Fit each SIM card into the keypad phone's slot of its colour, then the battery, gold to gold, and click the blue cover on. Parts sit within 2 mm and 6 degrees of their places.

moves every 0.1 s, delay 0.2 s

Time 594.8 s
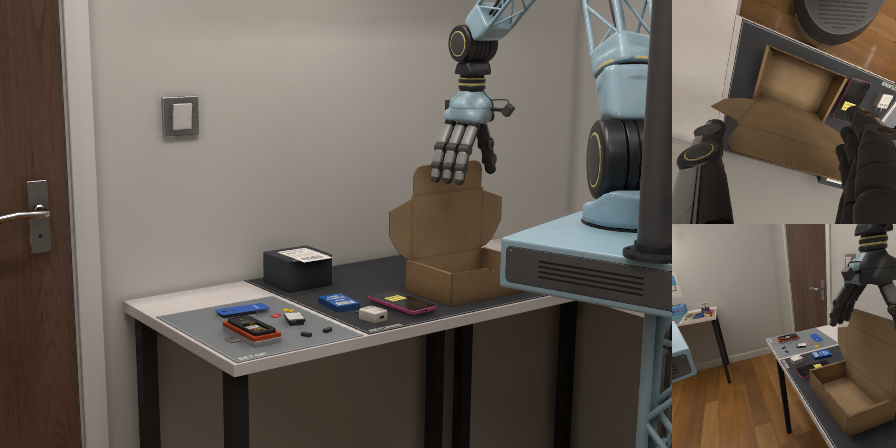C510 R573572813500600501438500422152t500408676i530590678m500590678r470590678e618438727

hold
Ri500503499r500503499
Ri500513494r500513494
Ri500520490r500520490
Ri500528482r500528482
Ri500522485r500522485
Ri500515489r500515489
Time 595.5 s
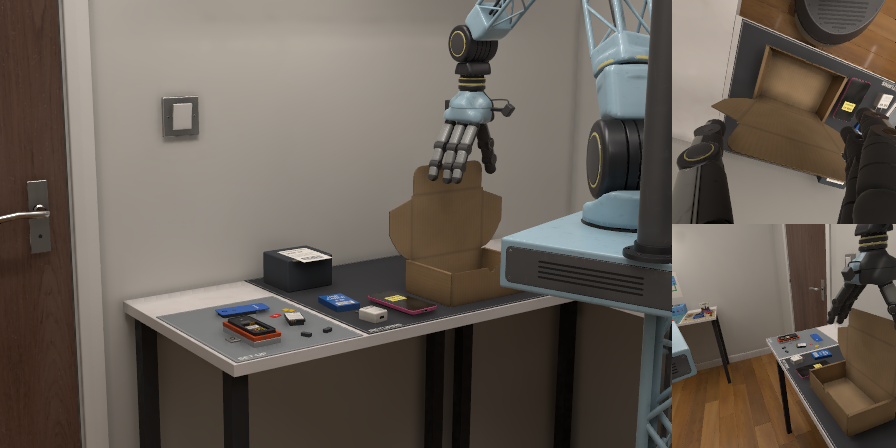C510 R573572813500600501438501422152t500408676i530601674m500590678r470601674e618438727

Ri500508494r500508494
hold
hold
R499500498t500504500m500497500
R498500496t500507500m500493500
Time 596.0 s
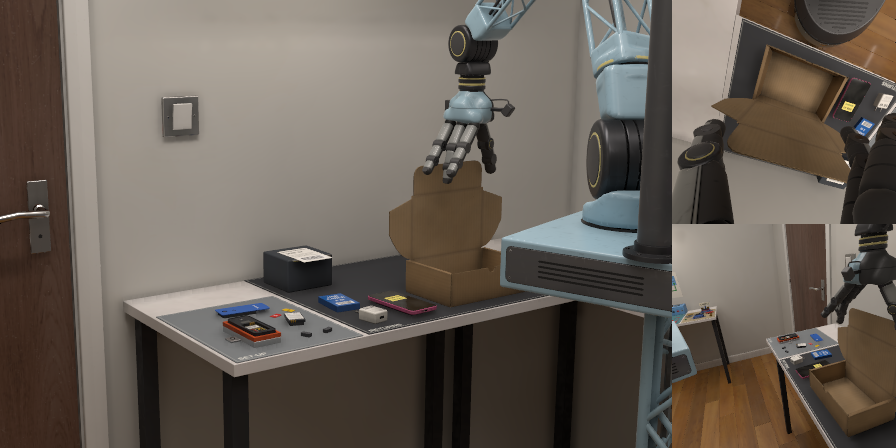C510 R573572813500600501438501422152t500407676i530624658m500590678r470624658e618438727

R492500489t500510500m500490500
R485502479500501500500t500511500m500489500
R476504468500502500500t500510499m500490499
R469505462500503500500t500508499m500490499
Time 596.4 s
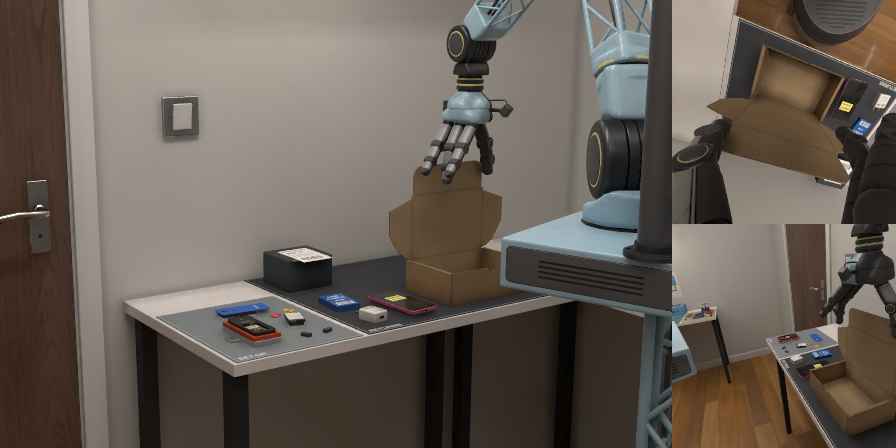C510 R571572810500600501438500422142t500416676i530623658m500581679r470623658e617438726

R464507460500504500500t500507499m500490499
R461510460499505500500t500506500m500489500
R458512462499506500500t500507500m500489500
R455513464499506500500t500507500m500488500
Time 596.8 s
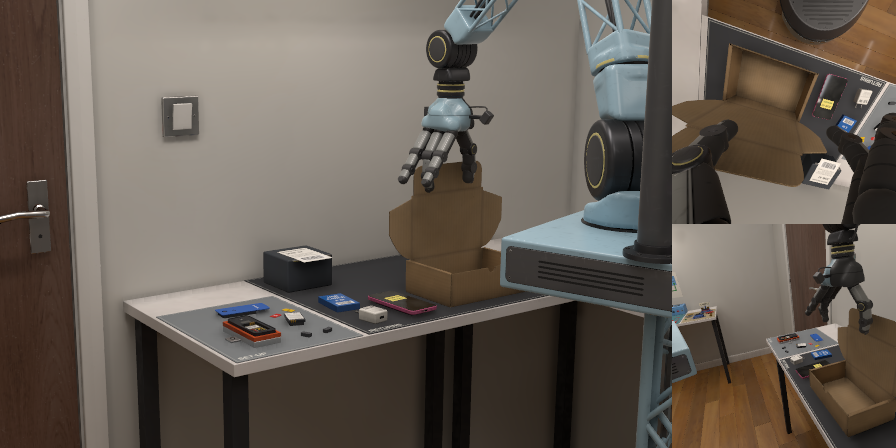C510 R558575795500600501434501425120t500425676i530623658m500569678r470623658e612435720

R452515467500507500500t500508500m500488500
R450516469500507500500t500509500m500488500
R447517471500507500500t500509500m500488498
R444518473500508500500t500509500m500488492
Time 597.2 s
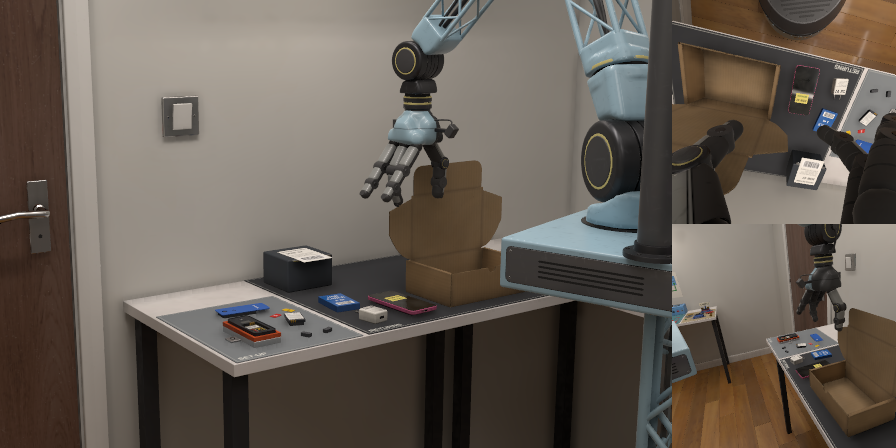C510 R539580780500600501427501432098t500433676i530623658m500555678r470623658e602435719

R441519475500509500500t500509500m500488487
R439520478500509501500t500509500m500489485
R437521480500508501500t500510500m500490490
R435522482500509501500t500510497m500490495
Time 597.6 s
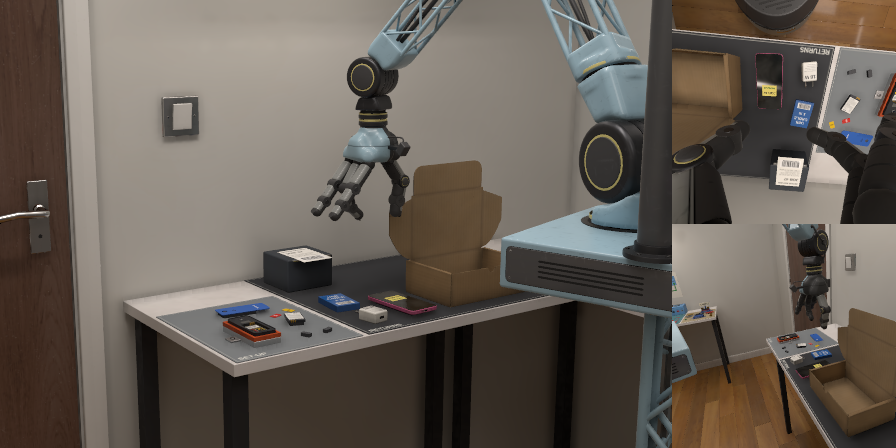C510 R515588770501600500419501442073t500442676i530623658m500538668r470623658e587440721

R438521485500509501500t500511492m500490498
R446518489500508501500t500511487m500494499
R462512493500505501500t500511484m500495499
R478507496500503501500t500510488
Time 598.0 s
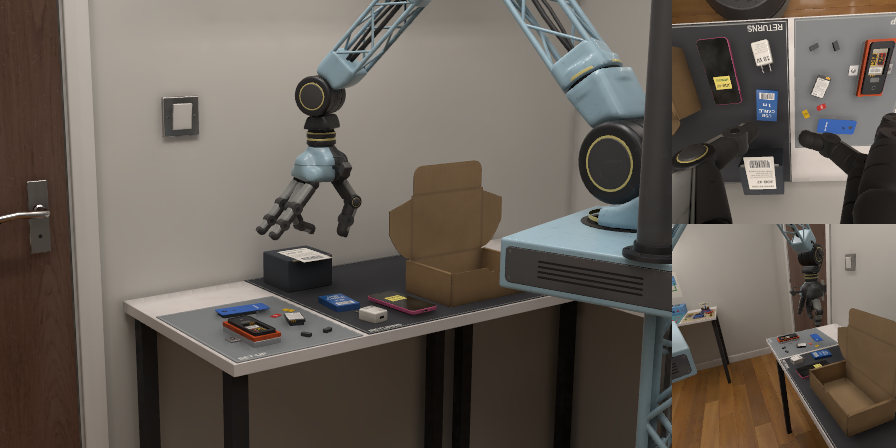C510 R489597763501600500412501453048t500455672i530623658m500527661r470623658e568450725

R491503499t500509493
Rt500507498
Rt500506500
Rt500505501
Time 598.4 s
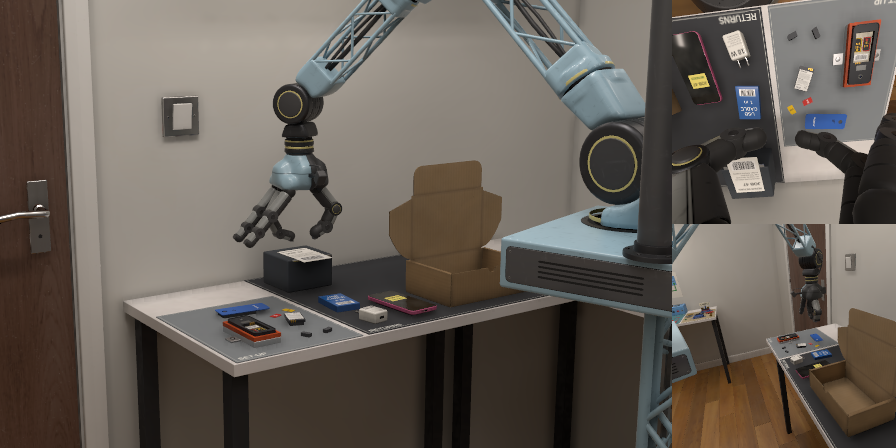C510 R480600761500600500410500456033t500468657i530623658m500524660r470623658e560456725

Ri500501499m500498499r500501499
Rt500505499i500499501m500494497r500499501
Rt500500501i500502498m500502500r500502498
R500500500500502500500t500496500i500502498m500507501r500502498
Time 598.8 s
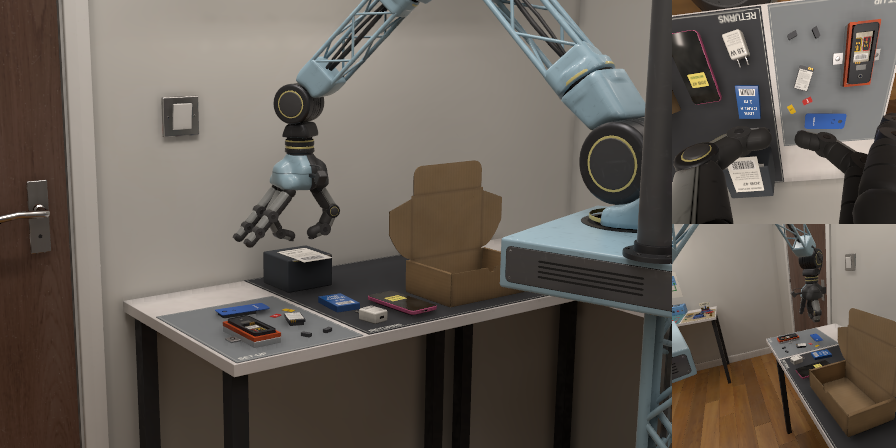C510 R480600761500600500410500456027t500473658i530623658m500523659r470623658e560455725

R499501499500504500500t500491501m500512502
R498503497500512500500t500489502m500512503
R496506495501523500500t500488507i500503497m500512507r500503497
R494510492501534500500t500489510m500511510
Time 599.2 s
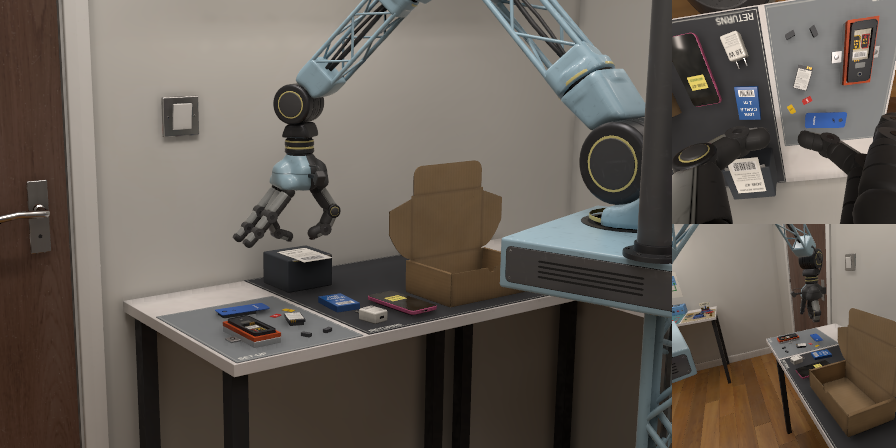C510 R480600761500600500408500460036t500469658i530623659m500529660r470623659e560456725

R492512491500541500500
R492514490500544500500
R492514491500544500500
R492514490501544499500t500498502
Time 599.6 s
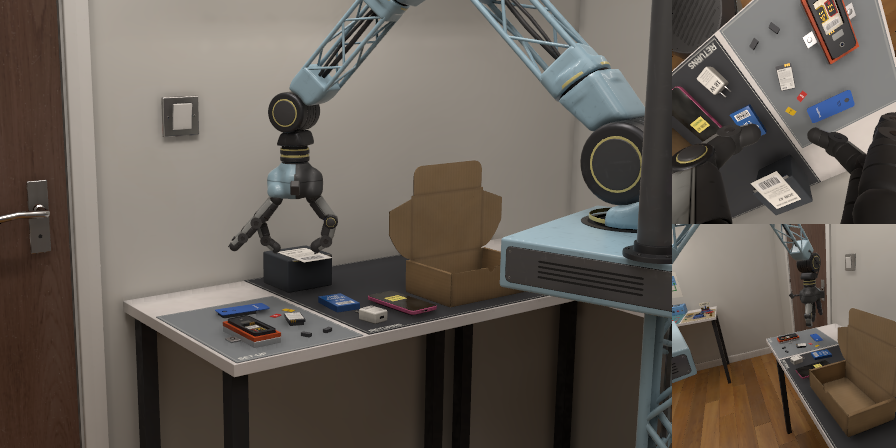C510 R477604758500600500400500510061t500457667i530623659m500542670r470623659e554456720

R492514491501545499500t500500499
R492514490501545500500
R492513490500545501500t500501498
R492514490500544500500t500501499
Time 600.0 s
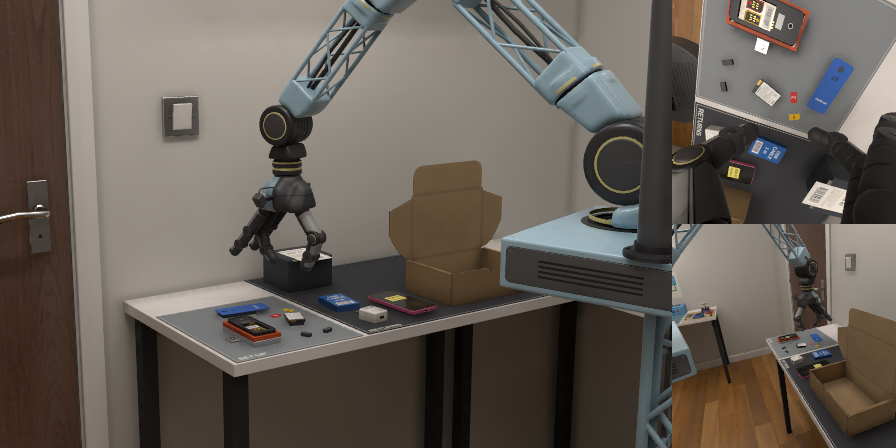C510 R474610754501600500427500568063t500455670i530623659m500542670r470623659e544459712

R492515490500544500500
R492514491501541500500
R493513492501537500500
R495514494501527500500
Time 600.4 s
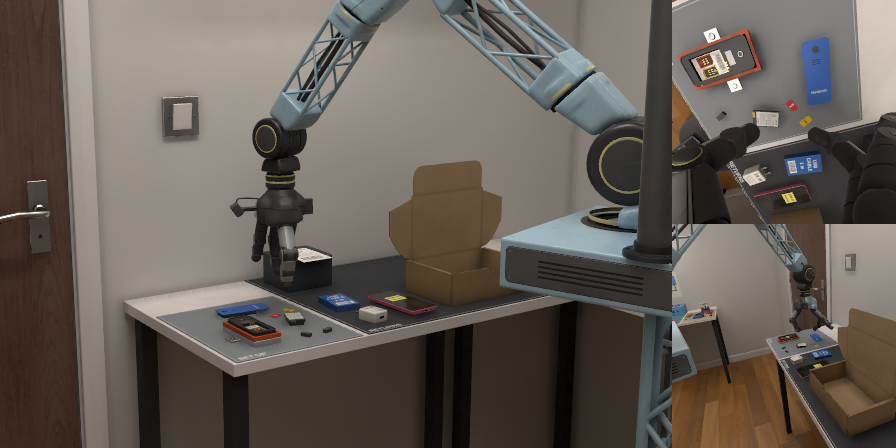C510 R470616750500600499482501598062t500456668i530623659m500542670r470623659e536463704

R497515497500516500500
R500514499500507500500
R500513501
R500512499
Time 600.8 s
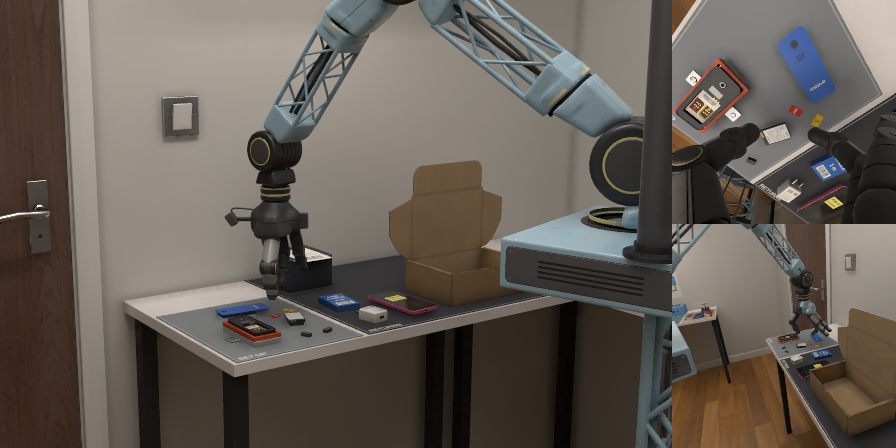C510 R468622748500600500517500599062t500456668i530623659m500542670r470623659e529468698

R500511499
R501508500
R500504501
hold
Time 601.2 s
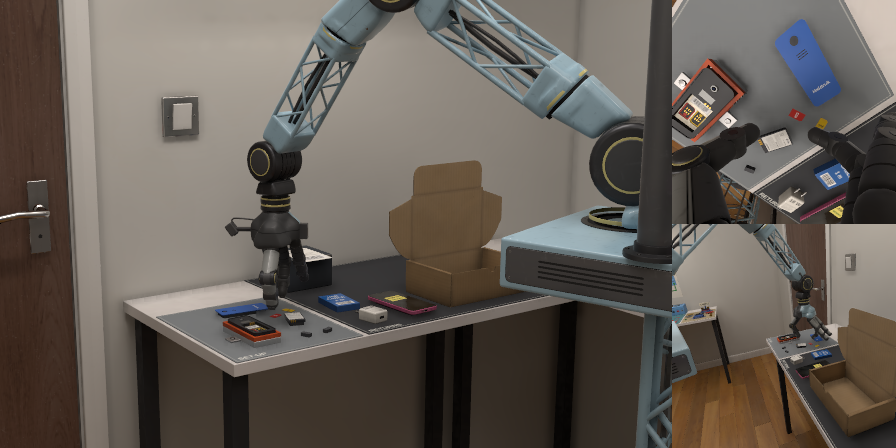C510 R468627748500600500517500599062t500456668i530623659m500542670r470623659e527471699

R500500500
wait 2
R500501500
R500504500
R501509500
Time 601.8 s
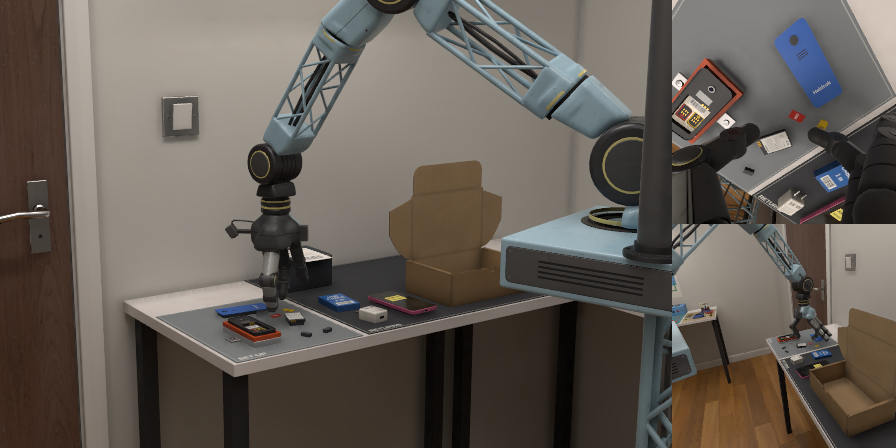C510 R468628748500600500517500599062t500456668i530623659m500542670r470623659e527471700

R501513499
R501515499
R500513499
R500510500
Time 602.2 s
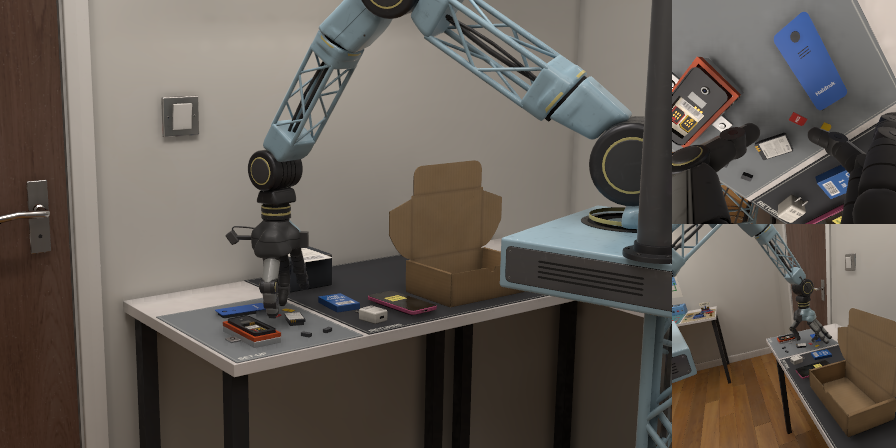C510 R469632748500600500517500599062t500456668i530623659m500542670r470623659e526473701

R499506498
R497503496
R496502495
R495502495t500499501
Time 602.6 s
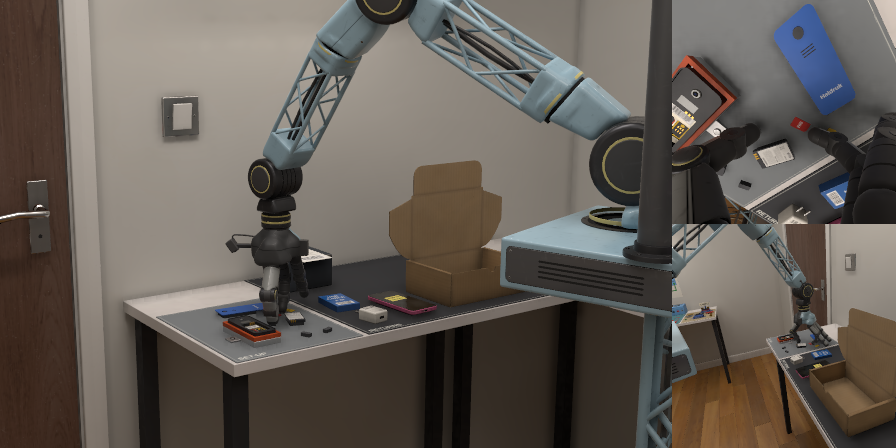C510 R468635747500600500517500599062t500457668i530623659m500542670r470623659e524476702

R494502495m500499501
R494502495t500498501
R496502496
Rt500497501
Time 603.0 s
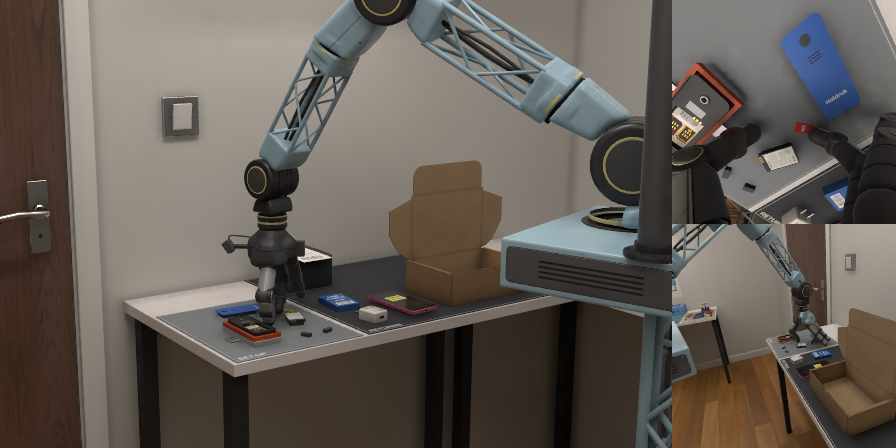C510 R467635746500600500517500599061t500458668i530623659m500542670r470623659e523476700

hold
hold
R499500499500501500500t500502495i500502498m500496495r500502498
R499497500500502500500t500506490m500492490
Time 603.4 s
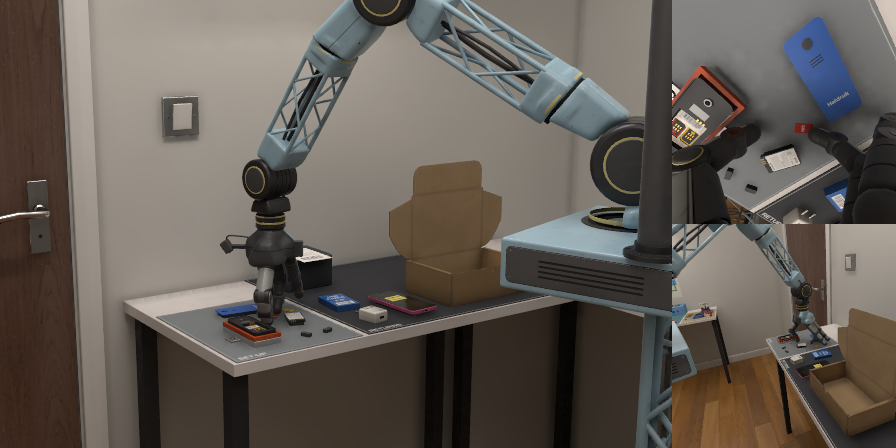C510 R466635745500600500517500599061t500458668i530623659m500542671r470623659e523477700

R500495505500505500500t500510490m500490490
R501495509500507500500t500510493m500490494
R501499513500509500500m500490498
R501503514500511500500m500494499
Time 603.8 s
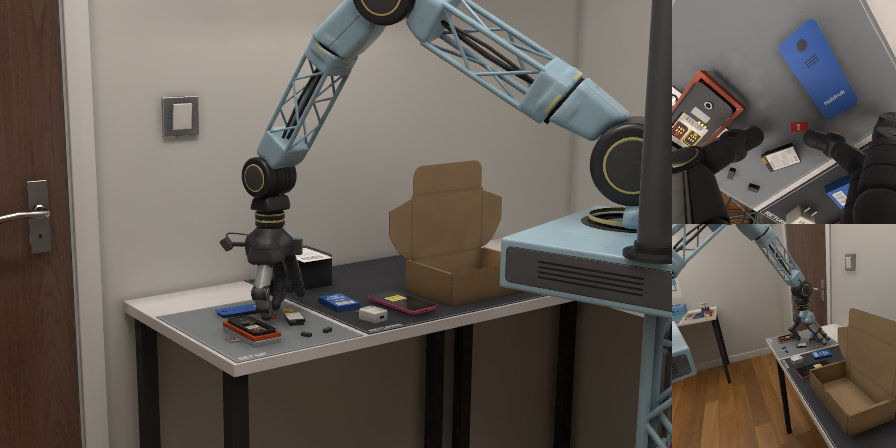C510 R466634746500600500522500598046t500464660i530622660m500533661r470622660e523476699

R501505513500510500500t500502501m500495500
R501506510500508500500t500503501m500497500
R501506506t500504501
R501507502t500506500m500495498
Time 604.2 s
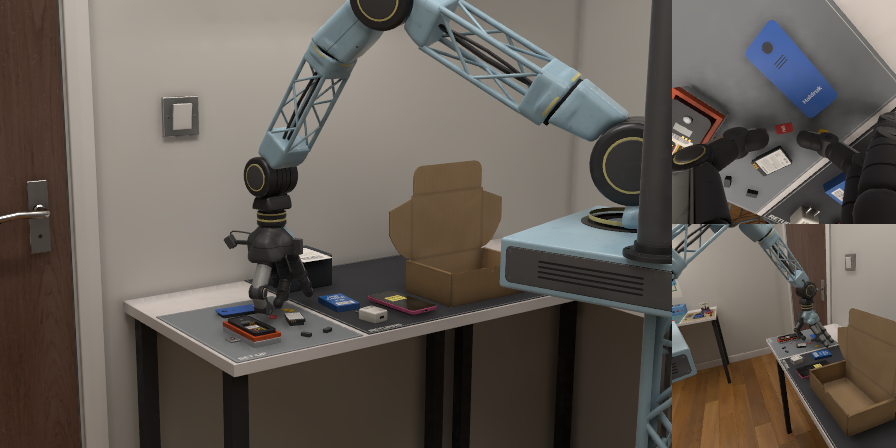C510 R466635752500600500535500594032t500470657i530622660m500525660r470622660e522478701

R500506500t500511496i500499500m500486493r500499500
R500505500t500501500i500503497m500501500r500503497
R500504500t500499501i500505496m500504502r500505496
R501503500i500503497r500503497
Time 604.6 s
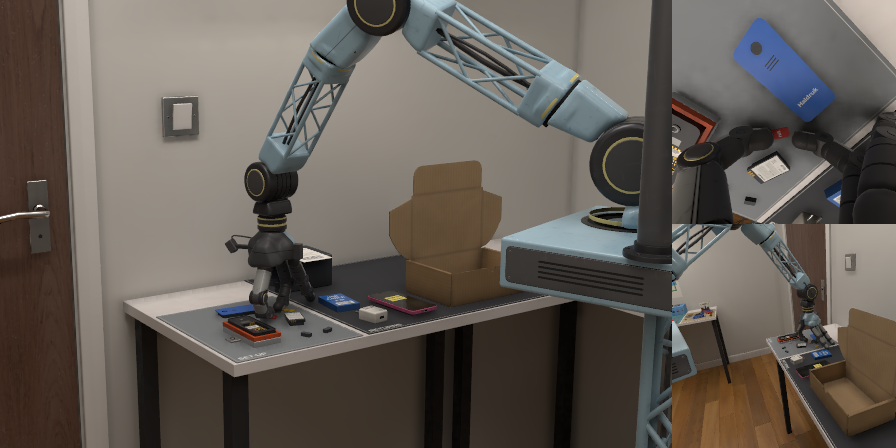C510 R466638753500600500537500593016t500477656i530619662m500517657r470619662e521480702

R501503500i500506495r500503497
Ri500502498r500503497
R500502500m500502501r500503498
Rt500498502
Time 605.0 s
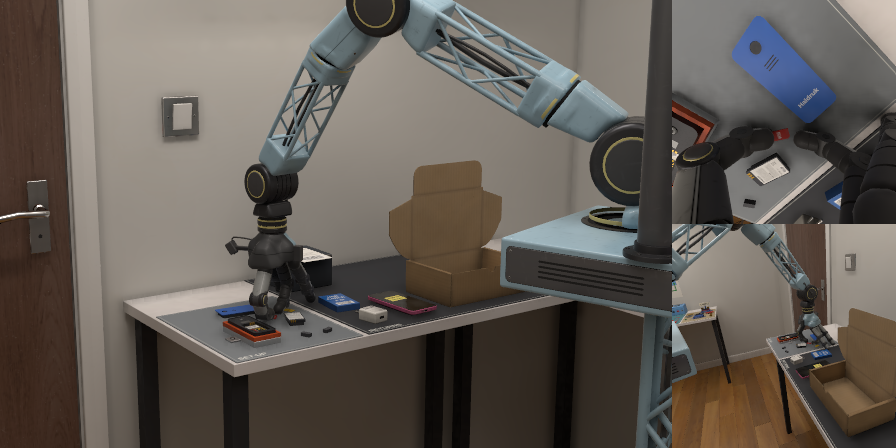C510 R466639753500600500537500593023t500476657i530624658m500522659r470622659e521481702

Rt500497502
Rm500503501
Rt500497502
Rm500503502r500502498
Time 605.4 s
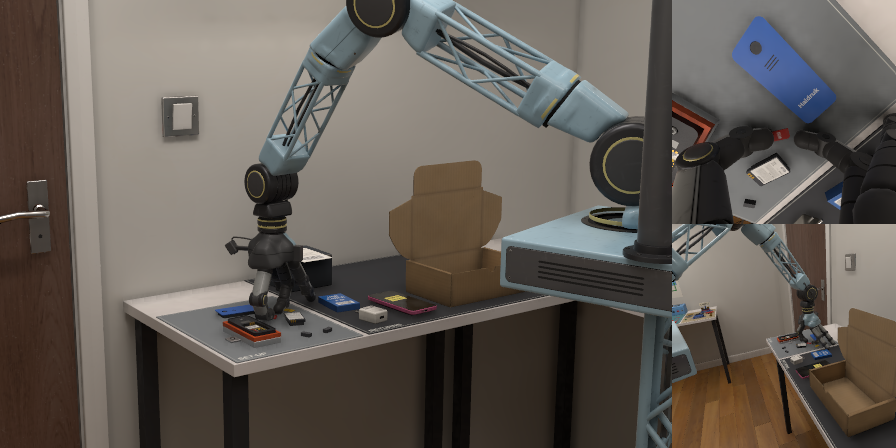C510 R466639753500600500537500593024t500475657i530625657m500523659r470623658e521481702

Rt500497503
hold
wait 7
R501499500
R501496500500499500500
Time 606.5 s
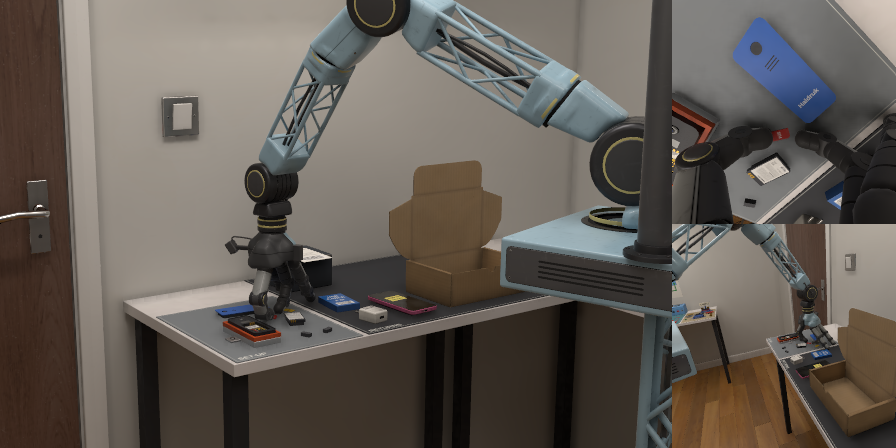C510 R466638753500600500537500593026t500474658i530625657m500524660r470623659e521481702

R501496500500492500500m500501500
R501497499500484500500t500501500m500499499
R502499499500480500500t500502499
R502501498500481500500t500502498
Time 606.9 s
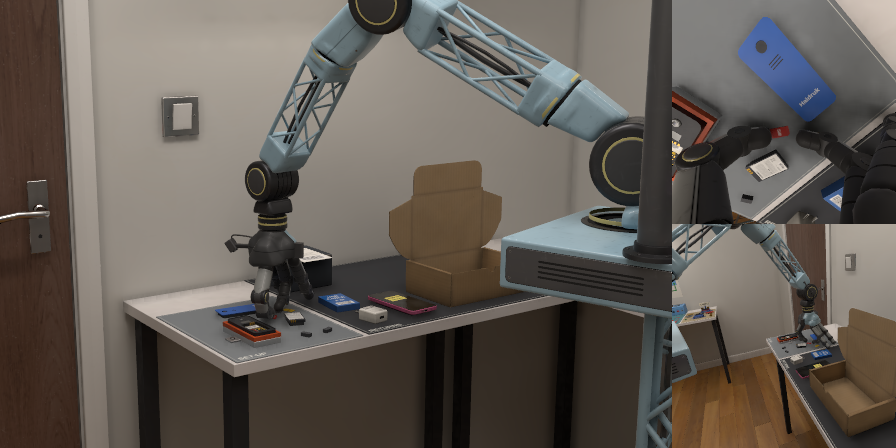C510 R466637753500600500530500595029t500472660i530625657m500525661r470623659e522480702

R501503499500488500500
R500504500500495500500m500499500
R500504500
R500504500
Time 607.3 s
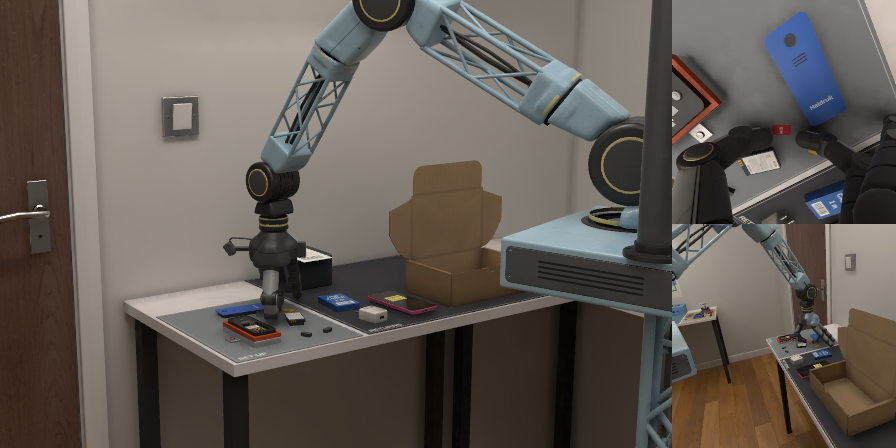C510 R467638752500600500508500600027t500474658i530625657m500524660r470623659e523479705

hold
hold
Rt500501500m500499500r500502498
R500500499t500504500m500496500
hold
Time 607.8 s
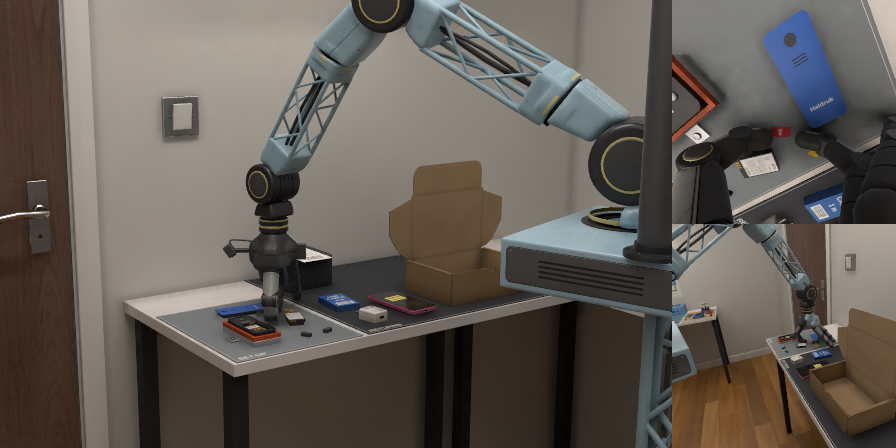C510 R467638752500600500508500600026t500474657i530625657m500524660r470623659e523480706

Rt500504500m500496500
Rt500503500m500496500
Rt500503500m500496500
R500499501t500498500m500500501
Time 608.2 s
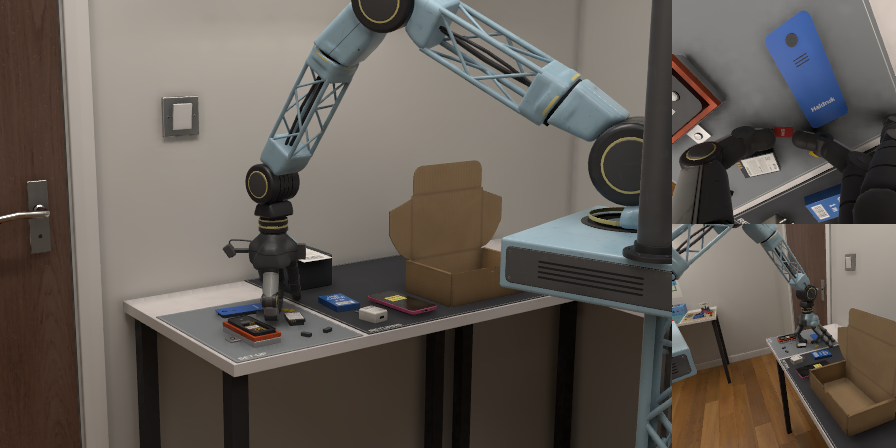C510 R467638752500600500508500600018t500478658i530625657m500520659r470622659e523480705

R500498501t500500499i500497503m500498499r500501499
R500495500i500493506r500498501
R500491499t500502499m500497498r500497502
R500482497500498500500r500498502
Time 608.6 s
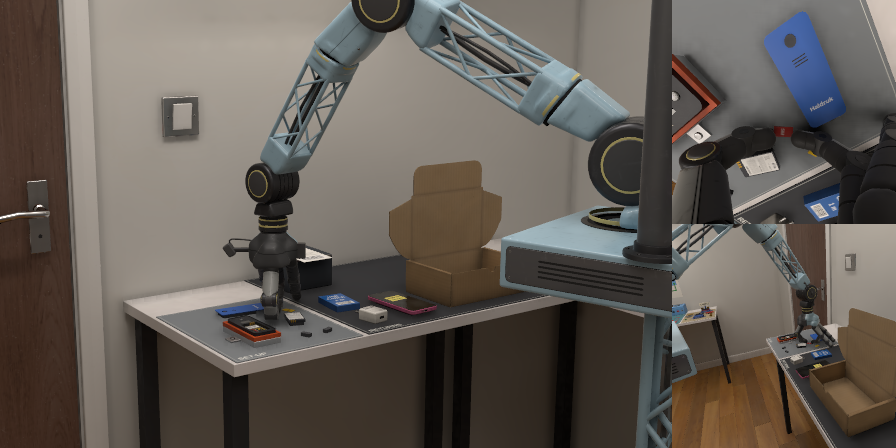C510 R467638752500600500508500600018t500478658i530624657m500519660r470622660e523479705

R499475492500496500500t500503501i500505495m500498501r500508493
R496474479500489500500t500504501m500497502
R494480464500482500500t500504501i500506495
R491489453500476500500t500504500m500495500
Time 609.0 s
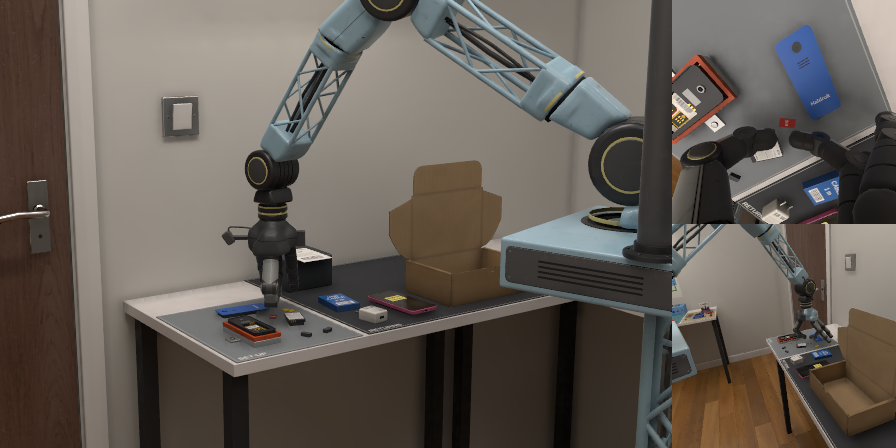C510 R466630750500600500504500600013t500480657i530620661m500516659r470618663e526475703

R490496447500473500500t500504500m500494500
R493501459500479499500t500504500
R496500480t500504500m500495500
R500500497499498500500t500504500
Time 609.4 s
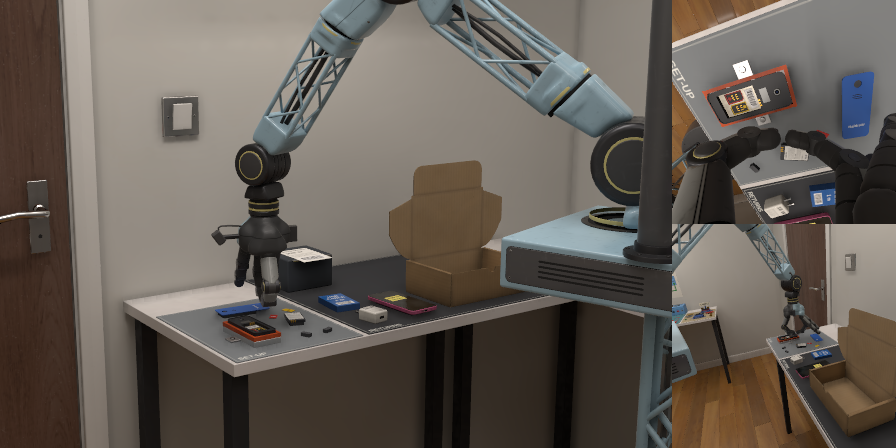C510 R462626730499600501470499595003t500484658i530625657m500511660r470622659e528468696

Rt500504500
Rt500502499
Ri500498502m500496498r500501499
Rt500500499m500497498
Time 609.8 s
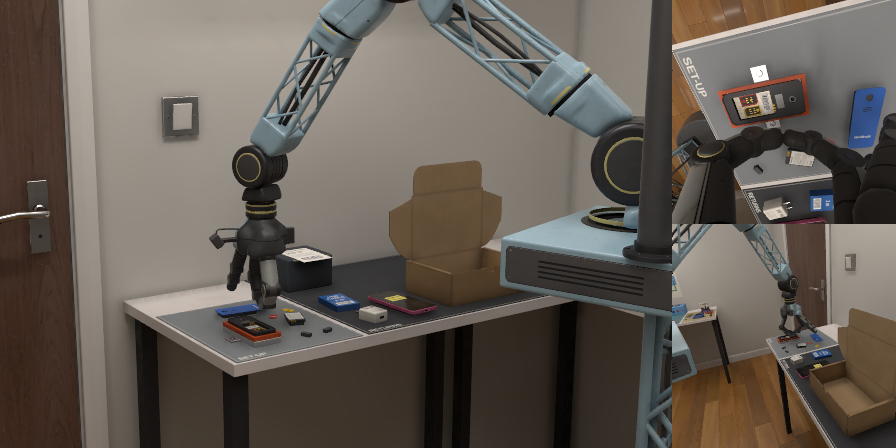C510 R462626728500600500466500594000t500488659i530625657m500508661r470622659e528468694

Rt500495499i500499501m500504499r500502498
Rt500489501i500501499m500513500r500504496
Rt500488500m500516500
Rt500490500
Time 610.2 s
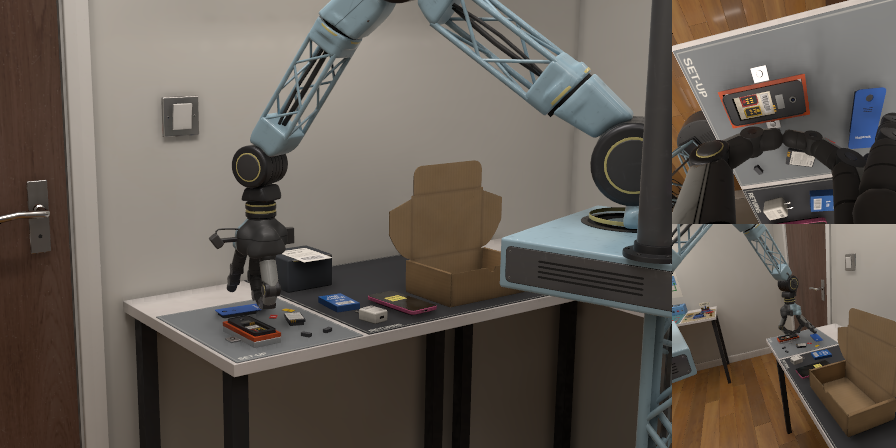C510 R462626728500600500466500594000t500486658i530623658m500509660r470621660e528468694

Rr500503497
Ri500502498
hold
Rr500503497
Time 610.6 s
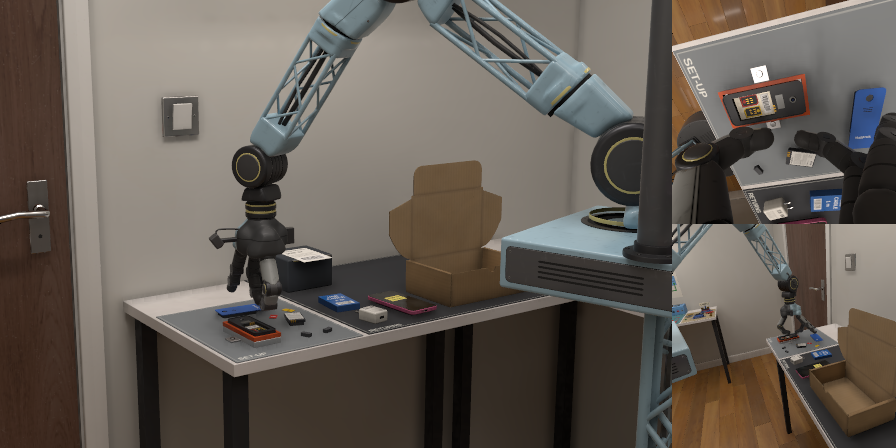C510 R462626728500600500466500594025t500475658i530623659m500524660r470621661e528468694

hold
R501501501
R501503504500502500500r500503497
R502505512500506500500
R503506524500513500500r500503497
R505507535500519500500r500503497
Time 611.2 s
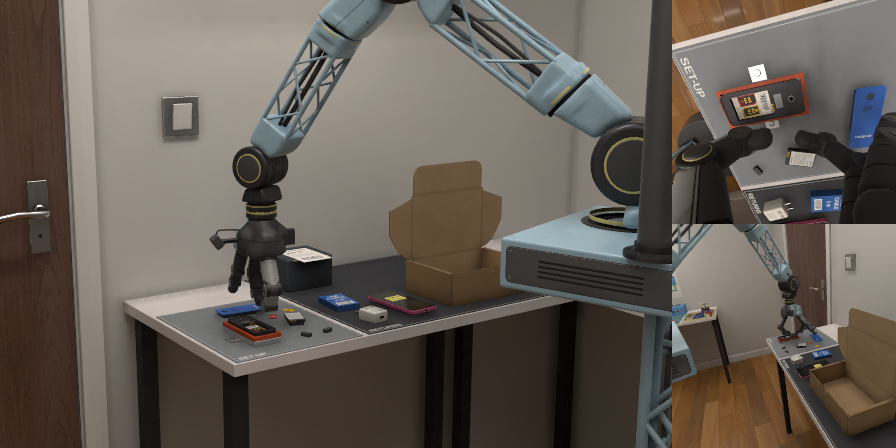C510 R462627729500600500467500594026t500474658i530623659m500524660r470619662e527468694

R507508542500522500500r500503497
R506507540500521500500
R505505532500517500500
R503504521501511500500
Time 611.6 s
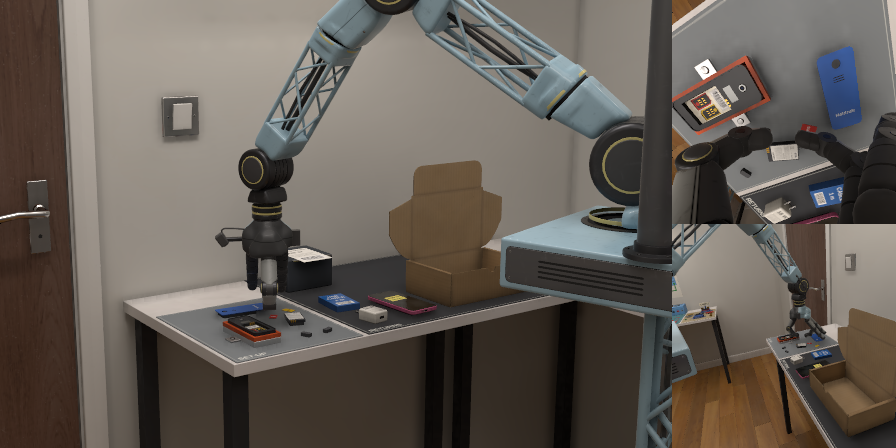C510 R465630744500600500494500600026t500474658i530623659m500524660r470616664e526472699

R502502510501506500500r500506495
hold
R500500500
Rr500505496
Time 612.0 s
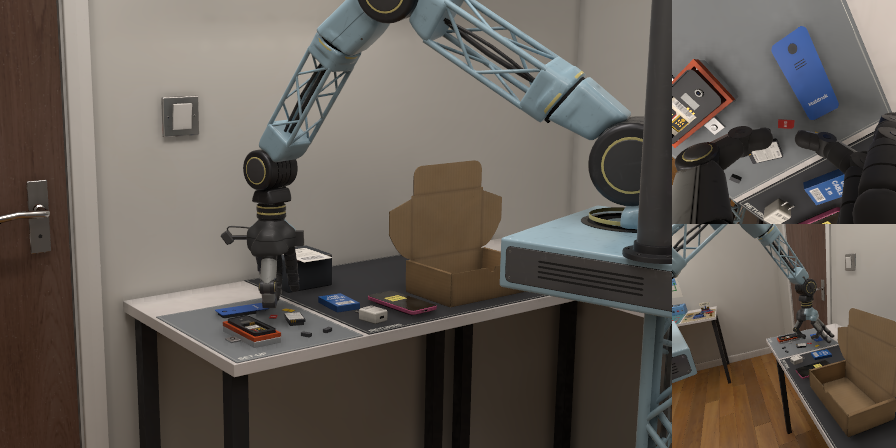C510 R466631751500600500509500600026t500474658i530623659m500524660r470616664e525475703

Rr500505496
Rr500505496
Rr500504496
hold
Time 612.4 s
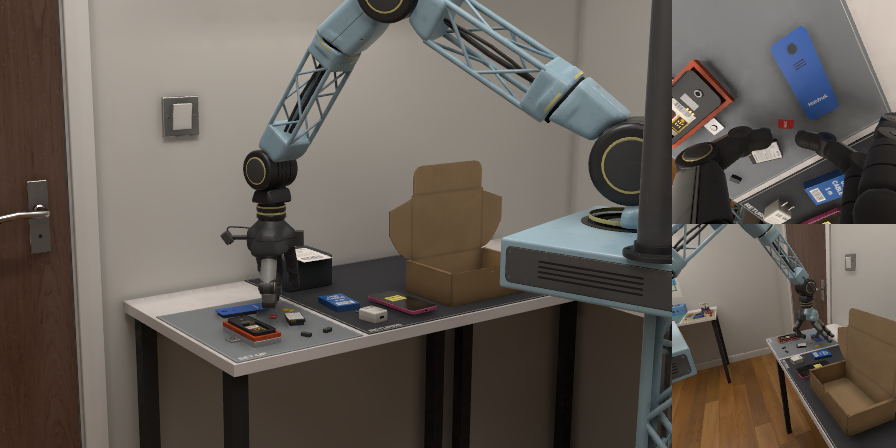C510 R466631751500600500509500600026t500474658i530623659m500524660r470621660e525475703

R500501500
R500505502
R500509503
R500512503
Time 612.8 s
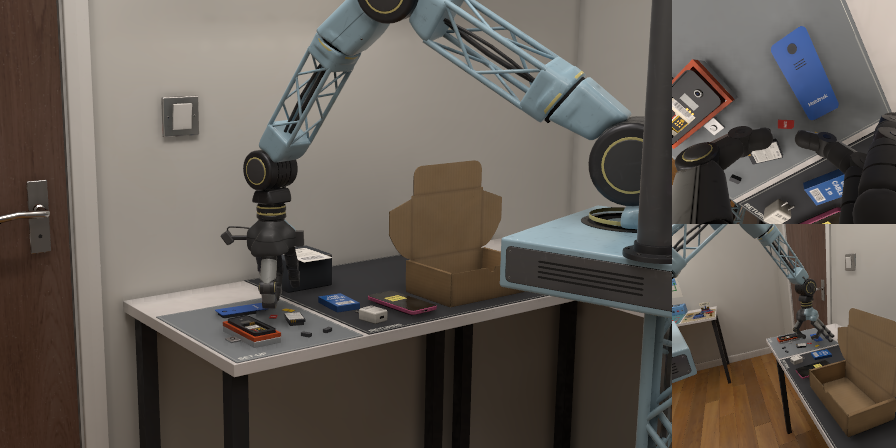C510 R466632751500600500508500600026t500474658i530623659m500524660r470624657e525475703

R500511502
R500510501
R501508500
R501506500
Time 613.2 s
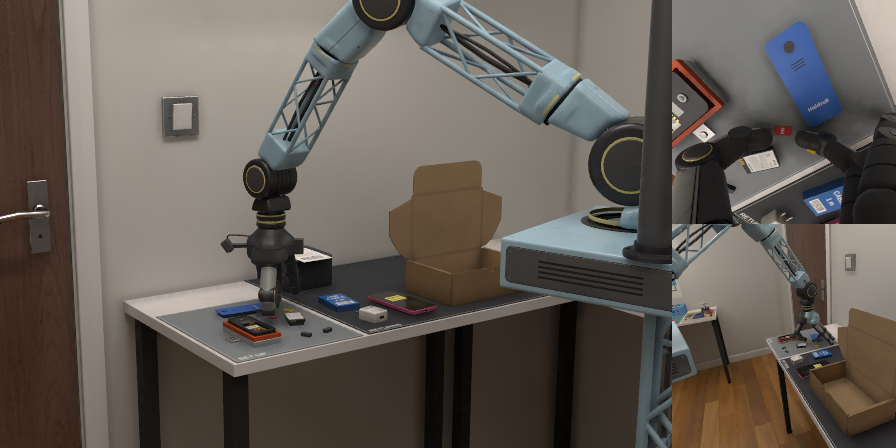C510 R466636752500600500508500600026t500474658i530623659m500524660r470624657e523478704

R500503500
hold
R500501500
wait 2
Rt500503500i500502498m500497500
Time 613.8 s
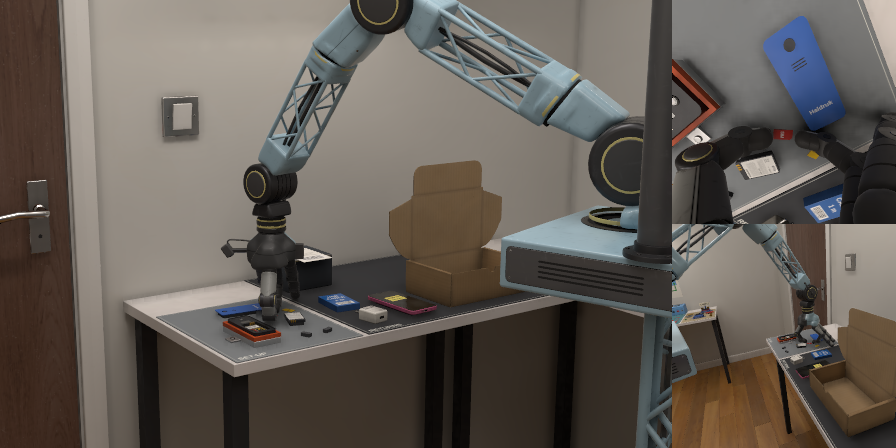C510 R466638752500600500508500600026t500474658i530623659m500524660r470624657e523480705

Rt500505500m500495500
hold
Rt500504500m500496500
Rt500503500m500496500
Rt500498500m500499500
Rt500499499i500500499m500497499r500496504
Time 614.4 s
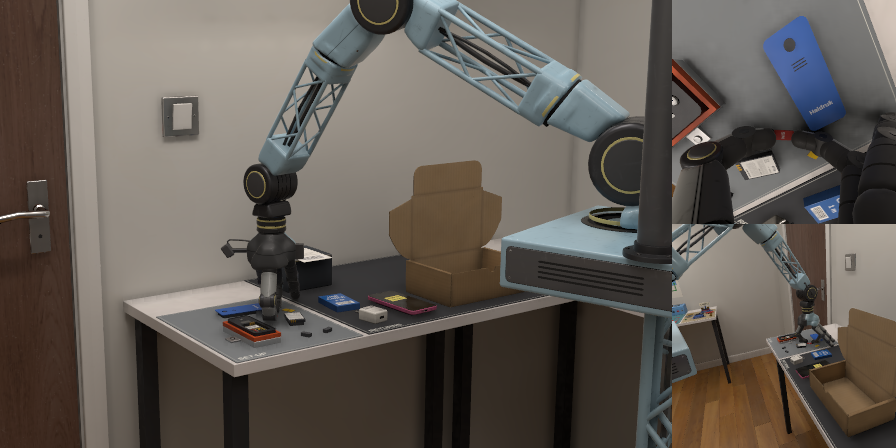C510 R466638752500600500508500600017t500478658i530622659m500519660r470624657e523480705

Ri500498502r500494505
Rt500501500i500497502m500497499r500493506
Rt500502500i500497502r500494505
Ri500497502r500493505
hold
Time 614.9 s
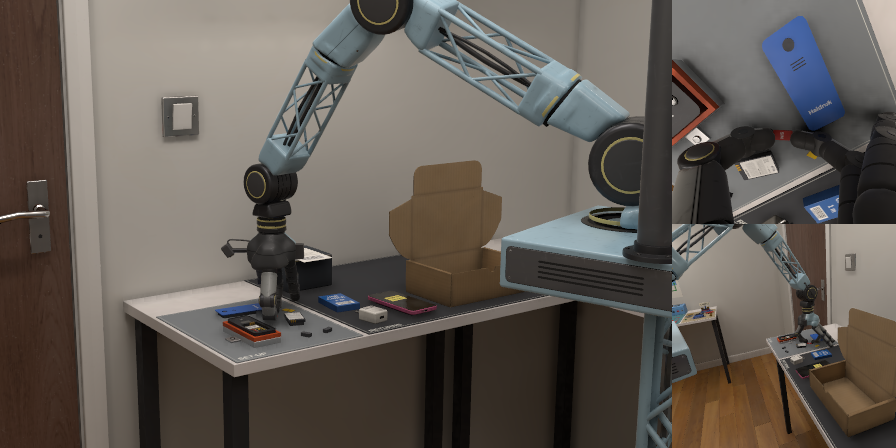C510 R466638753500600501509499600018t500477657i530620661m500518660r470620661e522480705

Ri500499501r500495503
Rr500494504
hold
hold
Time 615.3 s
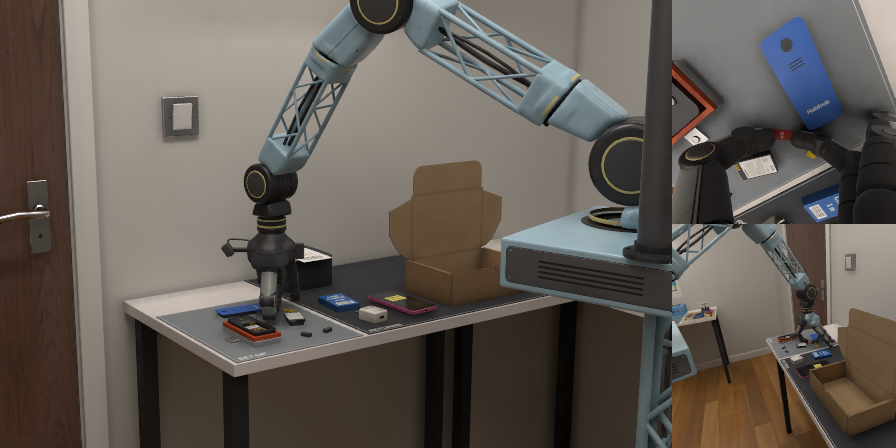C510 R466638753500600502509498600017t500477658i530617663m500518660r470617663e522480704

R500500498
R500498498
R500495498
R500491499
R500482497499498500500
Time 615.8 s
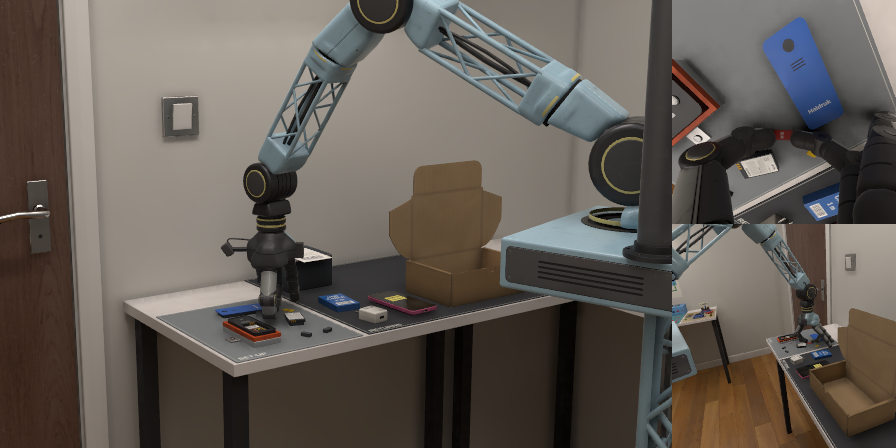C510 R466638752500600501508499600017t500477658i530617664m500518660r470614665e522480704

R499474492499495500500
R496474478499489500500
R493481464499482500500
R491490452500476500500
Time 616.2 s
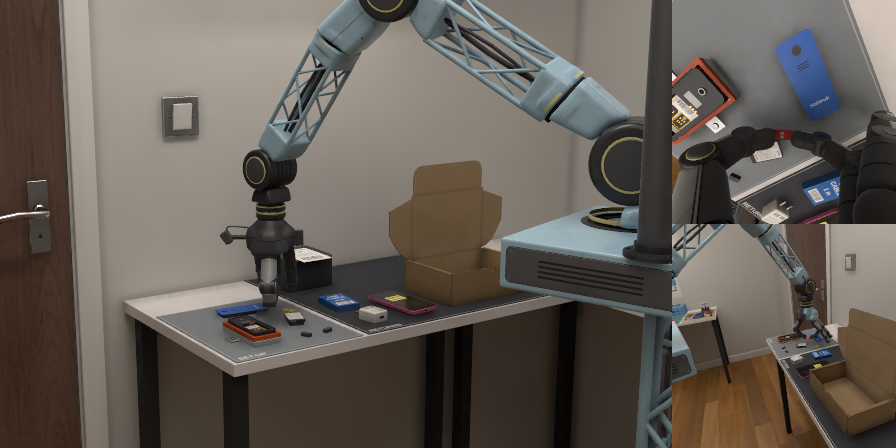C510 R466631751500600500505500600017t500477658i530616665m500518660r470611667e525475703

R490496446500473500500
R491500444500472500500
R491501447499473500500
R493504457500479500500
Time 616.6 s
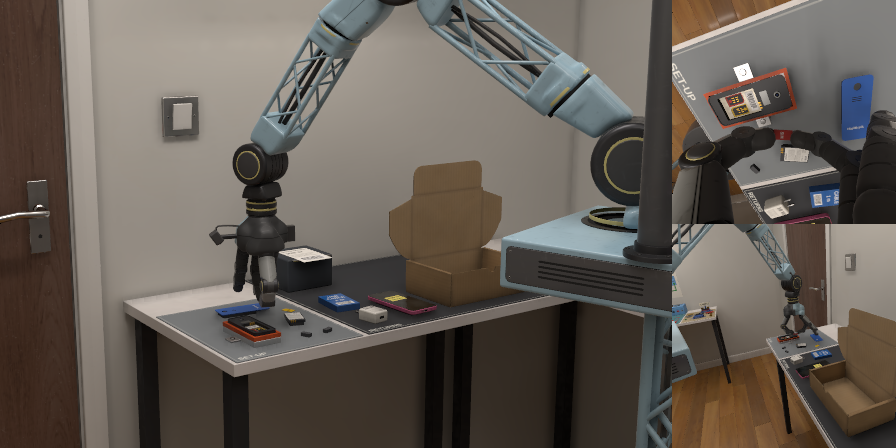C510 R462626730500600500469500595017t500477658i530616665m500518660r470611667e527469695

R495507471500486500500
R497509484500492500500
R499506495
hold
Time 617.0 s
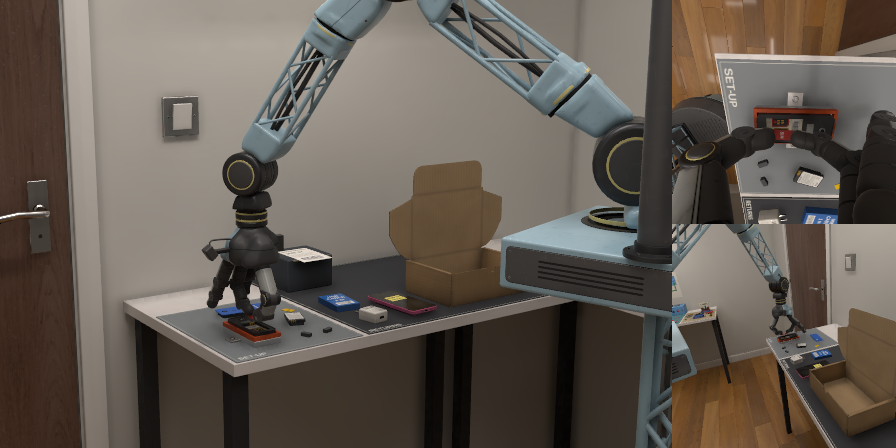C510 R458628714500600500444499583017t500477658i530616665m500518660r470611667e526468689

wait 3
R500500500
hold
hold
R499502500
R499503499
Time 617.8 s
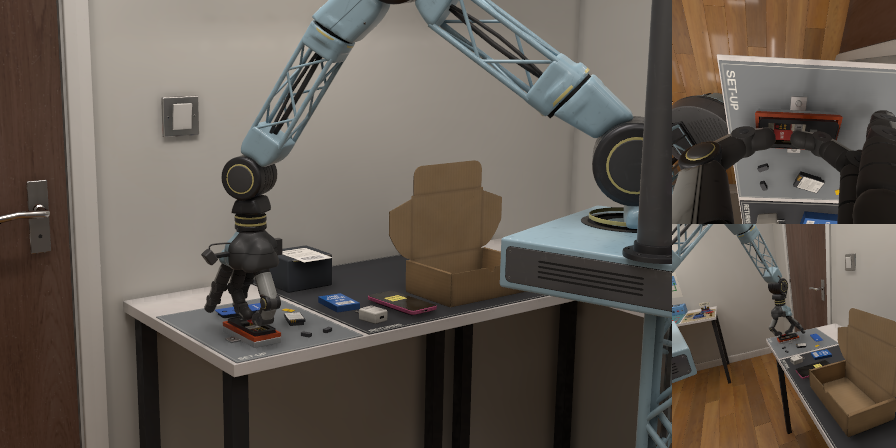C510 R458629713500600500443499582017t500477658i530616665m500518660r470611667e525469689

R499505499
R500506499
R500505500
R500503500
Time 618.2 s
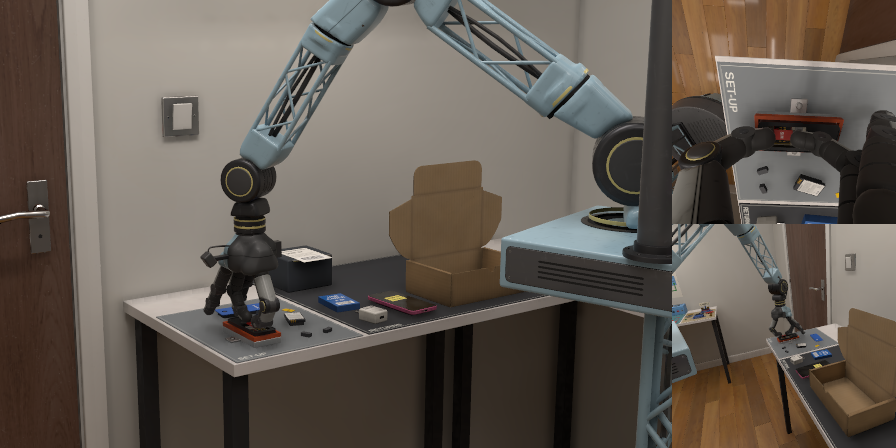C510 R458630713500600500443499582017t500477658i530616665m500518660r470611667e525469689

R500501500
hold
hold
hold
hold
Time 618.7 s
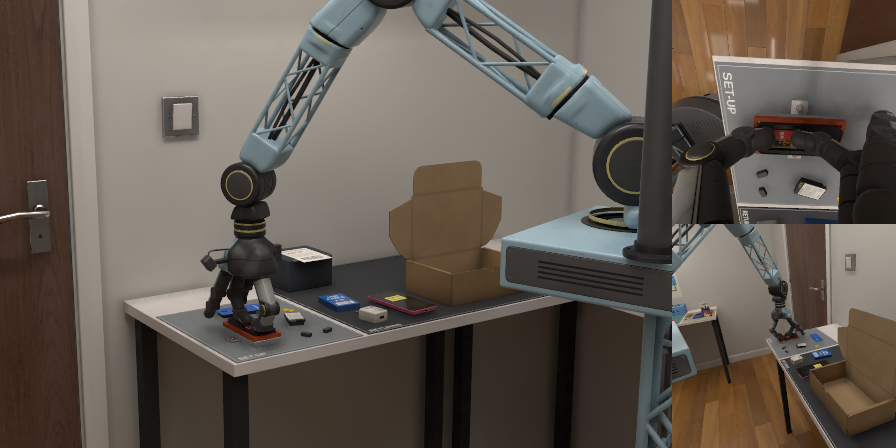C510 R458632713500600500443500582017t500477658i530616665m500518660r470611667e524471689

Ri500501500m500499500
Rt500501500m500499500
Rt500499500m500501500
Ri500499501
Rt500498500i500497503m500502500
Rt500497500i500503498m500504500r500505496
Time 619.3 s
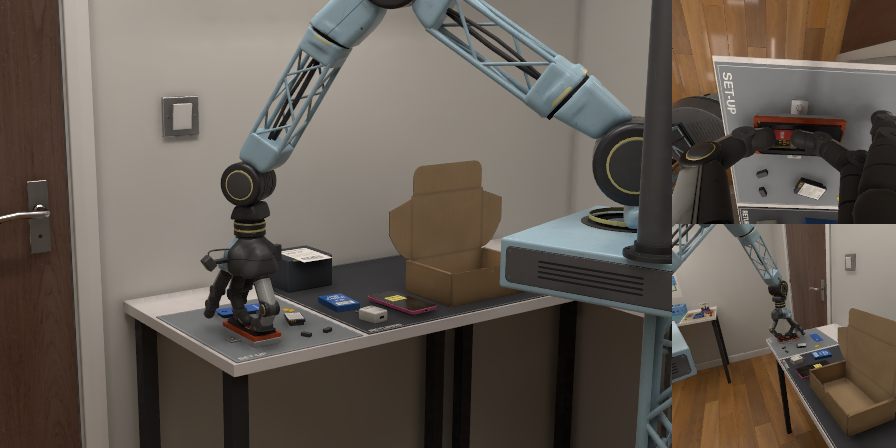C510 R458632713500600500443499582017t500478658i530615665m500518660r470611667e524471689

Rt500498500i500507495r500509493
Rt500499500i500506495r500510492
Ri500505495
Ri500505496r500505496
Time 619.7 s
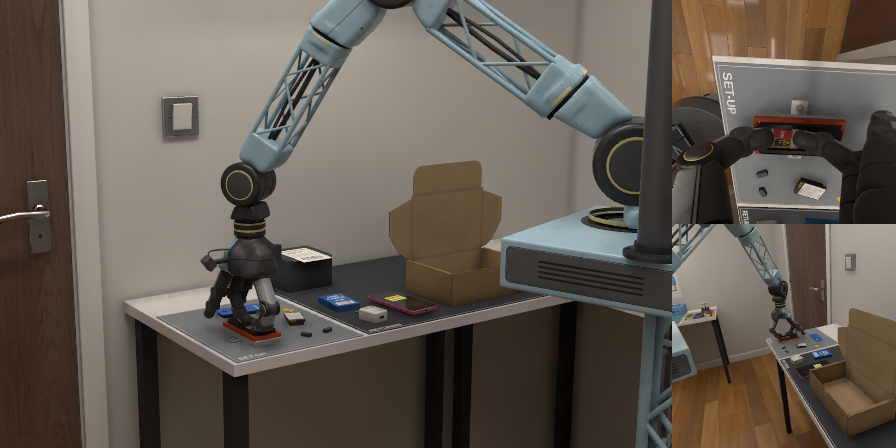C510 R458632713500600500443499582023t500475658i530617664m500521660r470615664e524470689

hold
hold
R500494500t500497500i500505496m500503500r500502499
R500488500t500494500i500504496m500507500
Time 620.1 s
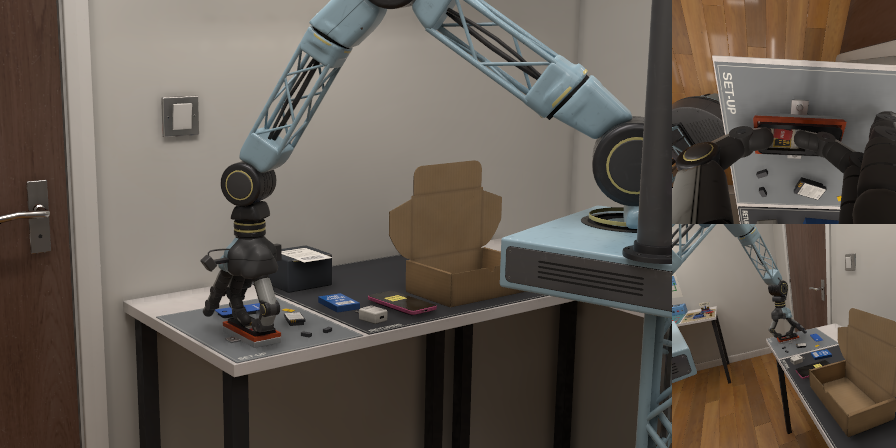C510 R458632713500600500443499582024t500475658i530620661m500522660r470623658e524470689

R500482500t500490500i500503497m500510500
R501482500t500489503m500512503
R503488499t500488508m500512508
R507495497499500499500t500490510m500510510
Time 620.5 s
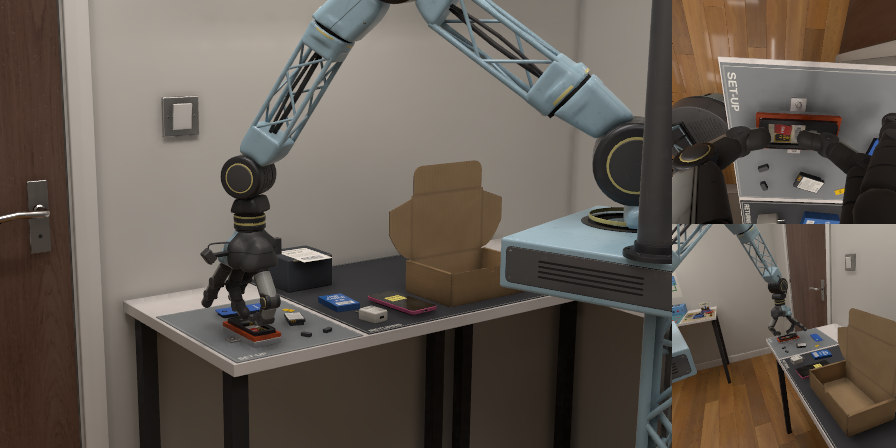C510 R458628713500600500443499582034t500470658i530624658m500528660r470625657e526468688

R513500492
R519500489t500497504
R521499487
R517499490t500499500
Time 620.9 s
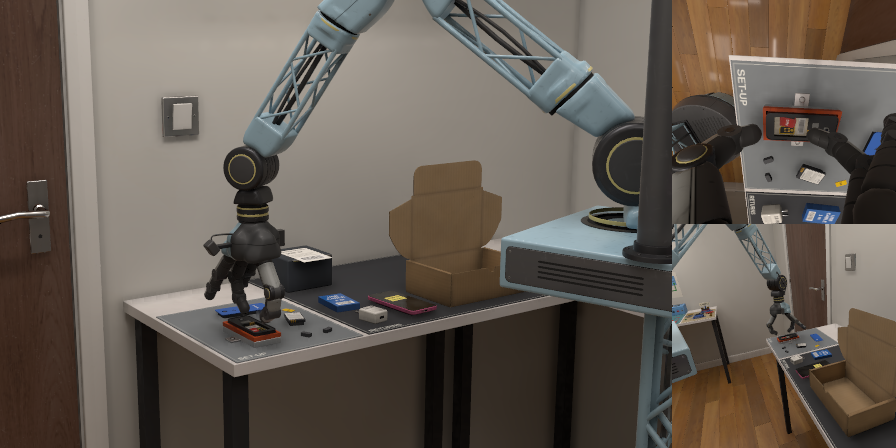C510 R460625712500600500443500582058t500459666i530625657m500541669r470625657e528465687

R510500494t500500499
Rt500501499
R501500499t500500499
hold
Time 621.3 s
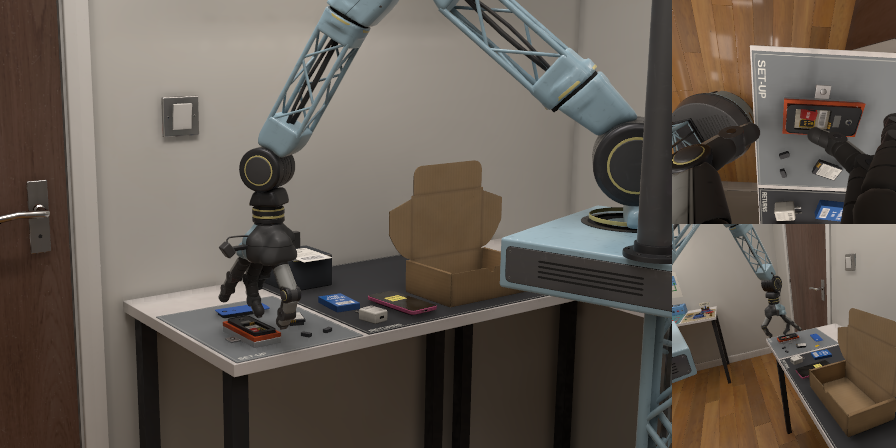C510 R467625707500600500443500582062t500456669i530625657m500542670r470625657e531461685

hold
hold
R500505500
R500510500
R500512500
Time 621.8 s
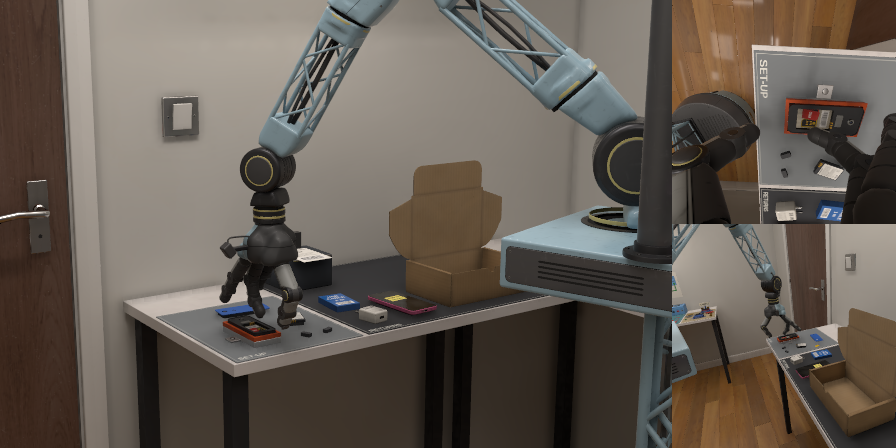C510 R468625707500600500443500582062t500456668i530625657m500542670r470625657e531461685

R500510500
R500507500
R500505500
hold
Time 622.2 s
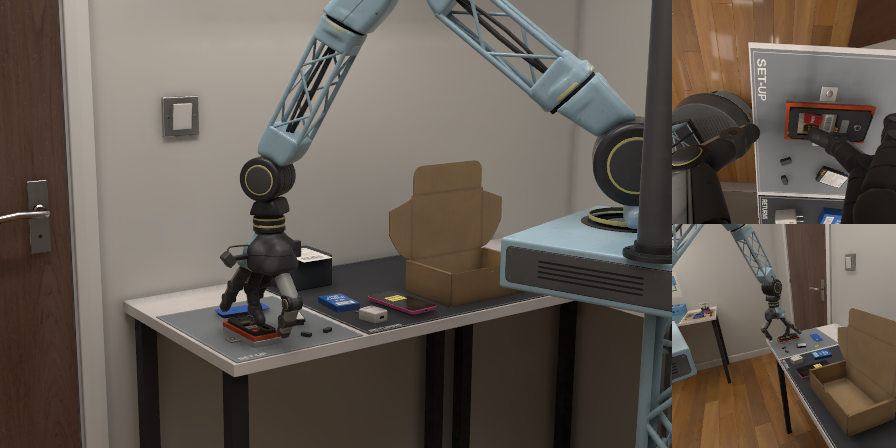C510 R468629707500600500443501582062t500456668i530625657m500542670r470625657e529464686

R500501500
R499500500
hold
R499499499
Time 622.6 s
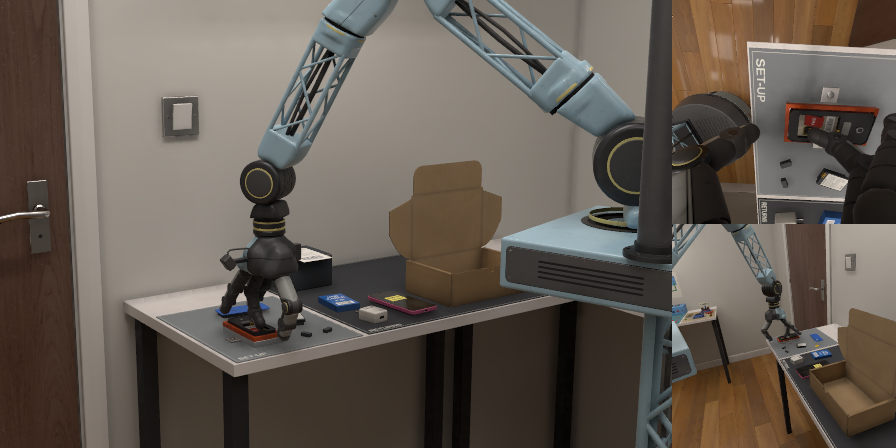C510 R467630707500600500443501582062t500456668i530625657m500542670r470625657e528465686

R499500499
R498500499
hold
R500497500
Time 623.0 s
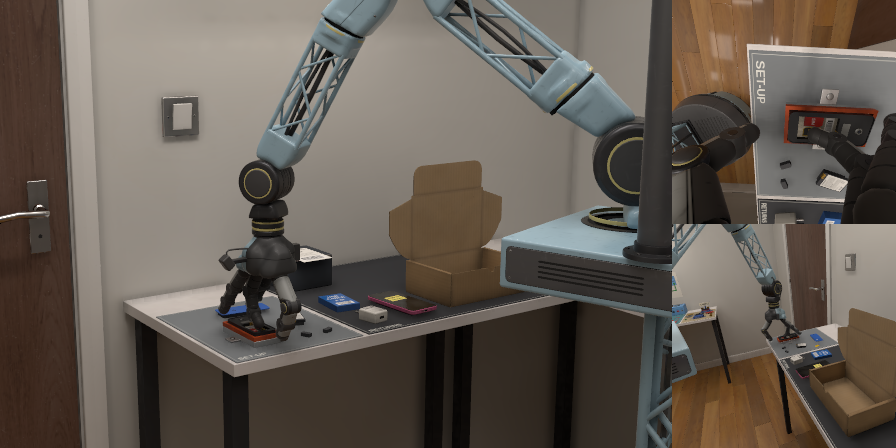C510 R467630707500600500443501582062t500456668i530625657m500542670r470625657e528465686

R501494500
R501488500
R500485500
R500484500
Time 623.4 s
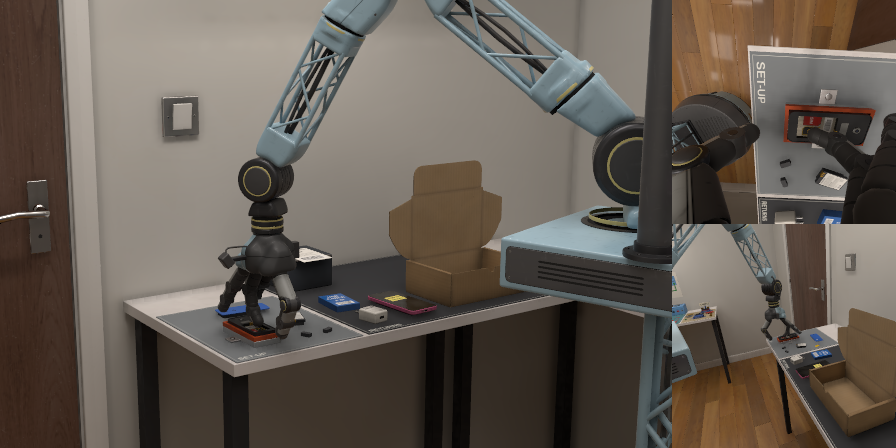C510 R467629706500600500443501582062t500456668i530625657m500542670r470625657e528464686

R500487500
hold
R500498500
hold
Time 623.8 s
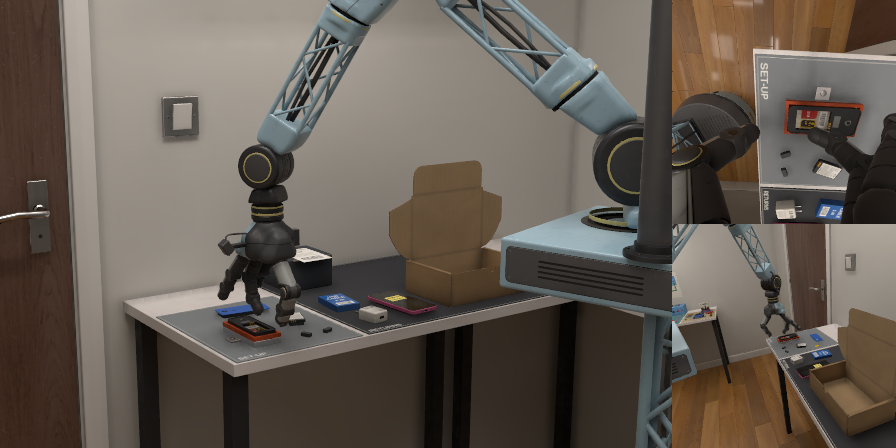C510 R467623706500600500443500582062t500456668i530625657m500542670r470625657e531461685

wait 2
Rt500504495m500496495
Rt500507490m500493490
Rt500510490m500490490
Rt500509493m500490494
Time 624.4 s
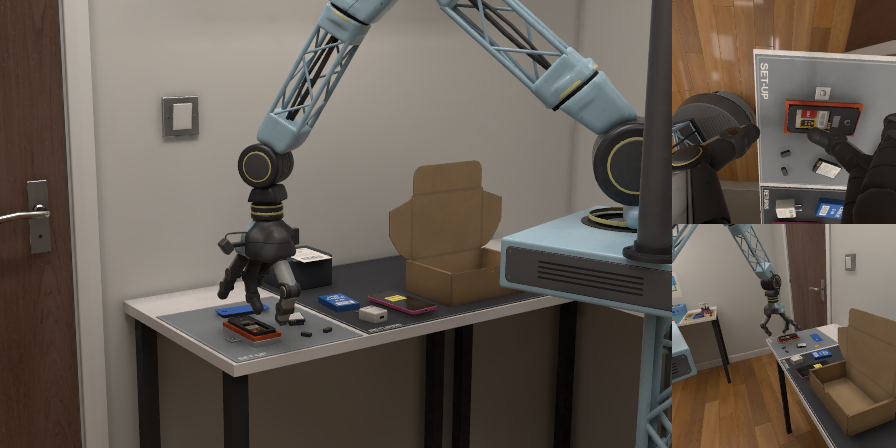C510 R467623706500600500443501582060t500457668i530625657m500541670r470625657e532460685

Rm500490498
Rt500504499m500495499
Rt500503501m500495500
Rt500503501
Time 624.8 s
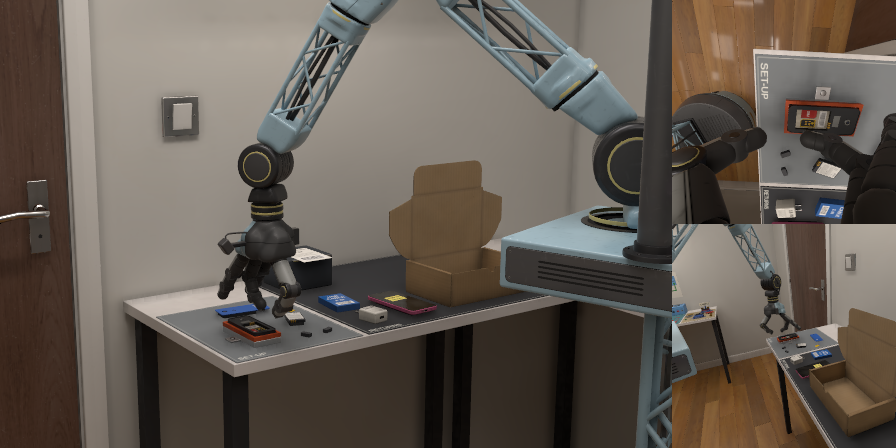C510 R467623706500600500443501582038t500468657i530625657m500529660r470625657e532460685

Rt500504501
Rt500504501m500499500
Rt500506499i500496503m500495497r500498502
Rt500502500i500500501m500499500r500500499
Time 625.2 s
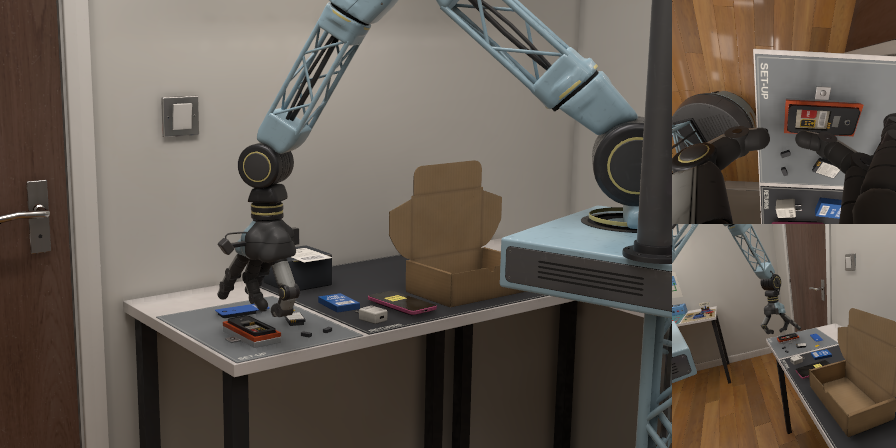C510 R467623706500600500443501582030t500470657i530625657m500524660r470625657e532460685

R501501502t500501499i500499501m500496498r500499500
R501503506t500499501i500502498m500502502r500502498
R502505517500497500500m500502501r500505496
R503507533500493500500r500505496
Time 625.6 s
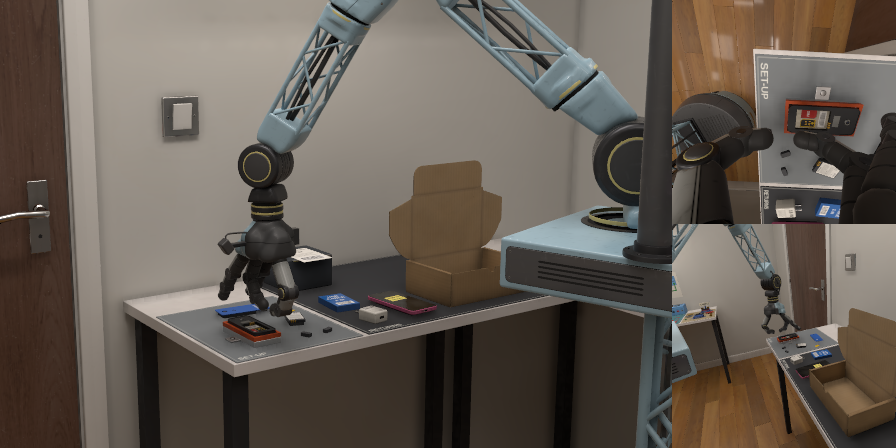C510 R467623706500600500443500582023t500475657i530623658m500522659r470621660e532460685

R504507548500489501500
R505507558500487501500i500501500
R506507564500486500500
R507508565500486500500
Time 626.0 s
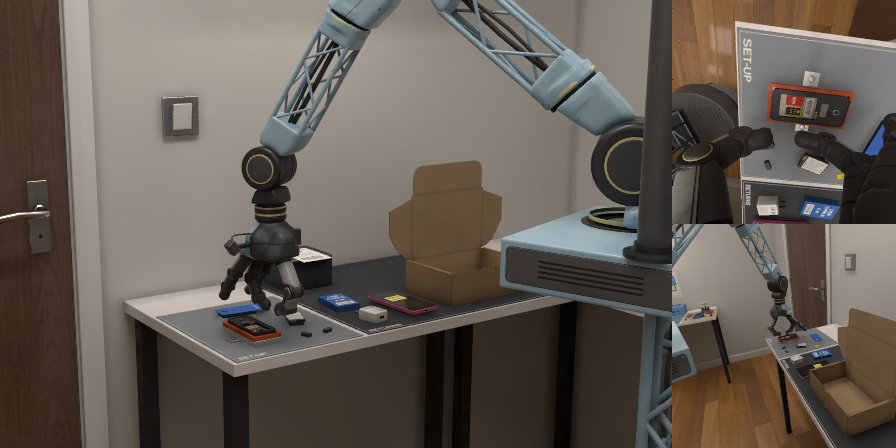C510 R468625719500600500436500577026t500474658i530624657m500523660r470624657e532463693

R506508565500486500500
R506507562500487501500
R505506553500489501500
R504506540500491501500
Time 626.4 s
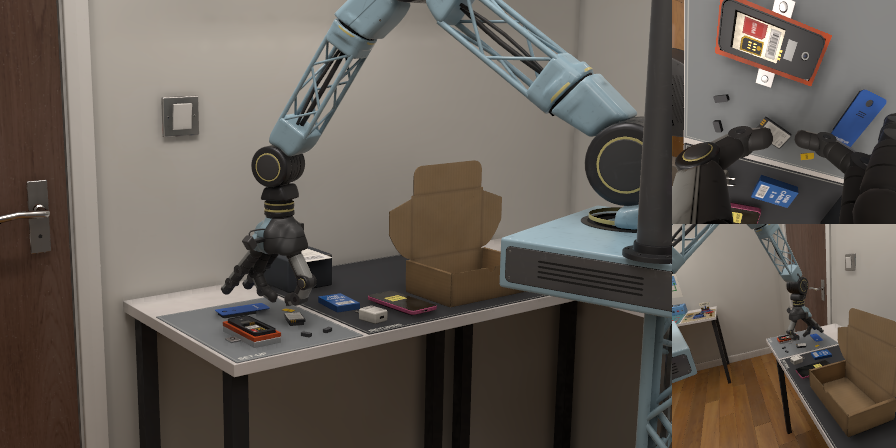C510 R471629745500600500422500562026t500474658i530625657m500523660r470623658e535469712

R502504525501494500500
R501503511
R500500503
hold
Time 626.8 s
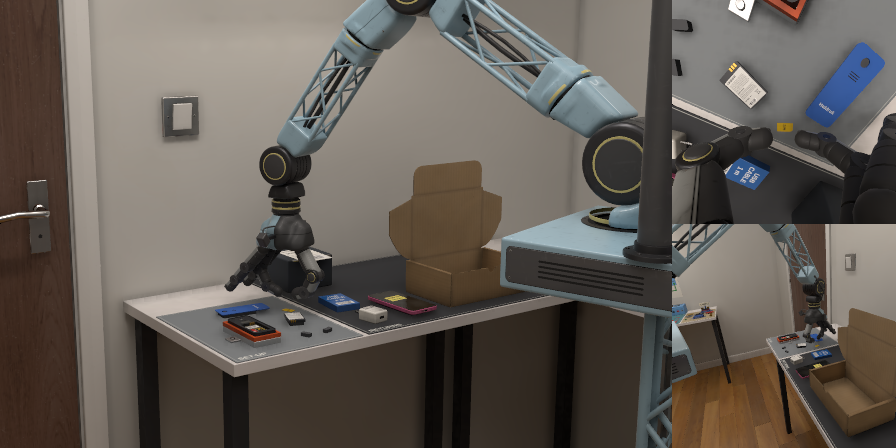C510 R473631763500600500414500551026t500474658i530625657m500523660r470623658e538474724

hold
hold
R500503499
R500507500500501500500
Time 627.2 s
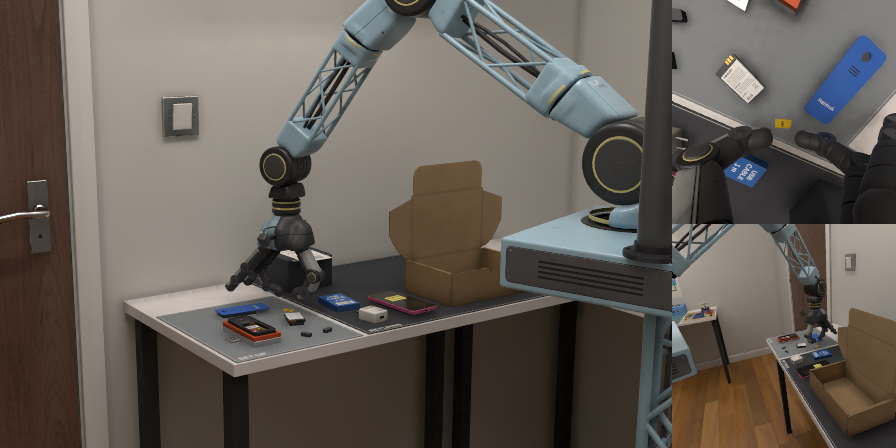C510 R473631764500600500414500551026t500474658i530625657m500523660r470623658e538475724

R500512500
R500513500
R501512500
R500509500
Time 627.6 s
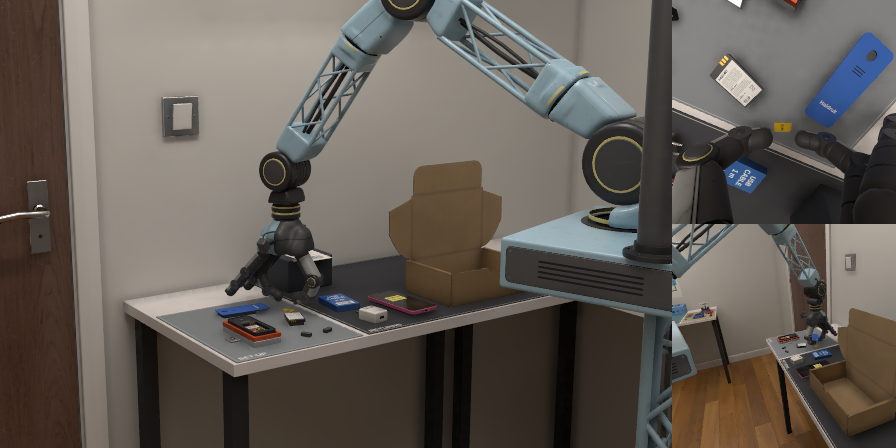C510 R473634764500600500414500552026t500474658i530625657m500523660r470623658e537476725

R500507500
R500505500
hold
hold
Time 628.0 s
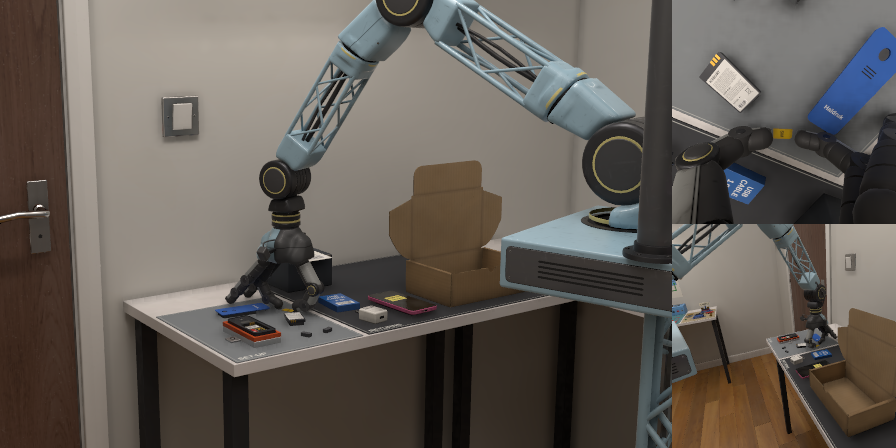C510 R473638764500600500414500552026t500474658i530625657m500523660r470623658e535479725

Rt500504500m500497500
Rt500505500m500495500
hold
Rt500504500m500496500
Rt500503500m500496500
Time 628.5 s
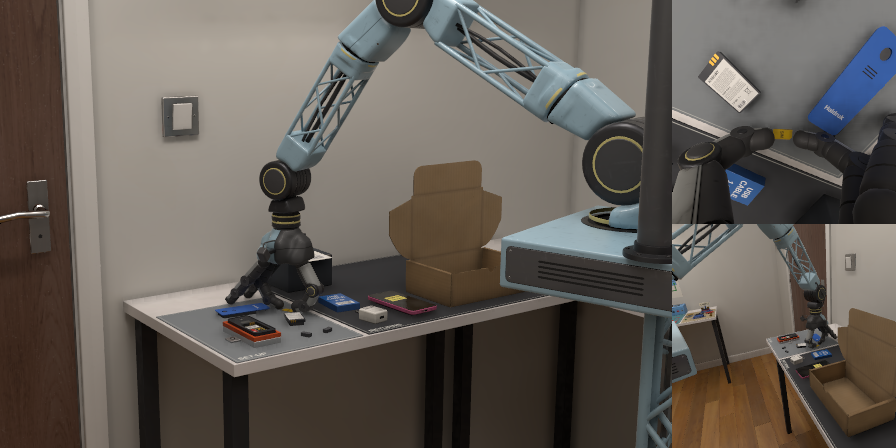C510 R473638764500600500414500552020t500477658i530625657m500520660r470623658e535479726

Rt500499500m500499500r500501499
Rt500499499i500497503m500498499r500498501
Rt500501499i500495505m500496499r500496503
Ri500494505r500496503
R501501500i500495504r500499501
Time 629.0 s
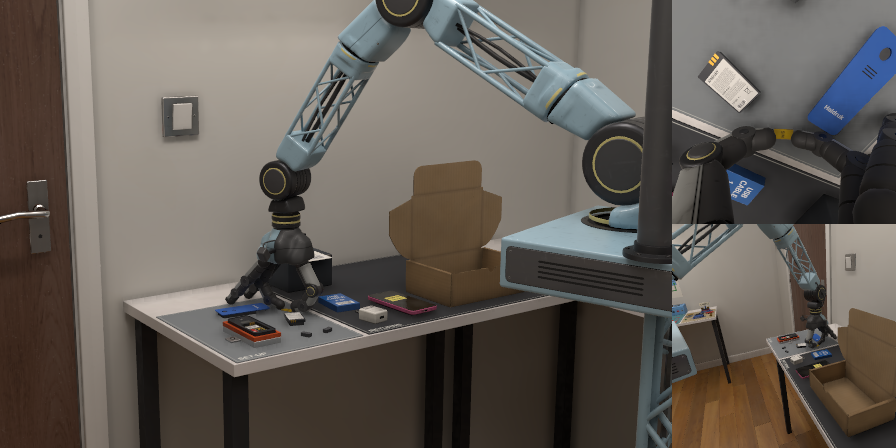C510 R473638764500600500414500552017t500478658i530624658m500519660r470621661e535479726

R501502500499500500500
Ri500497502r500499500
hold
hold
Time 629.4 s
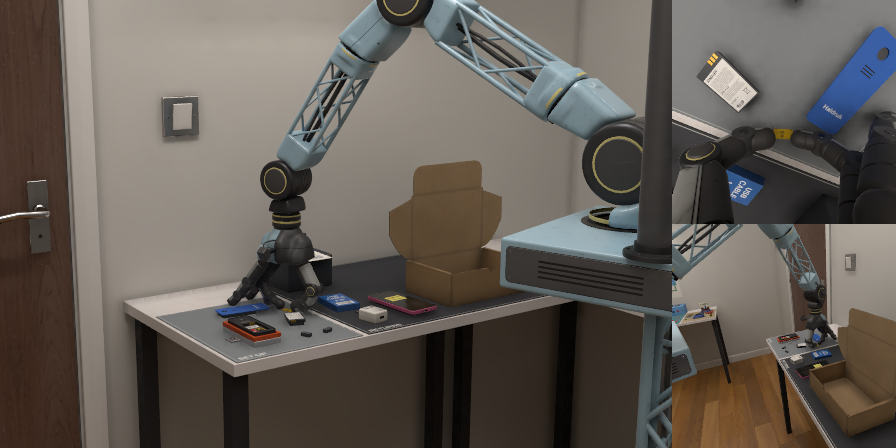C510 R473638764499600500414499552017t500478658i530619662m500518660r470618663e535479726

R502501499
R502499498
R502497498
R501495499
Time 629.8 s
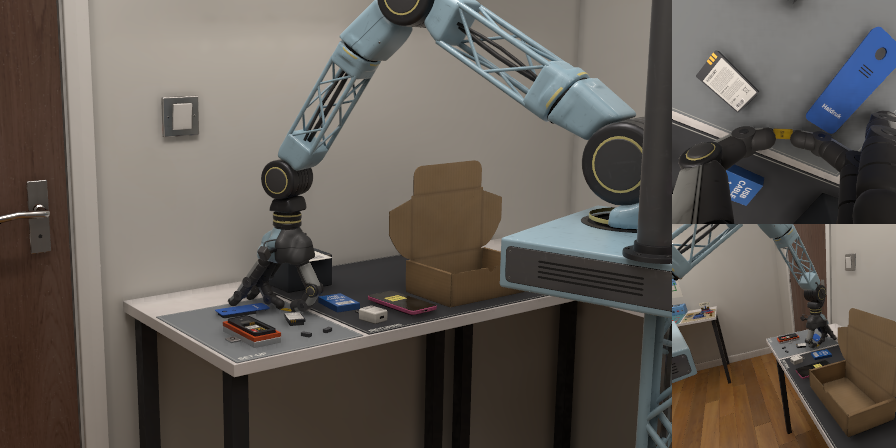C510 R473638764498600501414498552017t500477658i530616664m500518660r470615665e536479726

R501488498500498499500
R499478497500496499500
R498472491500487499500
R496476484499474499500
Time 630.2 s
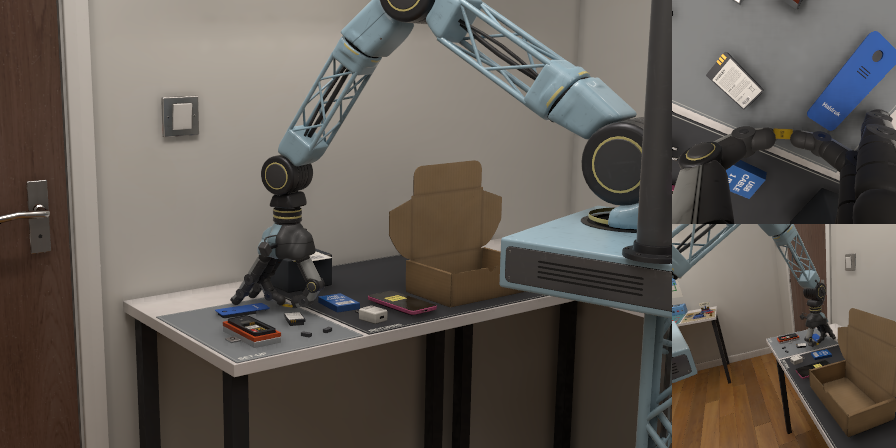C510 R473636764499600500414499551017t500477658i530612667m500518660r470612667e537477725

R495485476499462500500
R494493471499455500500
R493498469500450500500
R493500467500449500500
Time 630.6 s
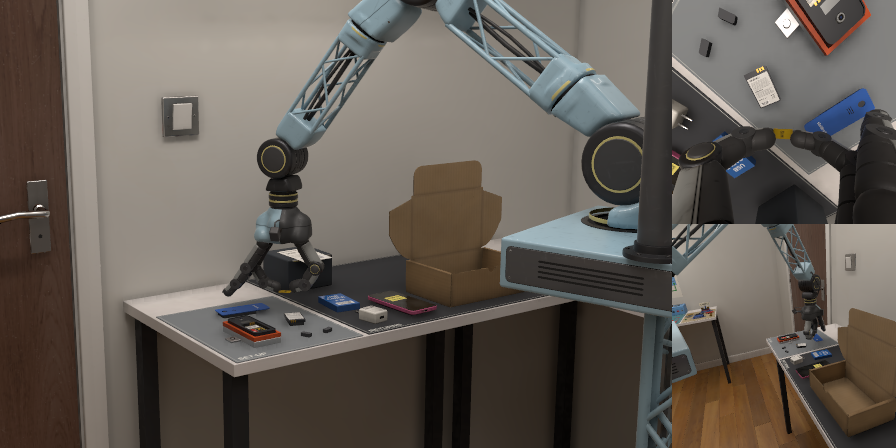C510 R471626756500600500401500511017t500477658i530611668m500518660r470611668e541471724

R493501467500449500500
R493500468499449500500
R493500467499449500500
R493500468499449500500
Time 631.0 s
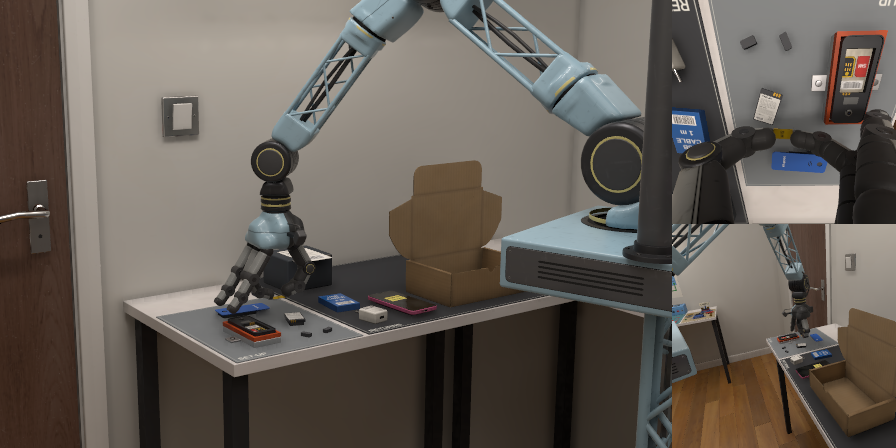C510 R468626742500600501419500441017t500477658i530611668m500518660r470611668e543470726

R493499467500449500500
R493500467500449500500
R494501468499449500500
R494501469499451500500
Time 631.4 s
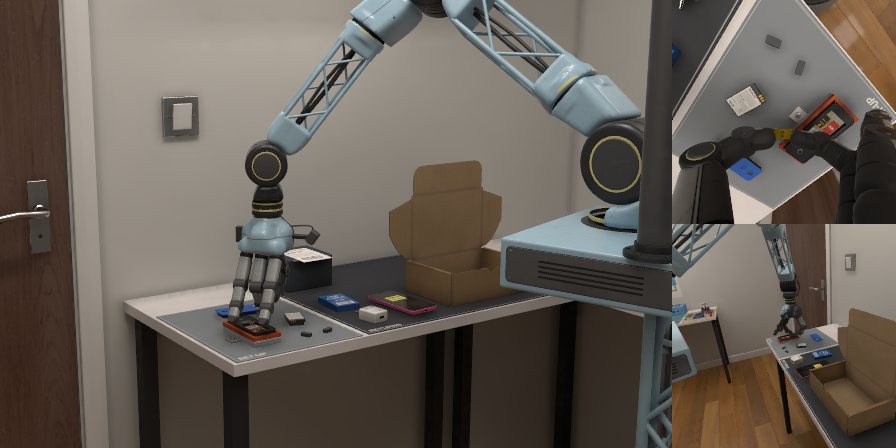C510 R465626729500600501480501402017t500477658i530611668m500518660r470611668e544472729

R494502474499458500500e498512510
R495506479499469500500e497512509
R498509488499481500500e496511506
R499507495500491501500e497506503
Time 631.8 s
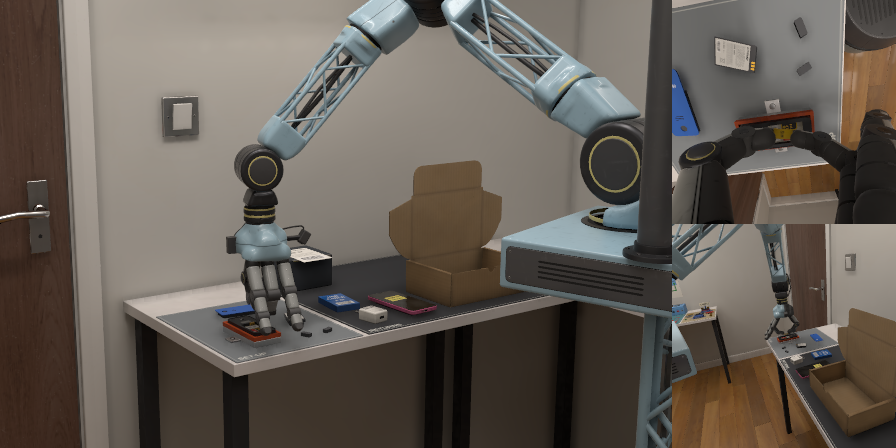C510 R462626717500600500544500410017t500477658i530611668m500518660r470611668e543475732

R500504498e498503501
hold
hold
R500500500500500500500
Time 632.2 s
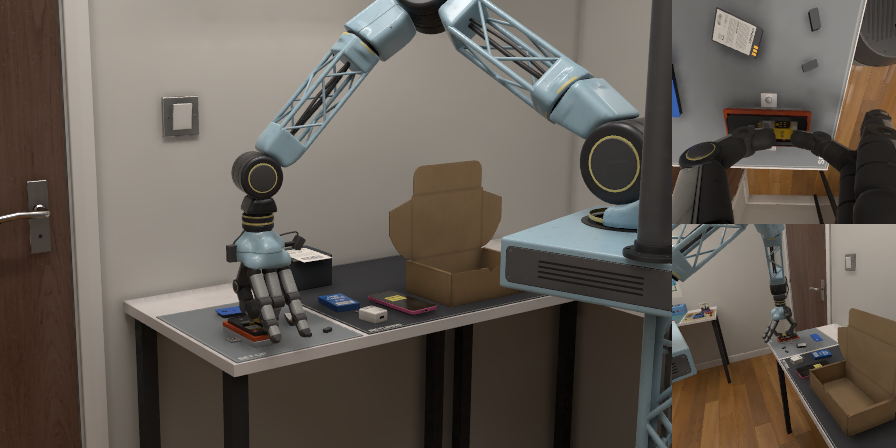C510 R462629714500600500555500417017t500477658i530611668m500518660r470611668e542478733

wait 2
R502501501500499500500
R503503502
R502505502500499500500
R501506501
R500505500
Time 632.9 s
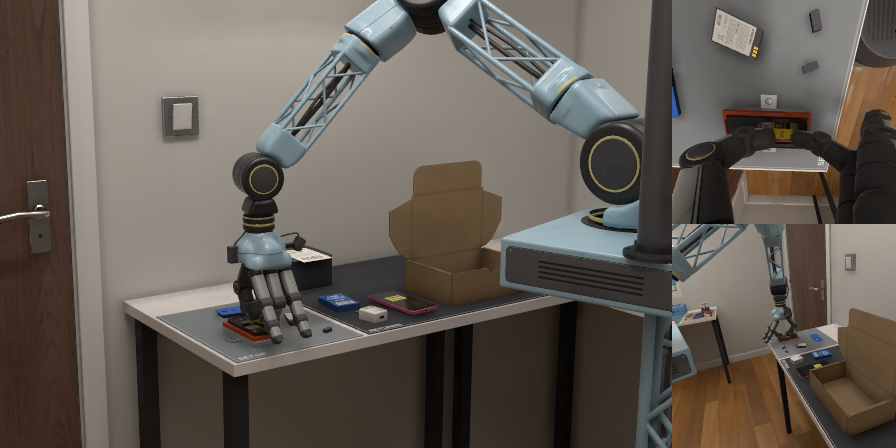C510 R462630715500600500556500417017t500477658i530611668m500518660r470611668e542479734

R500503500
R500502500
hold
R500500500
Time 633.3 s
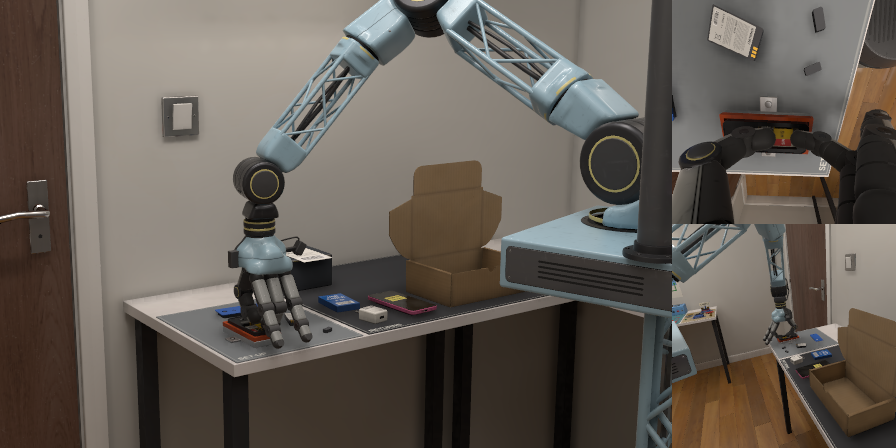C510 R462632715500600500556500417017t500477658i530611668m500518660r470611668e541480734

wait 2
Rt500501500i500503498m500498499r500503498
Rt500501500i500501500m500499500r500501500
Rt500499500m500501500
hold
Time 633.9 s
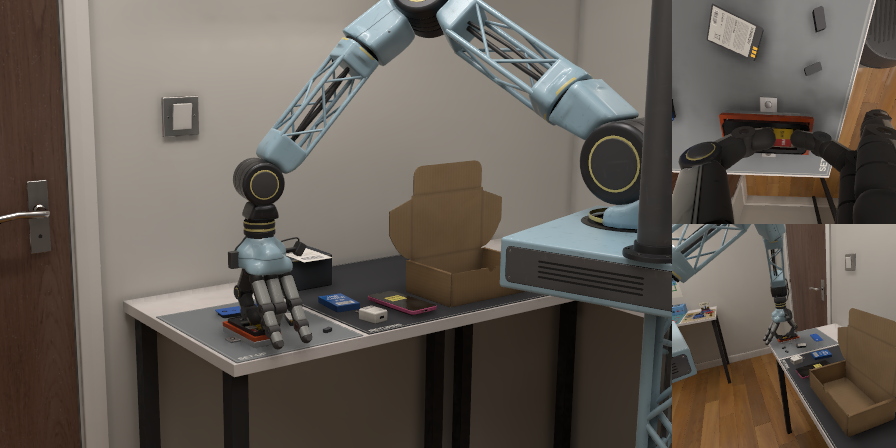C510 R462632715500600500556500417017t500477658i530611668m500518660r470611668e541480734

Rt500498500i500499501m500502500r500499501
Rt500497500i500505496m500504500r500505496
Rt500498500i500509493r500509493
hold
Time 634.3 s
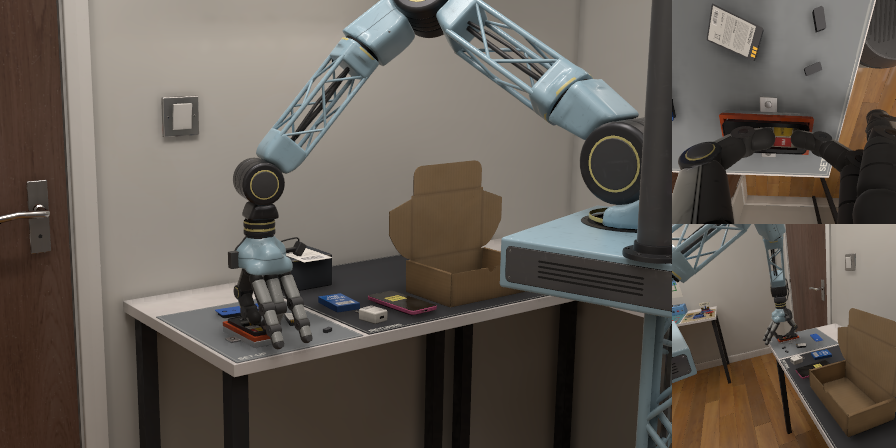C510 R462632715500600500556500417019t500477658i530612668m500519660r470612668e541480734

hold
hold
hold
hold
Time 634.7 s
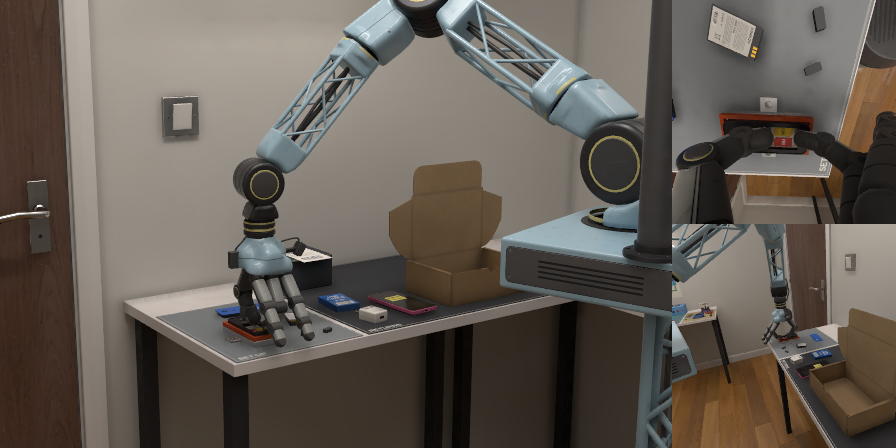C510 R462632715500600500556500417024t500475658i530620661m500522660r470620661e541480734

R500498500t500498500m500503500
R501495501t500494500i500502498m500506500r500503498
R502490503500501500500t500491501i500503497m500509500r500503497
R505488509500503500500t500489501i500504497m500511501r500503497
R512490523500508500500t500490503m500510503r500503497
R520495536500513499500t500493503
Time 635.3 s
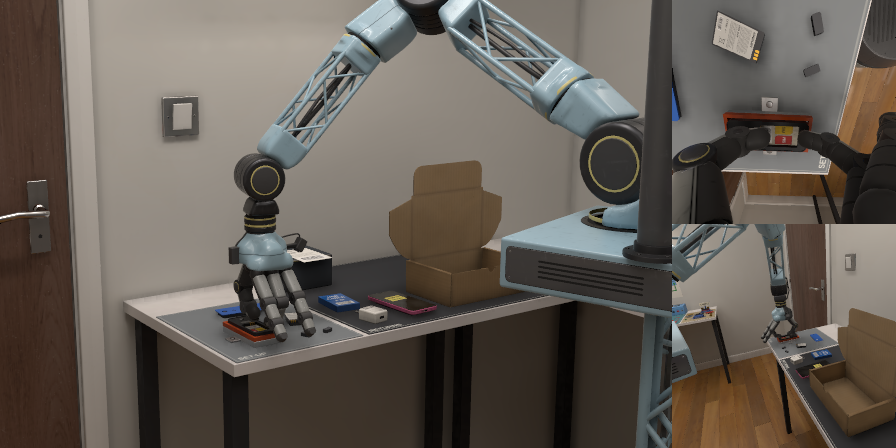C510 R463629716499600500556500417036t500469658i530622659m500529660r470621660e542479734

R526499548500518500500
R527500551500519500500i500502498m500501501r500505496
R523502543500516500500
R516504530500511500500
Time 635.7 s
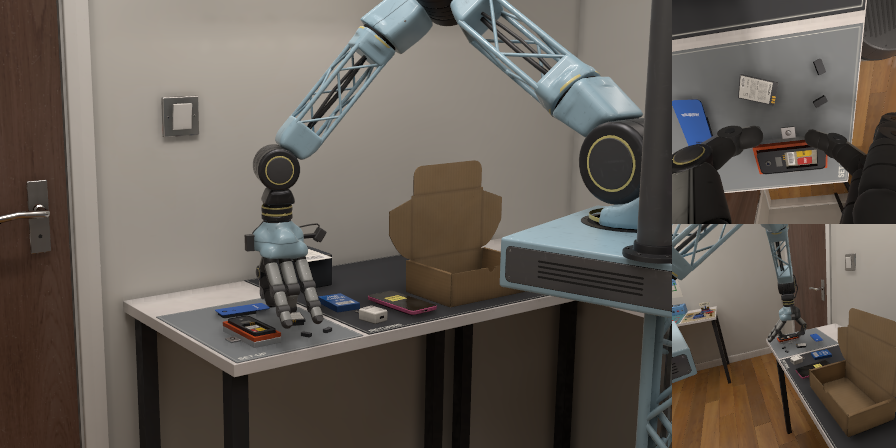C510 R471627732500600500538501407052t500461661i530623659m500537663r470621660e550475738

R508505515500506500500r500501499
R503504506
hold
hold
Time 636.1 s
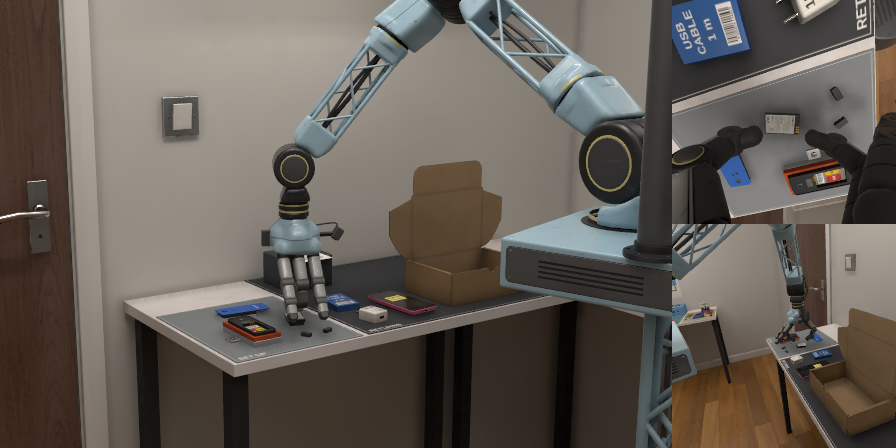C510 R477629742500600500524500403053t500461662i530623659m500537664r470625657e555474742

hold
hold
R500503500
R500507500
R499510500
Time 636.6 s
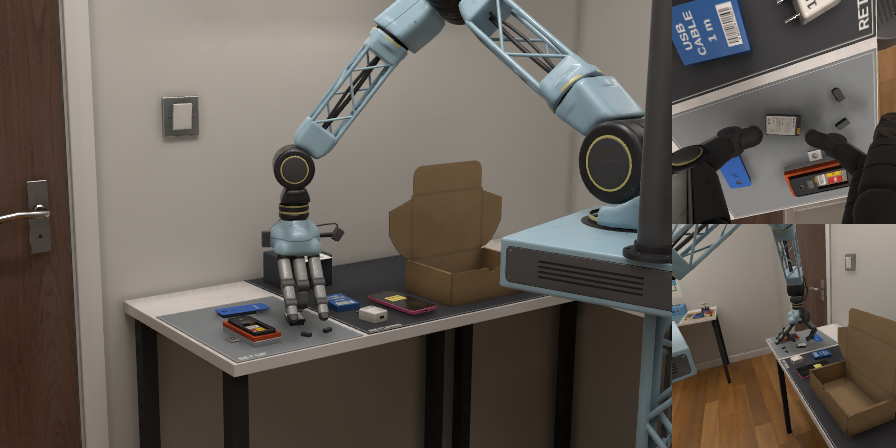C510 R477629743500600500524500403052t500461662i530623659m500537664r470625657e555474743

R499511500500499500500
R500510500
R500509500
R500506500
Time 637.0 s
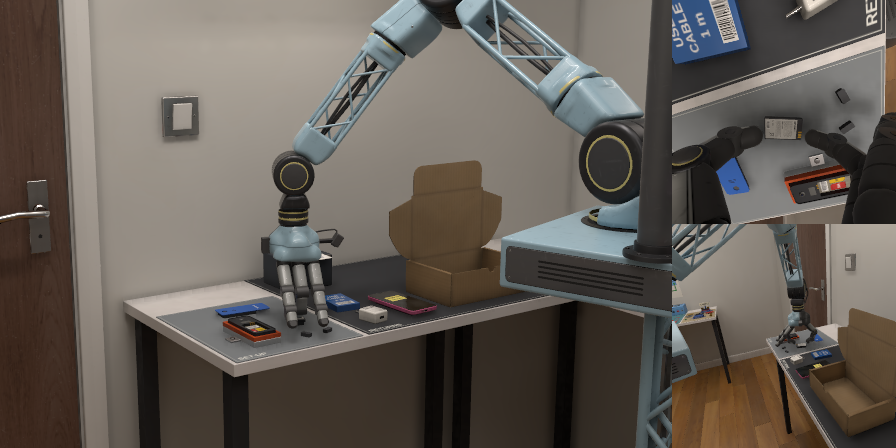C510 R477633743500600500525500403052t500461662i530623659m500537664r470625657e554477743

R500505500
hold
hold
hold
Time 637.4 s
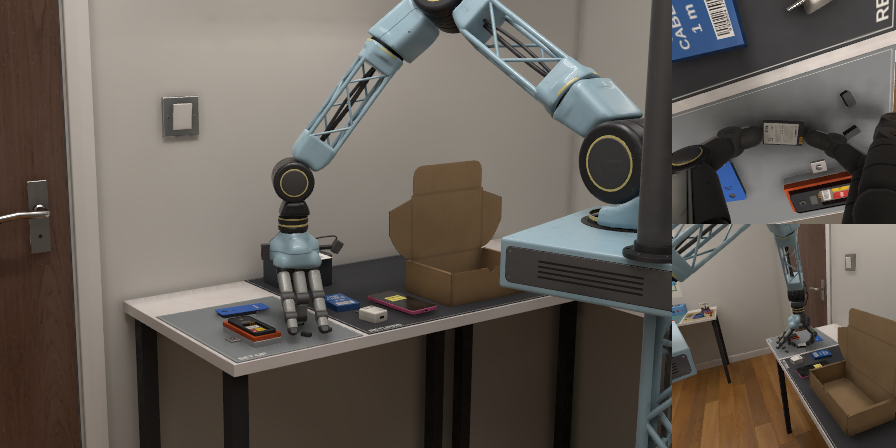C510 R477636743500600500525500403052t500461662i530623659m500537664r470625657e552479744

Rt500502497i500502498m500498497
Rt500505496m500495496
Rm500495497
Rm500496499
Rt500498502m500499500
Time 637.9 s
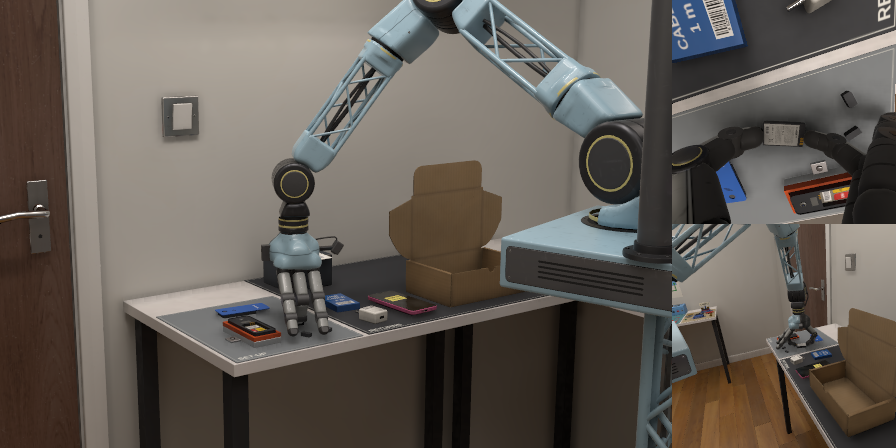C510 R477636743500600500525500403047t500464659i530622659m500534661r470625657e552479744

Rt500499503i500499500m500497499r500496504
Ri500497503r500493506
R500499500t500503498i500495504m500496498r500493506
R500497500i500497502r500493506
R500495500i500497502m500497499r500493505
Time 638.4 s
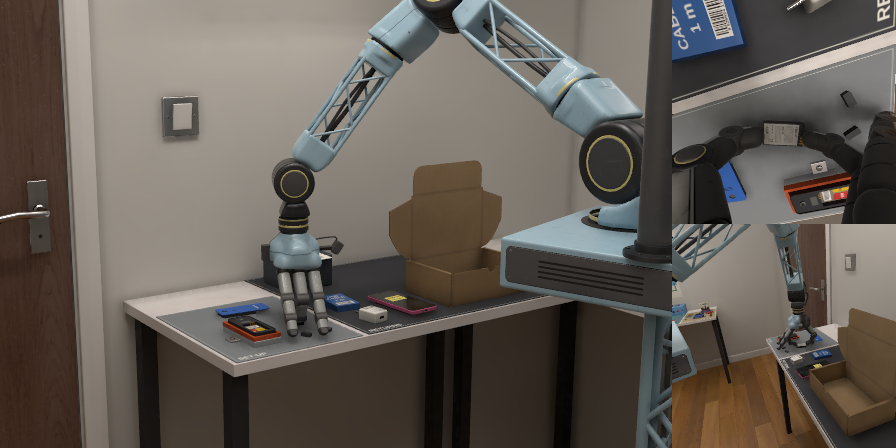C510 R477636742500600500525500403045t500463660i530618663m500532660r470621661e552479744

R500492500500501500500i500496503
R500485499500503500500i500494504r500497502
R499478498500507500500r500496503
R496479494500517499500r500495503
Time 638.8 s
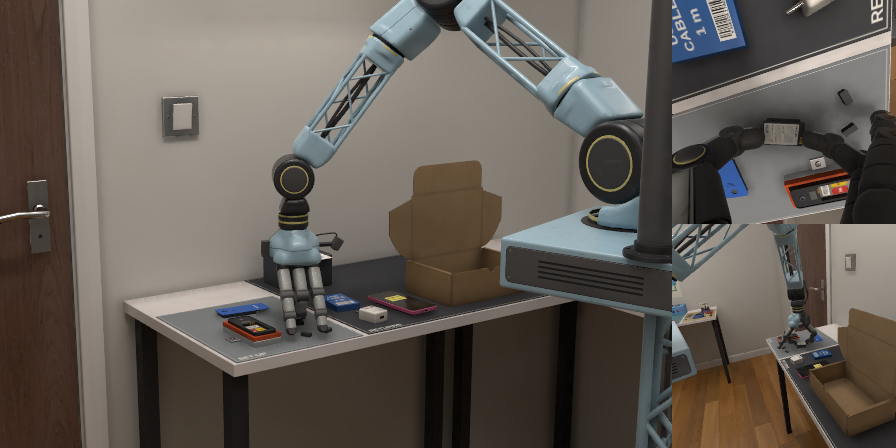C510 R477633742500600500524500403044t500464658i530614666m500532660r470613667e553477743

R494486490500529499500i500496502r500496503
R491494487500538500500
R490498485500544500500i500496502r500498501
R490500484501546499500r500500499
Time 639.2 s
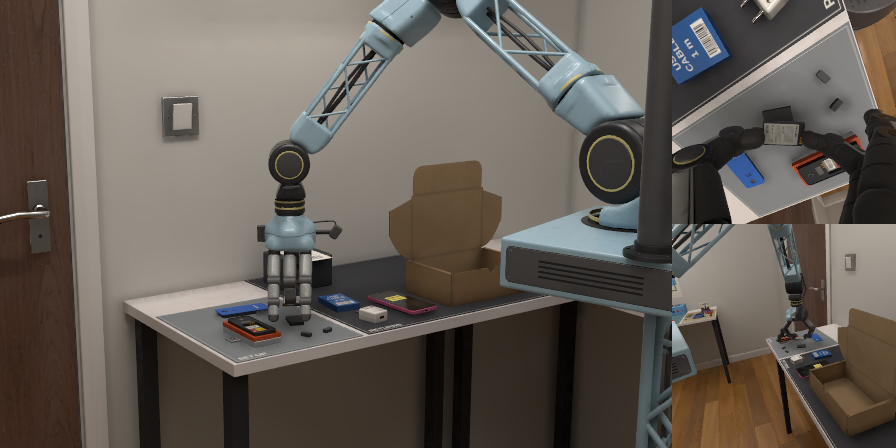C510 R475626740500600500494500400044t500464658i530608669m500532660r470609669e553471738

R489500484501546499500
R490499484501546500500r500498501
R491499485500547500500
R490499484500547500500
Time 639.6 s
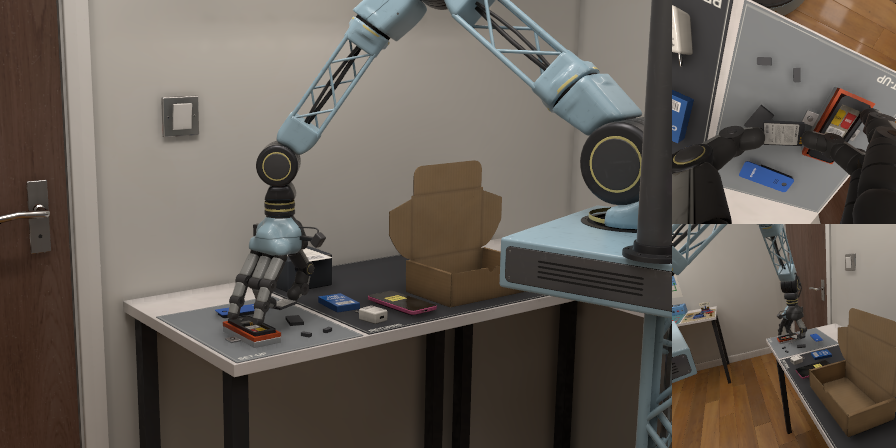C510 R471626733500600500434500425044t500464658i530605671m500532660r470608669e545468726

R489500484501546500500
R490500484501546500500
R490500484501546500500
R490500485500546500500
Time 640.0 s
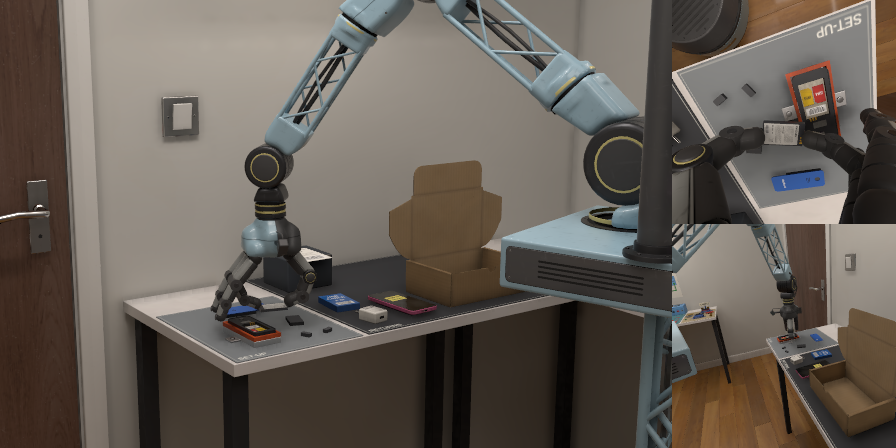C510 R466626727500600500401500483044t500464658i530605671m500532660r470605671e538466713

R490500484500546500500
R490500485501545500500
R491501485501543500500
R493504488500534500500
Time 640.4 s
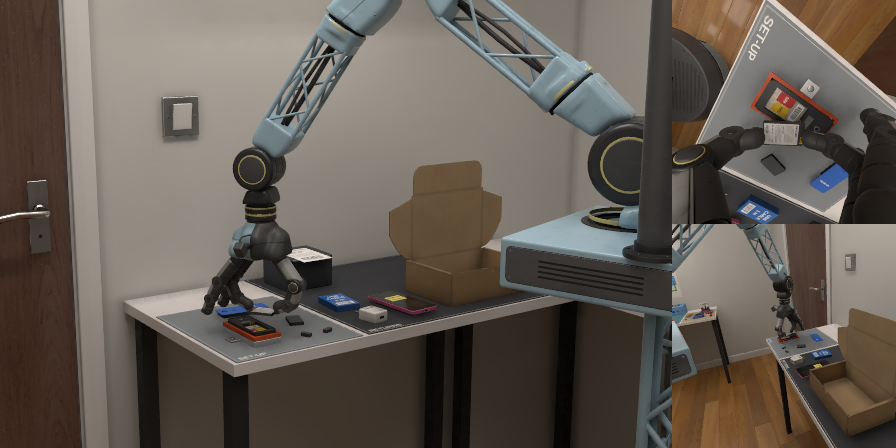C510 R462626720500600500412500548044t500464658i530605671m500532660r470605671e531466700

R495507492500523500500
R497506497500512500500
R499504498
R500502500500501501500
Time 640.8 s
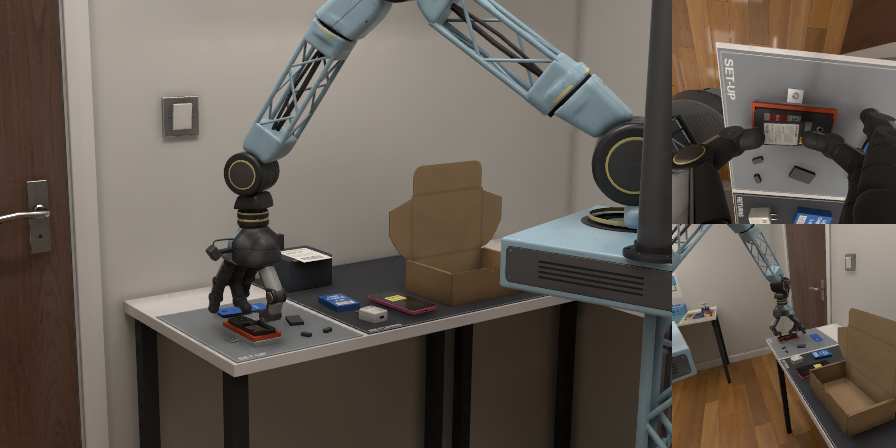C510 R459628716500600500442500581044t500464658i530605671m500532660r470605671e526468690

hold
R500500500500500500500
hold
hold
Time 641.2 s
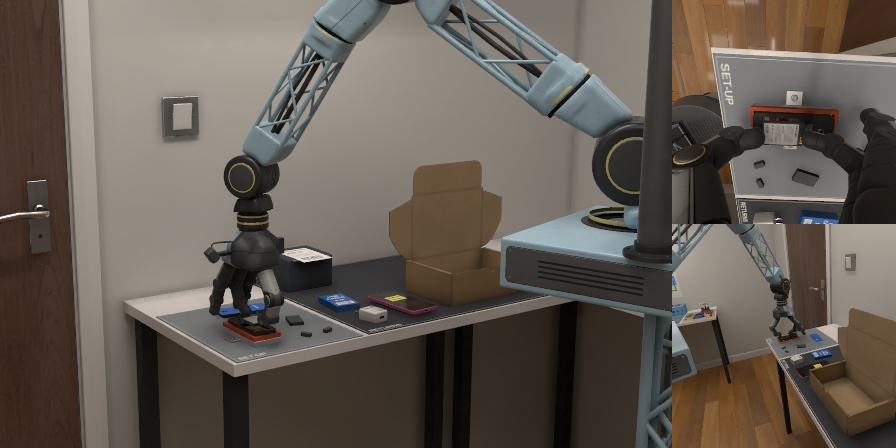C510 R459629716500600500443500582044t500464658i530605671m500532660r470605671e526469690

hold
R501501499
R501503499500501500500
R501504499
R501505500
R501504500
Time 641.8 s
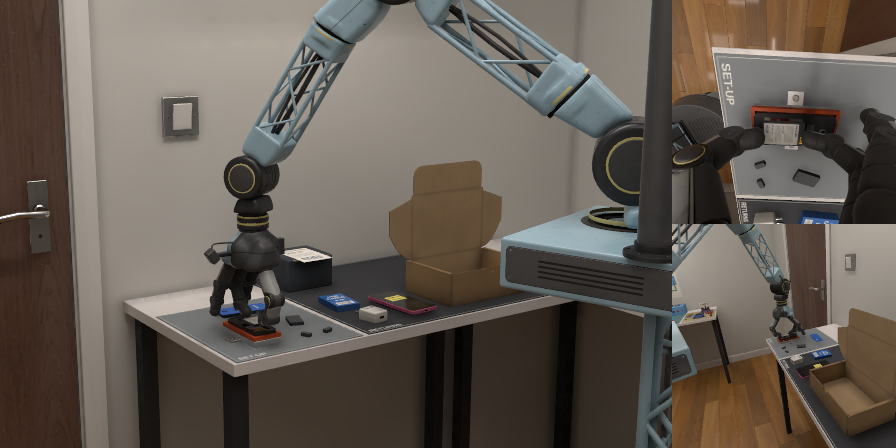C510 R459630715500600500444500583044t500464658i530605671m500532660r470605671e525469690

R501503500
R500502500
hold
R500500500
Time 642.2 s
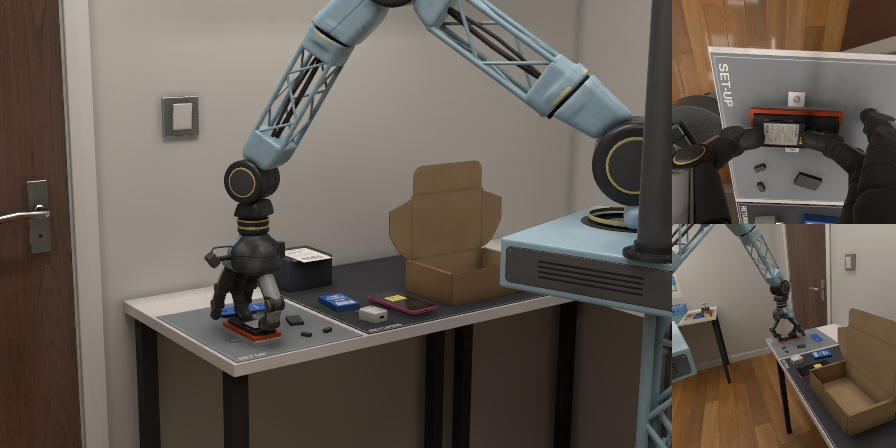C510 R459631715500600500444500583044t500464658i530605671m500532660r470605671e525470690

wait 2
Rt500501500m500499500
Rt500501500m500499500
R500498500t500499501m500501500
R500496500t500499502
R502495497t500498503m500502500
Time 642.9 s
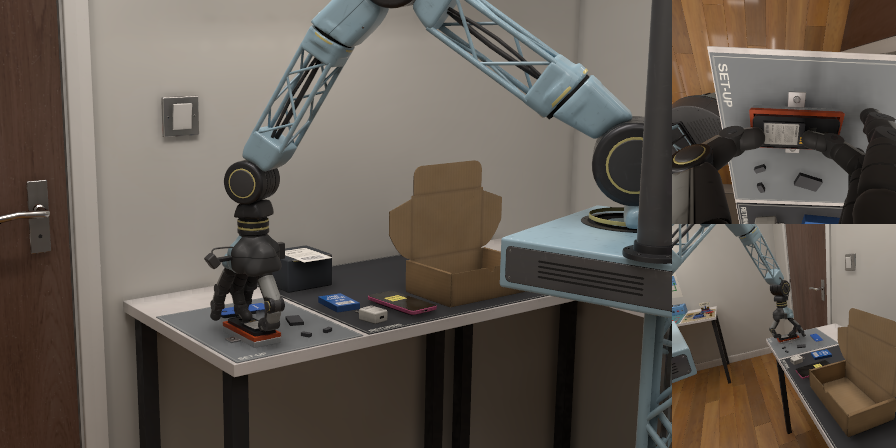C510 R459632715500600500444500583044t500465658i530605671m500532660r470605671e524470690

R506496491t500499501i500509494m500503501r500509494
R509498486t500499499i500513491r500514490
R511499484t500500499i500514491r500515489
R509501488i500510493m500501501r500511491
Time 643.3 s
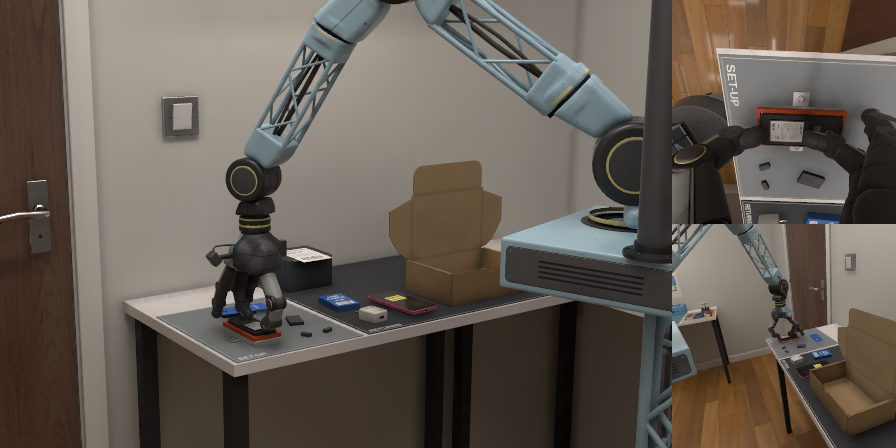C510 R461630713500600500444500583048t500463660i530609669m500534660r470609669e525469689

R505504493i500507494r500507494
R502506497i500504496r500505496
R501506499i500505496r500503498
R501505500i500503497
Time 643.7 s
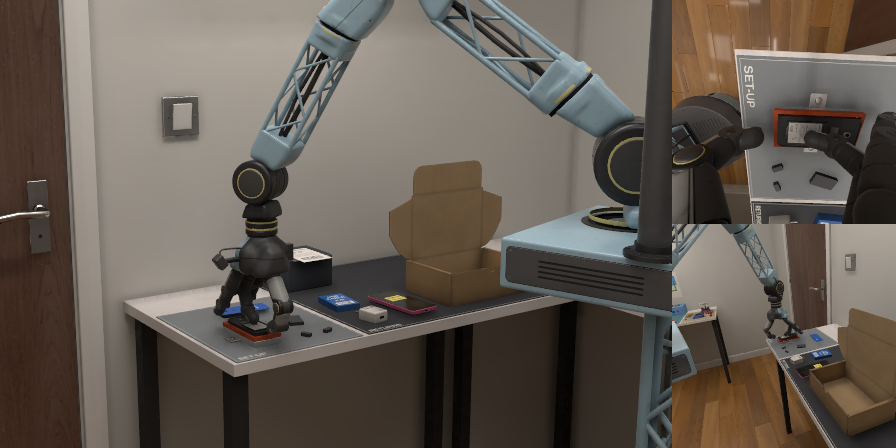C510 R464631709500600500444500583049t500463659i530620661m500535661r470622658e526467686

R500506500i500505496
Ri500502498
Rm500501502
Rm500502503
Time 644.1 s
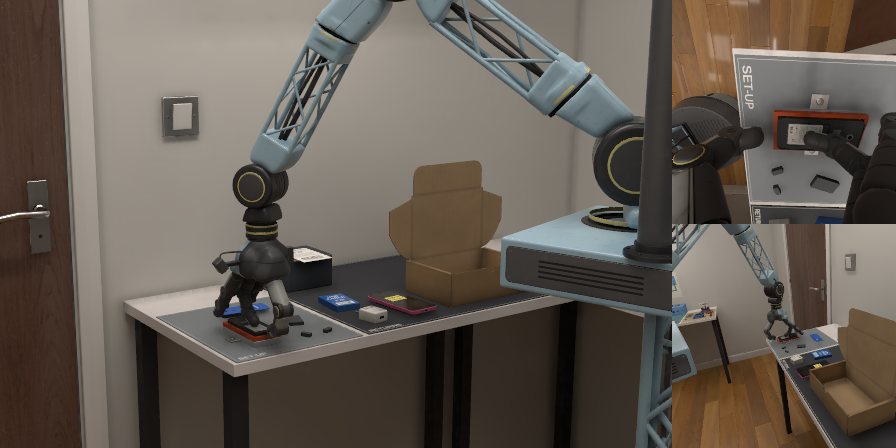C510 R464632709500600500444500583048t500463659i530623658m500534660r470625657e525468686

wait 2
R501501500t500503499m500498501
R500497500i500499501m500494499r500498502
R499491503t500508497i500493505m500486495r500493506
R497486509t500512494i500493506m500479491r500493506
R494488523500501500500t500512495i500492506m500484493r500492506
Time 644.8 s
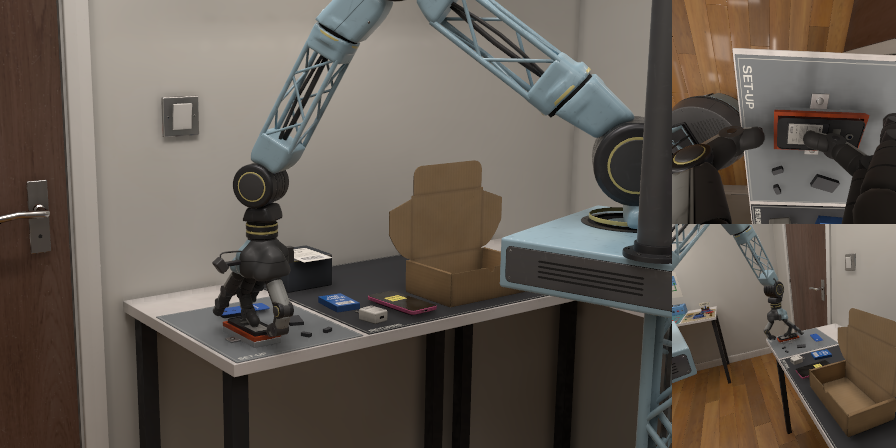C510 R464632709500600500444500583045t500464659i530624657m500533660r470624657e526467686

R490493536500502500500t500496501i500505496m500510504r500505496
R485498548500503500500i500507494m500516507r500507494
R484499555500504500500
R483500558500504500500
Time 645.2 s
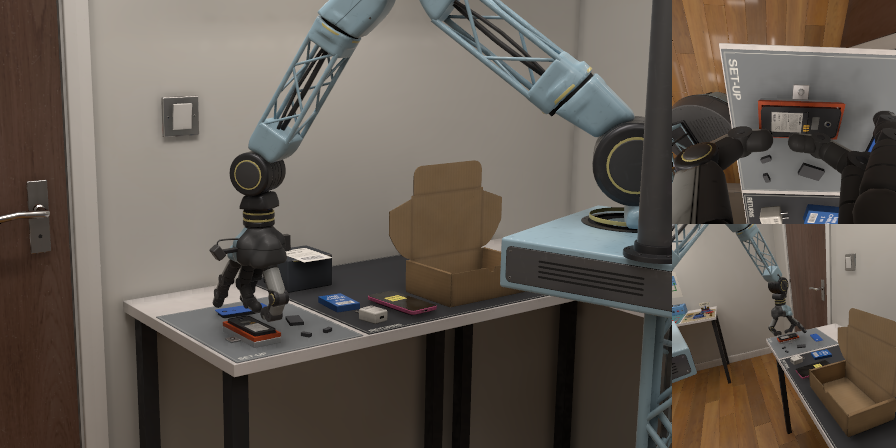C510 R461627717500600500445500584019t500474655i530617663m500517654r470617663e527467690

R483500558500503500500r500503498
R483500556500503500500
R484501553500503501500r500502498
R487504542500503501500
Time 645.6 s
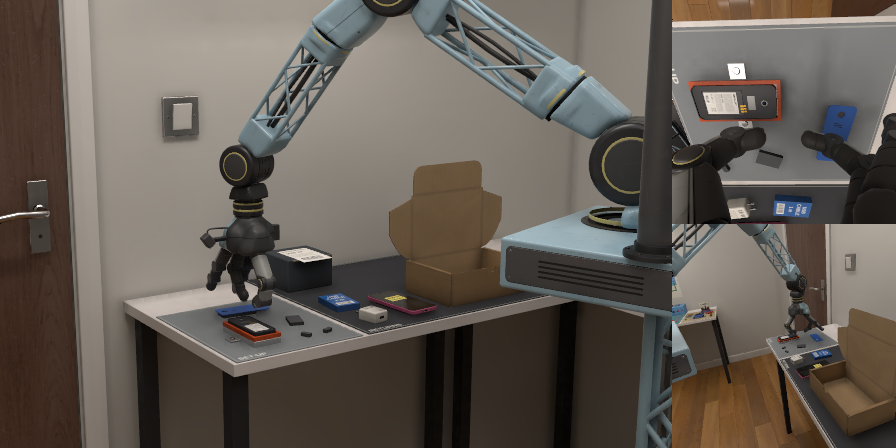C510 R455627740501600500449500586042t500466657i530624657m500532660r470623659e525475702

R491506530
R495505515
R499504505
hold
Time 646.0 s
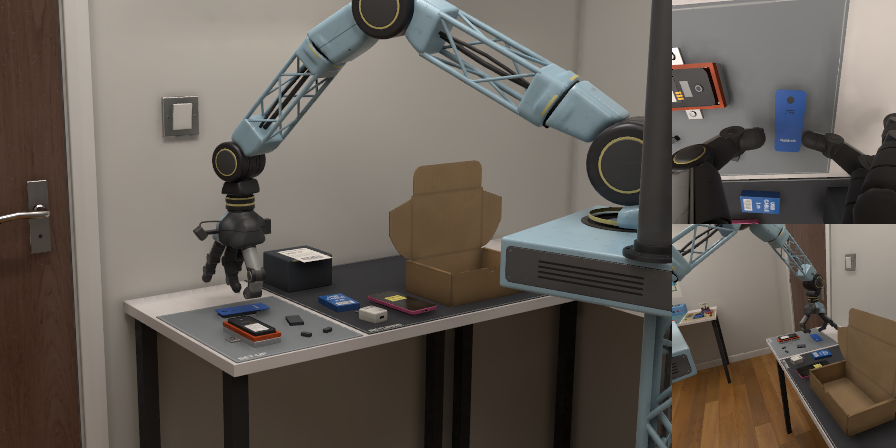C510 R450629759500600499453501588043t500465658i530625657m500532660r470625657e523484712

hold
R500500500
hold
hold
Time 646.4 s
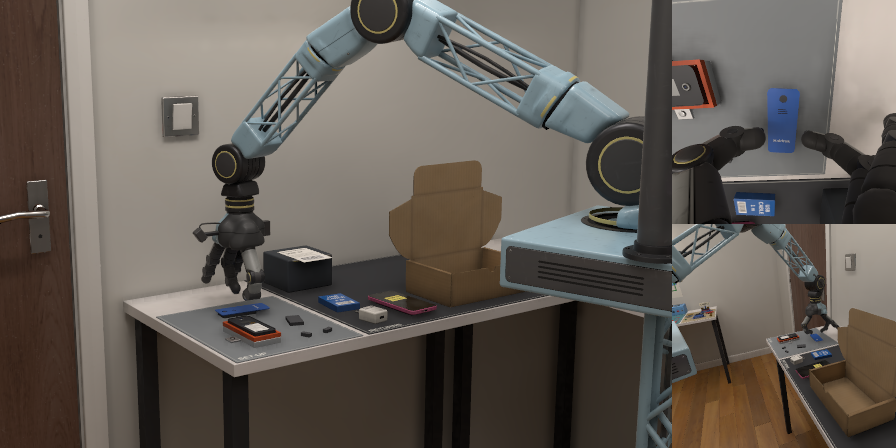C510 R449630760500600500453500588043t500465658i530625657m500532660r470625657e523485713

R500503500
R500507499
R500511499
R500513499
R500512500
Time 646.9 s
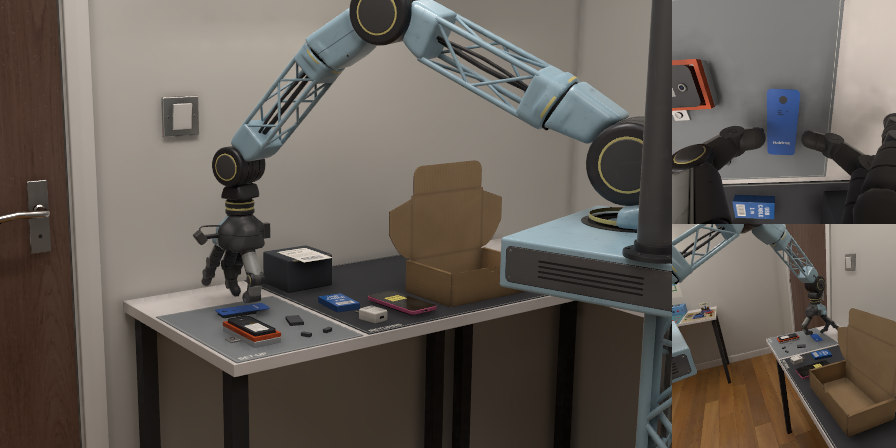C510 R449631760500600500453500588043t500465658i530625657m500532660r470625657e523486713

R500509500
R500506500
R500504500
R500503500
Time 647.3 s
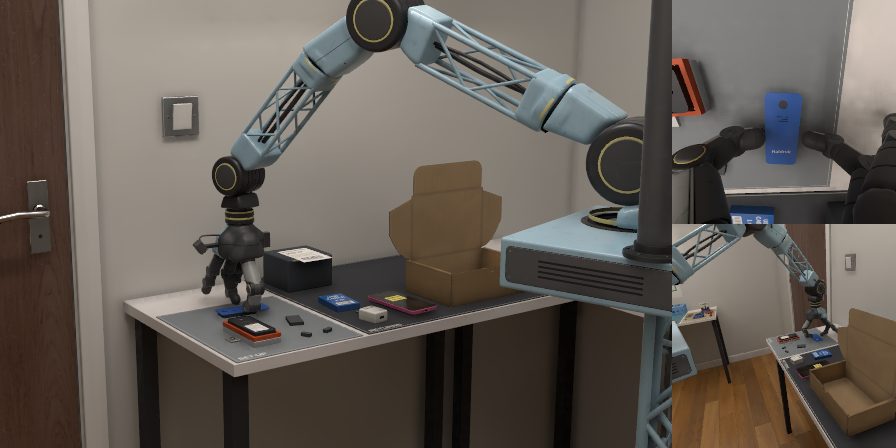C510 R449636760500600500453500588043t500465658i530625657m500532660r470625657e521489714

hold
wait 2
Rt500505500m500497500
Rt500507500m500495500
hold
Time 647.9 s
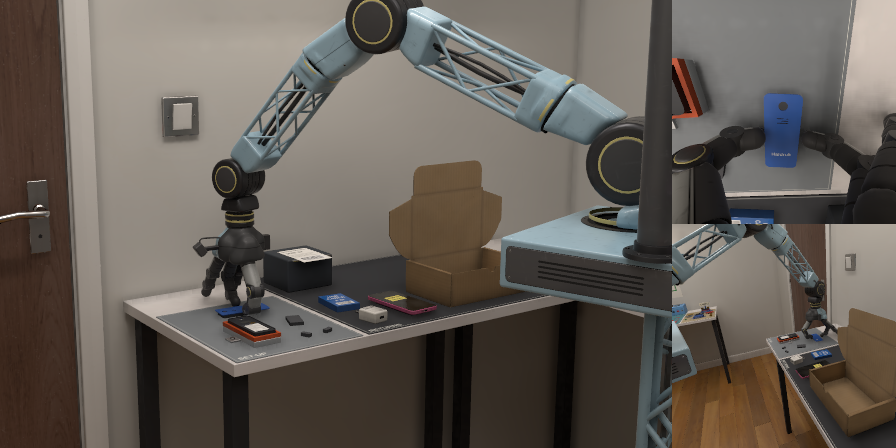C510 R449637760500600500453500588043t500465658i530625657m500532660r470625657e521490714

Rm500495500
Rt500500499i500499501m500498499r500499501
Rt500500499i500494505m500497498r500494505
R500500500i500493506r500493506
R501498500t500502499i500492506m500497499r500493506
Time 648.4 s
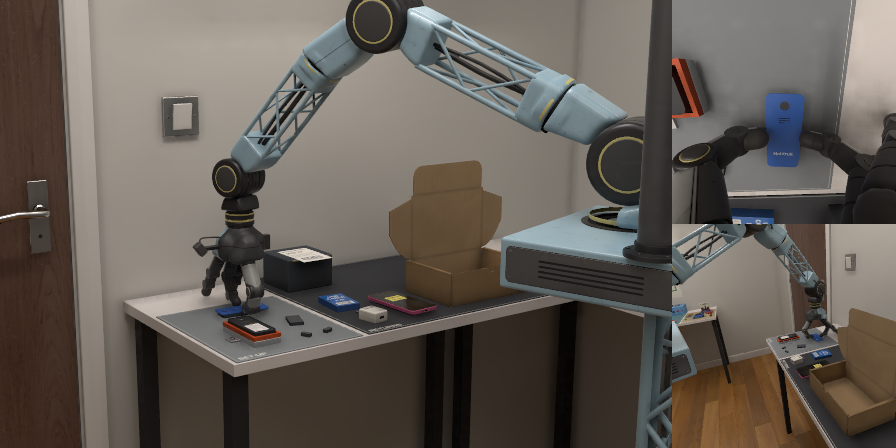C510 R449637760500600500453500588036t500469658i530624657m500529661r470625657e521489714

R501496500i500493505m500498500r500493506
R500493500i500493505
R500487499501502500500r500498502
R501479496501504500500r500501499
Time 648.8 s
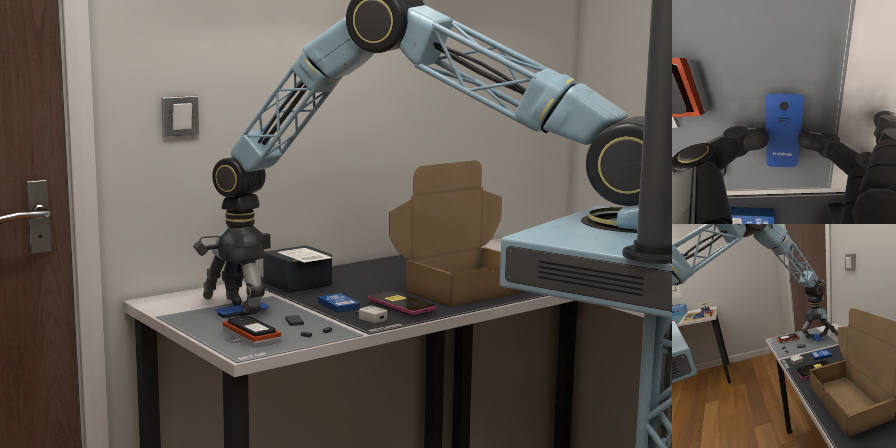C510 R449636760500600500453500588034t500469657i530616664m500527659r470617663e521489714

R502476487500512500500i500498502
R505481477500524500500
R507489466500535499500
R509495458500542499500
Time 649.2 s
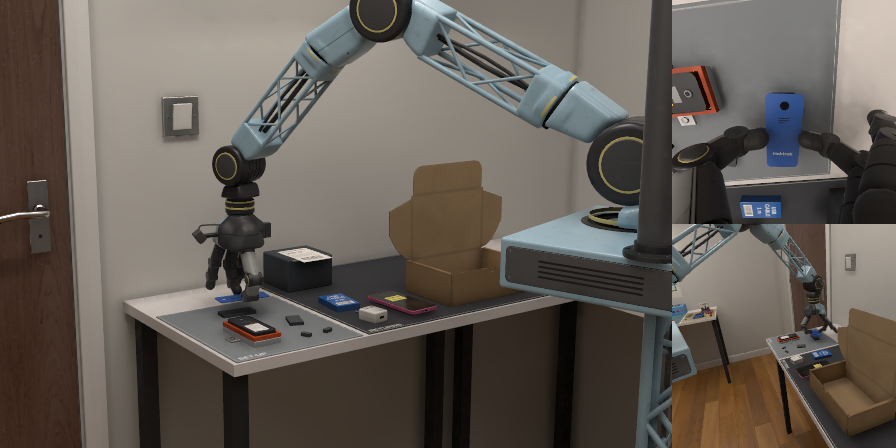C510 R450629758500600500460500592034t500470657i530612667m500527660r470614666e523483710

R510498455500546499500
R511500454500548500500
R510500454501547500500
R510500455501546499500
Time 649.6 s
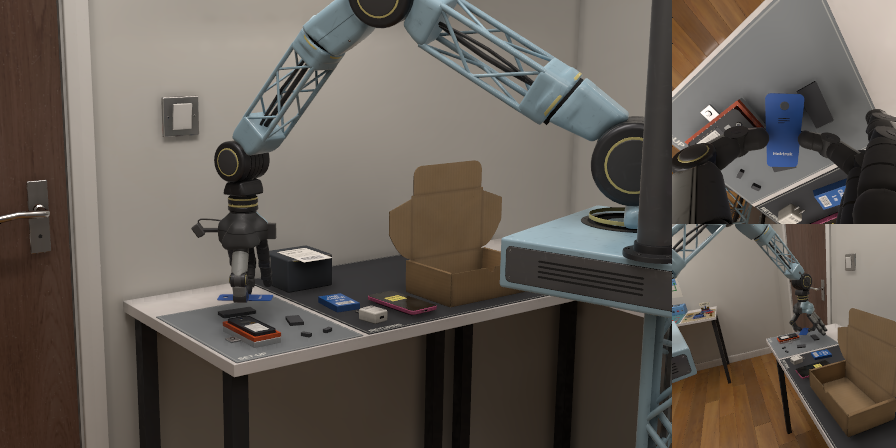C510 R453626742500600500516500599034t500470657i530611668m500527660r470613667e521476694

R508502461500539499500
R506505471500530500500
R504507484500518500500
R501506492500508499500
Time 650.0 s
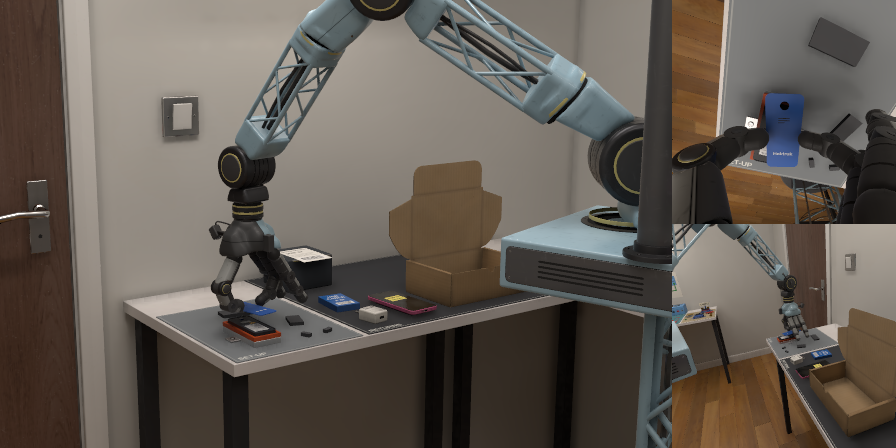C510 R457626723500600500572500569034t500470657i530611668m500527660r470613667e519473674

R501504498
hold
R500500500
hold
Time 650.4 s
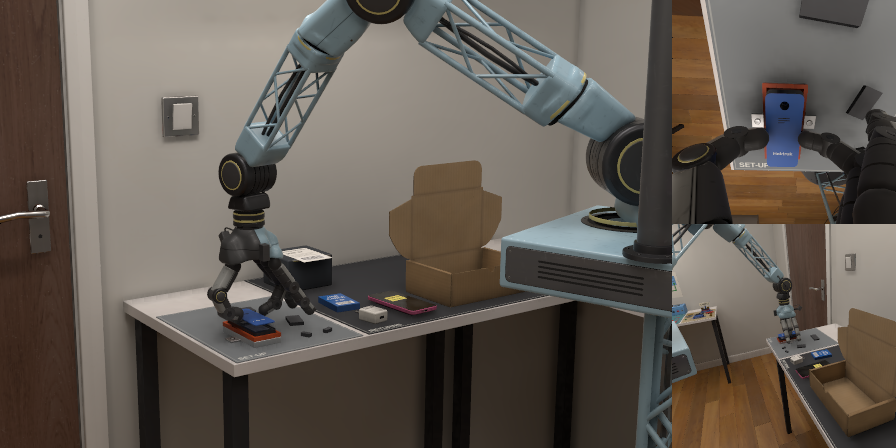C510 R457629719500600500583499556034t500470657i530611668m500527660r470613667e518474670

hold
hold
R500501500501500501500
R500503500501501502500
R500505500502501502500
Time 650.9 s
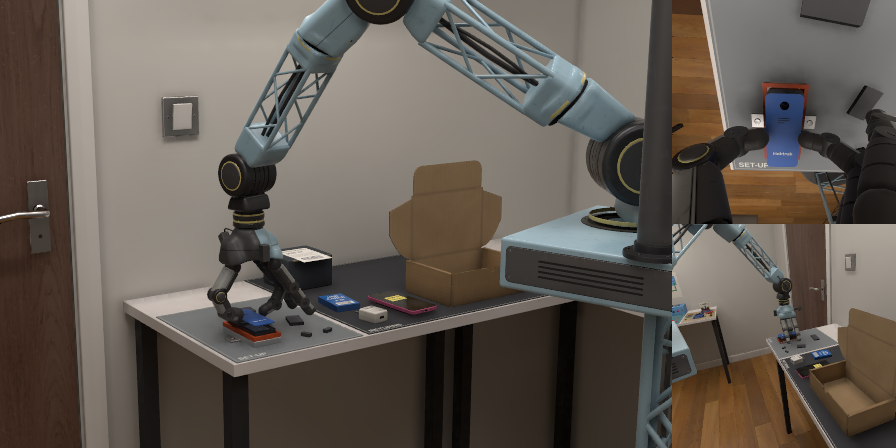C510 R457629719501600500583499556034t500470657i530611668m500527660r470613667e518474670

R501505501
R501505500
R500503500
hold
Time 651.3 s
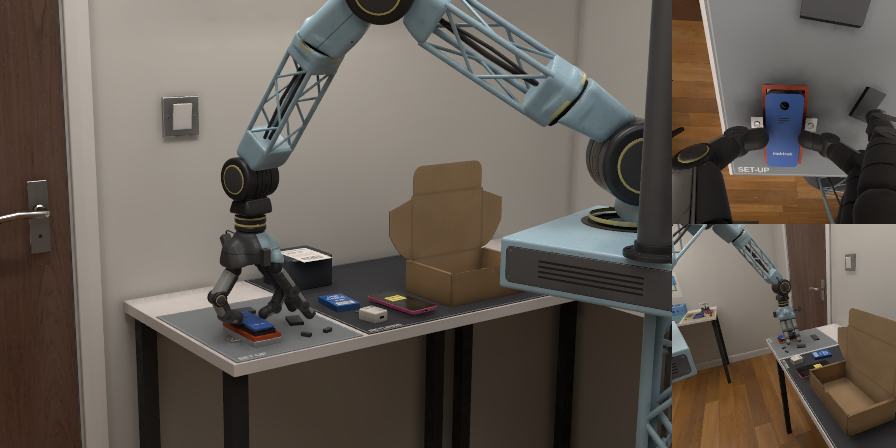C510 R457630719498600502583500555034t500470657i530611668m500527660r470613667e518474669

R500500500
hold
hold
Rt500501500m500499500r500502499
Rt500499500m500499500r500501500
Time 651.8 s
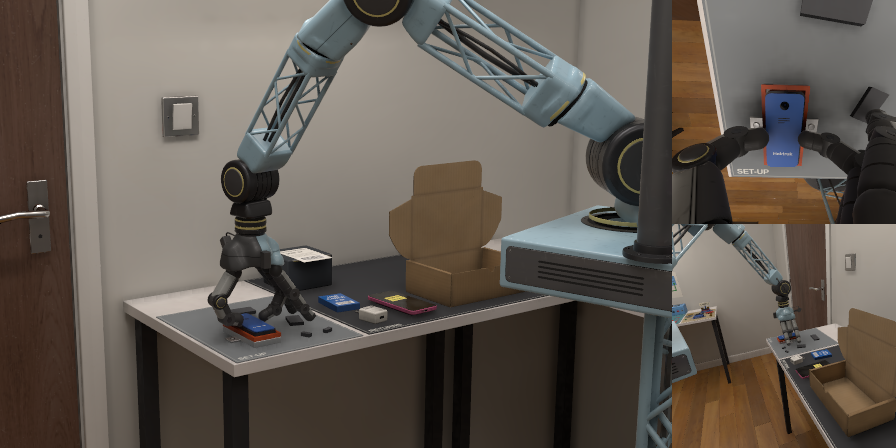C510 R457631719498600503583500555034t500470657i530611668m500527660r470613667e517475669

Rm500501500
hold
Rt500498500m500502500
Rt500498500m500502500
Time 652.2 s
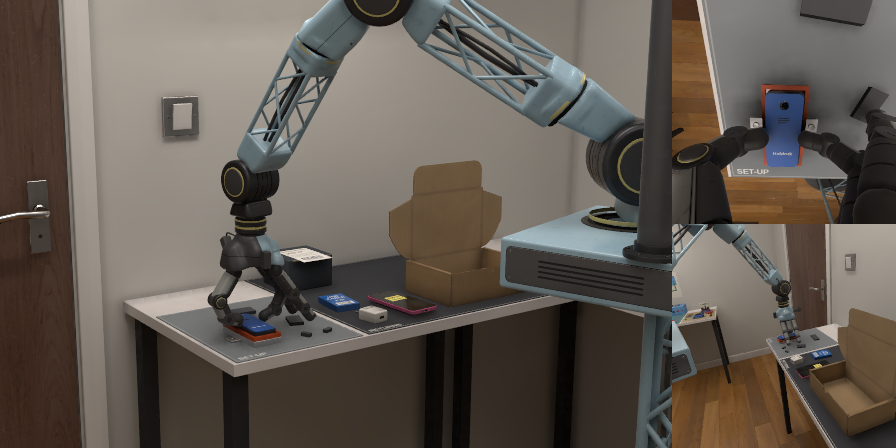C510 R457631719498600503583500555035t500469657i530611668m500527660r470613667e517475669

Rt500498500i500507495m500503500r500506495
Ri500510492r500507495
Ri500511491r500509492
Ri500508493r500509493
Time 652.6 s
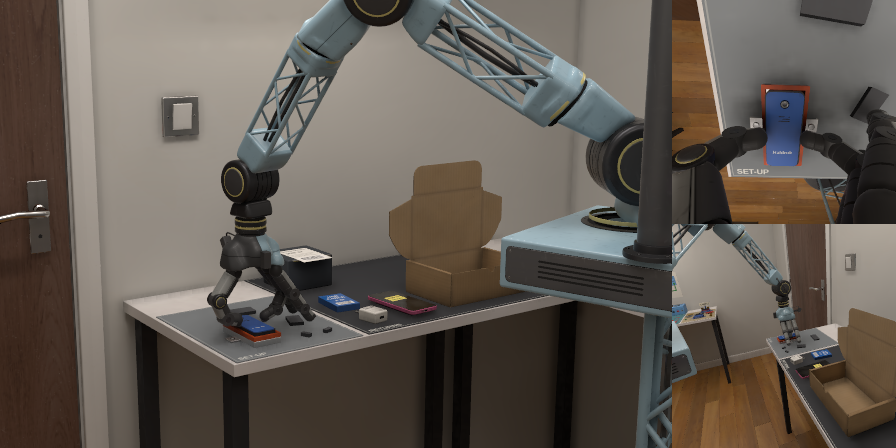C510 R457631719498600503583500555039t500468657i530612667m500530660r470613667e517475669

Ri500505496r500507494
Ri500503498
Ri500502499r500502498
hold
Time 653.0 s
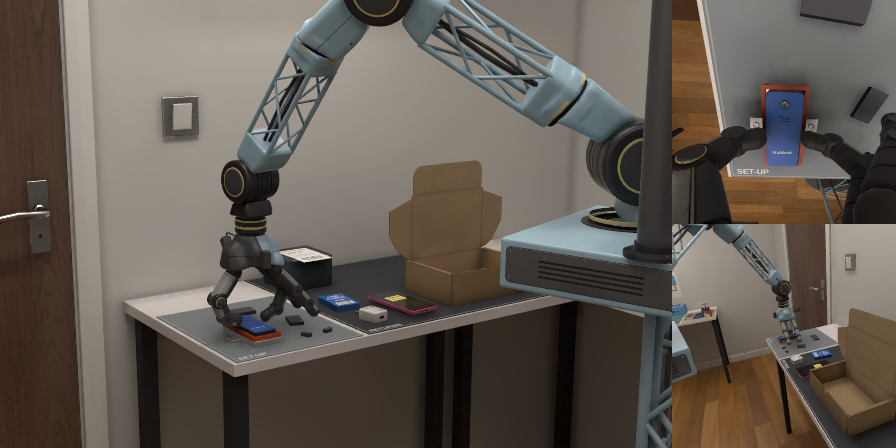C510 R457631719498600503583500555041t500467657i530624658m500531660r470623658e517475669

hold
R500498500i500501499
R501495501
R505495504
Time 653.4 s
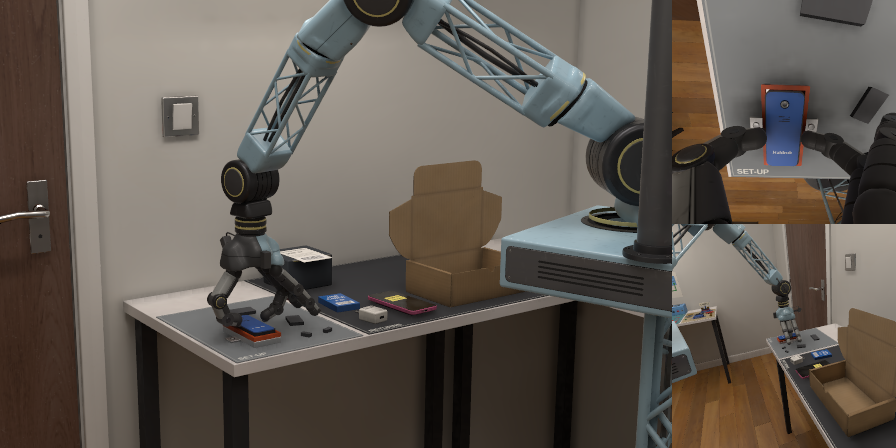C510 R457631719498600503583500555041t500467657i530623658m500531660r470624657e517475669

R510496507499500500500
R513499509
R513500509
R510503506499500499500
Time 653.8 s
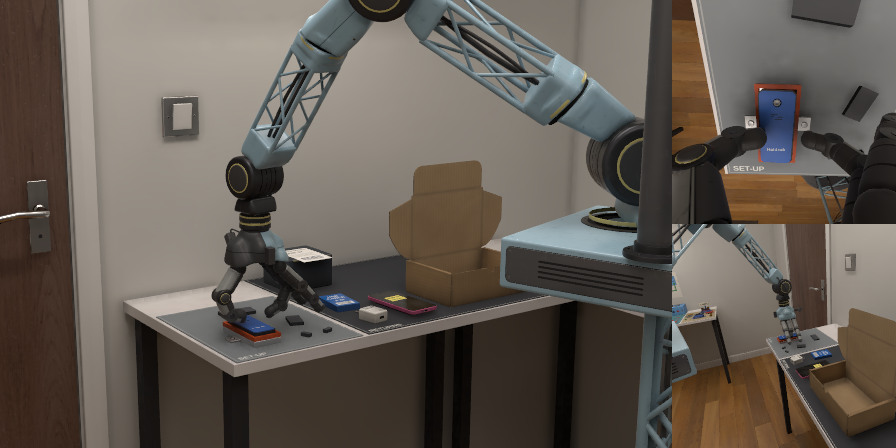C510 R460630720498600502583500555041t500467657i530623658m500531660r470624657e519473670

R505504503
R501506501
R500506500
R500506500499500499500
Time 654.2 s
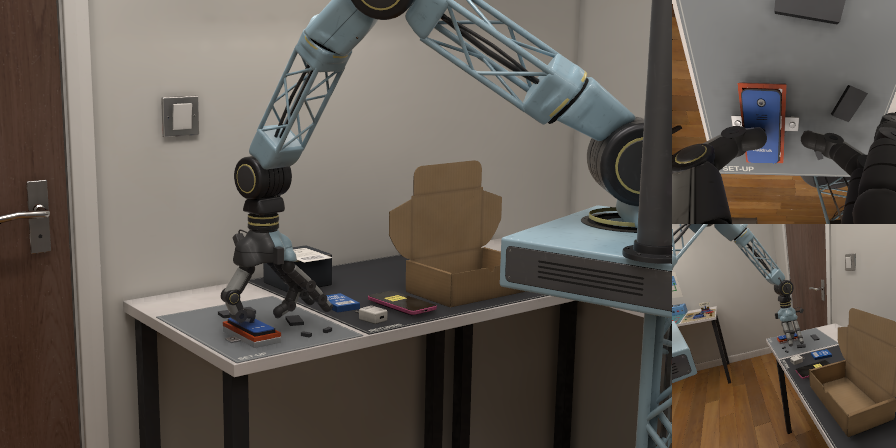C510 R463631723499600501583500555041t500467657i530623658m500531660r470624657e519472673

R500507500t500499501
R501509500
R501511500t500498503
R501512501t500497504
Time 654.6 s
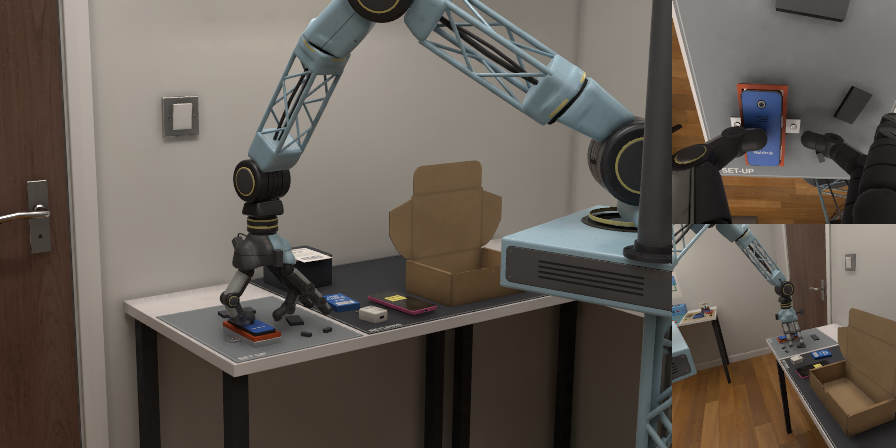C510 R463632722499600500583501555040t500468656i530623658m500531660r470624657e519474674

R502514501t500497505
Rt500496506
R502513501t500495507
Rt500494508
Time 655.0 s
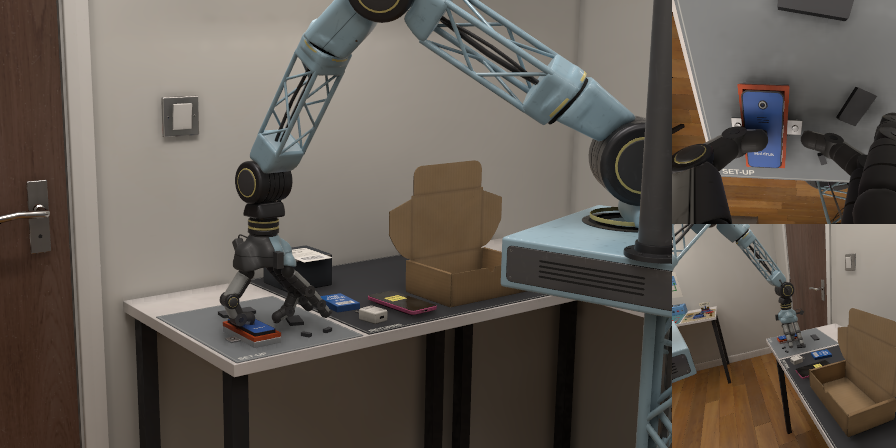C510 R463633722497600499583503556039t500469653i530623658m500531660r470624657e519474676

Rt500494509
R502511501t500491510m500503500
R502505501t500485514m500506504
R502496501t500477518m500509510
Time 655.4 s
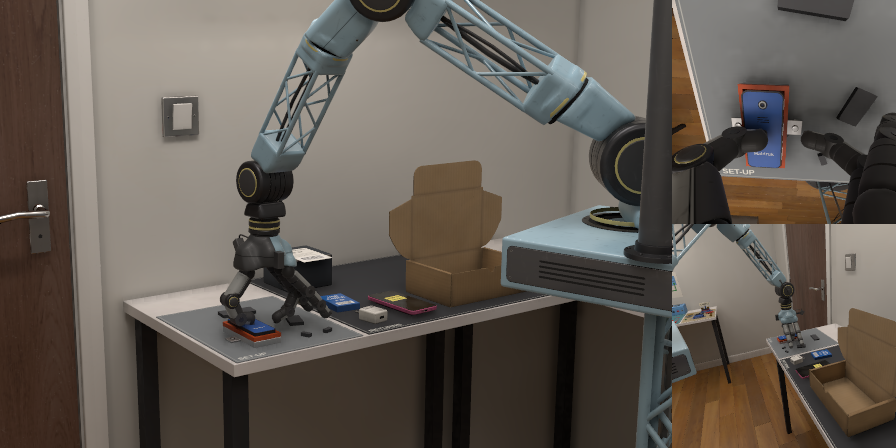C510 R463633722497600499583503556039t500469654i530623658m500531660r470624657e519474677

R501484500t500475518m500511514
R499474499t500475517m500510514
R498465498m500507509
R500457500t500500503
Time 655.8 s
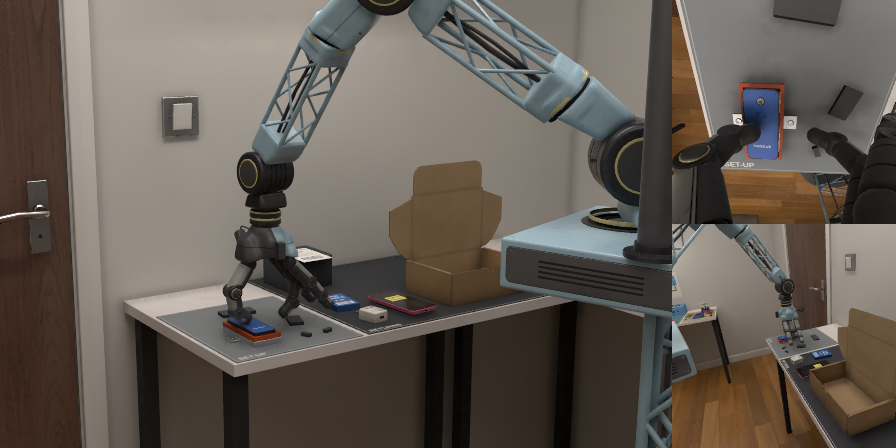C510 R464628723498600499583502555068t500452671i530623658m500543672r470624657e521471675

R500458500
R500464500t500509497
R500474500t500506498
R500483500
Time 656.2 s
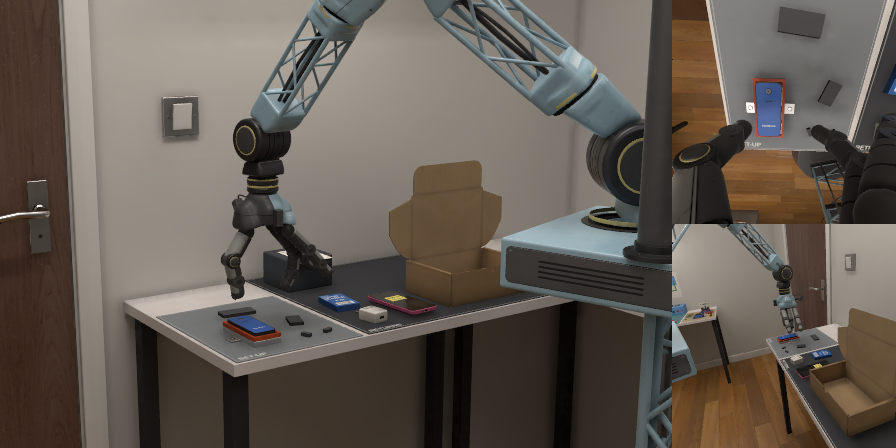C510 R463611723499600500583500555080t500445677i530623658m500548678r470624657e527463670

R500492501
R500498500
hold
hold
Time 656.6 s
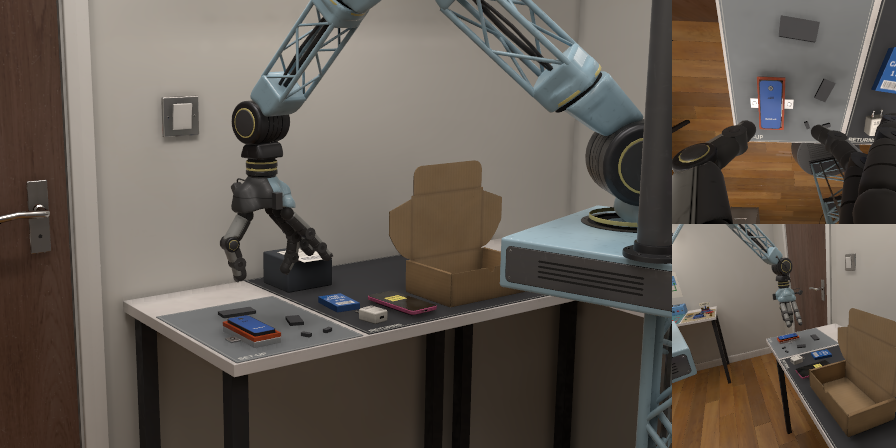C510 R463605723500600500583500555075t500449676i530623658m500548678r470624657e530459668

hold
hold
hold
hold
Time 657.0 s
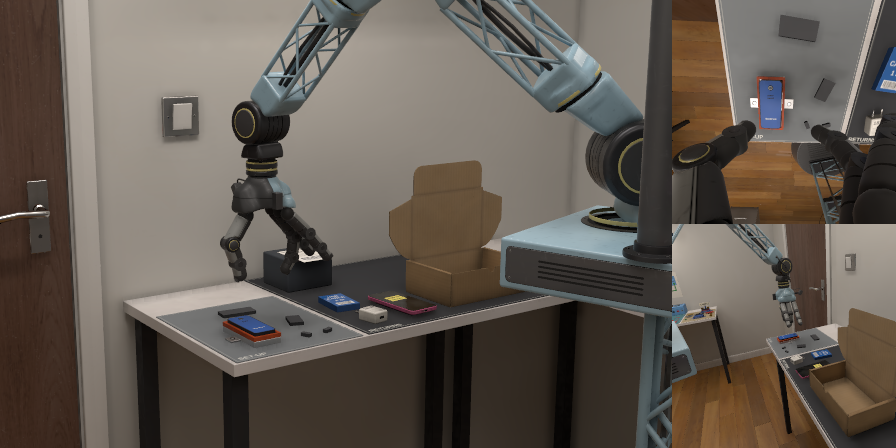C510 R463605723500600500583500555075t500449676i530623658m500548678r470624657e530459668

hold
hold
hold
hold
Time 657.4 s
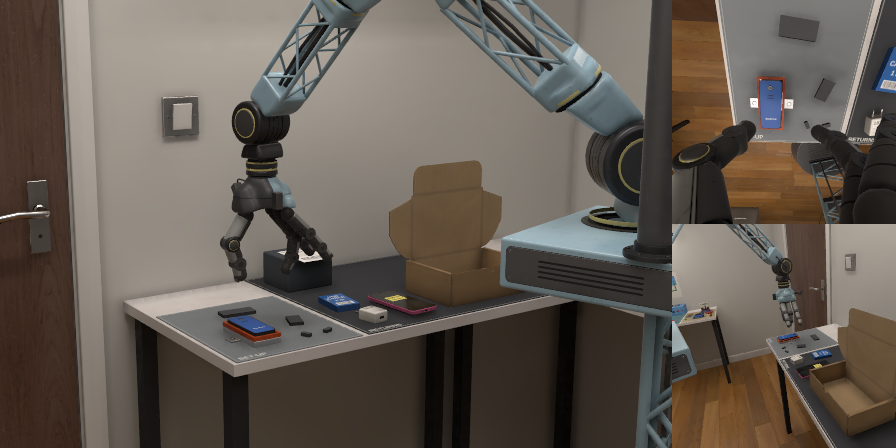C510 R463605723500600500583500555075t500449676i530623658m500548678r470624657e530459668

done
